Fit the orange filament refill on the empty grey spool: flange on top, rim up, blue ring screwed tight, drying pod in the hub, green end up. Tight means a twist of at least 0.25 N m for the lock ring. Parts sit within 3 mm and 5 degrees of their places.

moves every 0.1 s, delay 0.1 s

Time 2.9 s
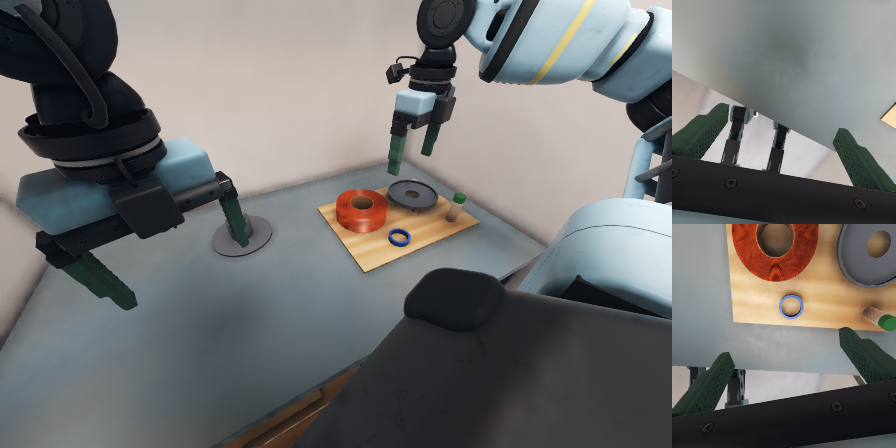C541 R536549359500600501573500569110e603510324 L455551293500600500572500569110e410508232

hold
B502501495
B509504483
B518508467
B526512452
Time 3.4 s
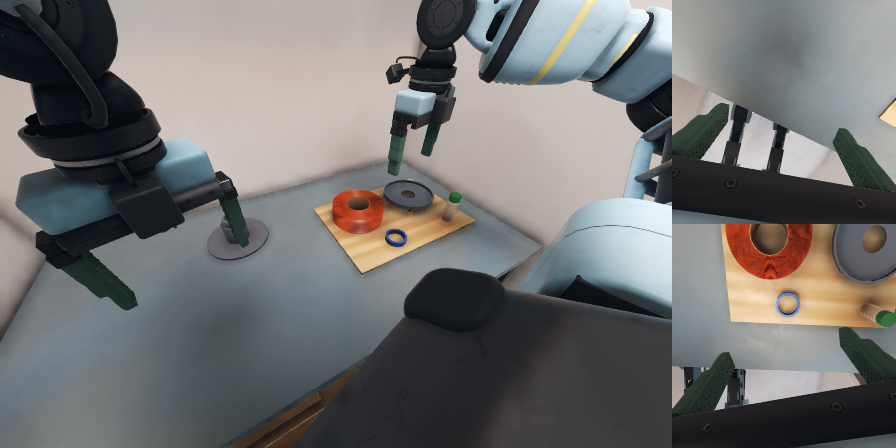C541 R535549359499600501573500569110e602510325 L455551293499600500572500569110e410508231

B532514441
B536515434
B537515432
B535514435
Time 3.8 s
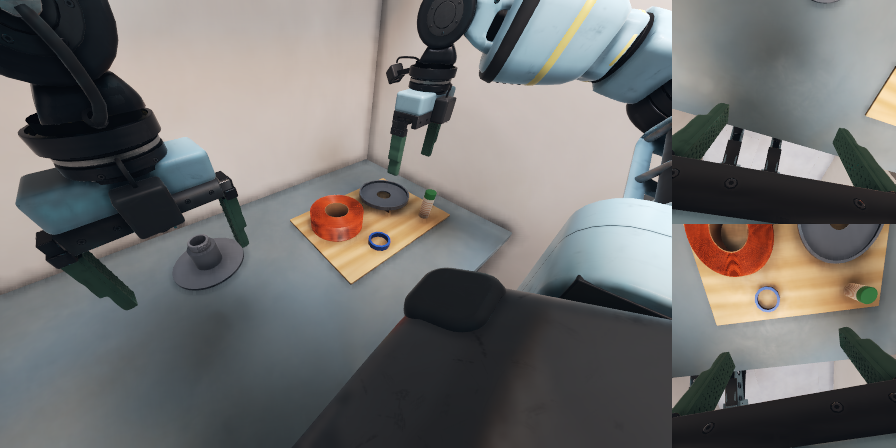C541 R536549359499600501573500569110e602510325 L455551293500600500572500569110e412508229

B531513442
B525511452
B518508466
B509504483
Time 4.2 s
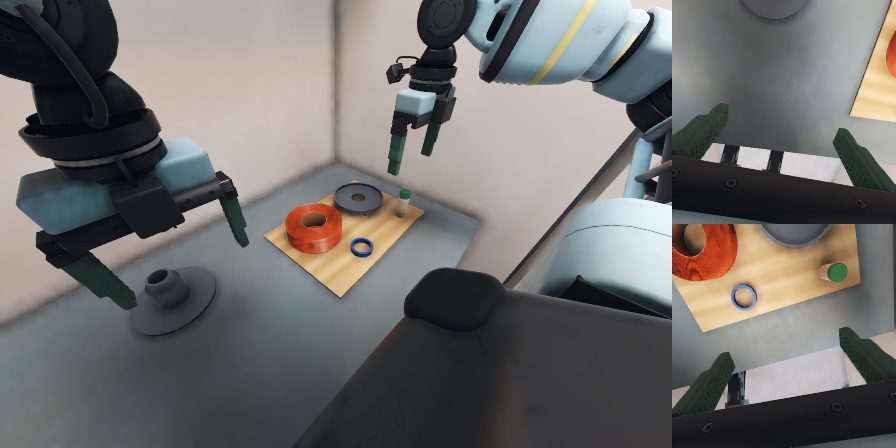C541 R536549359500600501573500569110e603510324 L456551293500600500572500569110e411508230

hold
hold
hold
hold
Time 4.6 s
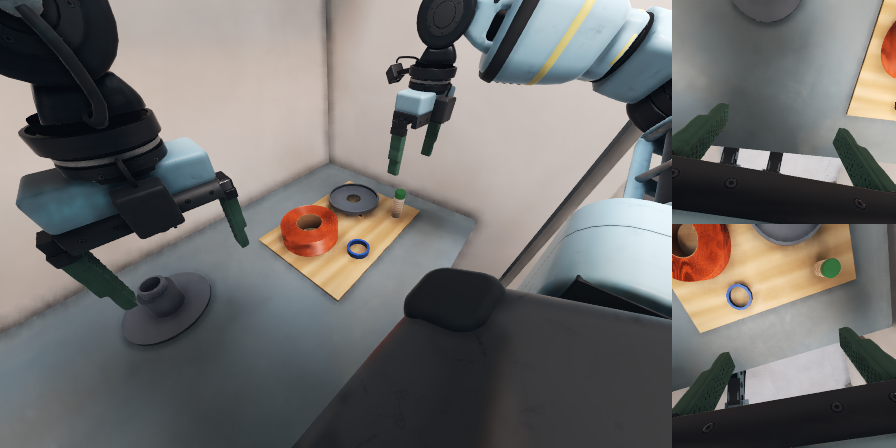C541 R536549359499600501573500569110e603510324 L455551293500600500572500569110e410508233

hold
hold
hold
R517504493500500500460 L499510487
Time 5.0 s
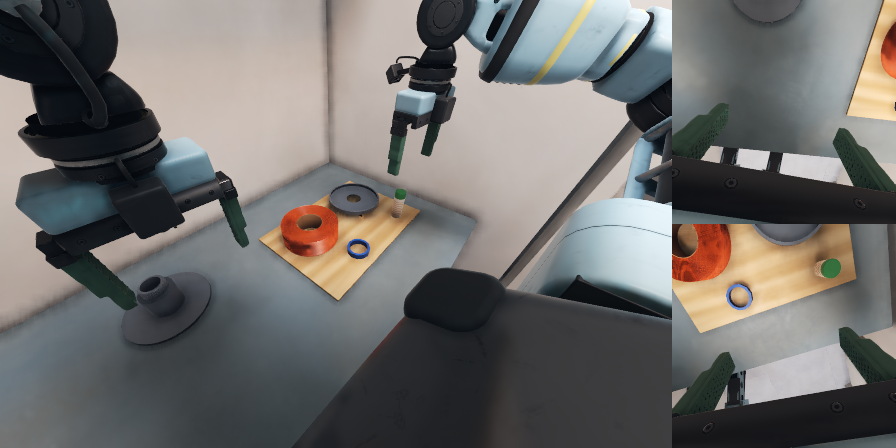C541 R536549359500600501573500569110e603510324 L455551293500600500572500569110e410508232

R533508487500500500460 L498520474
R532509487500500500462 L499520474
R520506492e509539502 L499512484
R510503496e504518500 L499507492
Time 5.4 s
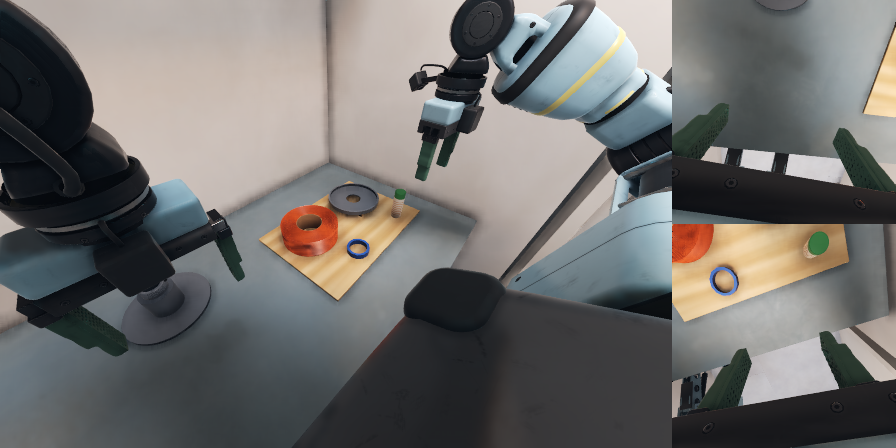C541 R547552354499600501573500568066e610528324 L455558284500600500572500569110e404510228

R507501496e504508498 L499505493
R508502496e506502495 L500505493
R509503497e508498492 L500505493
R509503497e510497490 L499505494
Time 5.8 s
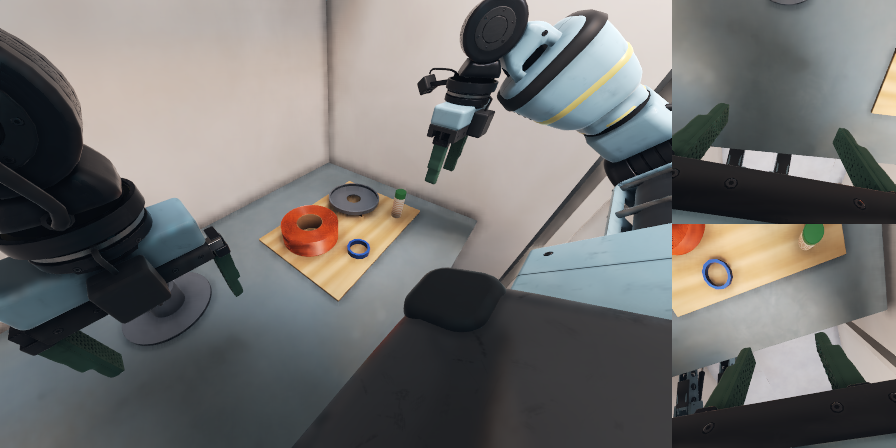C541 R550553353499600501573500568064e612533323 L455560281500600500572500569110e402511226

R508502496 L499505494
R508502496 L500505493
R509502496 L500505493
R509502497 L499505493
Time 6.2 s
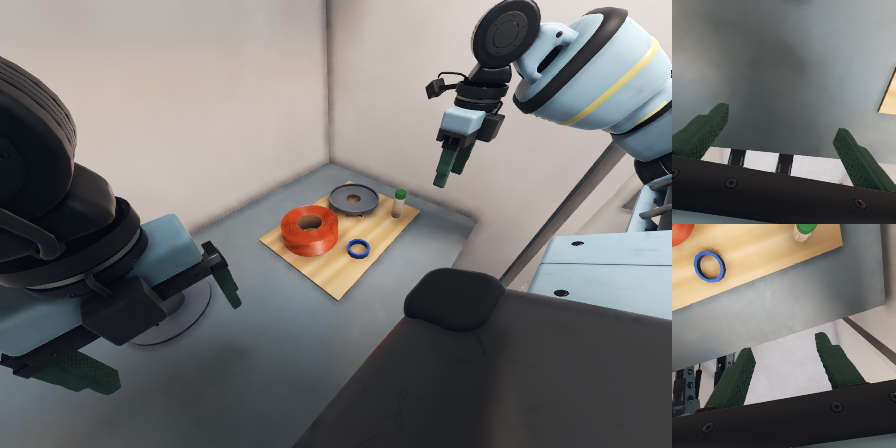C541 R554554351500600500573500568064e616530318 L455562278500600500572500569110e401512224

R507503496 L499506492
R504510492 L499515481
R498516489 L498524469
R479517492 L497529463e483509479
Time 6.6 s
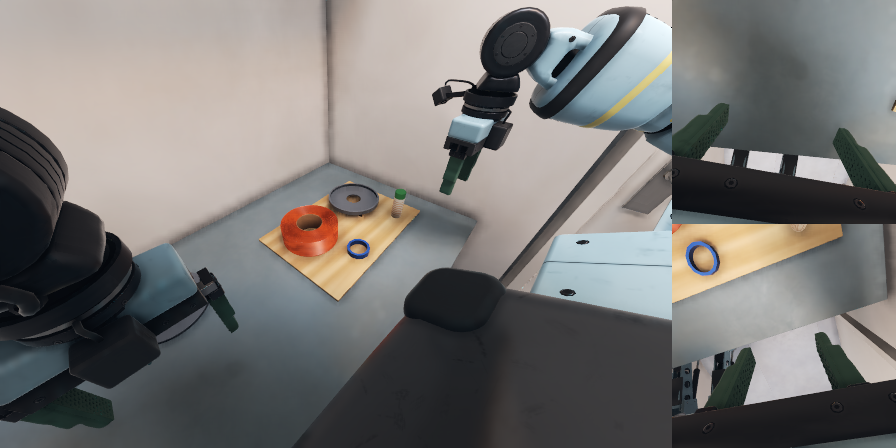C541 R556558348500600500573500568064e620525312 L454568271500600500572500569110e398514222

R459516498 L497528463
R451516502 L497518477
R453515502e453553547 L499507493
R453514504e452536537
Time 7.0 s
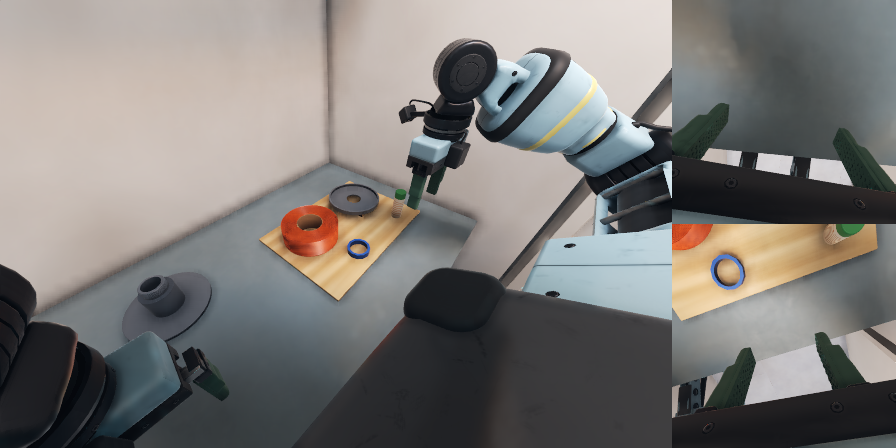C541 R540565348500600500573500568064e611538326 L453577259500600500572500569110e392518214

R450512506e453519530
R449511512501499500500e451510526 L500499499
R450510519e455504520
R453509524500498500500e459498516
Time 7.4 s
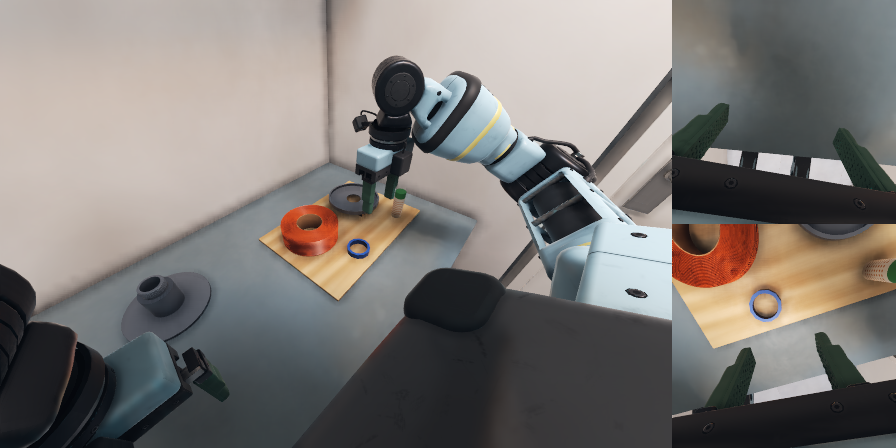C541 R518570352500600501573499569064e589548340 L454577259500600500572500569110e392518214

R455508527e461491513
R458510529e464488510
R460514529500499501500e467489507
R467522526e471496505
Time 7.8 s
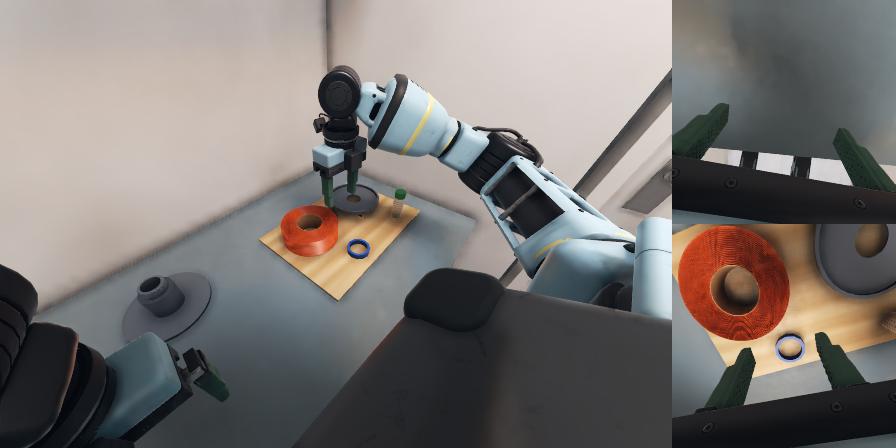C541 R499574364501600500571499570064e571545346 L453577259500600500572500569110e392518214

R476530523
R487524515
R496511507
hold
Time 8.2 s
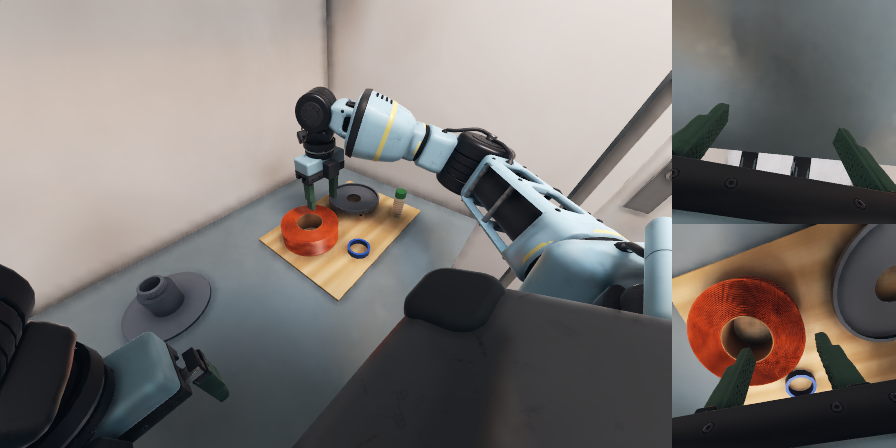C541 R489583371500600500571500571064e560546347 L454577259500600500572500569110e392518214

hold
hold
hold
R501513501
R502525503
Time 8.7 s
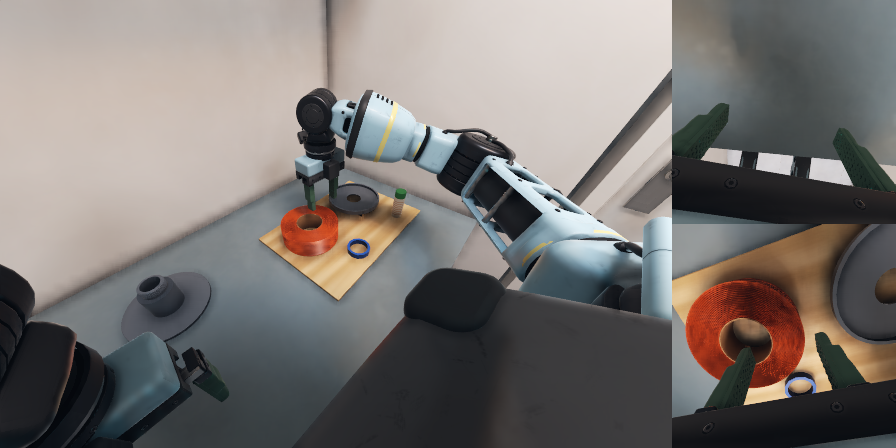C541 R490583372500600500571500570064e561546347 L454577259500600500572500569110e392518214

R501527502
R500520501
R500511500
R500505500
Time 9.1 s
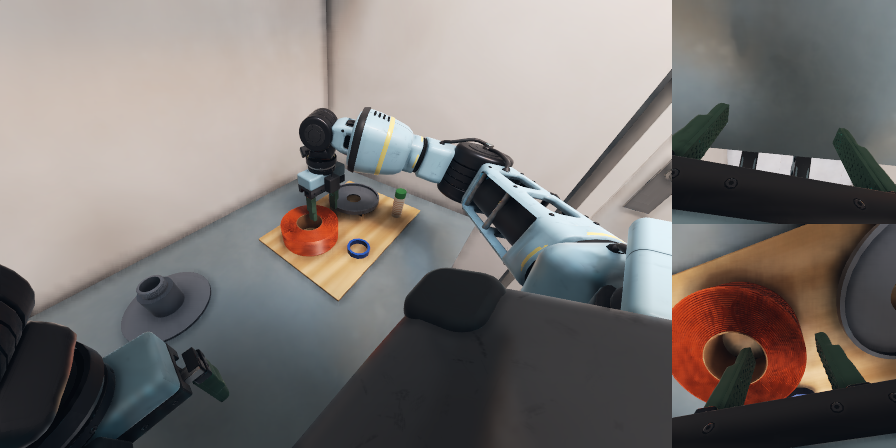C541 R490593372500600500571500570064e562550347 L454577259500600500572500569110e392518214

hold
hold
R500500500500500500466
hold
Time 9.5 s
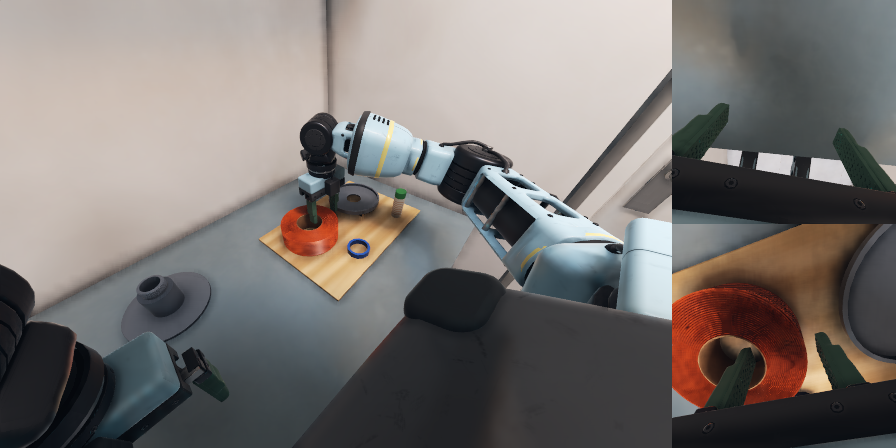C541 R490594373500600500571500570064e562551347 L454577259500600500572500569110e392518214

hold
hold
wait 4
R500491500
R498482498
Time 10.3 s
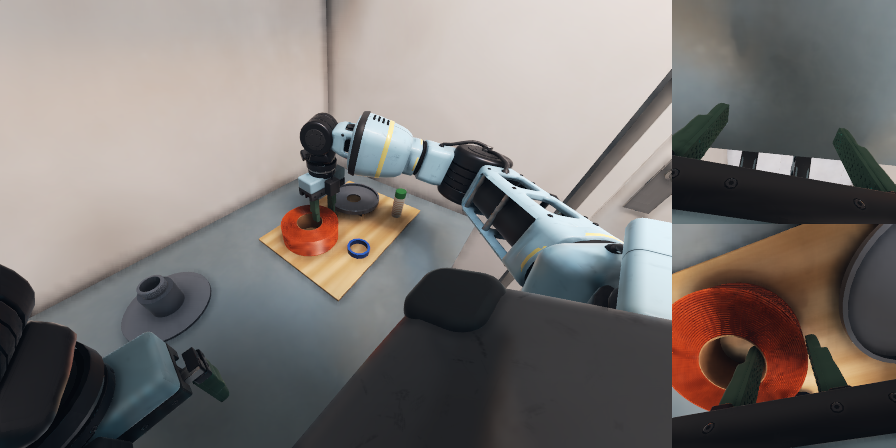C541 R490594373500600500571500570045e562551347 L454577259500600500572500569110e392518214

R486472490
R475467481
R465473475499499501500e470489501
R461482472e467493499
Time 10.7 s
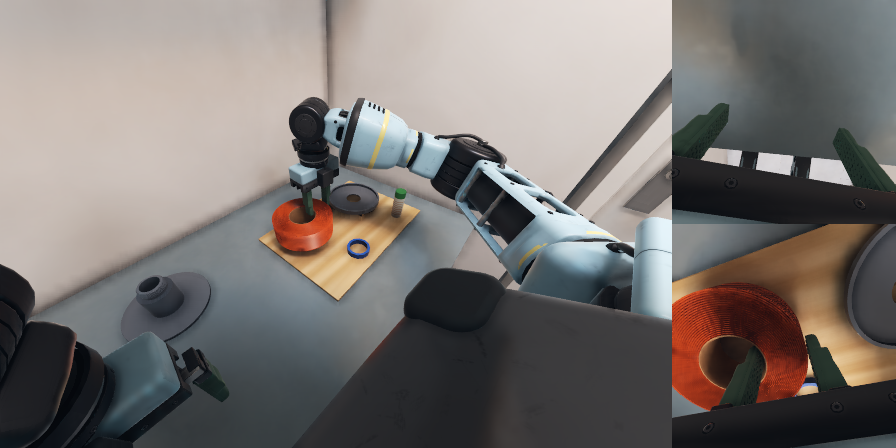C541 R485585368501600501571499570045e556547347 L454577259500600500572500569110e392518214

R459487471e466489498
R459488471499499501500e465484497
R460487471e464488494
R460486471500499501500e463492491
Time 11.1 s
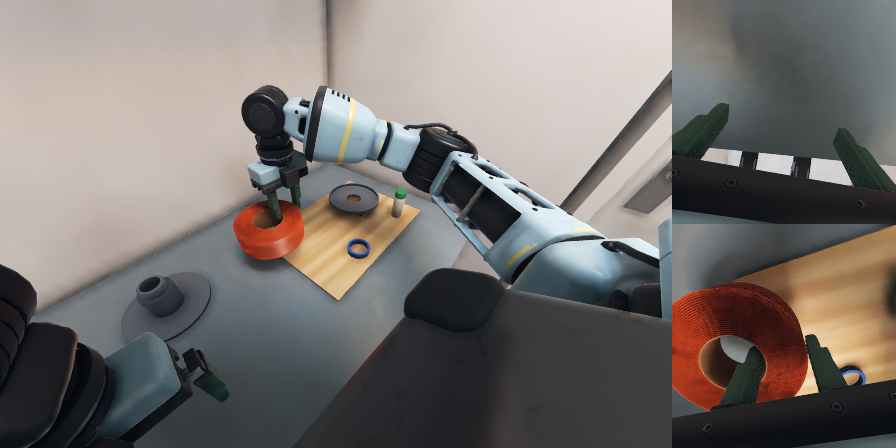C541 R467579356501600500570499571045e541542346 L454577259500600500572500569110e392518214

R459487471e462491489
R460488470e461487487
R460486470499499501500e462482484
R459486470e463483481
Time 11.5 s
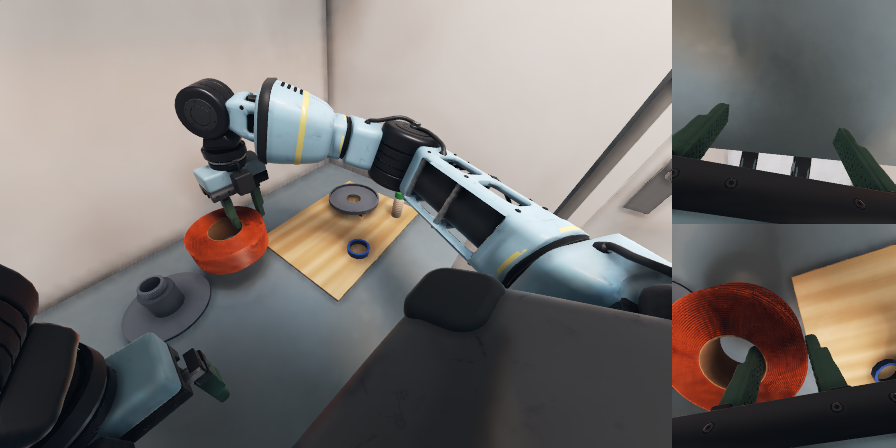C541 R449575344501600501570499572045e524538342 L454577259500600500572500569110e392518214

R460488471e461489478
R461490472499499501500e463492476
R464494474e468494476
R470503478e472500478
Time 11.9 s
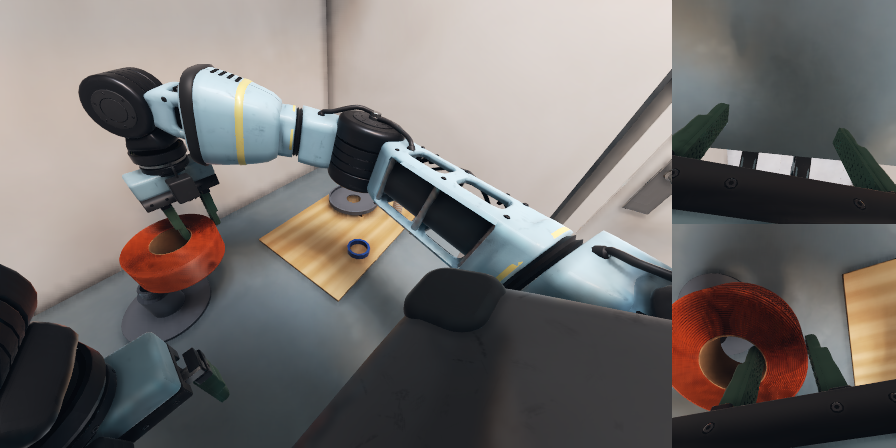C541 R432569331501600500569499573045e506532332 L454577259500600500572500569110e392518214

R476509483e480503483 Le500498500
R483514487500499501500 L500501500
R491510493
hold
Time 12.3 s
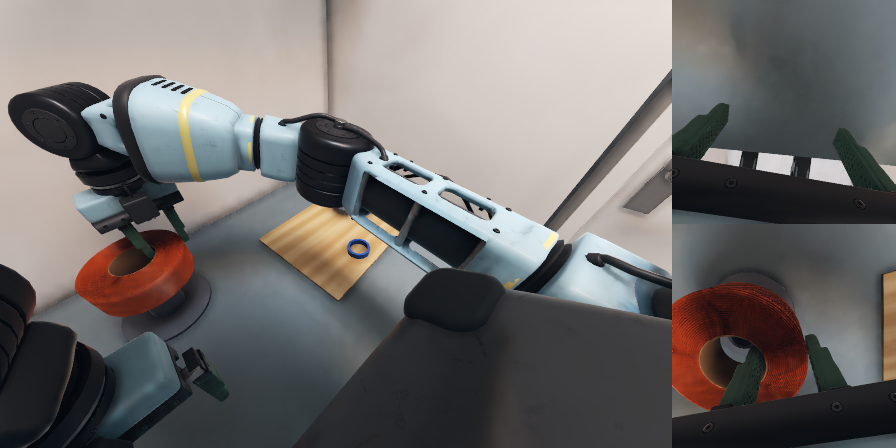C541 R421574323501600501568499573045e496533324 L453577259500600500572500569110e392518214

hold
hold
R500497499498500501500
hold
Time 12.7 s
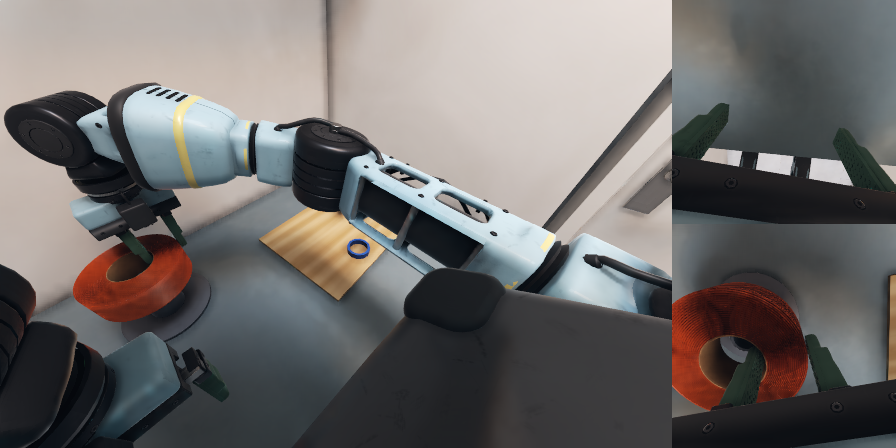C541 R420575323501600501568499573045e495534323 L453577259500600500572500569110e392518214

R500501500
R499506501499500501500
R499510501498500501500
R499512501
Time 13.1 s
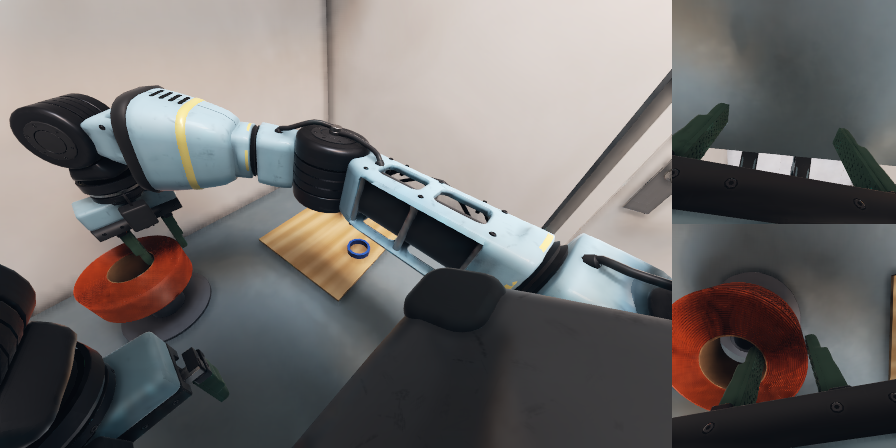C541 R420576323500600500568500573045e496535323 L453577259500600500572500569110e392518214

R499513500
R500512499
R501512499
R500512500
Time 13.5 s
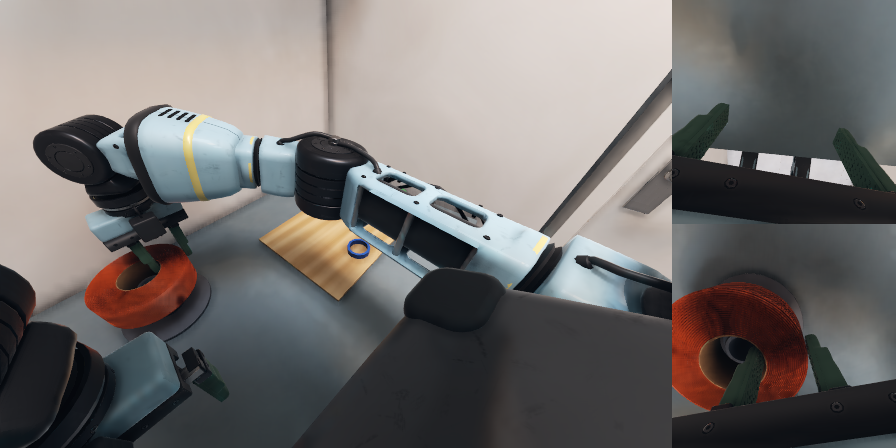C541 R419583323500600499568501573045e496539324 L453577259500600500572500569110e392518214

R500508500
R500503499
hold
hold
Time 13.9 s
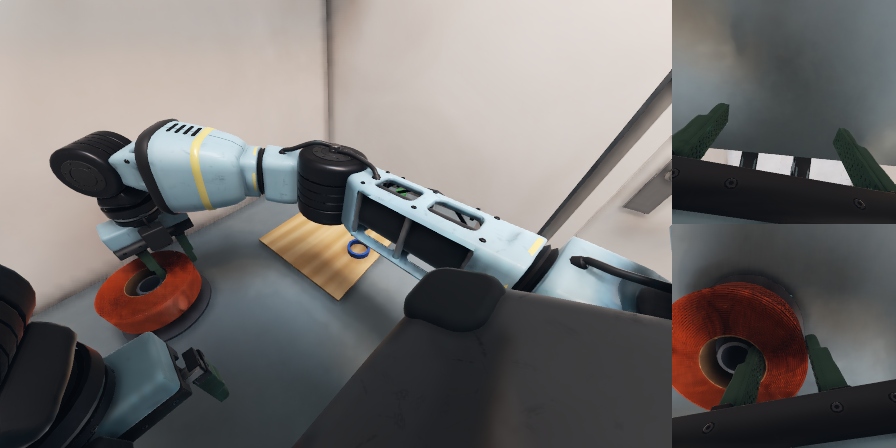C541 R420587323500600499568501573045e496541324 L453577259500600500572500569110e392518214

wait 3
R500497499
hold
R500497499
hold
hold
R500498500499500501508
hold
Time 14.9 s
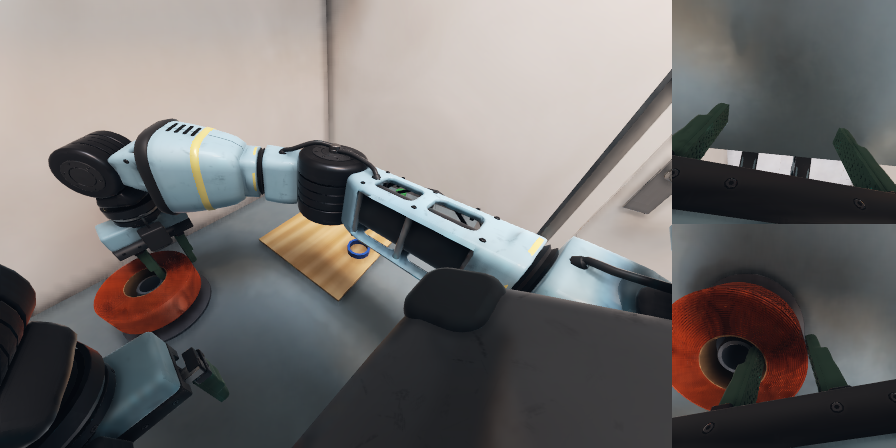C541 R420587323500600499568501573045e496541324 L453577259500600500572500569110e392518214

R500500500500500500500
R500500499501500500510
hold
R500499500
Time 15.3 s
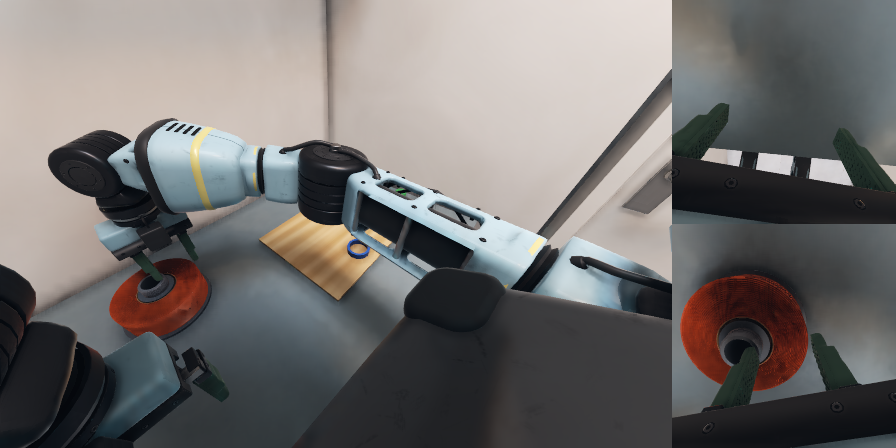C541 R419587323499600499568501573055e496541324 L453577259500600500572500569110e392518214

R500491501
R503484503
R517487513e515492514
R532495525e530497526
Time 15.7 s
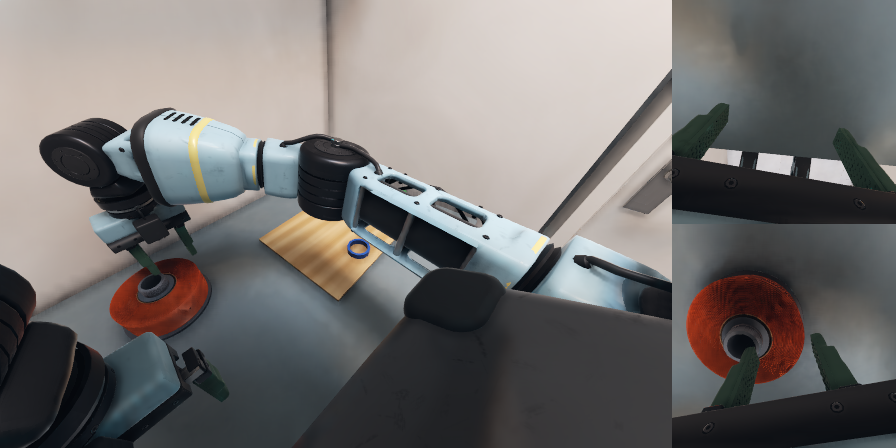C541 R421582324499600499568501573055e496539325 L453577259500600500572500569110e392518214

R540501533500499500500e539502530
R541504533e540505527
R541505533499499499500e541504523
R541504533499499499497
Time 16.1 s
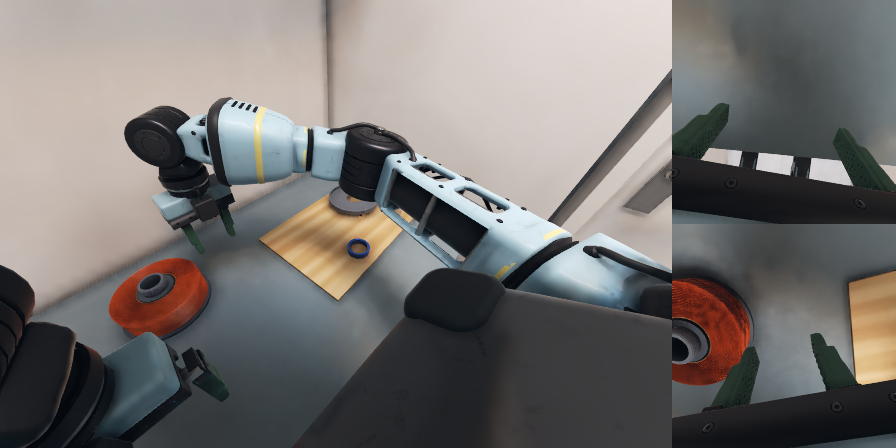C541 R438583337499600499567501574055e512539336 L453577259500600500572500569110e392518214

R541505533
R540505533
R541505533500499500497
R541504533
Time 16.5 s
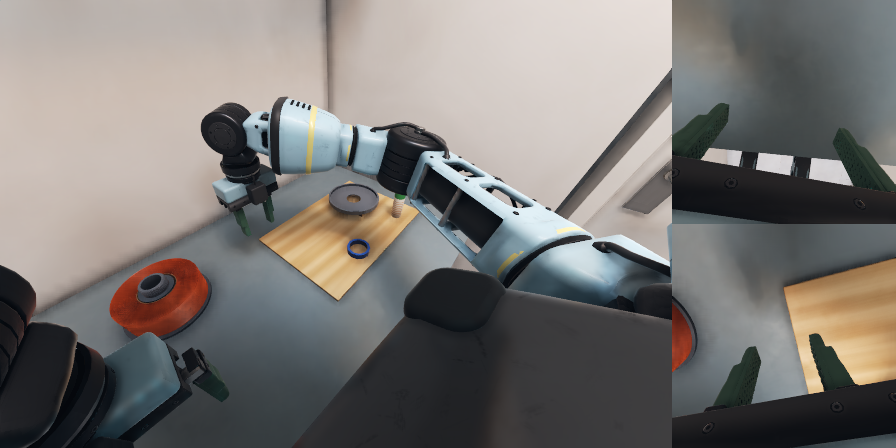C541 R456585352500600499566501575049e529542344 L453577259500600500572500569110e392518214

R541504533500499500497e537500507
R540505533e534499505
R540504533500500499497e532500503
R541505532500500499500e530500502
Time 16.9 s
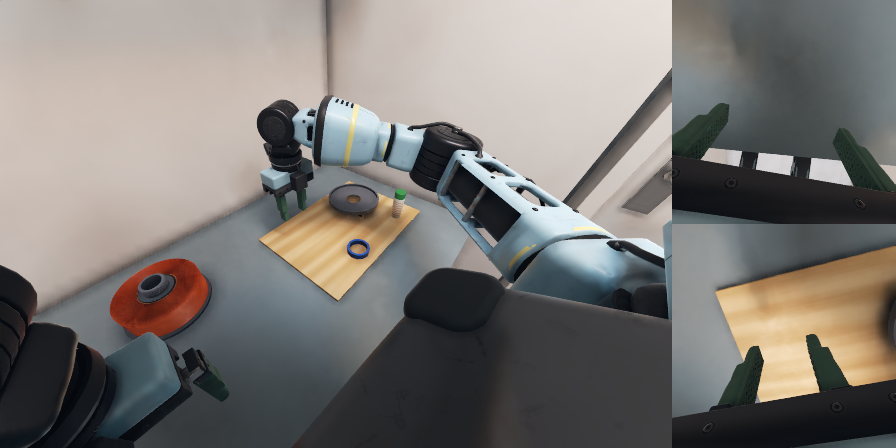C541 R474587367499600499565501576043e546543347 L453577259500600500572500569110e392518214

R541504533500499500497
R540504533
R539504532500499500497
R535503529
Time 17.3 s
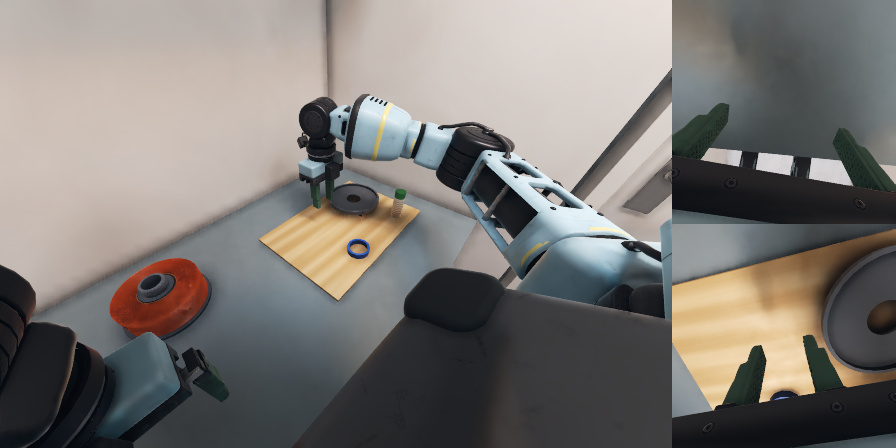C541 R492589381499600498565501576037e559543347 L453577259500600500572500569110e392518214

R522501517500500499497
R507500505
R500500500501500500497
hold
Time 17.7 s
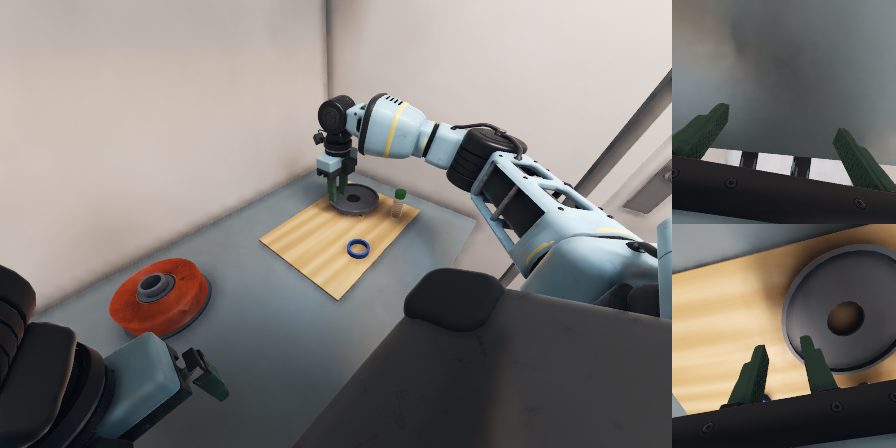C541 R499589387500600498564501577031e564544347 L453577259500600500572500569110e392518214

R500500500500500500497
hold
R499500500500500500497
R500500500
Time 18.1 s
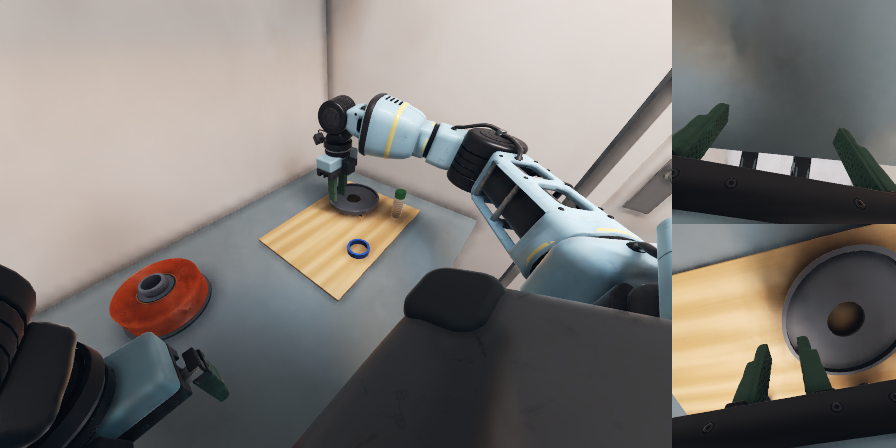C541 R499589387500600499564501577025e564544347 L453577259500600500572500569110e392518214

R500502500500500500497
R501513500501500500500
R501523501
R502524501
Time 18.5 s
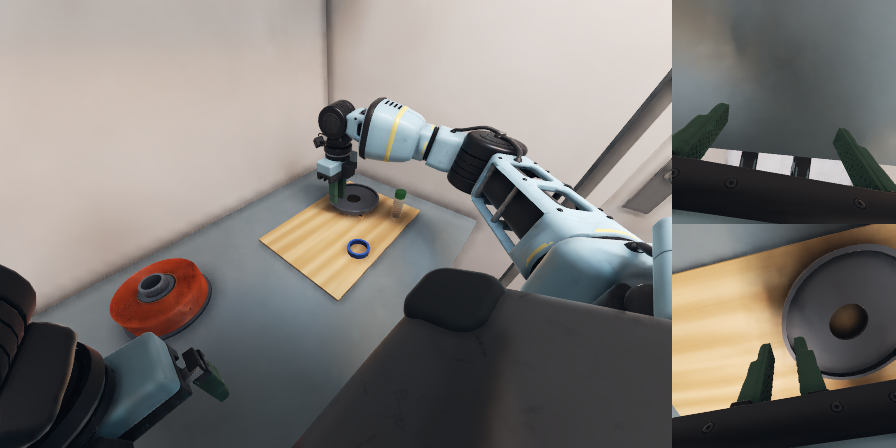C541 R500593387500600500564500577022e565545347 L453577259500600500572500569110e392518214

R501519500
R500512500
R500505500
R500501500
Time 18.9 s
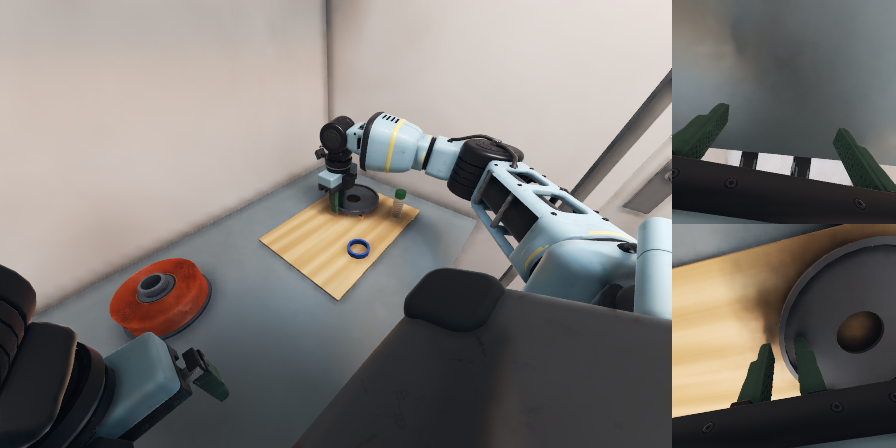C541 R500600387500600500564500577022e565548347 L453577259500600500572500569110e392518214

R500500500500500500478e501495500
R500500500e500497500
Re500499500
hold
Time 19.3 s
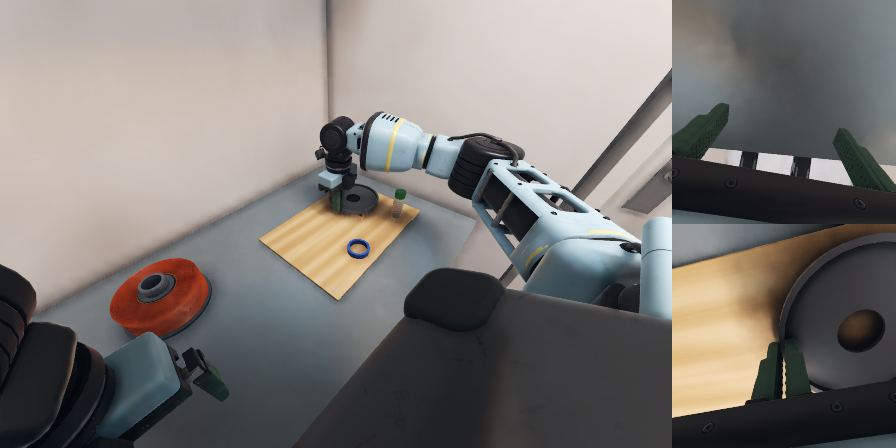C541 R500600387500600500564500577005e565547347 L453577259500600500572500569110e392518214

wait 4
R500501500
hold
hold
R500493500
R498484498500499500500
R485482485501496500500
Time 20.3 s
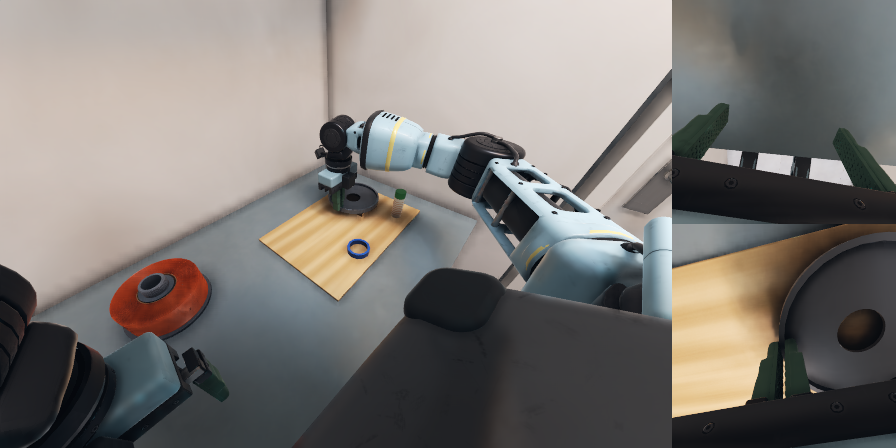C541 R500598387500600499564500577005e565547347 L453577259500600500572500569110e392518214

R472487470501493500500
R465490463500491500500
R464491462499491500500e478495502
R464492462500491500500
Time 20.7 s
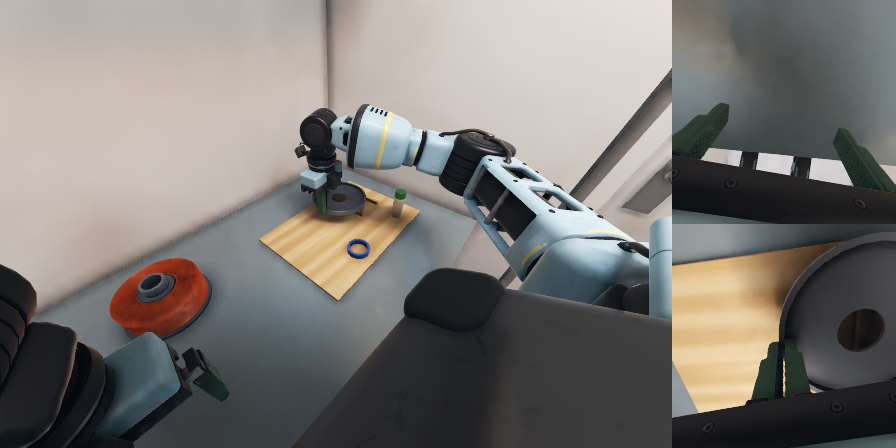C541 R488593374500600500555500583005e561546347 L453577259500600500572500569110e392518214

R465491462500491500500
R465491461500490500500
R465492462500490500500
R465492462500491500500
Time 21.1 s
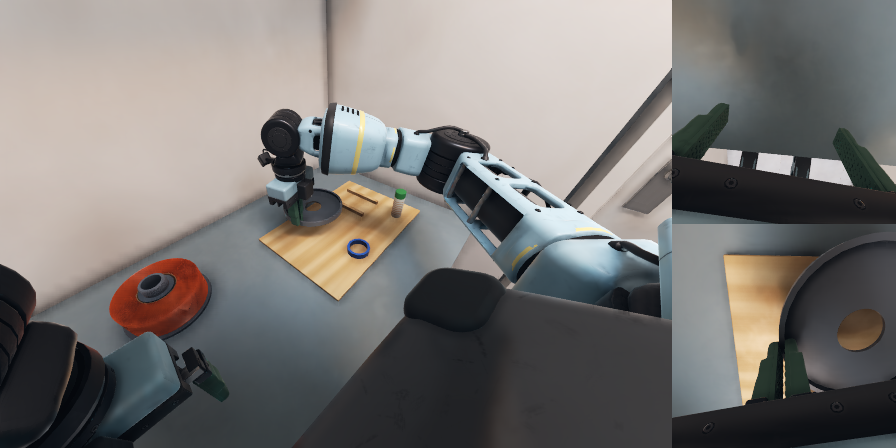C541 R472589357500600500543500590005e549544347 L453577259500600500572500569110e392518214

R464491462500491500500e467494495
R464491462500491500500e464491493
R465491462500491500500
R465492462500491500500
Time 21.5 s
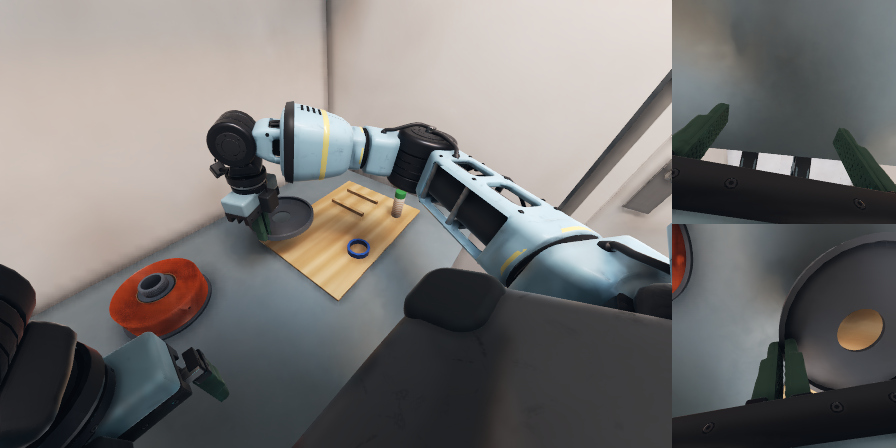C541 R456585341500600500530500595005e534542345 L453577259500600500572500569110e392518214

R465492462500491500500
R465491462500490500500
R465491462500490501500e462492481
R464492462500491501500e462491478
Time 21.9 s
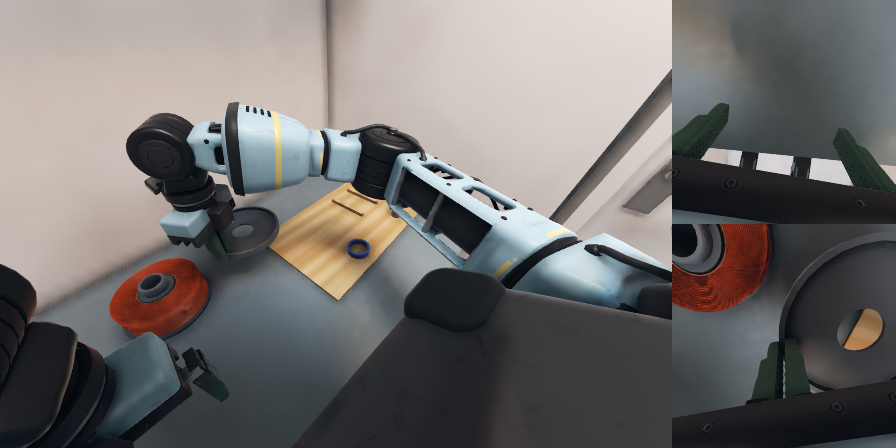C541 R441582324500600500516500599005e517540339 L453577259500600500572500569110e392518214

R464492462500491500500e461492474
R465492462501491500500e462493471
R465492463501491501500e464493469
R469499466500492501500e468497470
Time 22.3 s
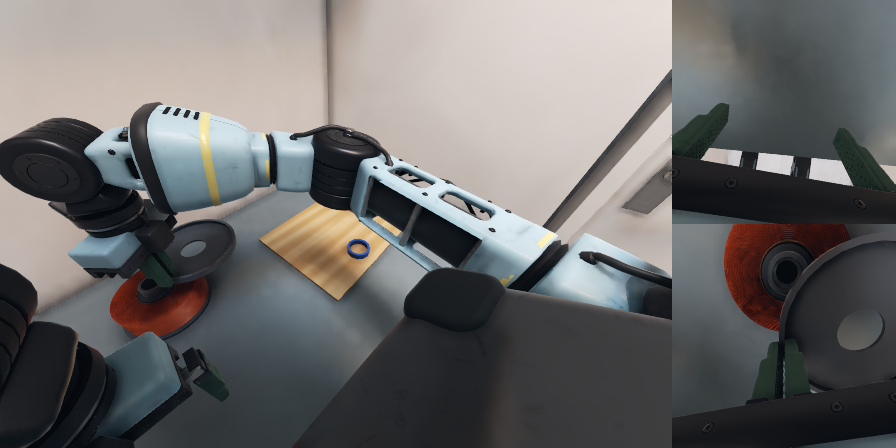C541 R425578307500600500502500600004e500537328 L453577259500600500572500569110e392518214

R473506471500492500500e474501472
R479512478500493501500e482504479
R485515483500495501500
R492510491
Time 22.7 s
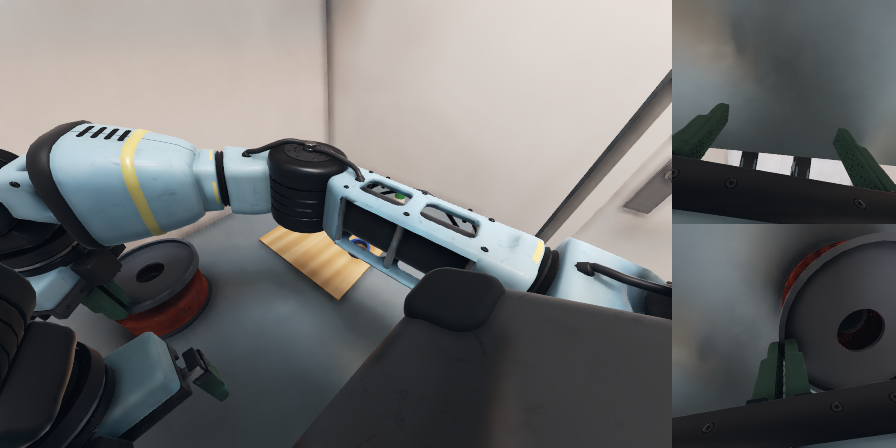C541 R414582296500600500491500600005e489537316 L453577259500600500572500569110e392518214

hold
hold
hold
R500502503501500500500
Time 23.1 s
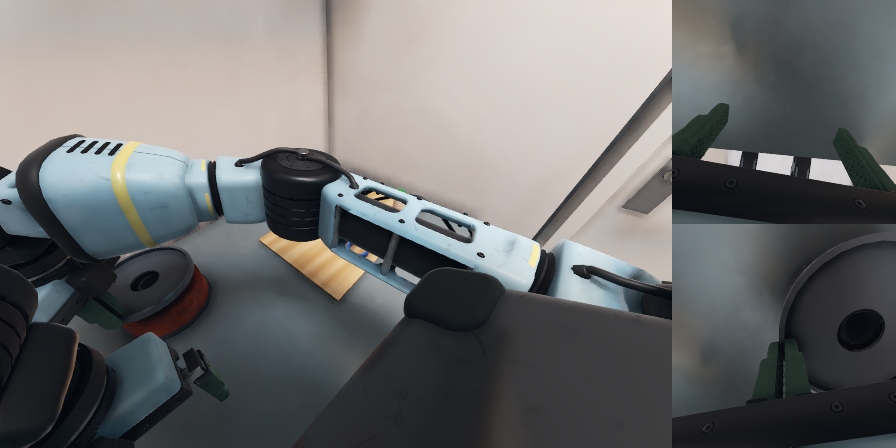C541 R413584294500600500490500599005e487539314 L453577259500600500572500569110e392518214

R500505506
R500506505501500499500
R501506502
R500508499
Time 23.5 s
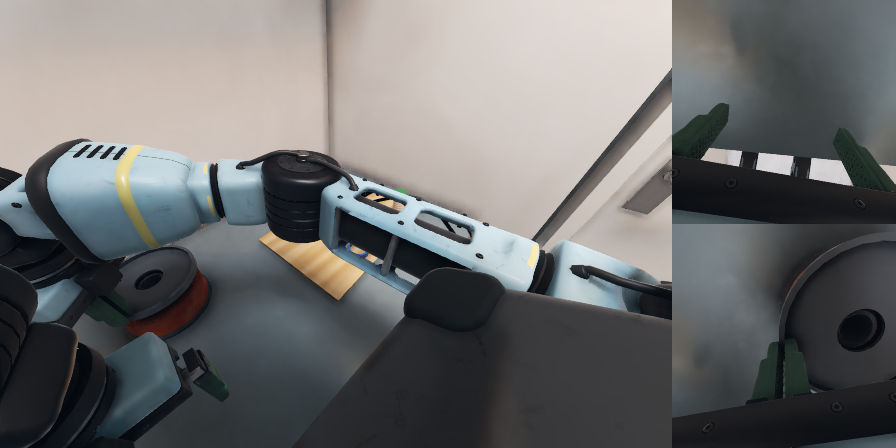C541 R413586296501600501490500599005e487539314 L453577259500600500572500569110e392518214

R500510499
R500510500
R500509500
R500505500
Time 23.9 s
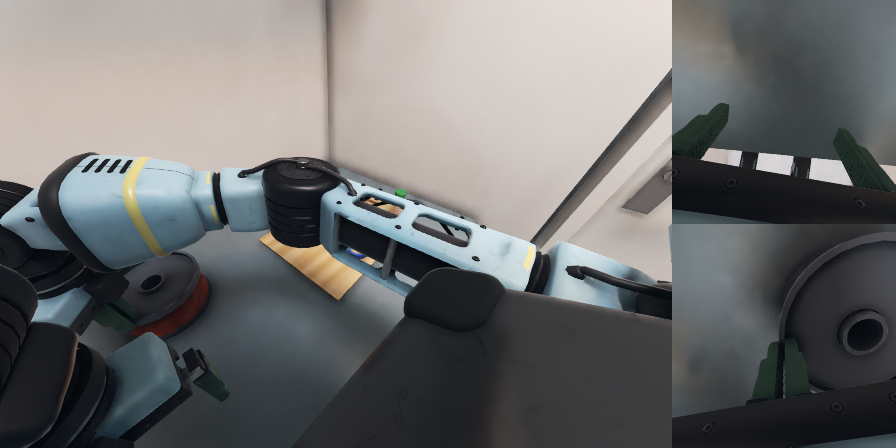C541 R413590296501600501490499599005e487542314 L453577259500600500572500569110e392518214

hold
hold
R500500500500500500515
hold
hold
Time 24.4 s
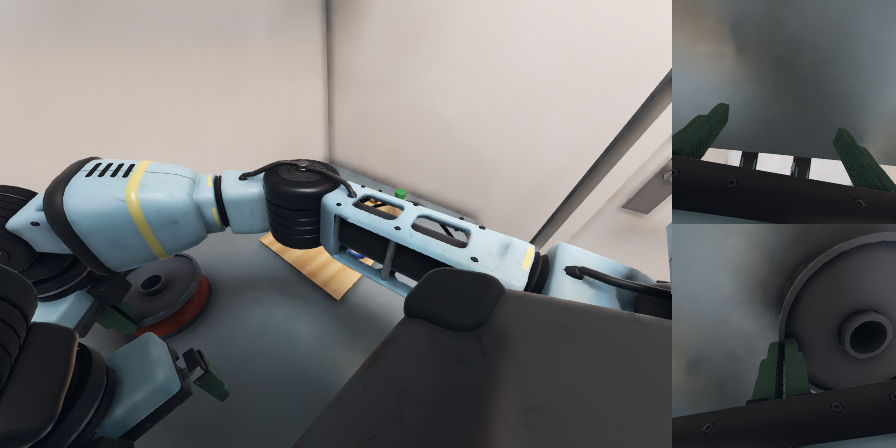C541 R413591296501600501490499599007e487542314 L453577259500600500572500569110e392518214

hold
R500495500
R500486500
R508478505500498500500
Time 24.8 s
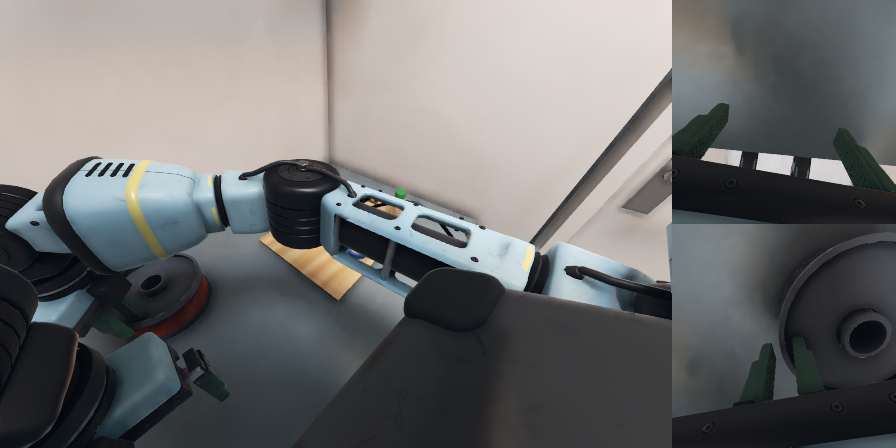C541 R413590296501600501490499599020e487542314 L453577259500600500572500569110e392518214

R522475512500494500500
R535483520500490500500e530492533
R543495524499488500500e538498538
R546504526499488500500
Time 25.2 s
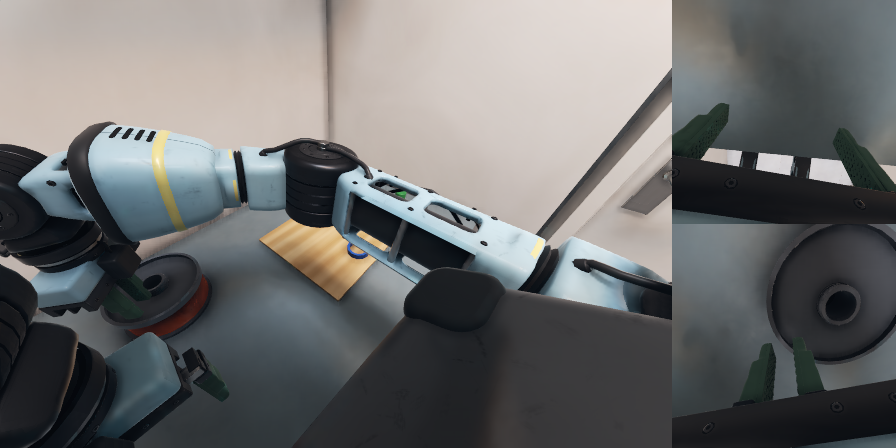C541 R421581300500600501481499598020e494538322 L453577259500600500572500569110e392518214

R547507526500488499500
R547507526500487499540
R548507526499487499540
R548507526499488499540e548505522
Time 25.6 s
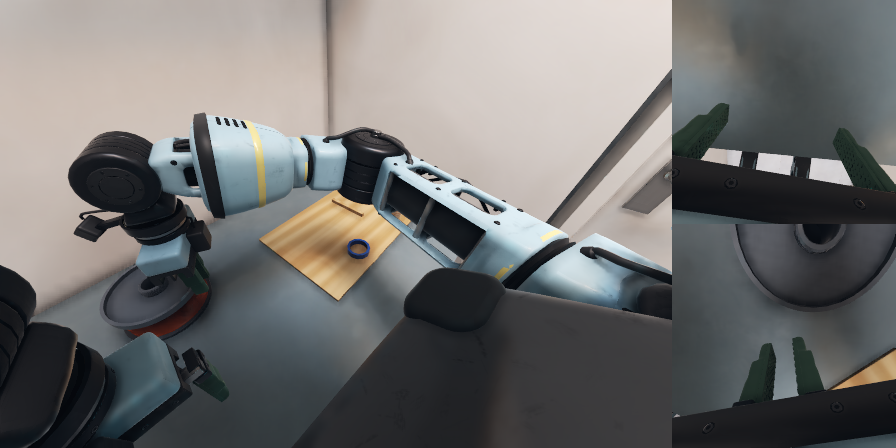C541 R442583312500600501463499593025e513541337 L453577259500600500572500569110e392518214

R547507525500488499535e550503519
R547507525500488499500e550504515
R547507526499488499500e550505511
R546506526499488500500e553503508
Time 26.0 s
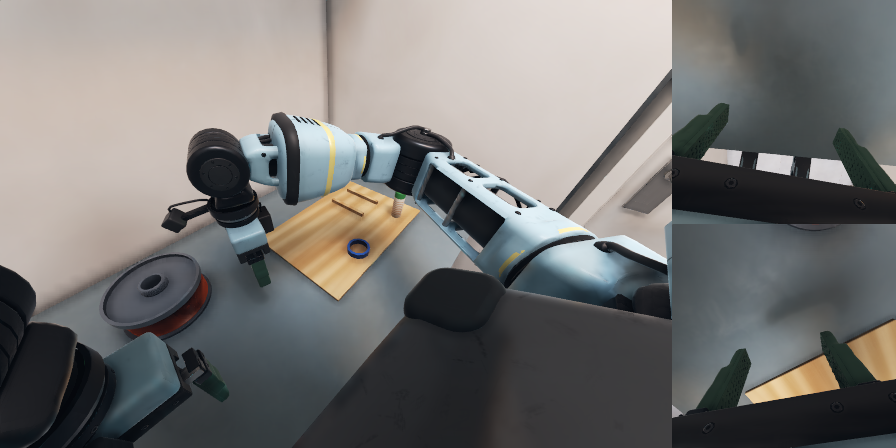C541 R463586323500600501447499585074e535543345 L453577259500600500572500569110e392518214

R546507526500488500500
R547506526500488499500
R546505526500488499500
R546506525500488500500
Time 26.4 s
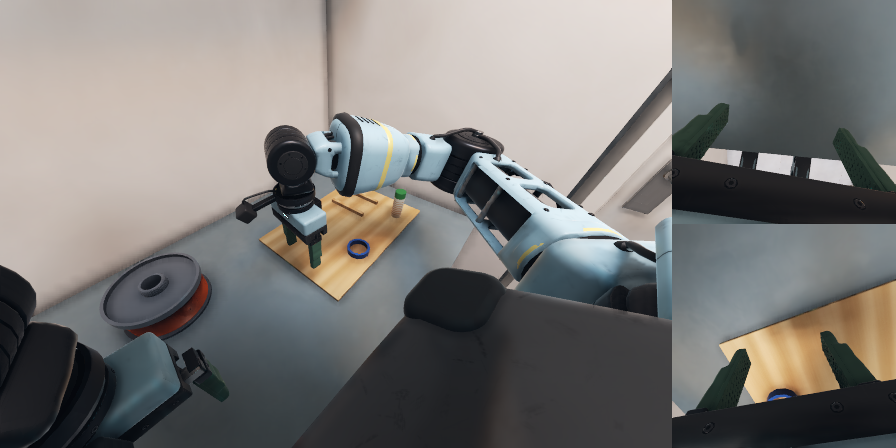C541 R483589334500600500432500573074e558545347 L453577259500600500572500569110e392518214

R546507526500488500500
R546506526500488500500
R544504524500488500500
R533502518500491499500
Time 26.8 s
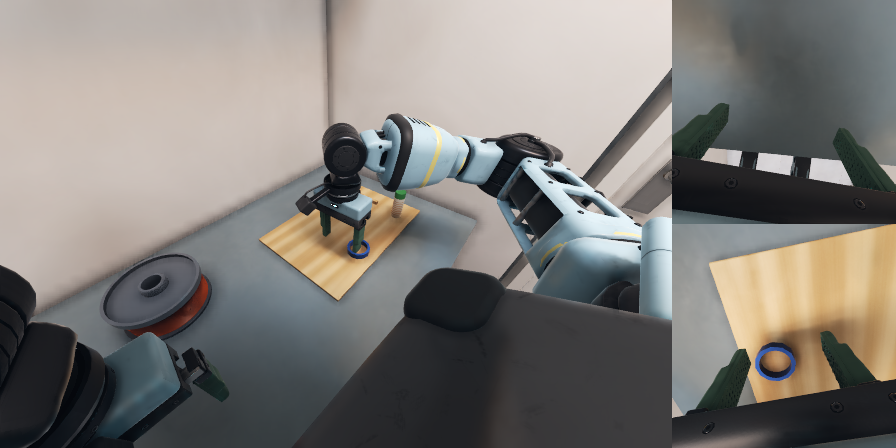C541 R503591346499600500420499560074e580545343 L453577259500600500572500569110e392518214

R515501509
hold
hold
hold
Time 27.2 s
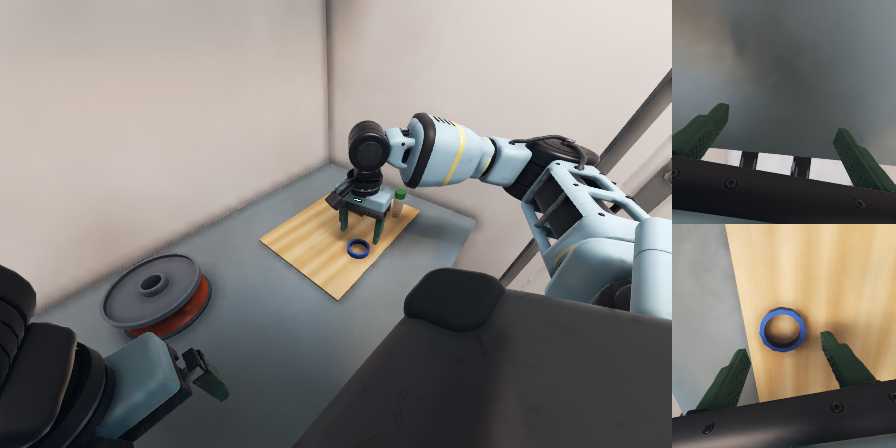C541 R512592350500600500415500553074e588545340 L453577259500600500572500569110e392518214

R500513498500494500500e500500500
R499526496500489500500e502504499
R499527497500492500500e502507499
R500521498e500503500
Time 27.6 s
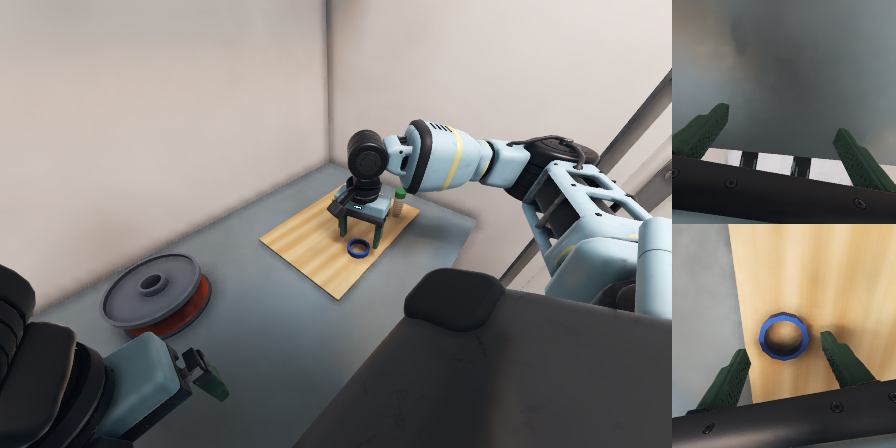C541 R512598350500600500411500546074e588546340 L453577259500600500572500569110e392518214

R500513499500499500500e501502500
R500504500
hold
hold
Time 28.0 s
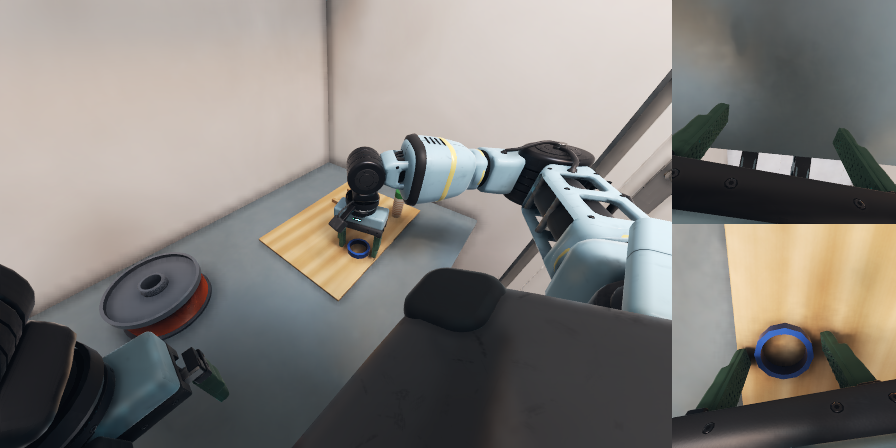C541 R512603349500600500410500543074e588547340 L453577259500600500572500569110e392518214

R500500500500500500466
hold
hold
hold
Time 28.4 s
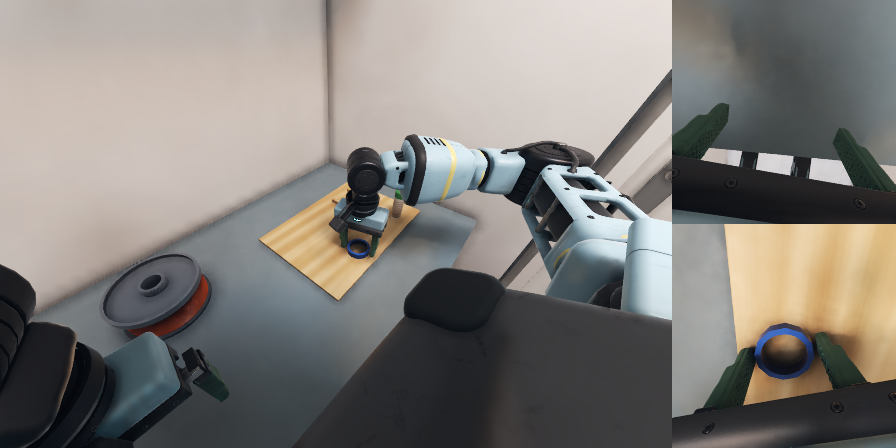C541 R512604349500600500410500543057e588547340 L453577259500600500572500569110e392518214

hold
hold
R500491500
R497483499500499500500
R482483494500493500500
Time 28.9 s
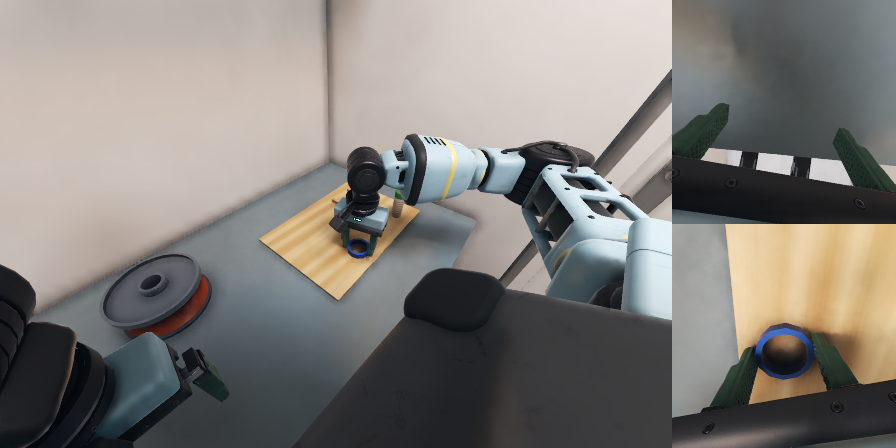C541 R512602349500600500410500543056e588547340 L453577259500600500572500569110e392518214

R465487488500487500500
R456489485500483500500
R454489485500482500500
R454489484500482500500
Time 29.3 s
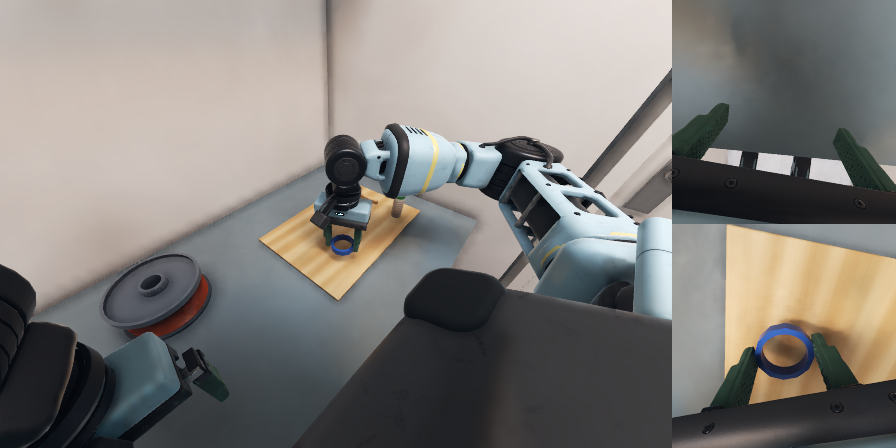C541 R499596345500600500404500527056e576547345 L453577259500600500572500569110e392518214

R455490484500482500500e452497506
R455491484500483501500e453494503
R454490484500483501500e452494500
R454490484500482500500e451495497
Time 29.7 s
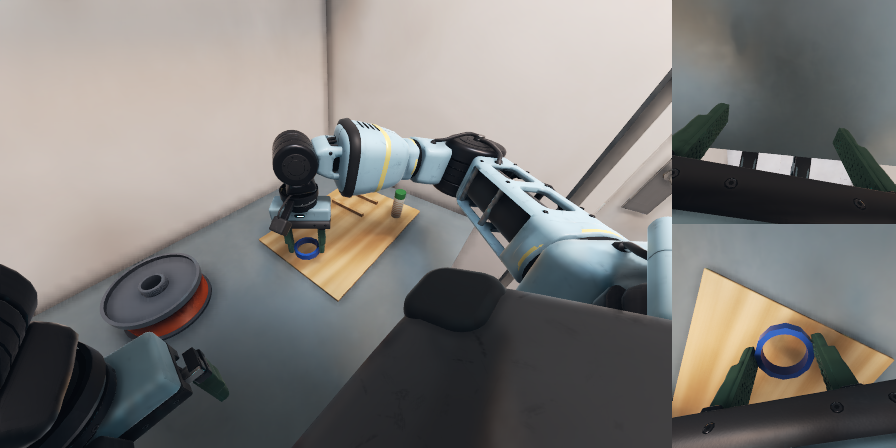C541 R479591338500600500400500500056e555546348 L453577259500600500572500569110e392518214

R455489484500482501500
R455490484500482501500
R454490485500482501500
R454490484500482500500
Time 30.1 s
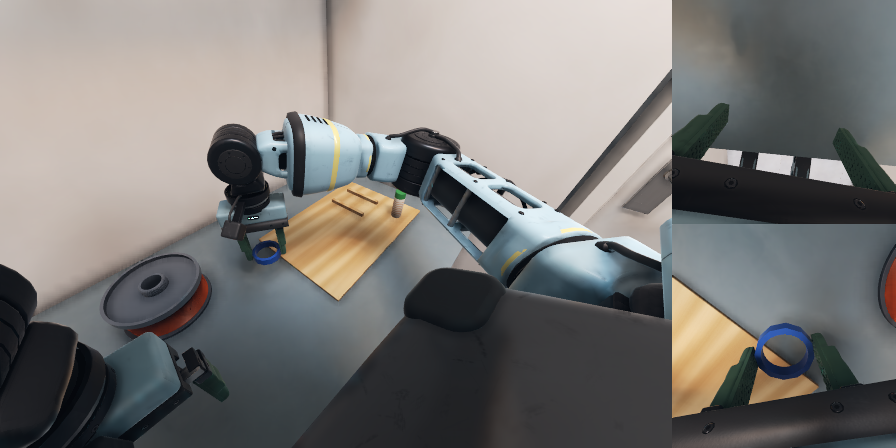C541 R459587331500600500404500473056e534543345 L453577259500600500572500569110e392518214

R454490484500482500500
R454490484500483501500e457489479
R455490485501483501500
R455490485501482501500
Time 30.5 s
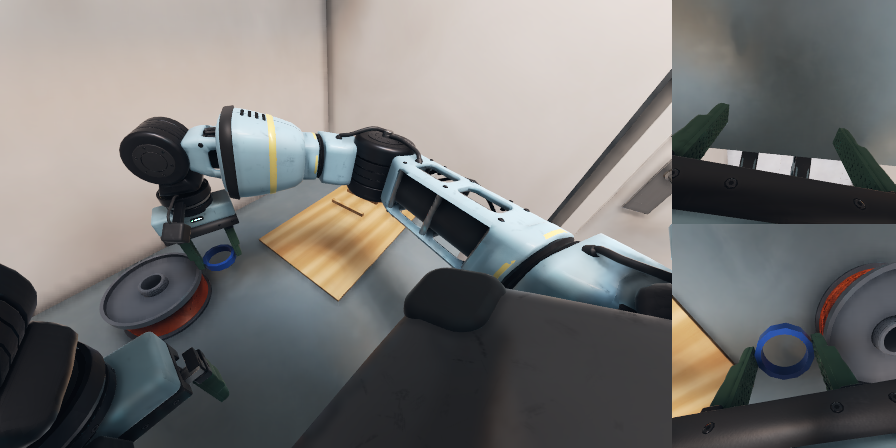C541 R439582324501600499415500448056e513540337 L453577259500600500572500569110e392518214

R455492484500483501500
R459498486500484501500
R466506489501485501500
R473512492501488501500
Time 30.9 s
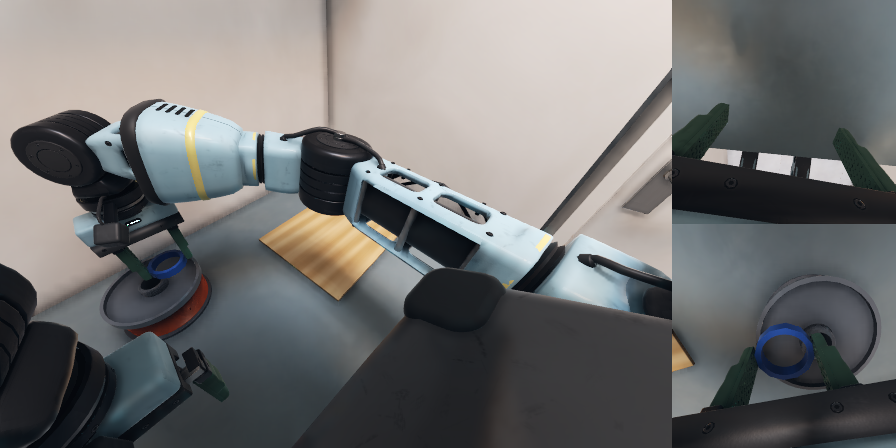C541 R420579317500600499431500428056e495537323 L453577259500600500572500569110e392518214

R480516494500490500500
R489511497500494500500
R496504499
hold
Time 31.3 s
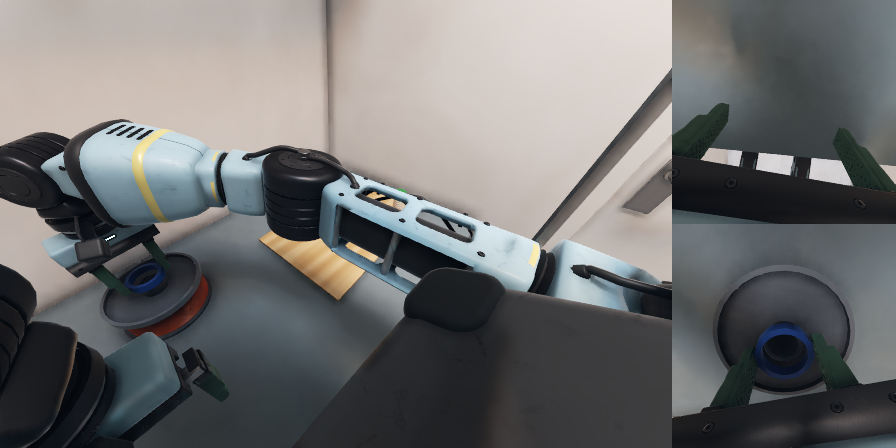C541 R411585314501600500443500418056e487539314 L453577259500600500572500569110e392518214

hold
R502501501
R503502501
R502504501
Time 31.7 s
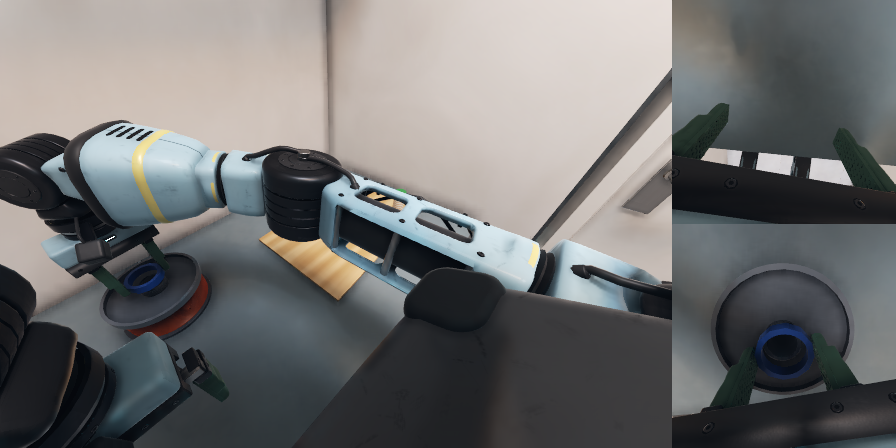C541 R411585314500600500443500418056e487539314 L453577259500600500572500569110e392518214

R501506500
R500509500
R500510500
R500507500
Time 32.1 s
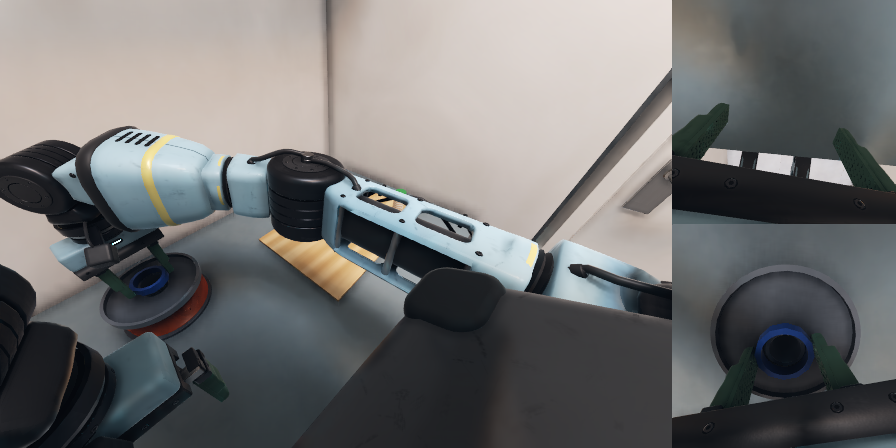C541 R411587315500600500443500418056e488540315 L453577259500600500572500569110e392518214

R500504500500504500500
R500504500500523500500e501499501
R500504500500543500500e501499501
R500504500500553500500e499502500
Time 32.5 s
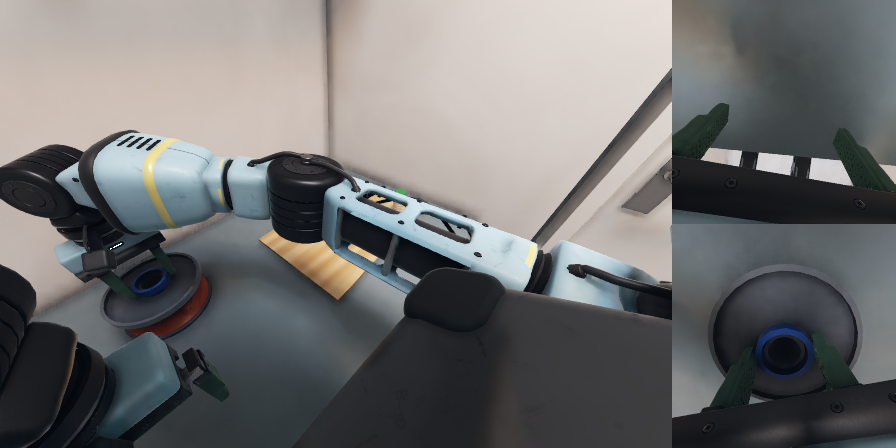C541 R411588315500600500432500427056e488541315 L453577259500600500572500569110e392518214

R500504500500555500500e500504500
R501504501500555500500e500503501
R501504501500555500500e500503501
R501504501500555500500e500502501
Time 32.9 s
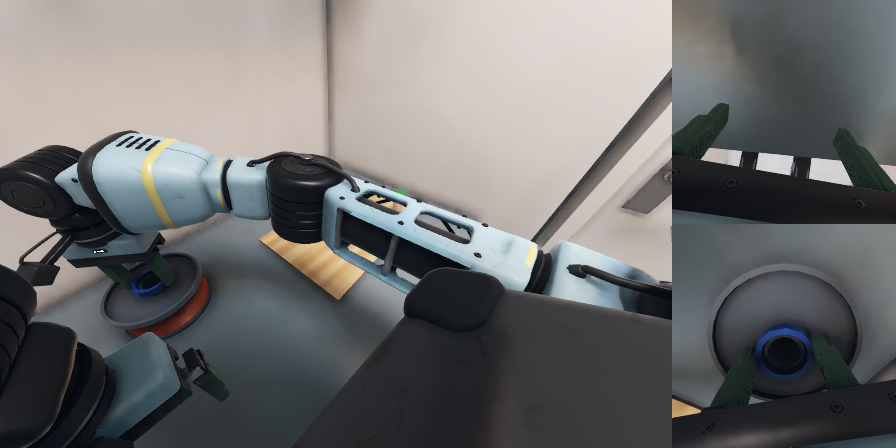C541 R411588315500600500400500499056e488541315 L453577259500600500572500569110e392518214

R501504501500555500500e500502501
R501504500500555500500e500503501
R502504500501555500500e501503502
R502504500501554500500e501503502
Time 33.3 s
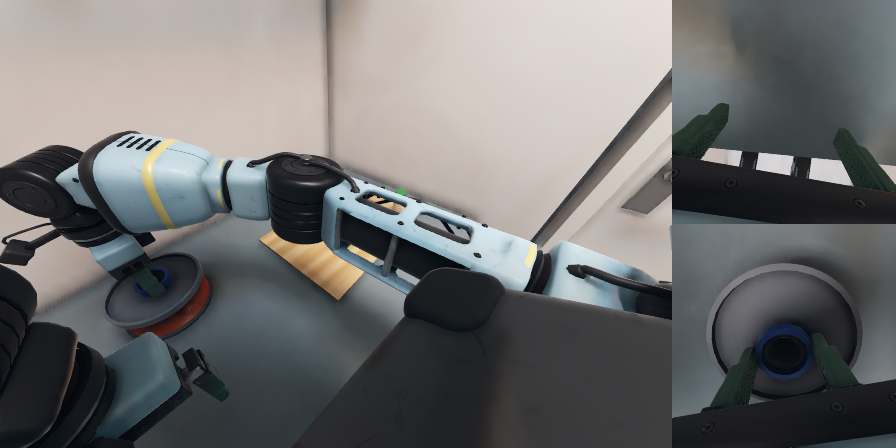C541 R411588315500600500431500572056e488541315 L453577259500600500572500569110e392518214

R501503500500554500500e500503501
R500503500500555500500
R500503499500555500500
R500503499501555500500
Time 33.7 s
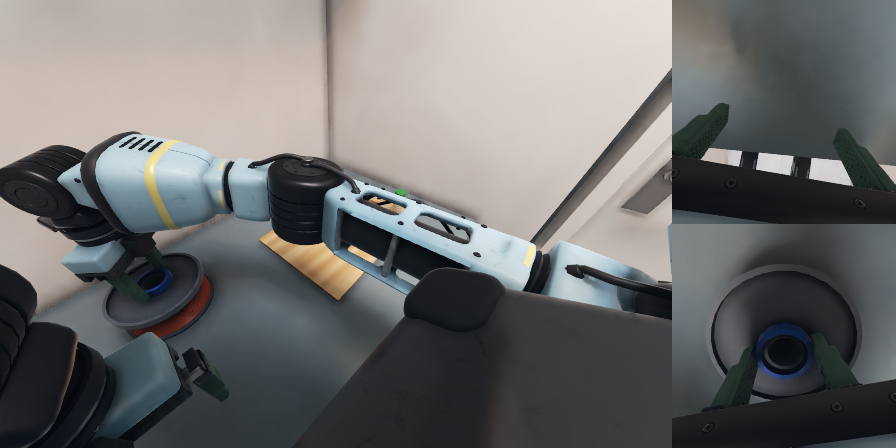C541 R411588315500600500505500600056e488542315 L453577259500600500572500569110e392518214

R500503498501555500500e500501500
R500503498501555500500
R500503499501555500500
R500503499500555500500
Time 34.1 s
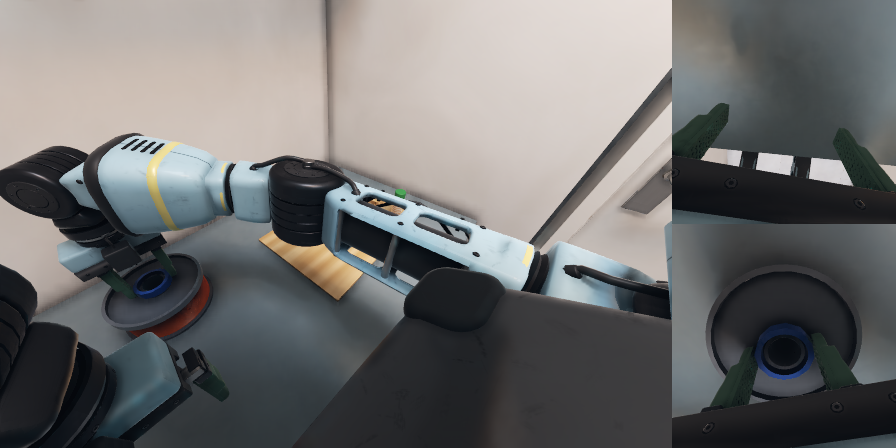C541 R411589315500600500577500564056e488543315 L453577259500600500572500569110e391518214

R499503499500554500500e500500500
R499502498500554500500
R499502499500555500500
R499502499500555500500
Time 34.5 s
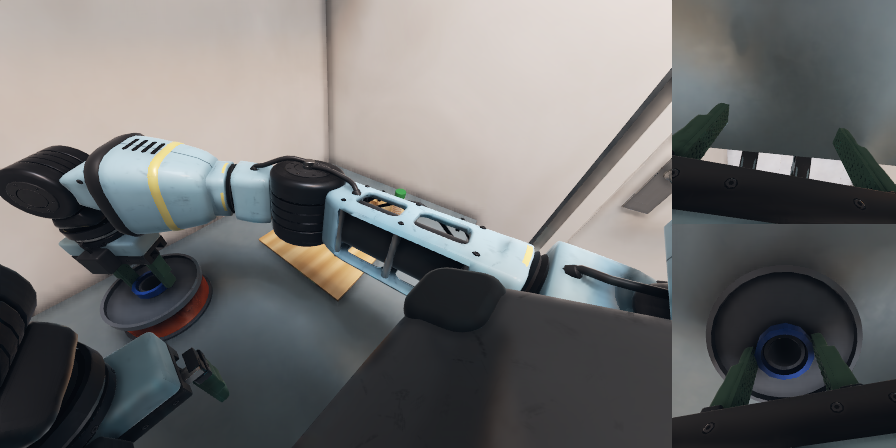C541 R411588315500600500599500488056e488543315 L453577259500600500572500569110e392518214

R499502500500555500500
R499502500500555500500e499500499
R499502500500551500500
R499502500500532500500
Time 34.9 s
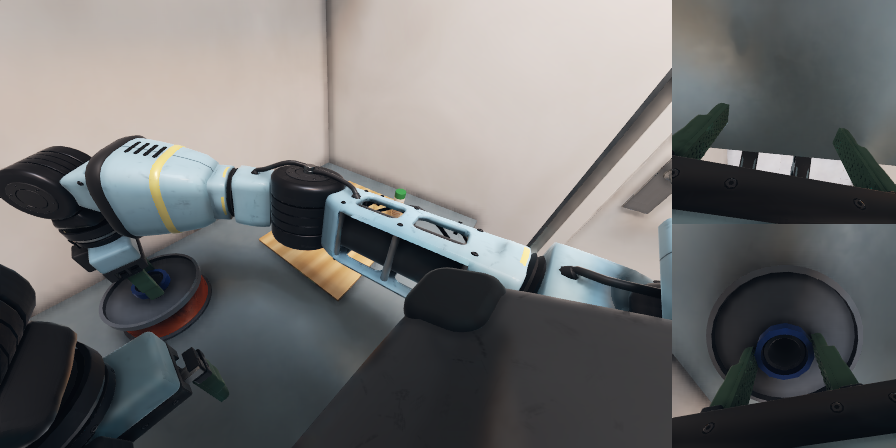C541 R411589315500600500558500419056e488544315 L453577259500600500572500569110e392518214

R499502500500512500500
hold
hold
R499502501500500500513
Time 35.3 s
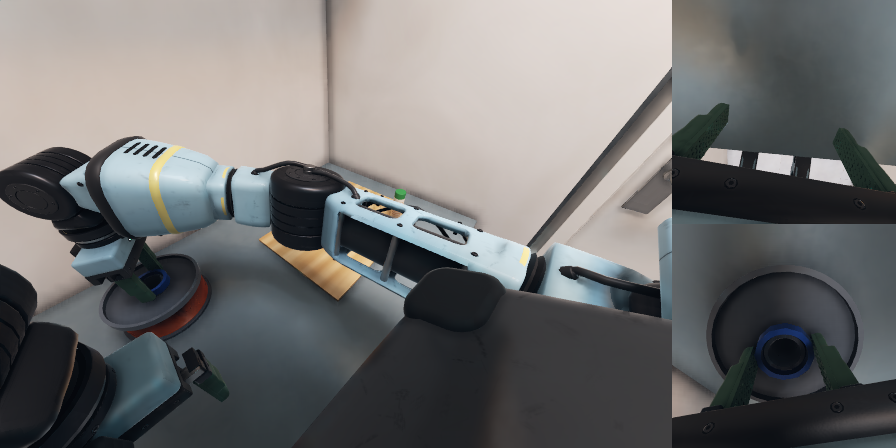C541 R411589315500600500533500406056e488544315 L453577259500600500572500569110e391518214

hold
hold
hold
R501499499500499500500
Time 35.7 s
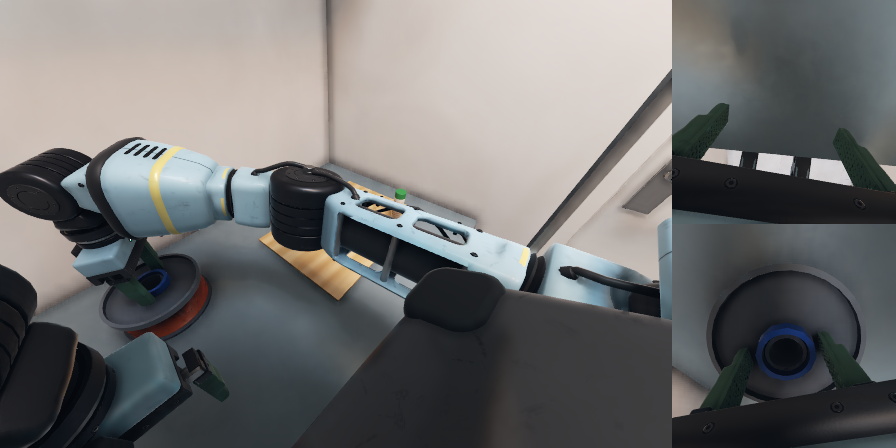C541 R411589315500600500533500406069e488545315 L453577259500600500572500569110e392518214

R500498499500494500500
R500498500500487500500
R500499500500471500500
R500500501500456500500
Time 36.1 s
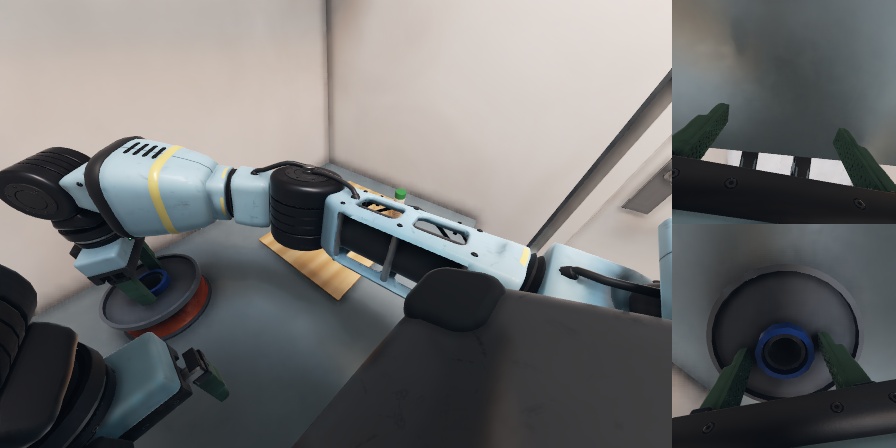C541 R411589314500600500542500409069e488544315 L453577259500600500572500569110e392518214

R500500500500449500500e500496501
R500500500500448500500
R500499500500448500500
R500500500500448500500
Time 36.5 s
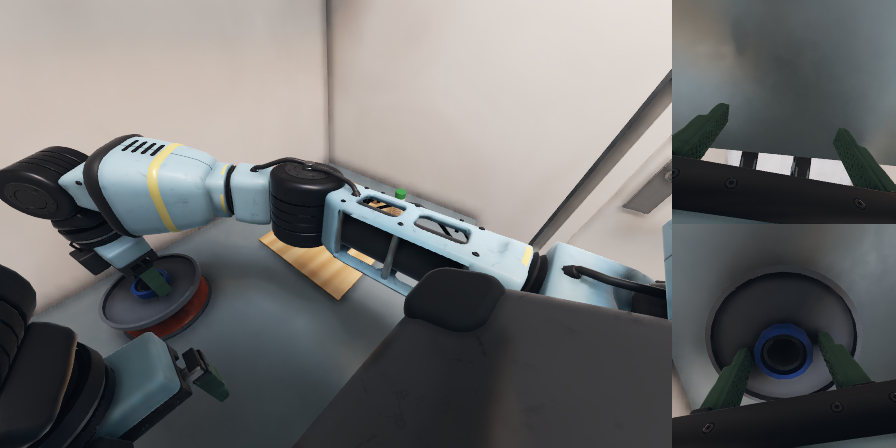C541 R411589315500600501592500460069e488543315 L453577259500600500572500569110e392518214

R500501500500448500500
R500500500500448499500e500496499
R500500500500448499500
R500500500500448500500
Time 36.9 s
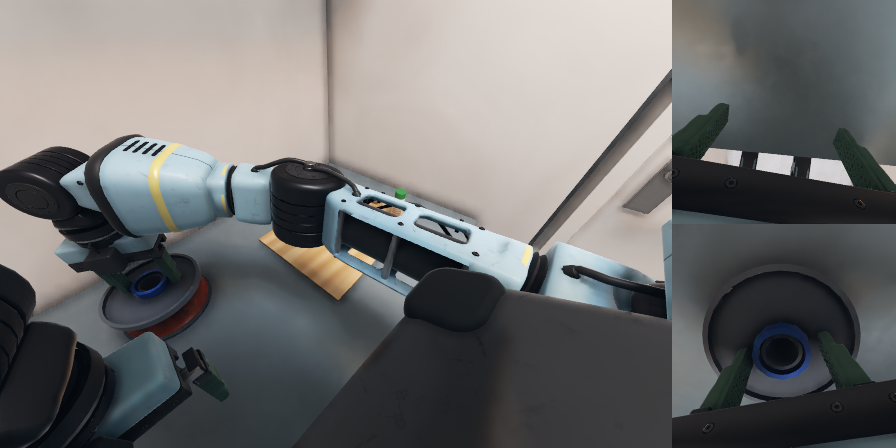C541 R411589315500600500593500537069e488543315 L453577259500600500572500569110e392518214

R500501500500448500500
R500500500500448500500e501497501
R500500500500448499500
R500499500500448499500
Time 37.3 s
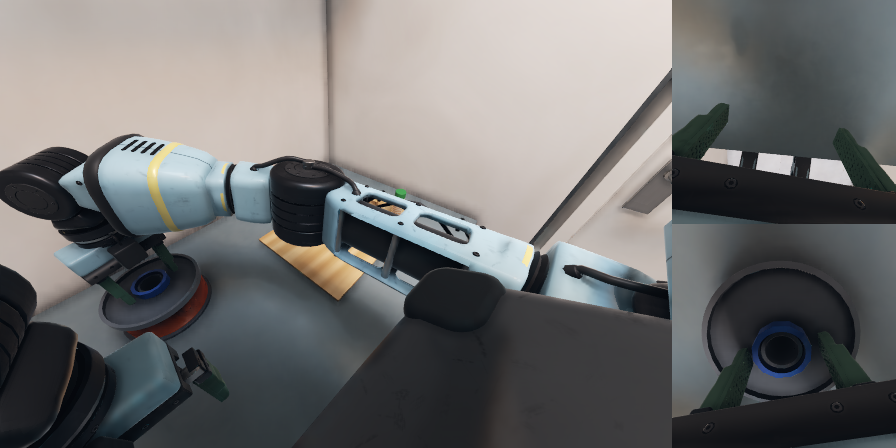C541 R411589315500600501539500592069e488542315 L453577259500600500572500569110e392518214

R500500500500448500500
R500500500500448500500
R500500500500448500500e501496501
R500500500500448499500
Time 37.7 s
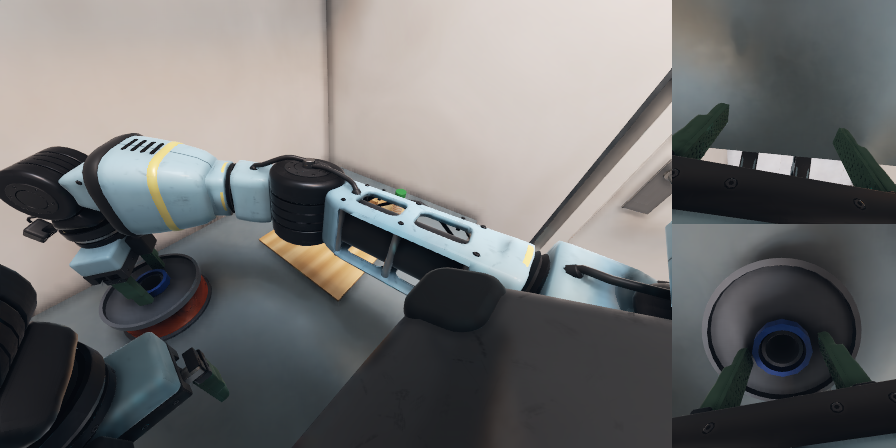C541 R411589315500600501462499593069e488542315 L453577259500600500572500569110e392518214

R500500501500448500500
R500500499499448500500
R500500500500448500500
R500500500500448500500e499498500
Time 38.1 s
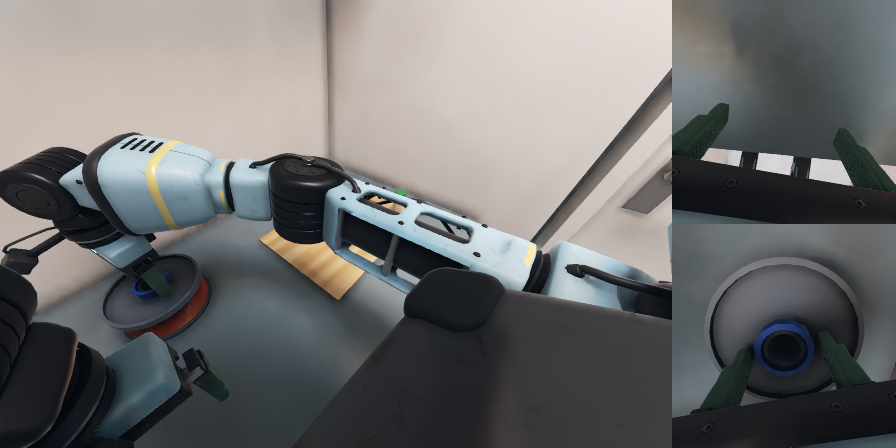C541 R411589315500600500408500539069e488542315 L453577259500600500572500569110e392518214

R500500500500448500500
R500500500500448500500
R500500500500448500500
R500500500500452500500e499496500
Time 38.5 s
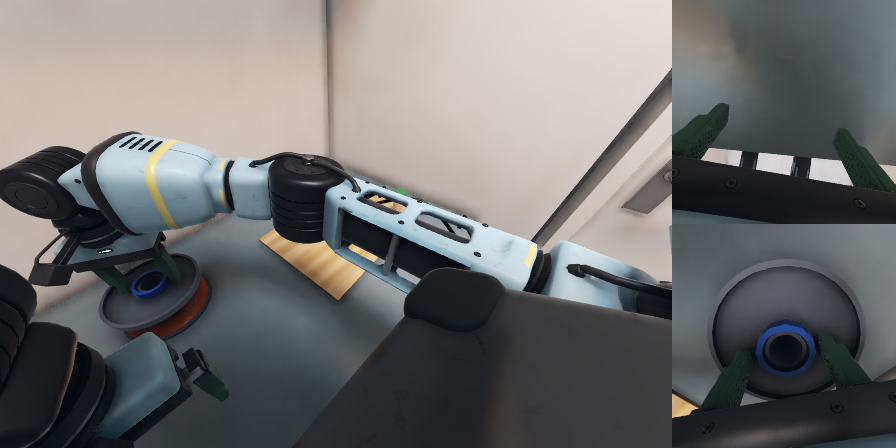C541 R411589315500600500408500462069e488541316 L453577259500600500572500569110e392518214

R500500500500470500500
R500500501500489500500
hold
hold
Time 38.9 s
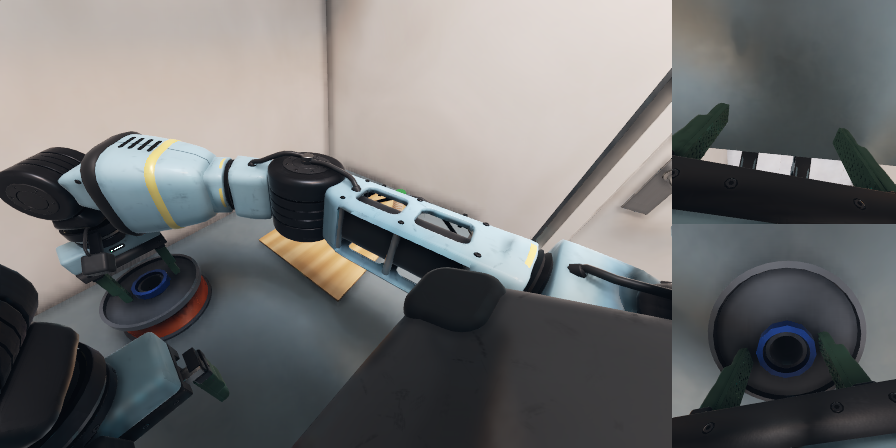C541 R411589315500600500435500424069e488541316 L453577259500600500572500569110e392518214

R500500499500501500471
hold
R500500500
hold
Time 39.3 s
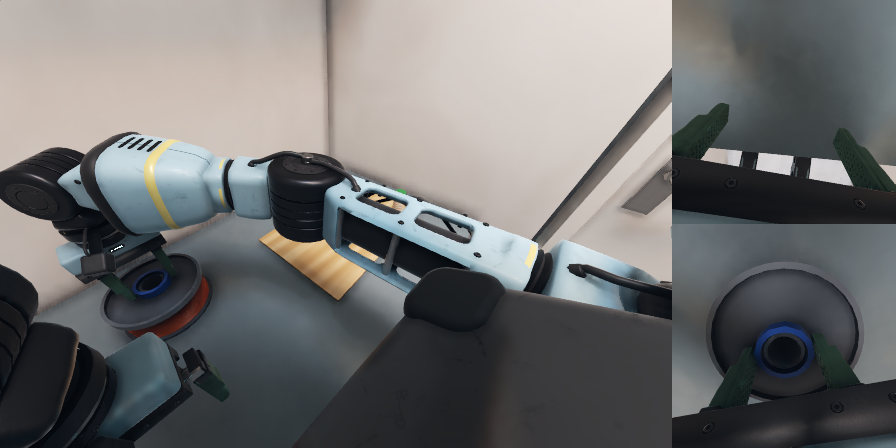C541 R411589314500600500435500424057e488541316 L453577259500600500572500569110e392518214

R500500501500501500500
R500502501500506500500
R500504501500514500500
R500505501500529500500
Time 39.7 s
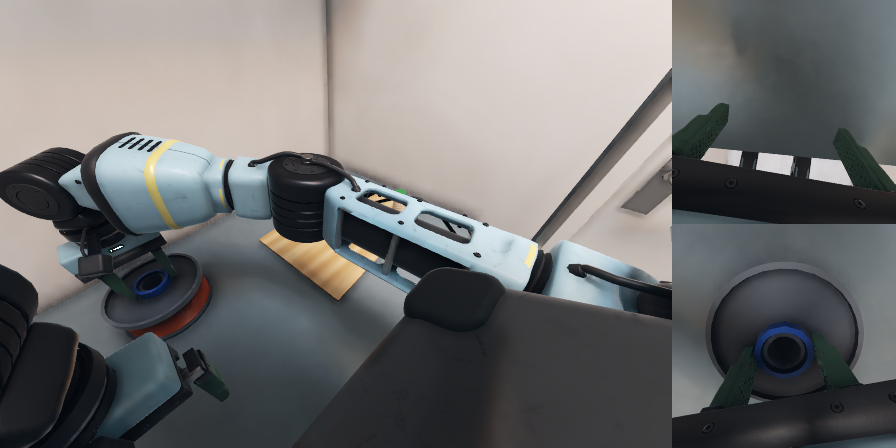C541 R411589315500600500430500429057e488541316 L453577259500600500572500569110e392518214

R500505501500544500500
R500505501500551500500
R500505501500553500500e500501501
R500504501500553500500e500500501
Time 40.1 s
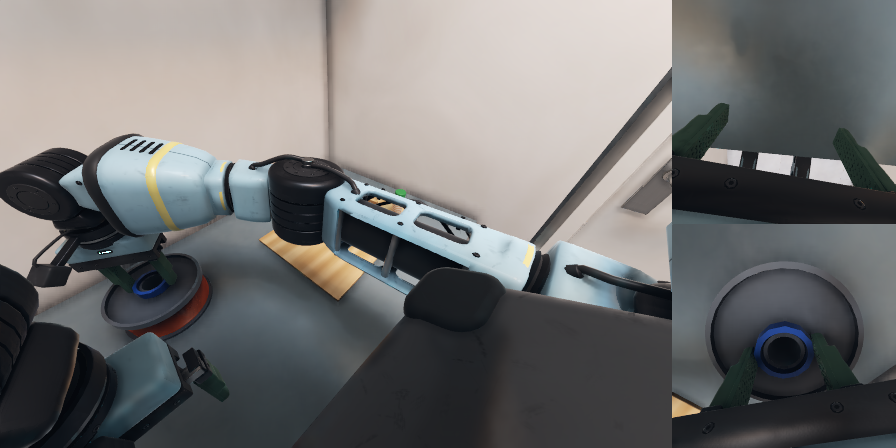C541 R411589315500600500401500485057e488542315 L453577259500600500572500569110e392518214

R500504501500553500500e501502501
R500504501501553500500e500502500
R501504501501553500500e501503501
R501504501500552500500e500504501
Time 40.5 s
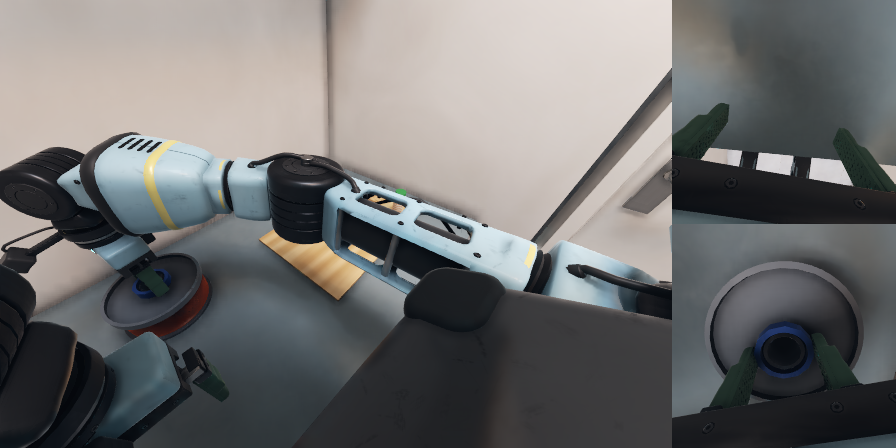C541 R411589315500600500420500560057e488541315 L453577259500600500572500569110e392518214

R501504501500552500500e500503501
R500504501501553500500e500502500
R500504500501553500500e500502500
R501504500501553500500e501503501
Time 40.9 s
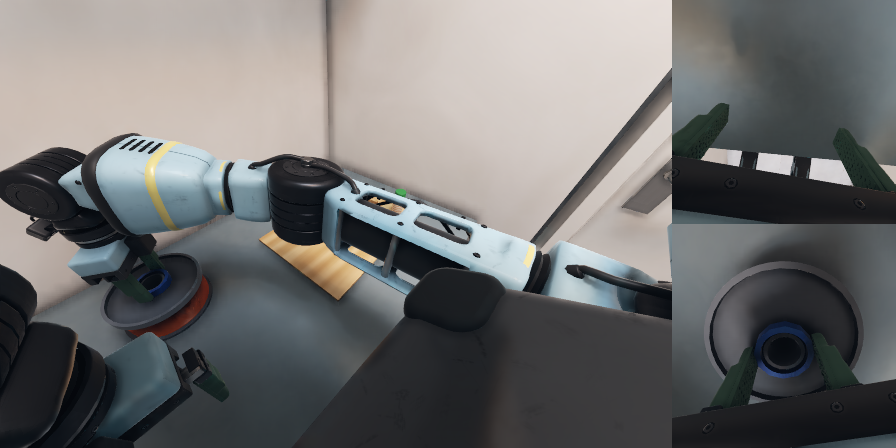C541 R411589315500600500486500599057e488542315 L453577259500600500572500569110e392518214

R501504500501552500500e501503501
R501503500501552500500e501503501
R501503500501553500500
R500503500500553500500
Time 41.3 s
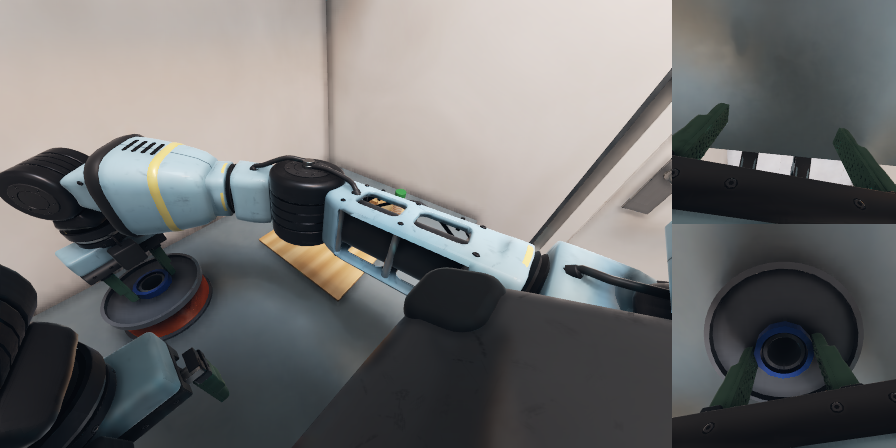C541 R411589315499600500560500580057e488542315 L453577259500600500572500569110e392518214

R500503500500552499500
R500503500500552499500e501499499
R500503500500553500500
R500503500500553500500
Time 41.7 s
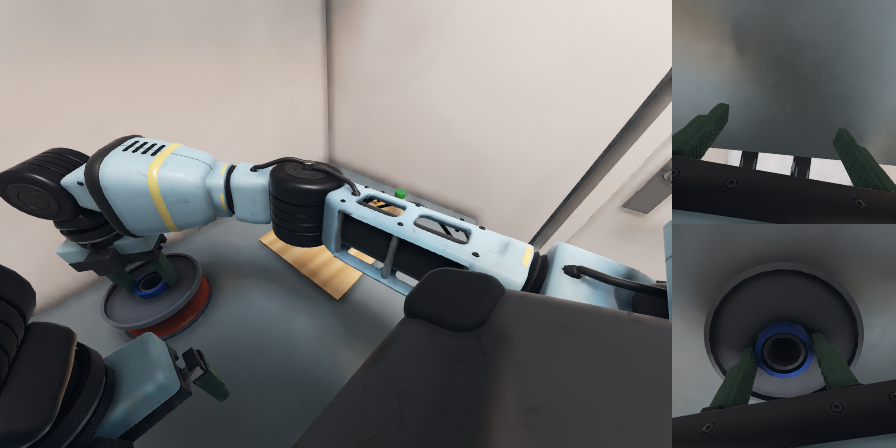C541 R411589315500600500599500514057e488543315 L453577259500600500572500569110e392518214

R500503500500553500500
R500503500500552500500
R500503500500552500500
R500502500500553500500e500501500
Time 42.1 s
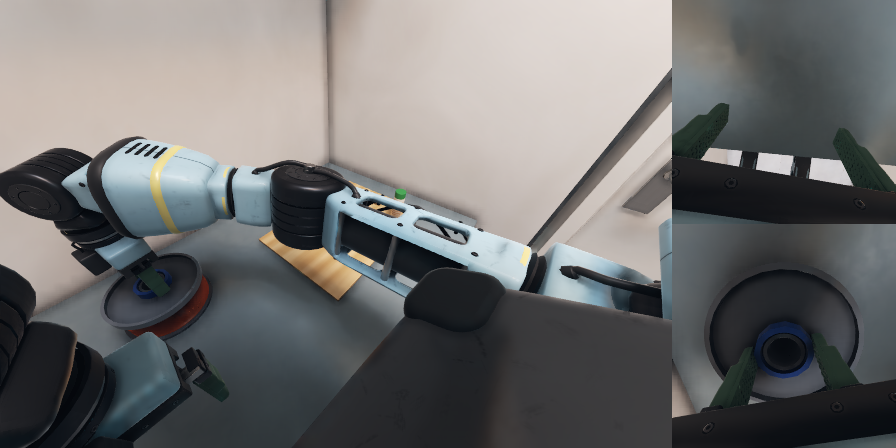C541 R411589315500600500580500440057e488544315 L453577259500600500572500569110e392518214

R500502500500549500500
R500502500500531500500
hold
hold
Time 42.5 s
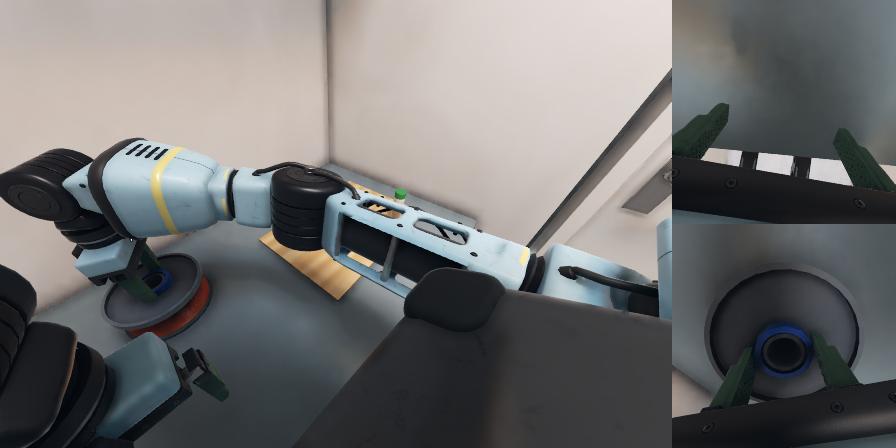C541 R411589315500600500535500406057e488545315 L453577259500600500572500569110e392518214

hold
R499502500500500500512
hold
hold
hold
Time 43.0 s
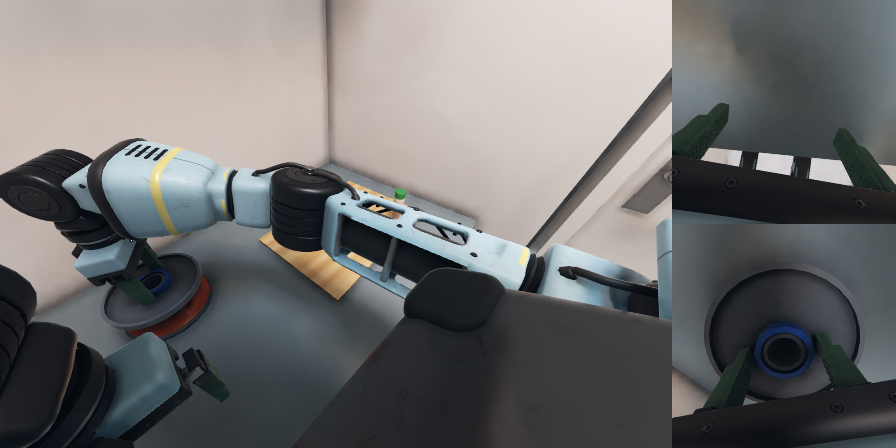C541 R411590315500600500534500406069e488545315 L453577259500600500572500569110e392518214

R500499500500497500500
R500498500500491500500
R500498500500479500500
R500499500500463500500
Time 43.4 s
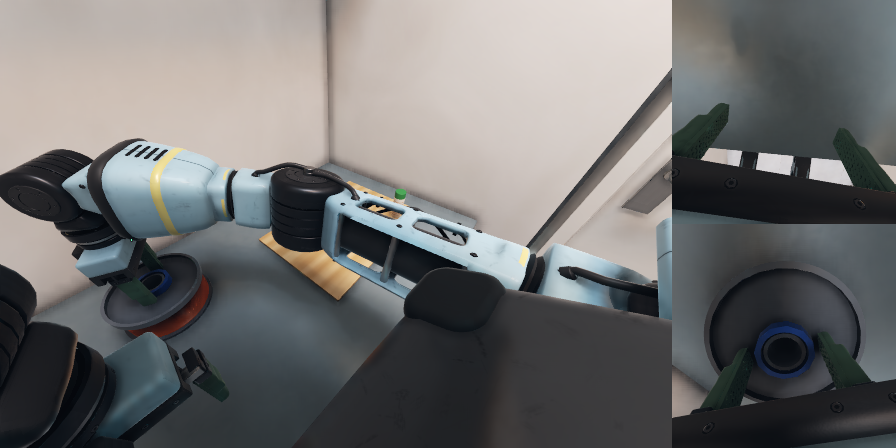C541 R411590315500600500540500408069e488545315 L453577259500600500572500569110e392518214

R500500500500453500500e500496501
R500500500500450500500
R500500500500450500500
R500500500500450500500
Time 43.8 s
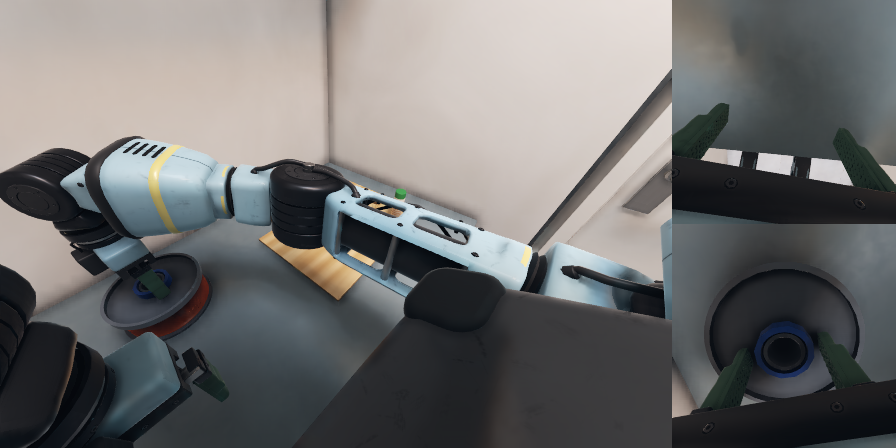C541 R411589315500600500587500451069e488544315 L453577259500600500572500569110e392518214

R500500500500449499500
R500500500500449499500e500495499
R500500500500450500500
R500500500500450500500
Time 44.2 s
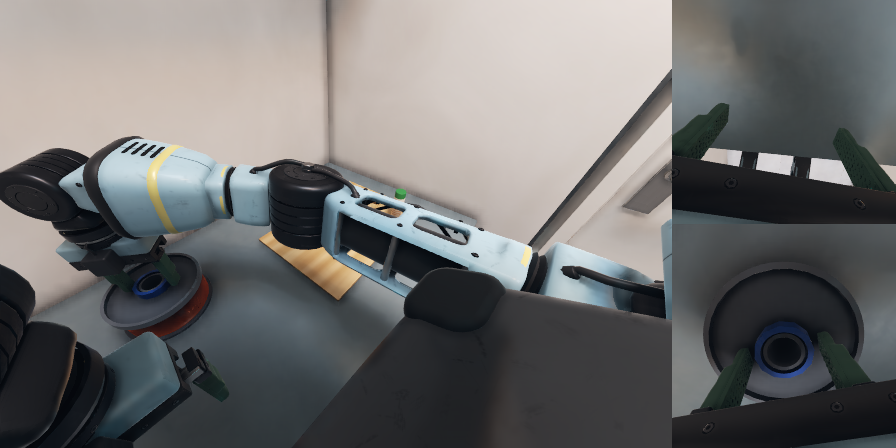C541 R411589315500600501597500525069e488543315 L453577259500600500572500569110e392518214

R500500500500449500500
R500500500500449500500
R500500500500450499500e500498499
R500500500500450499500
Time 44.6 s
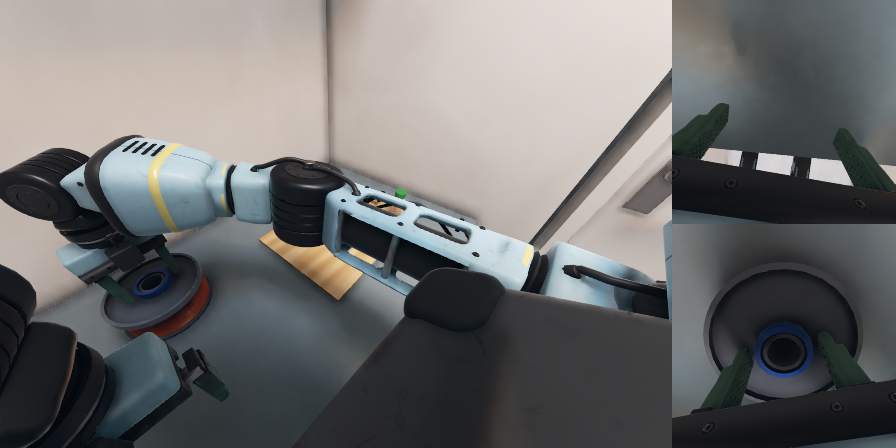C541 R411589315499600501552500585069e488543315 L453577259500600500572500569110e392518214

R500500500500449500500
R501501500499449500500e501496502
R500500500500449499500
R500499500500450500500
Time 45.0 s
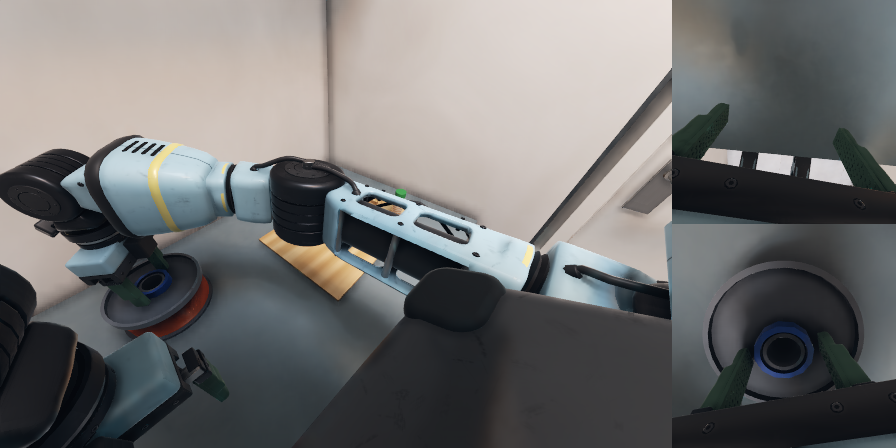C541 R411590315500600500478500598069e488542316 L453577259500600500572500569110e392518214

R500500499500450500500
R500500500500449500500
R500500500500449500500
R500500500500450500500e501497501
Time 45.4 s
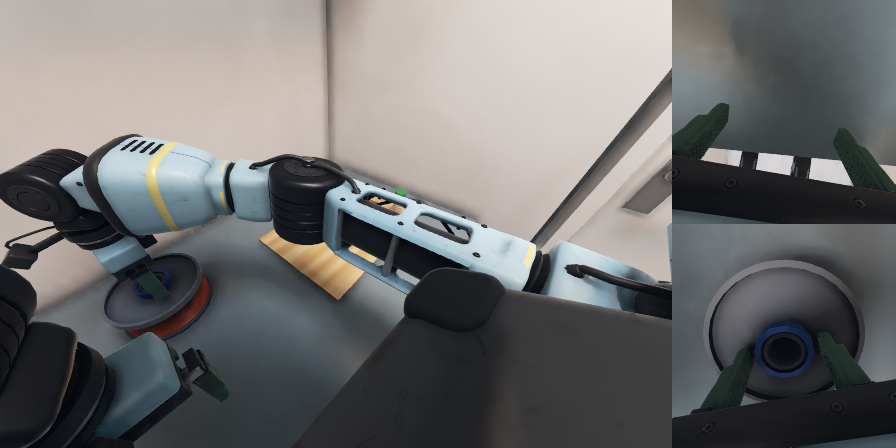C541 R411589314500600500416500555069e488542315 L453577259500600500572500569110e392518214

R500500500500450500500
R500499500500449500500
R500500501500461500500
R500501501500481500500
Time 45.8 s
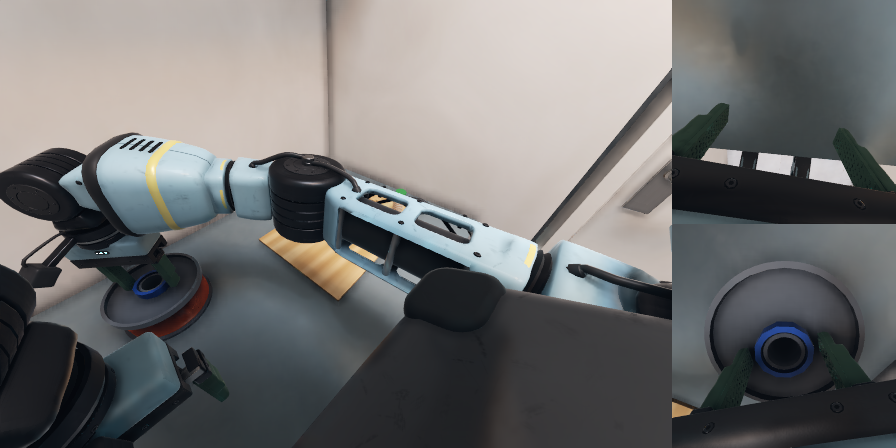C541 R411589314500600500402500482069e488541316 L453577259500600500572500569110e392518214

hold
hold
R500499500500501500471
hold
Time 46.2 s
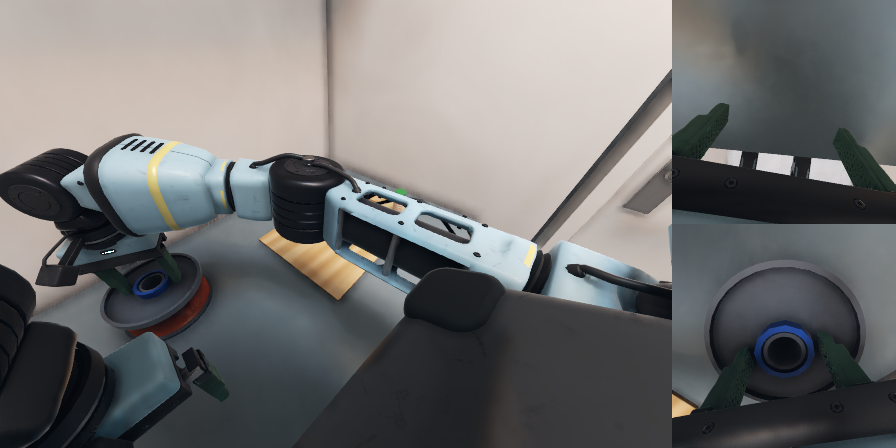C541 R411589315500600500406500465069e488542316 L453577259500600500572500569110e392518214

hold
hold
R500500500500501500500
R500502500500506500500
R500504500500514500500
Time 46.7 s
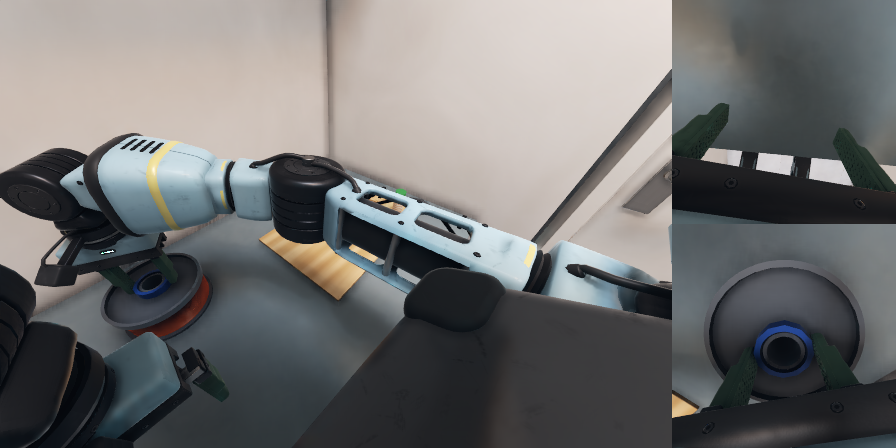C541 R411589315500600500406500466057e488542316 L453577259500600500572500569110e392518214

R500505500500529500500
R500505500500543500500e499501500
R500505500500549500500
R499505500500551500500
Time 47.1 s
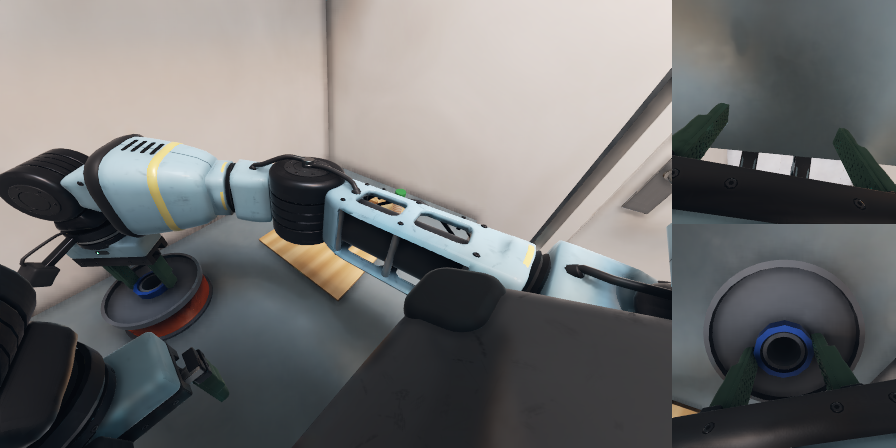C541 R411589315500600500400500507057e488542316 L453577259500600500572500569110e392518214

R499505500500551500500
R499504500500551500500e501501500
R499504500500552500500e500500500
R499504500501552500500e501502500
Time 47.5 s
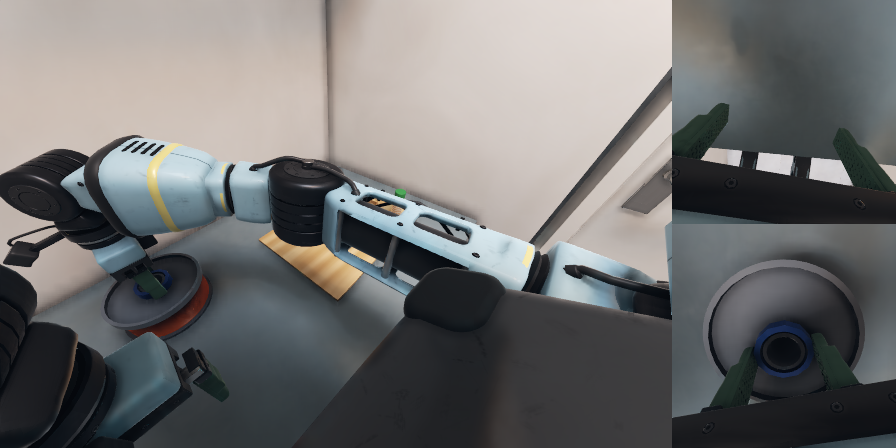C541 R411590315500600500432500574057e488542315 L453577259500600500572500569110e391518214

R499504500501551500500e499503499
R499504500500551500500e500502500
R499504500501551500500
R499504500501551500500
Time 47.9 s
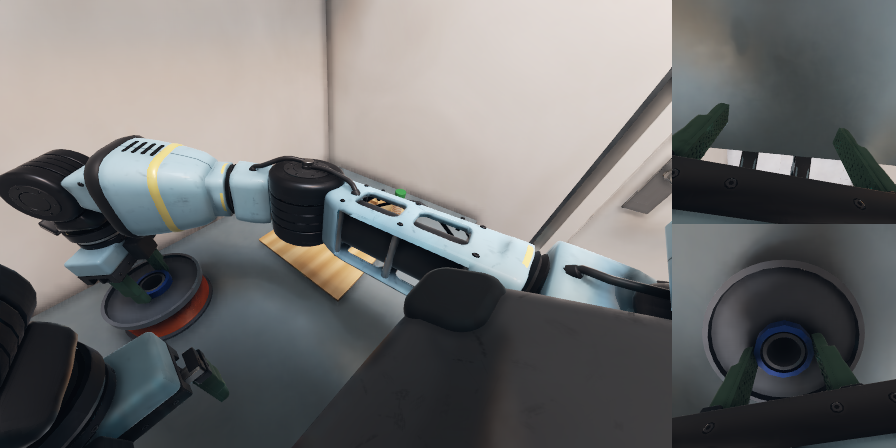C541 R411590315500600500503500600057e488542315 L453577259500600500572500569110e391518214

R499504500501552500500
R499504500501552500500
R499504500501551500500e501501500
R499503500501551500500
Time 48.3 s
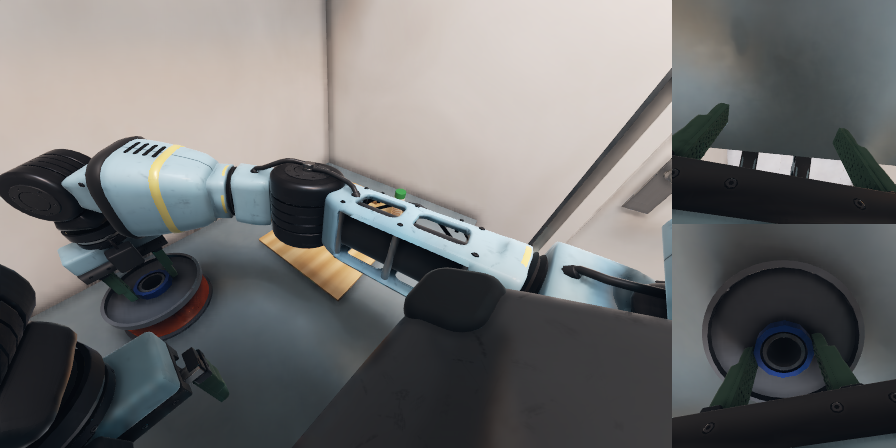C541 R411590315500600500572500570057e488544315 L453577259500600500572500569110e391518214

R499503500501551500500
R499503500501551500500
R500503500501552500500e500502500
R500503500500552500500
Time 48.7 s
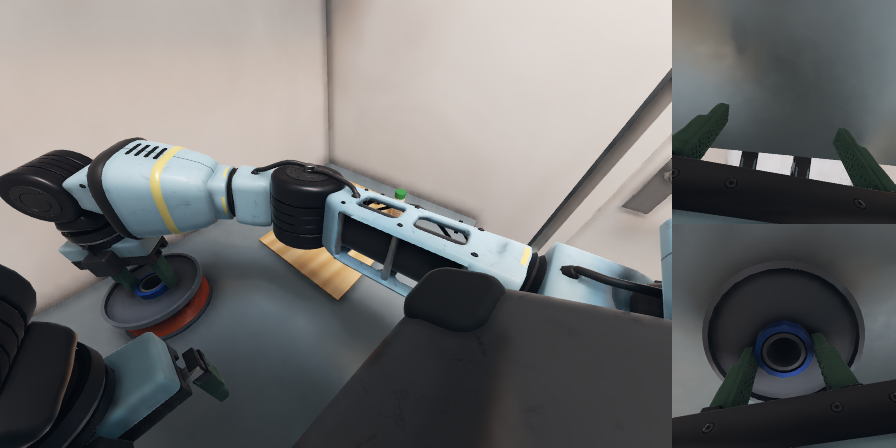C541 R411590315500600500600500501057e488544315 L453577259500600500572500569110e392518214

R500503500500551500500
R500503500500551500500e499500500
R500503500500551500500
R500503500500548500500
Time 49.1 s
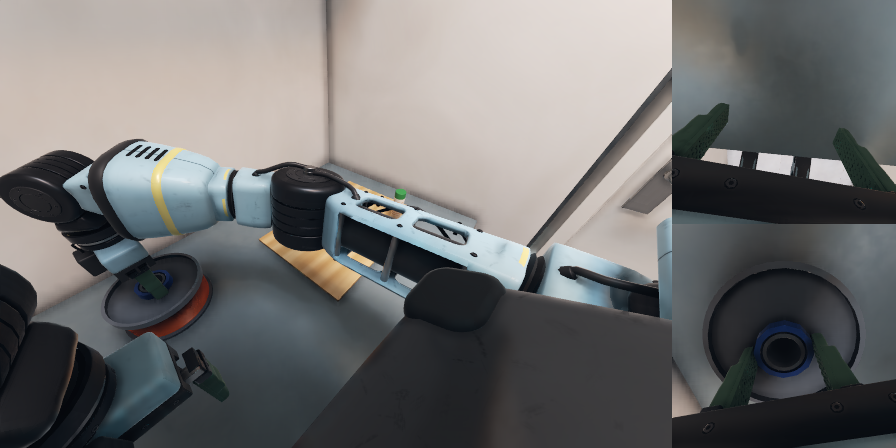C541 R411590315500600500572500431057e488544315 L453577259500600500572500569110e392518214

R500503500500530500500
R500503500500511500500
hold
hold
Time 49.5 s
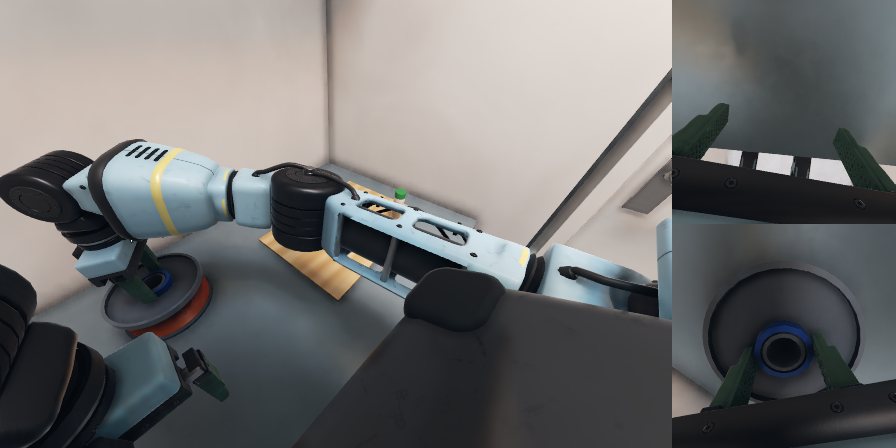C541 R411590315500600500534500406057e488545315 L453577259500600500572500569110e392518214

R500502500500500500512
hold
R500502500
hold
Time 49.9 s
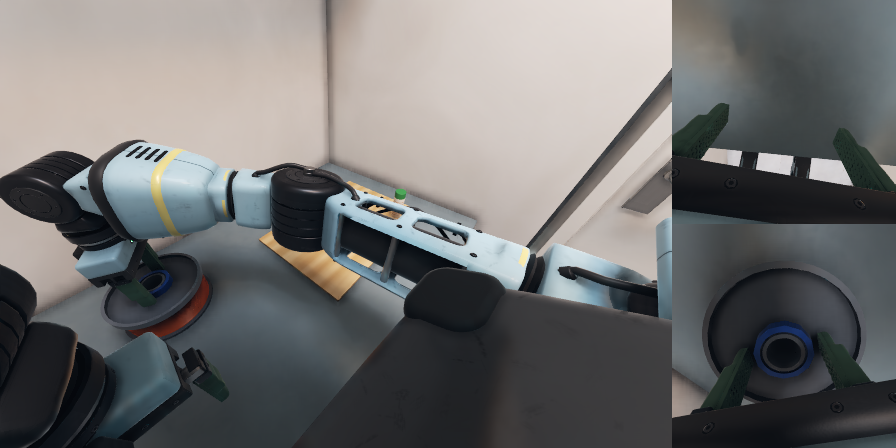C541 R411590315500600500534500406069e488545315 L453577259500600500572500569110e392518214

R500500500500499500500
R500499500500494500500
R500498500500487500500
R500498500500471500500
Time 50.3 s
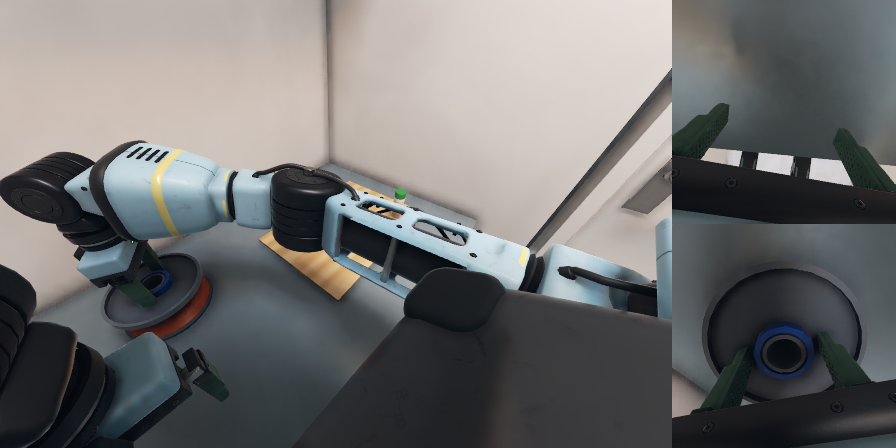C541 R411590315500600500538500407069e488545315 L453577259500600500572500569110e392518214

R500499500500457500500
R500500500500451500500
R500500500500450500500e500496501
R500500500500449499500
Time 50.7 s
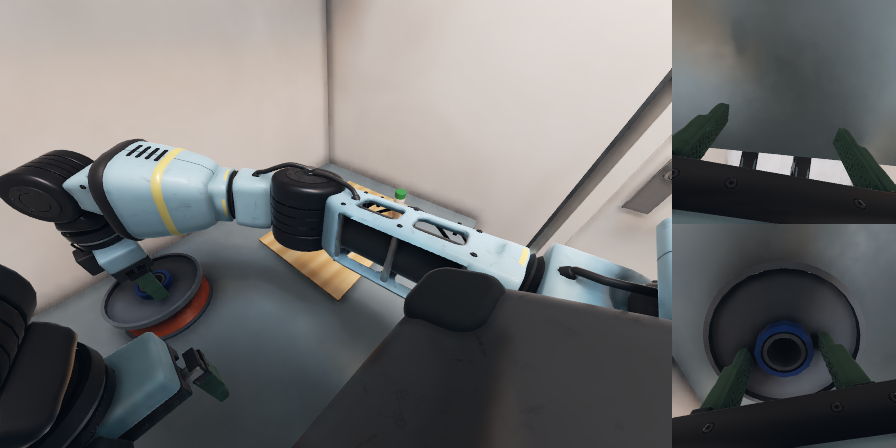C541 R411590315500600500582501442069e488545315 L453577259500600500572500569110e392518214

R500500500500449499500
R500500500500449500500
R500500500500450500500e501497501
R500500500500450500500
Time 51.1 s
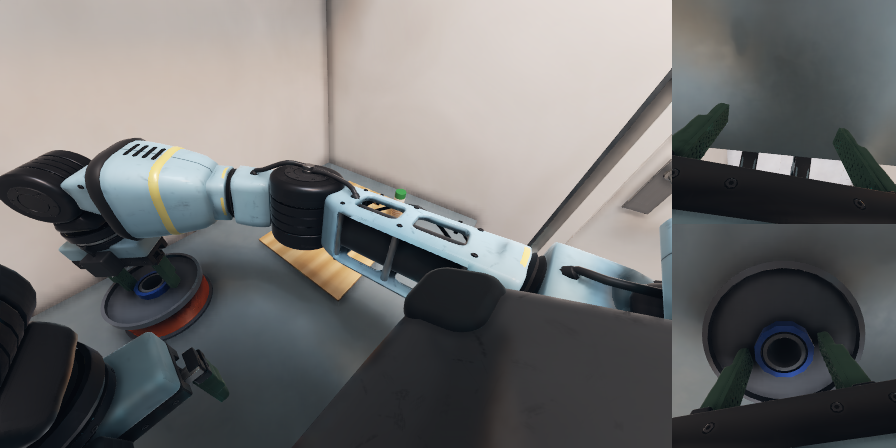C541 R411590315500600501599500516069e488544315 L453577259500600500572500569110e392518214

R500500500499449500500
R500501500499449499500
R500500500500450500500e501497501
R500500500500450500500
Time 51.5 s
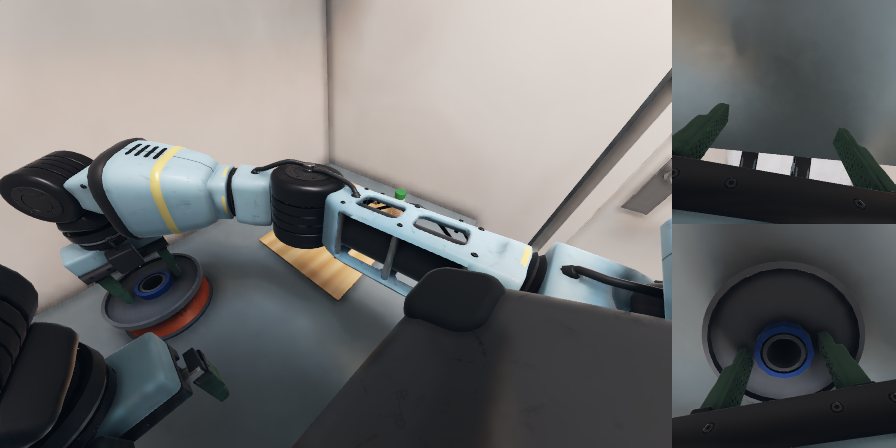C541 R411590315500600500560500580069e488544315 L453577259500600500572500569110e392518214

R500500501500449500500
R500500500500449500500
R500500500500450500500
R500500500500450500500e501496501
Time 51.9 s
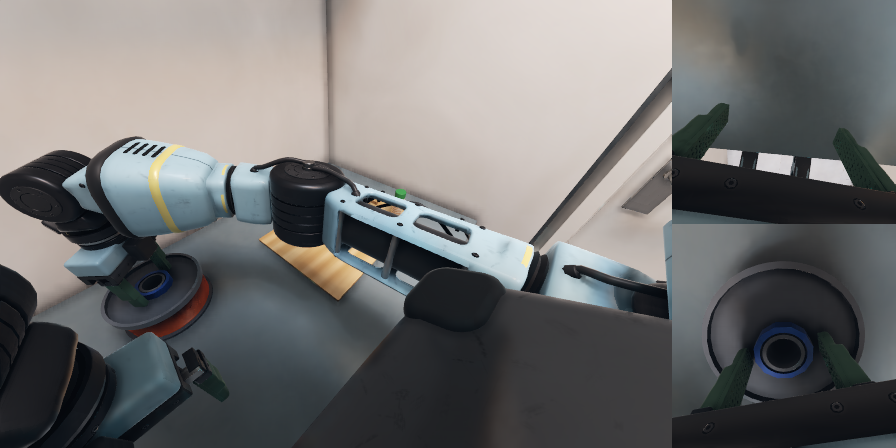C541 R411590315500600500488500599069e488543315 L453577259500600500572500569110e392518214

R500500499500449500500
R500500500500449500500
R500500500500450500500
R500500500500450500500
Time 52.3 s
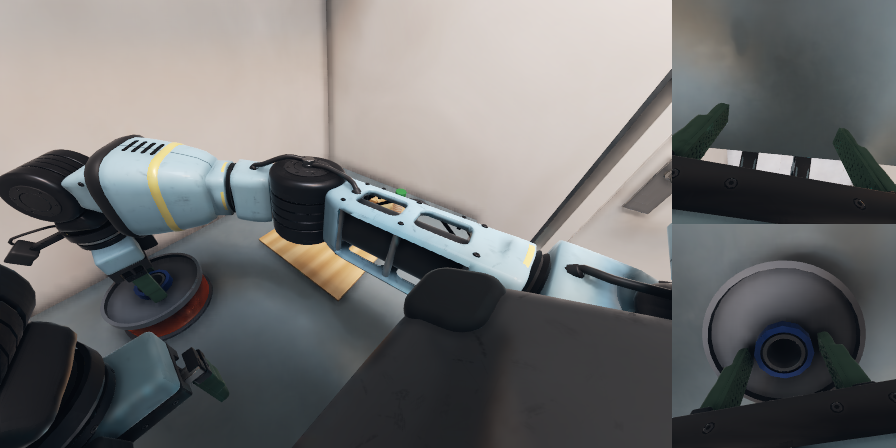C541 R411590315500600500422500563069e488542316 L453577259500600500572500569110e392518214

R500500500500449500500e500497500
R500500500500449500500
R500499500500453500500
R500500500500471500500
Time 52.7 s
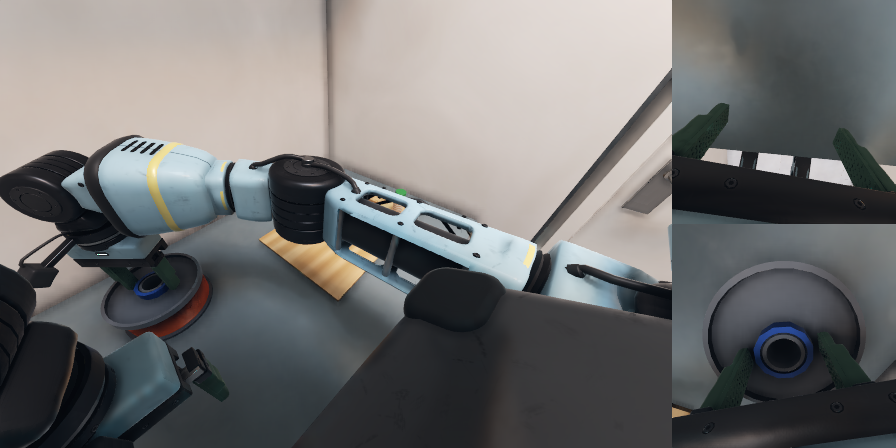C541 R411590315500600500400500491069e488542316 L453577259500600500572500569110e392518214

R500500500500490500500
hold
hold
R500500500500500500471
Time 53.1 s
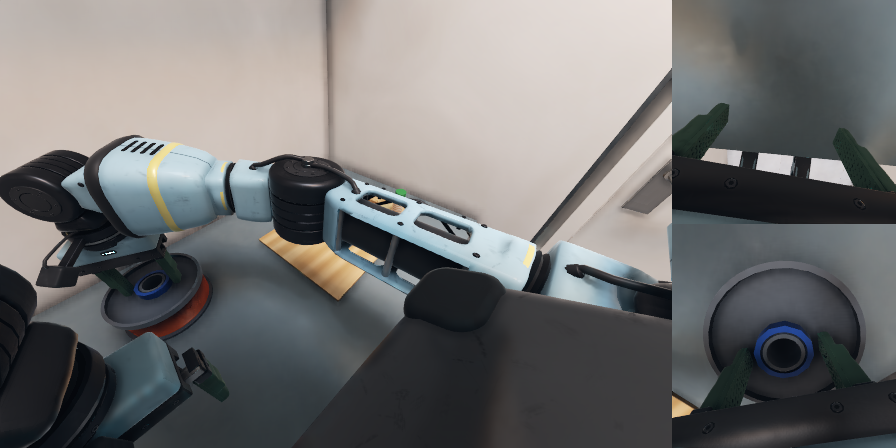C541 R411590315500600500406500466069e488542316 L453577259500600500572500569110e392518214

hold
hold
hold
R500501500500501500500
R500503500500506500500
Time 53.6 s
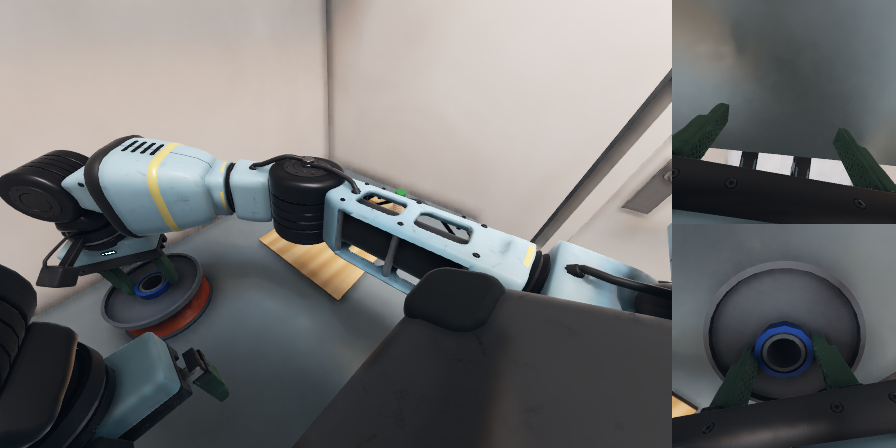C541 R411590315500600500406500466057e488542316 L453577259500600500572500569110e392518214

R500505500500514500500
R500505500500530500500
R500505500501545500500e499501500
R500505500501552500500
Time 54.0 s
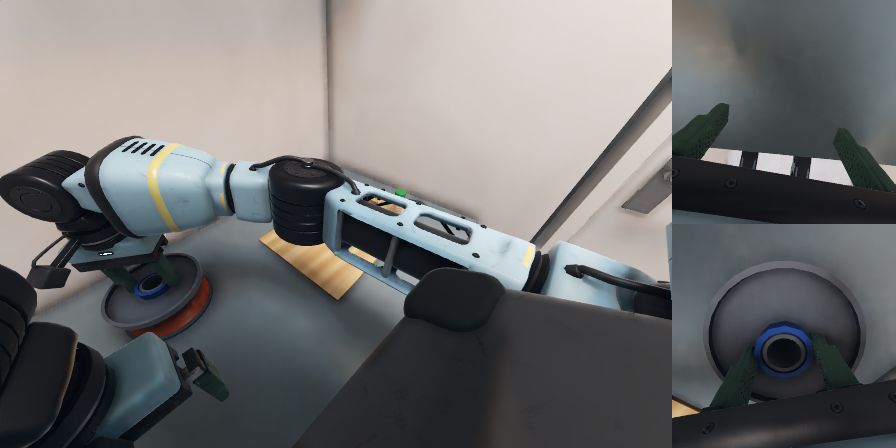C541 R411590315500600500401500489057e488542316 L453577259500600500572500569110e392518214

R500505500500554500500
R500505500500554500500e499502500
R500505500500553500500e502501501
R500505500500553500500e502502501
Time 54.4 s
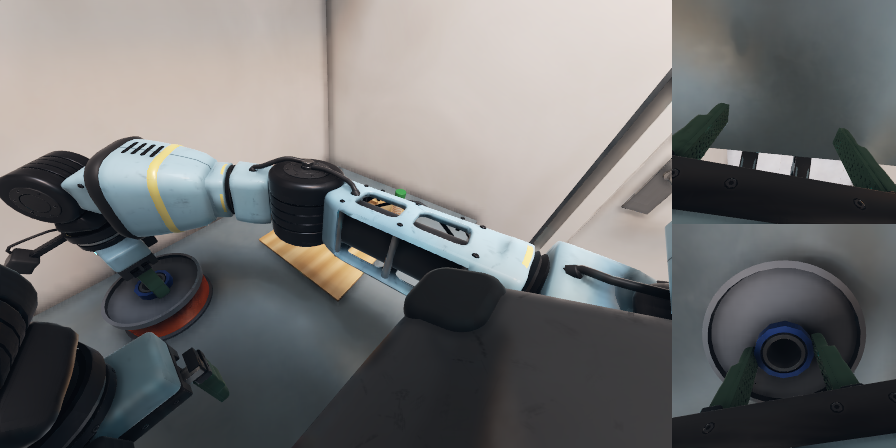C541 R411590315500600500422500563057e488542315 L453577259500600500572500569110e392518214

R500505500500554500500
R500504500500554500500
R500504500501554500500
R500504500501554500500
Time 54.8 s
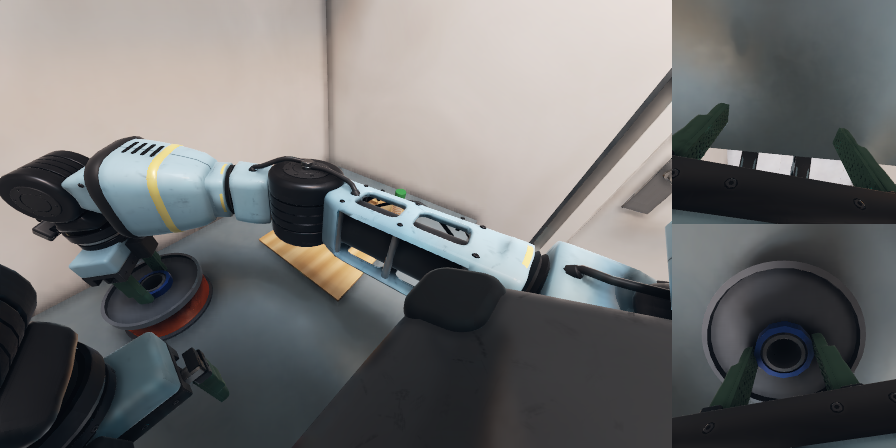C541 R411590315500600500491500600057e488543315 L453577259500600500572500569110e392518214

R500504500501553500500e502501501
R500504500501553500500
R500505500501551500500
R500507500501539500500
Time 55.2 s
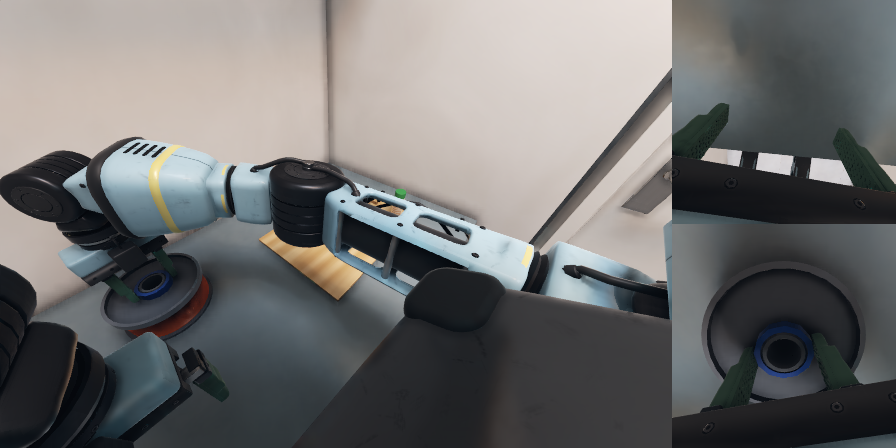C541 R411590315500600500565500576057e488543315 L453577259500600500572500569110e392518214

R500510500501529500500
R500511500500533499500
R500511500500542499500e500504499
R500511500500547500500e500504501
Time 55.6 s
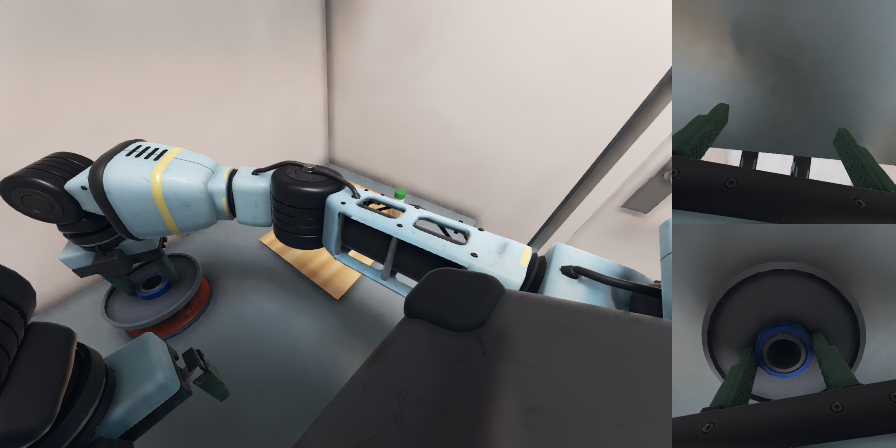C541 R411590315499600501595500531057e488545315 L453577259500600500572500569110e391518214

R500511500500548500500e501506501
R500511500499548500500e501507501
R499511500499545500500
R500510501500530499500
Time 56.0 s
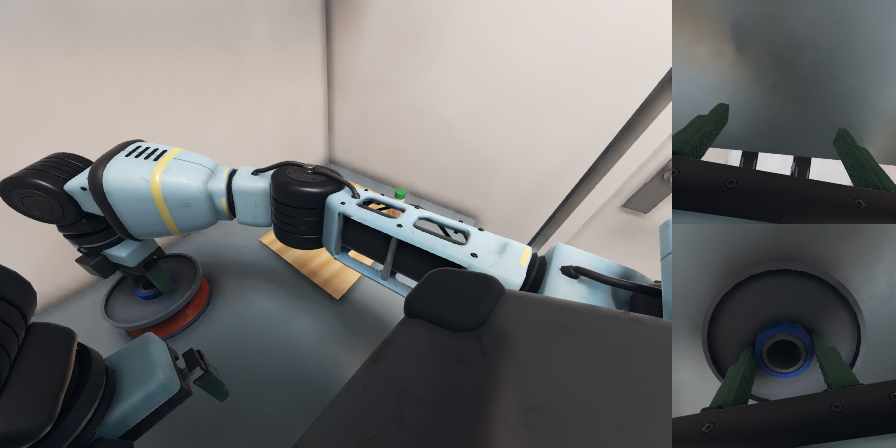C541 R411591315499600501593501463057e488545316 L453577259500600500572500569110e391518214

R500510500500512499500
hold
hold
R501505500
R501502500500502500515
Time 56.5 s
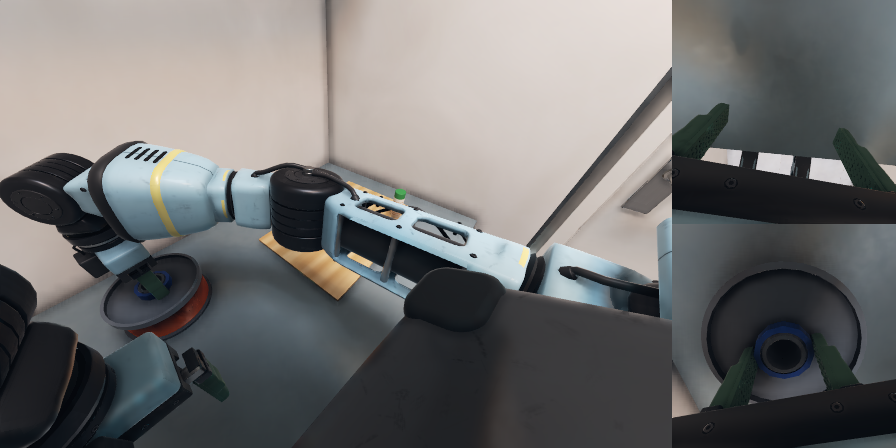C541 R411591315500600501581501441057e487545315 L453577259500600500572500569110e391518214

R501501500
R500500500
hold
R500498500
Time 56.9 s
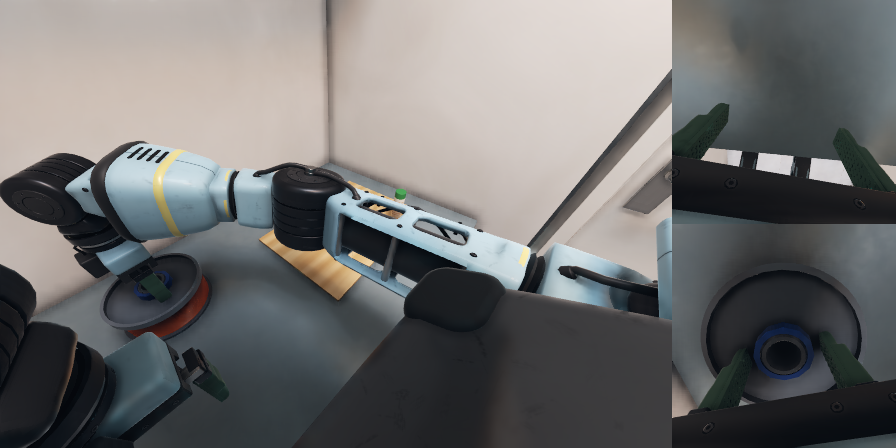C541 R411591315499600501580501440072e488545315 L453577259500600500572500569110e392518214

R500491500
R503483502
R518483510500499499500
R536488520
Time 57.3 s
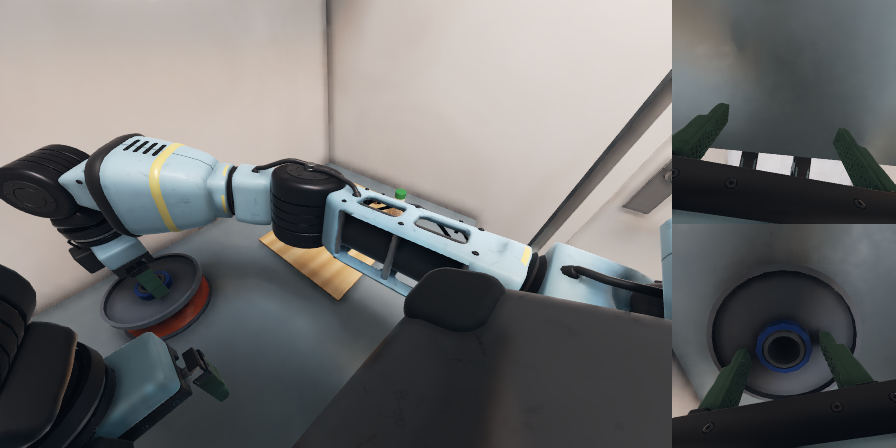C541 R412587315499600501580501440072e488543316 L453577259500600500572500569110e392518214

R545494525499498500500e542503541
R547497526e545503538
R547497525500498500500e543504532
R547497525500498499486e546501528
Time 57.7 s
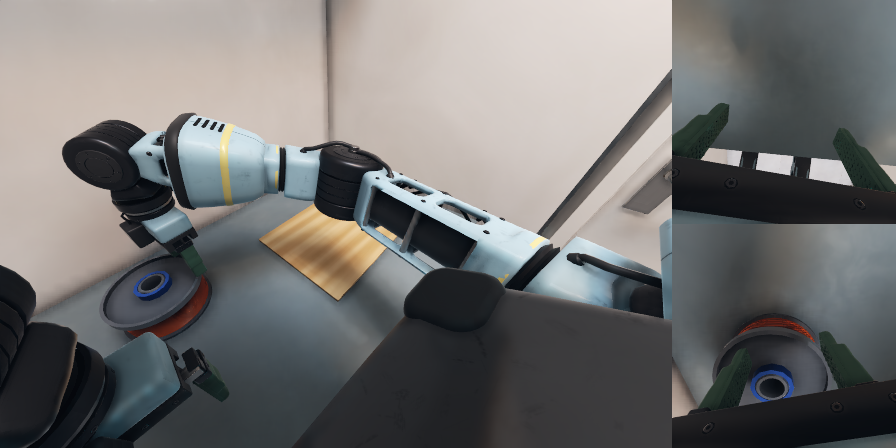C541 R429583324499600500581501442072e504544331 L453577259500600500572500569110e392518214

R548497526499498499500e547494525
R548497526e547494521
R547497526500498499500e547497517
R547497525e545500513
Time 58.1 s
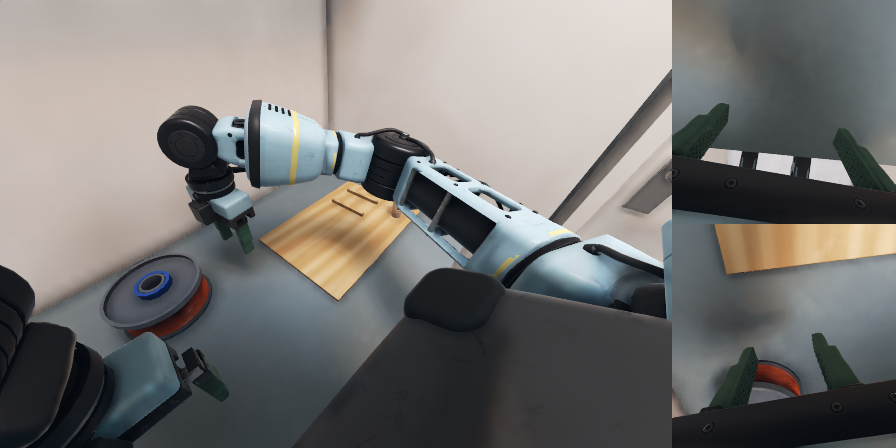C541 R450582335499600500583501444058e525543342 L453577259500600500572500569110e392518214

R547497525499498499500e546501510
R547497526499498500500e548499508
R547498526
R546496525500498499500
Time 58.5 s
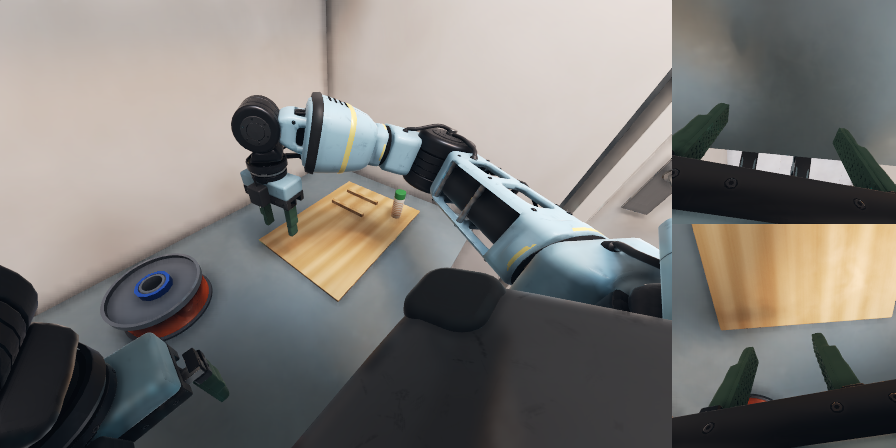C541 R470580346499600500585501447058e546543347 L453577259500600500572500569110e392518214

R546496525
R546498525500498500500
R546497525500498500500e541497494
R546496525e539496492
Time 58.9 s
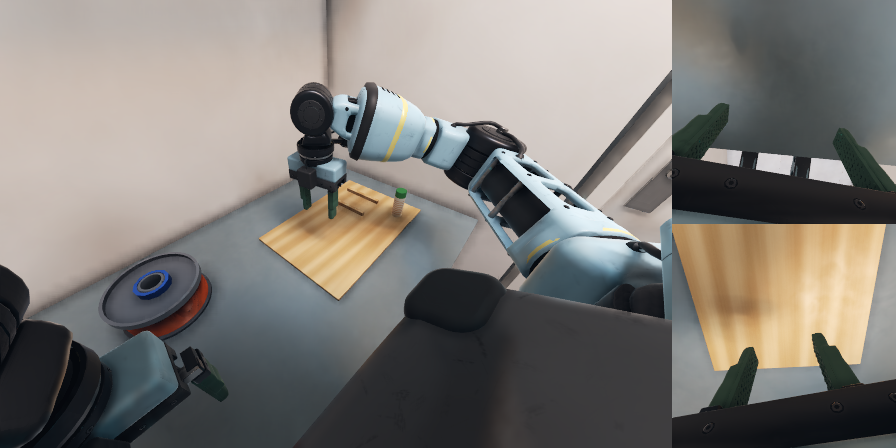C541 R491578357499600500586501449058e565542347 L454576259500600500572500569110e392518214

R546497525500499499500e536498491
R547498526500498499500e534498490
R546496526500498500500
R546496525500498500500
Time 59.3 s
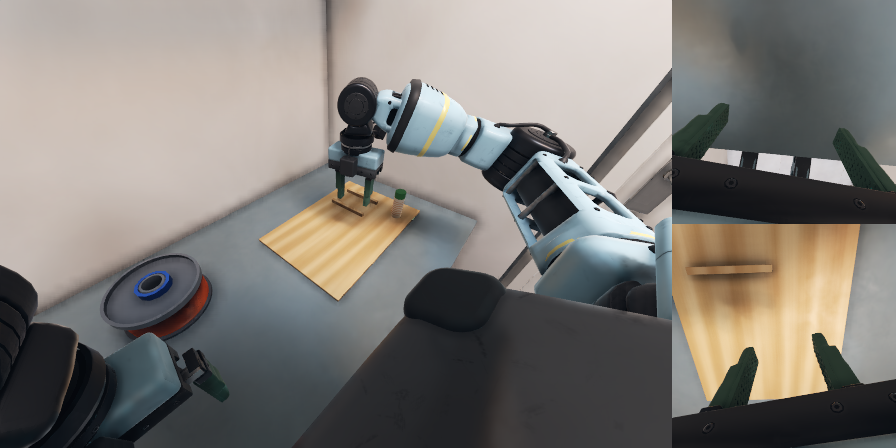C541 R511578369500600500587500451058e582542343 L453577259500600500572500569110e392518214

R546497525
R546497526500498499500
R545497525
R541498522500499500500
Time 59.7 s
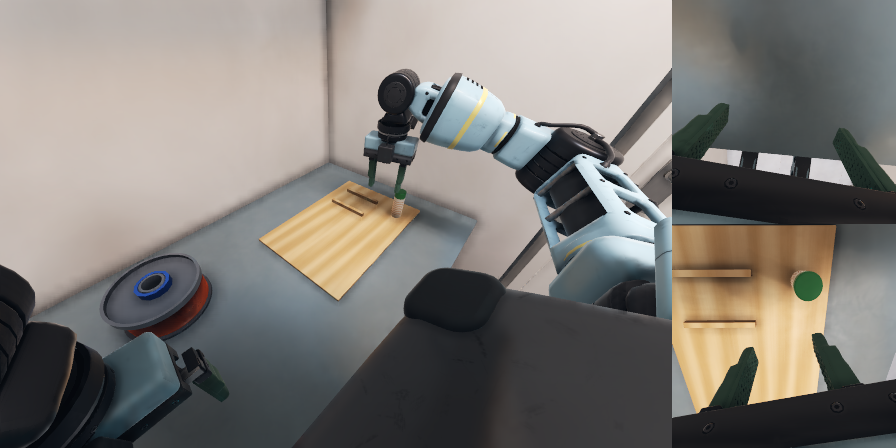C541 R532576380500600500589500454058e593541338 L453577259500600500572500569110e392518214

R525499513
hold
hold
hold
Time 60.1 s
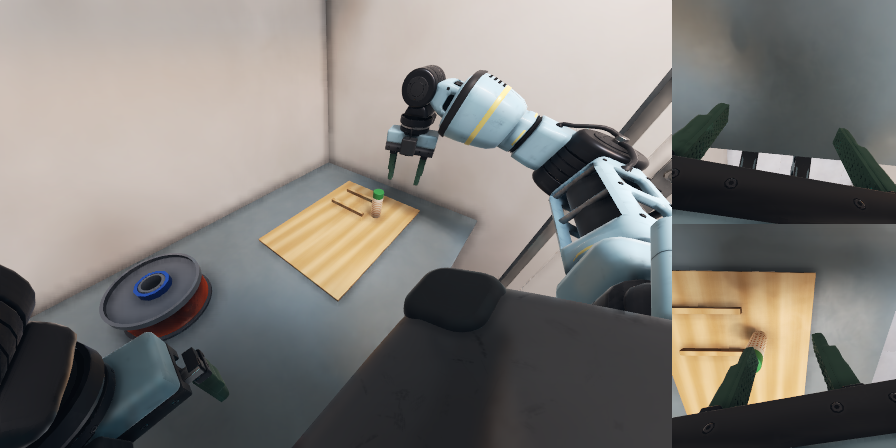C541 R543575386500600500589500455058e598541335 L453577259500600500572500569110e392518214

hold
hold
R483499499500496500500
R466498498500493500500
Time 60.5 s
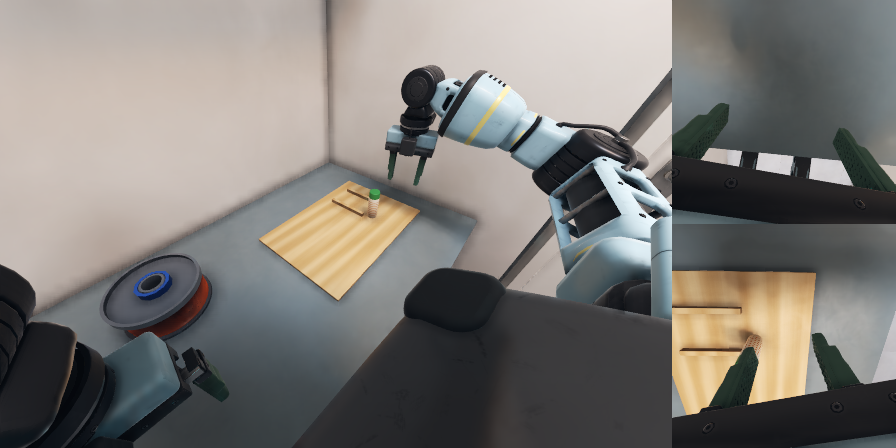C541 R543575386500600500589500455058e598541335 L453577259500600500572500569110e392518214

R459499498500492500500e472498515
R462500498500492500500e476497511
R477500498
hold
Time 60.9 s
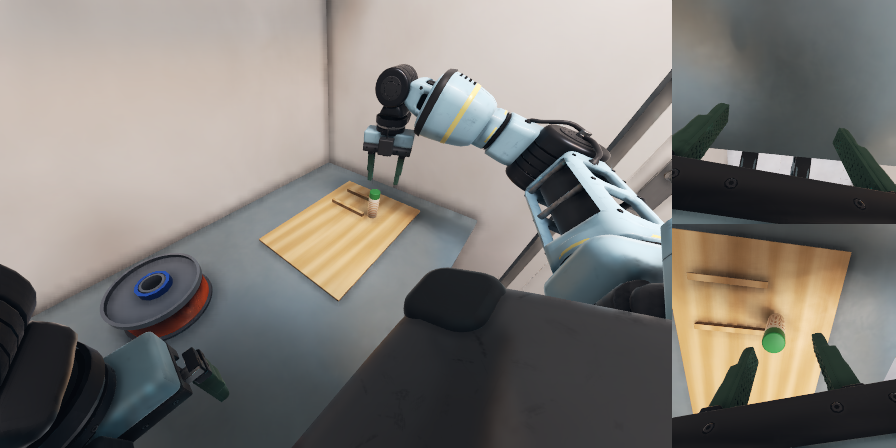C541 R528575385500600500594500465058e587541341 L453577259500600500572500569110e392518214

R500500500
hold
R500502500
R500513501
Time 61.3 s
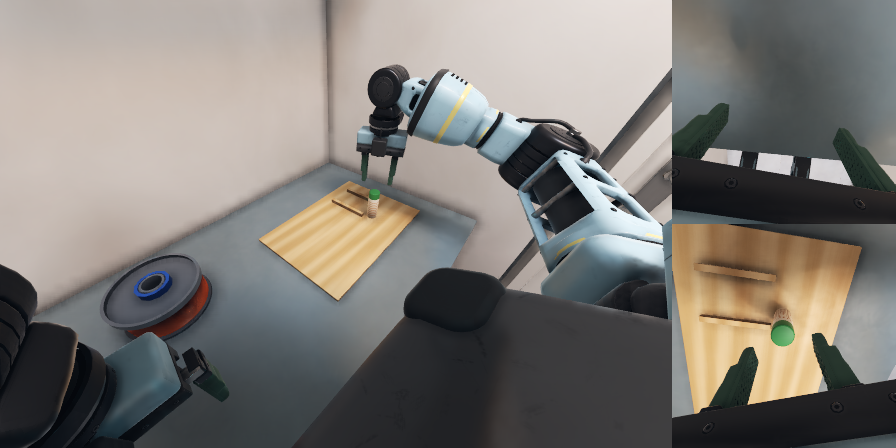C541 R525575385500600500594500466058e586541341 L453577259500600500572500569110e392518214

R500524501
R500525501
R500520500
R500512500
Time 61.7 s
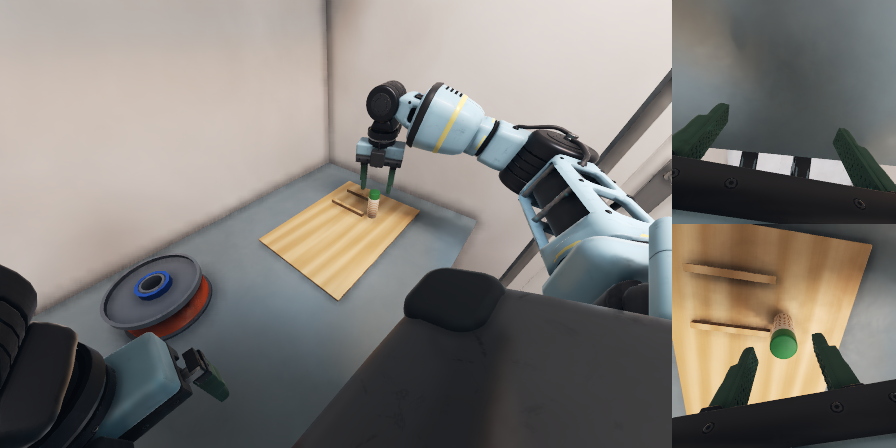C541 R525583385500600500594500466058e587543341 L453577259500600500572500569110e392518214

R500505500
R500502500
hold
hold
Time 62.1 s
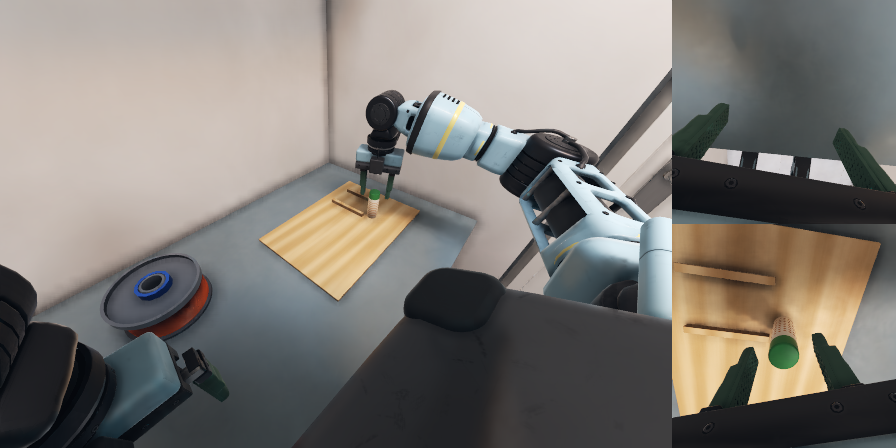C541 R526586385500600500594500466058e587544341 L453577259500600500572500569110e392518214

R500500500500500500460
R500500500500500500460
R500500500500500500463
hold
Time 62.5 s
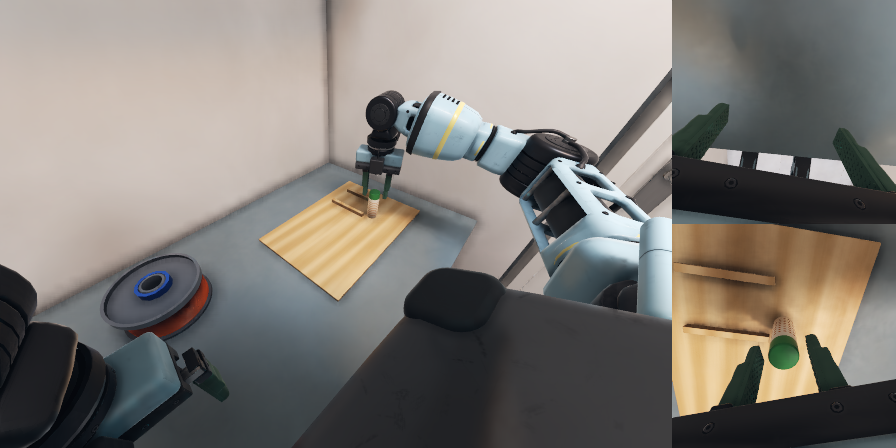C541 R526587385500600500594500466038e587544341 L453577259500600500572500569110e392518214

hold
hold
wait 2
R500491500
R497483498
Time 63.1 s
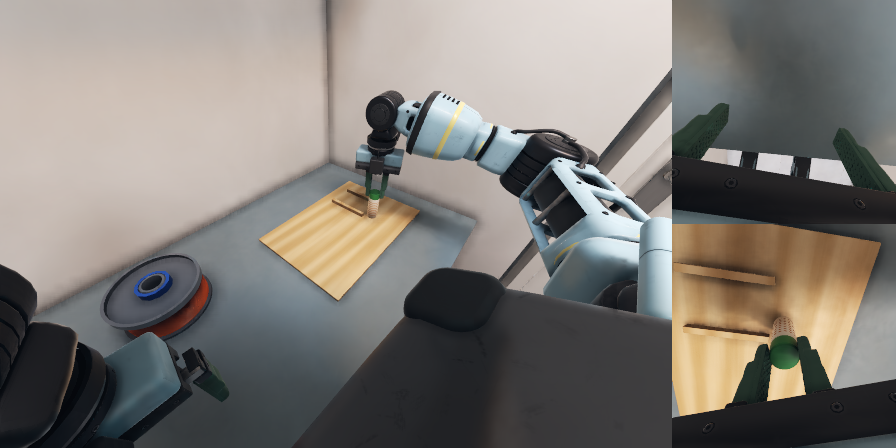C541 R526586385500600500594500466028e587544341 L453577259500600500572500569110e392518214

R482483489500499500500
R465487479
R458490474500499500500
R457491473500499500500e475495508
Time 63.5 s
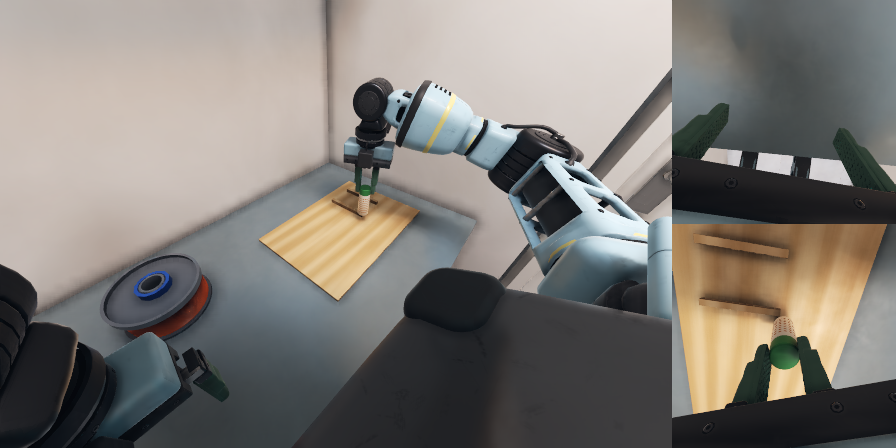C541 R515579379500600500594500467028e582543343 L453577259500600500572500569110e392518214

R458491473500499500500
R458491473500499500500
R457492473
R457492474500499500500
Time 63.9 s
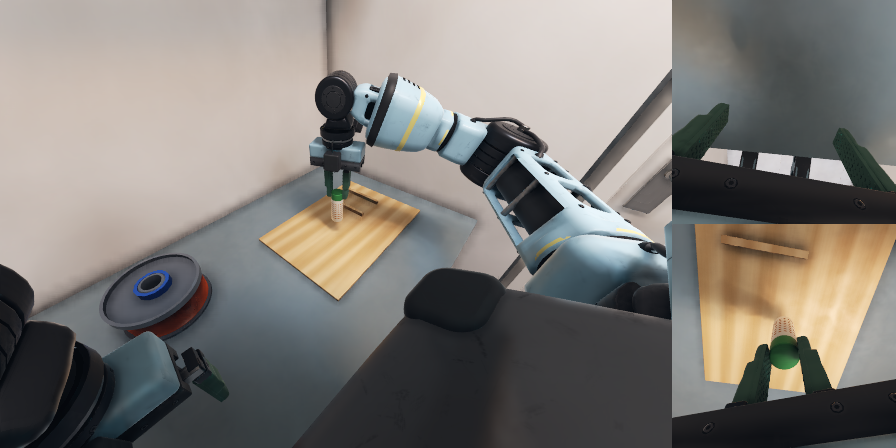C541 R497575367500600500595500469028e570541346 L453577259500600500572500569110e392518214

R457492474500498500500e462494503
R457492473e463487501
R458491473500499501500e464487499
R458491473e462491497
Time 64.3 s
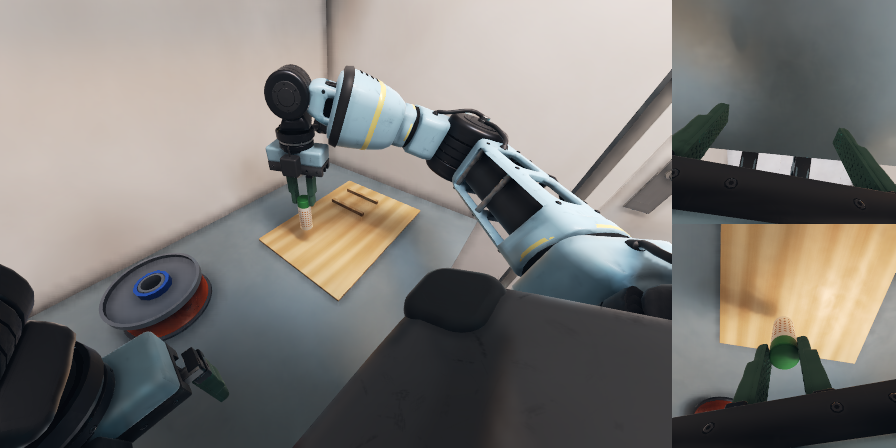C541 R478572355501600500596499470028e553538347 L454576259500600500572500569110e392518214

R457491473500499501500e460485494
R457493473500499500500e460483491 Le501497500
R457491474500499501500e459485489
R458493474500498500500e457492487
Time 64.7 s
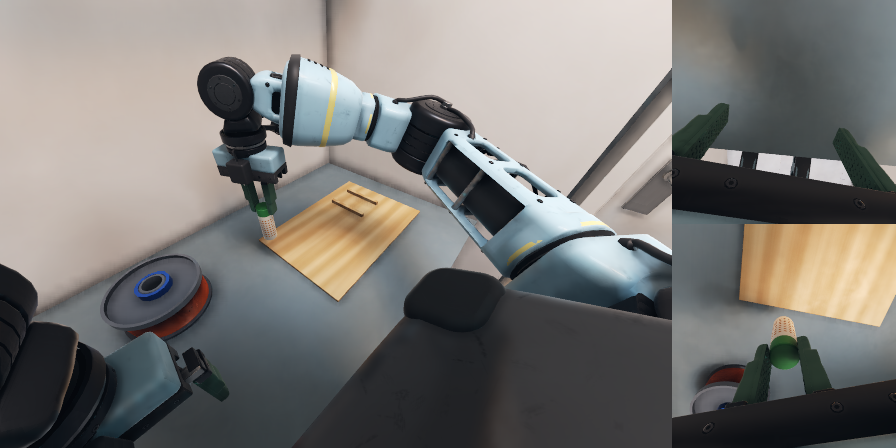C541 R459568344500600500596500472028e536532345 L453577259500600500572500569110e392517214

R457490474e457492483
R457492473e458492480
R458491473500499501500
R458491473
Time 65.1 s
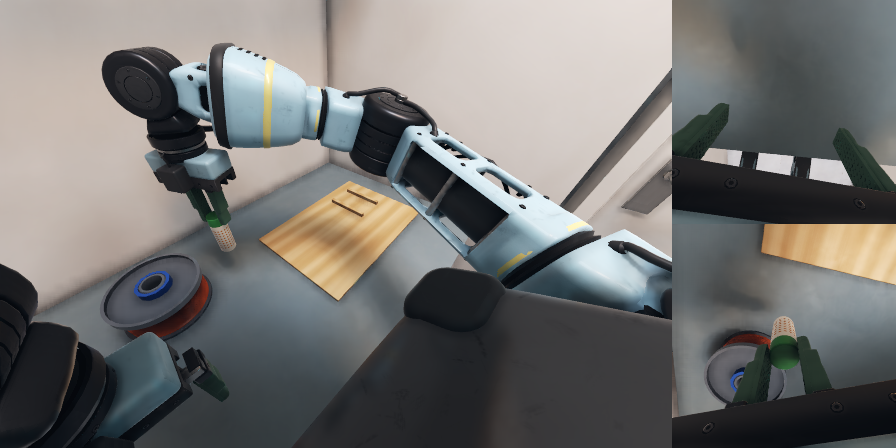C541 R440565332500600500596500473028e517529338 L453577259500600500572500569110e392518214

R457492473500499500500
R458494474
R462500477501499501500
R468506480501498501500
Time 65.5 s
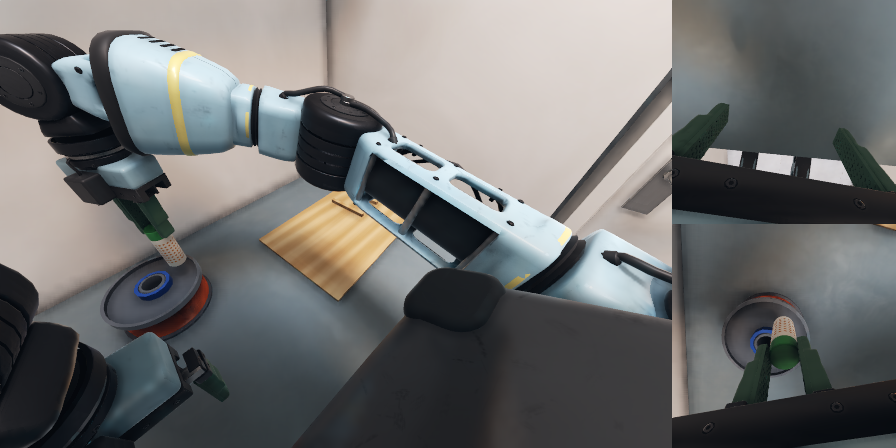C541 R422562320501600499597499475028e498526324 L453577259500600500572500569110e392518214

R475513485
R482516489
R490510494
R497503498
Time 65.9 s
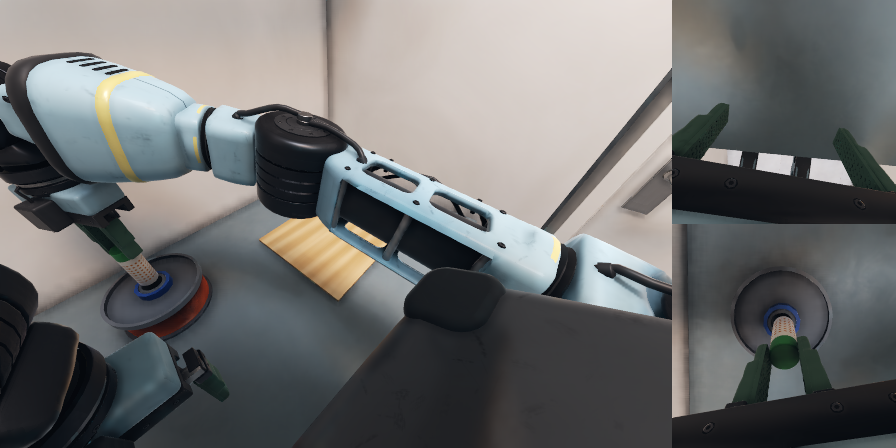C541 R412567314500600500597500476028e487528313 L453577259500600500572500569110e392518214

hold
hold
R500501502499500499500
R500503503
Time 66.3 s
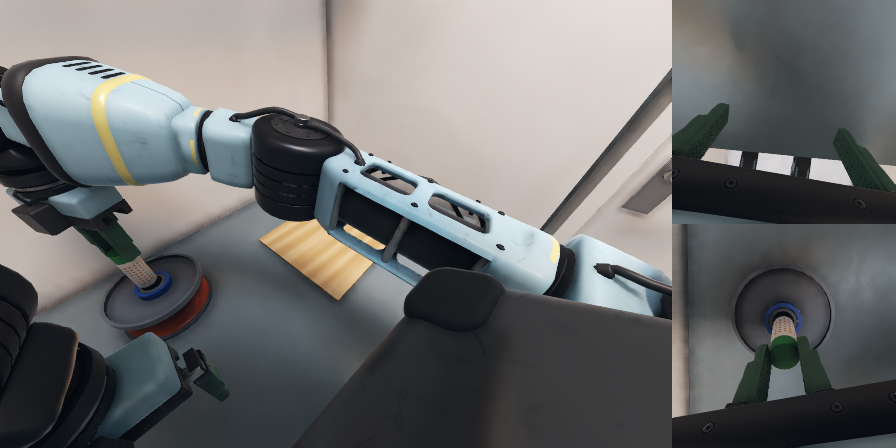C541 R411567314500600500597500476028e487528312 L453577259500600500572500569110e392518214

R500505502500500499500
R500507502
R500514500e502504504
R500522500
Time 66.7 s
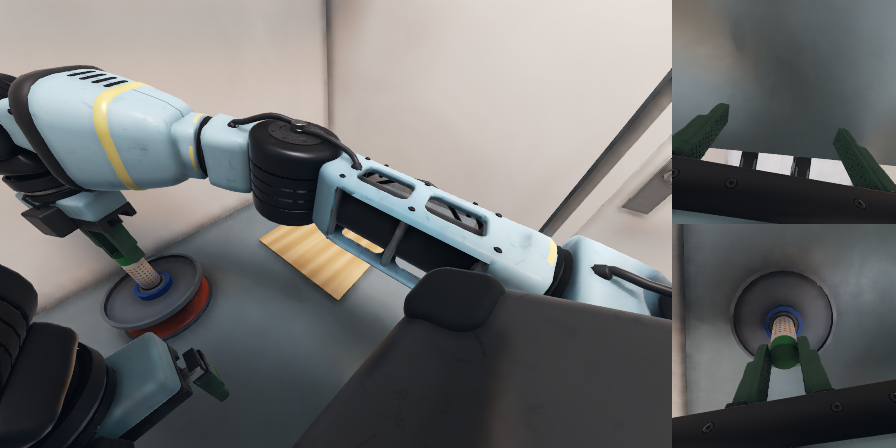C541 R411570315501600500597499476028e486529311 L453577259500600500572500569110e392518214

R501528500
R500530500
R500527500
R500522500
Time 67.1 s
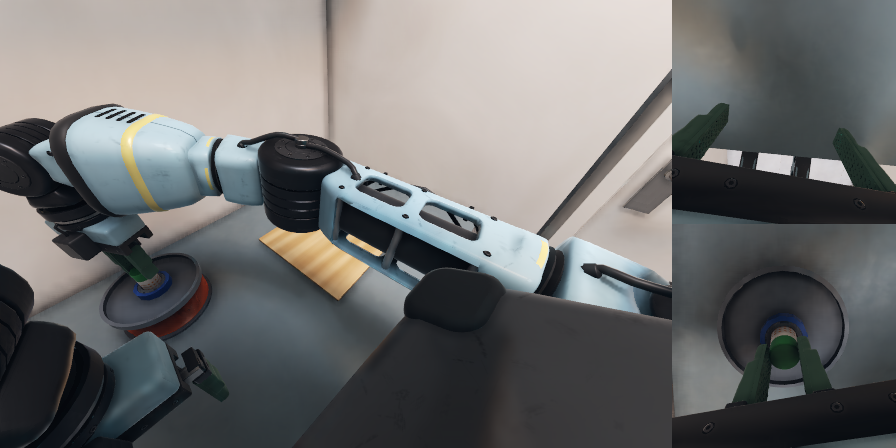C541 R411582315501600500597499476028e487534314 L453577259500600500572500569110e392517214

R500512500
R500504500
hold
hold
R500500500500500500530
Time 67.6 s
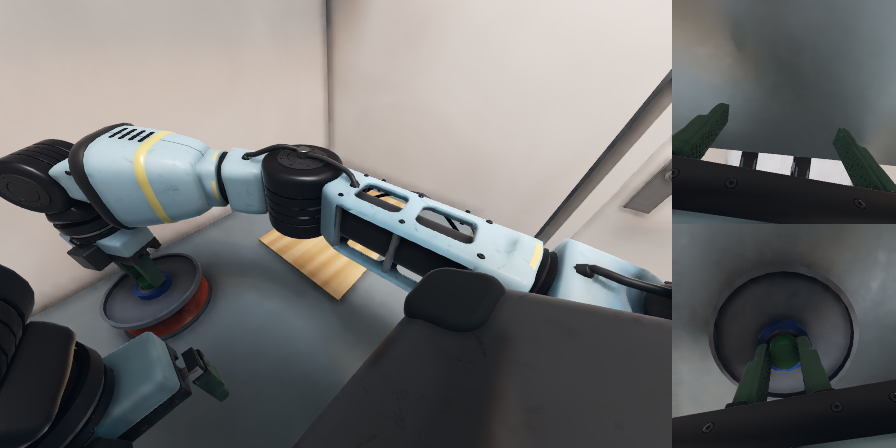C541 R411587315501600500597499476028e487538314 L453577259500600500572500569110e392517214

hold
hold
hold
hold
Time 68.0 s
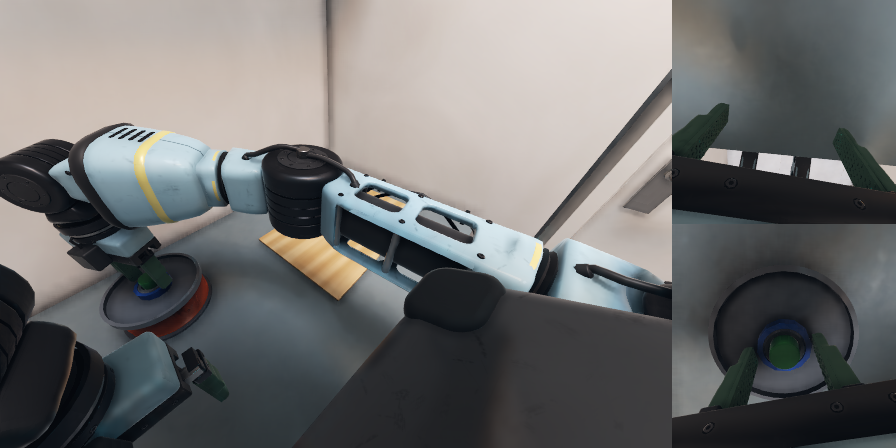C541 R411587315501600500597499476058e487538314 L453577259500600500572500569110e392517214

hold
R500494500
R500485500
R501475500
R503466502
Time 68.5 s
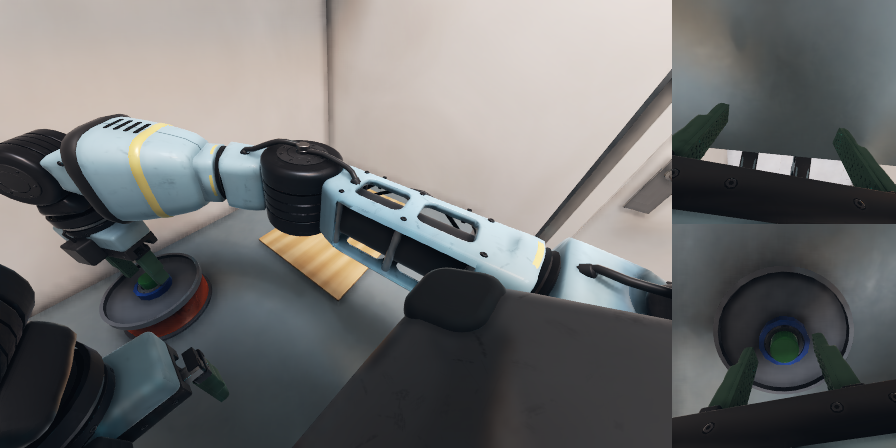C541 R411582315501600500597499476058e487536314 L453577259500600500572500569110e392517214

R512468509e509480509
R525477519
R535486527
R539492529
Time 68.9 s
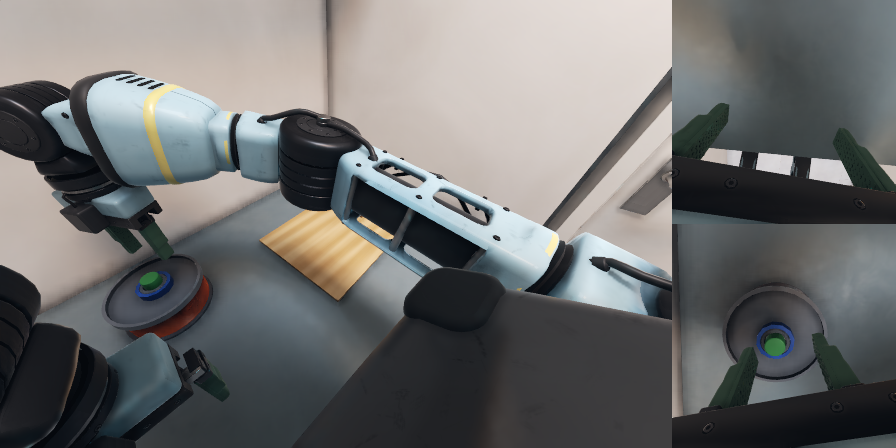C541 R419571321501600500597499476058e492530319 L453578259500600500572500569110e392518214

R539492529
R538493528e536498527
R529494522e527497518
R514497510e511498506
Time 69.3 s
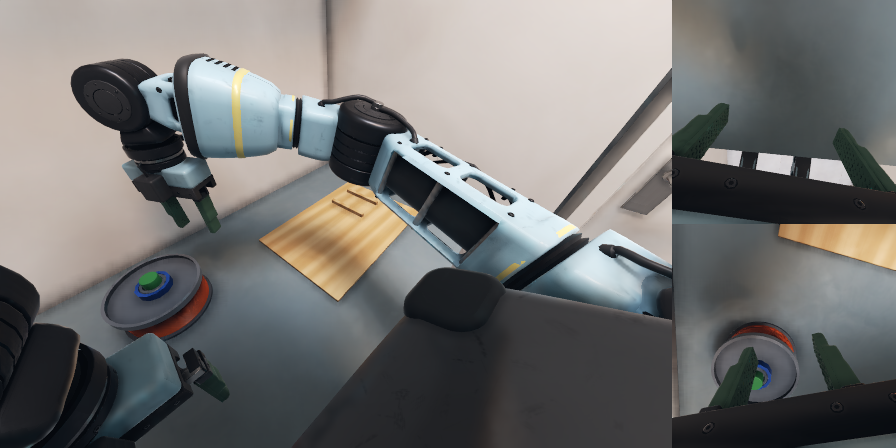C541 R436568333501600500597499476058e509530333 L453577259500600500572500569110e392518214

hold
hold
hold
hold
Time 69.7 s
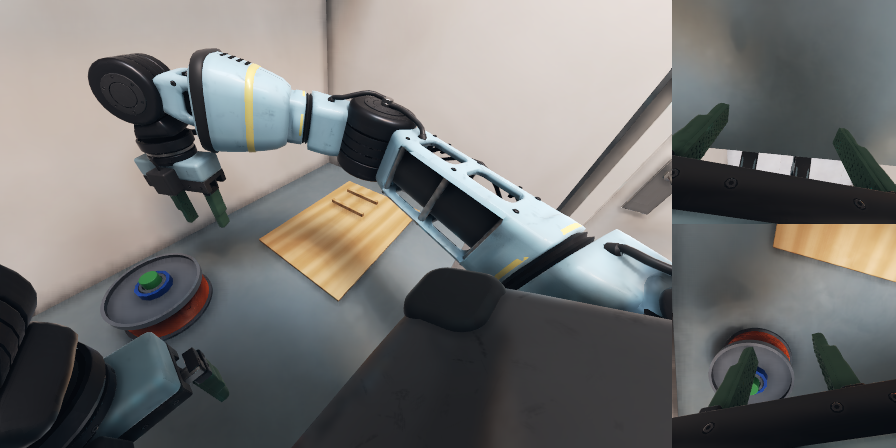C541 R437567334501600500597499476058e512529335 L453577259500600500572500569110e392518214

hold
hold
hold
hold
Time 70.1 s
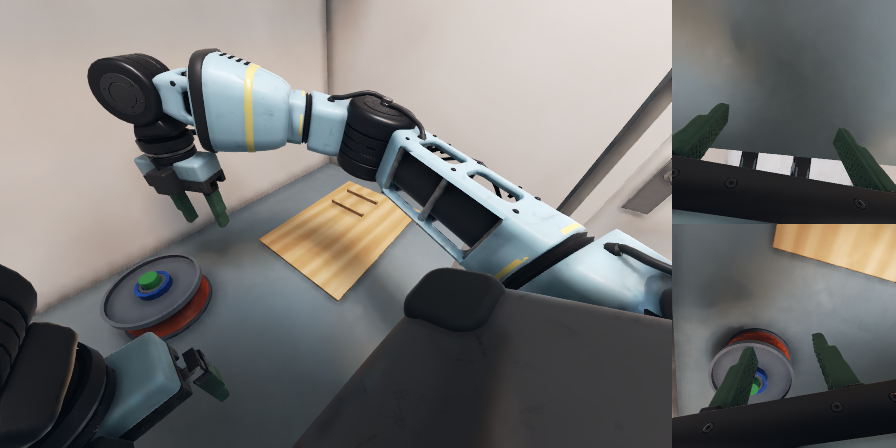C541 R437567334501600500597499476058e512529335 L453577259500600500572500569110e392518214

hold
hold
hold
hold
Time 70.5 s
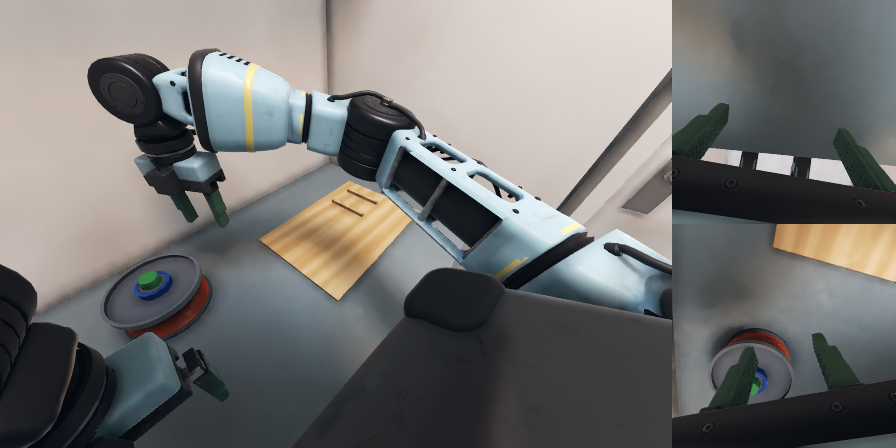C541 R437567334501600500597499476058e512529335 L453577259500600500572500569110e392518214

done
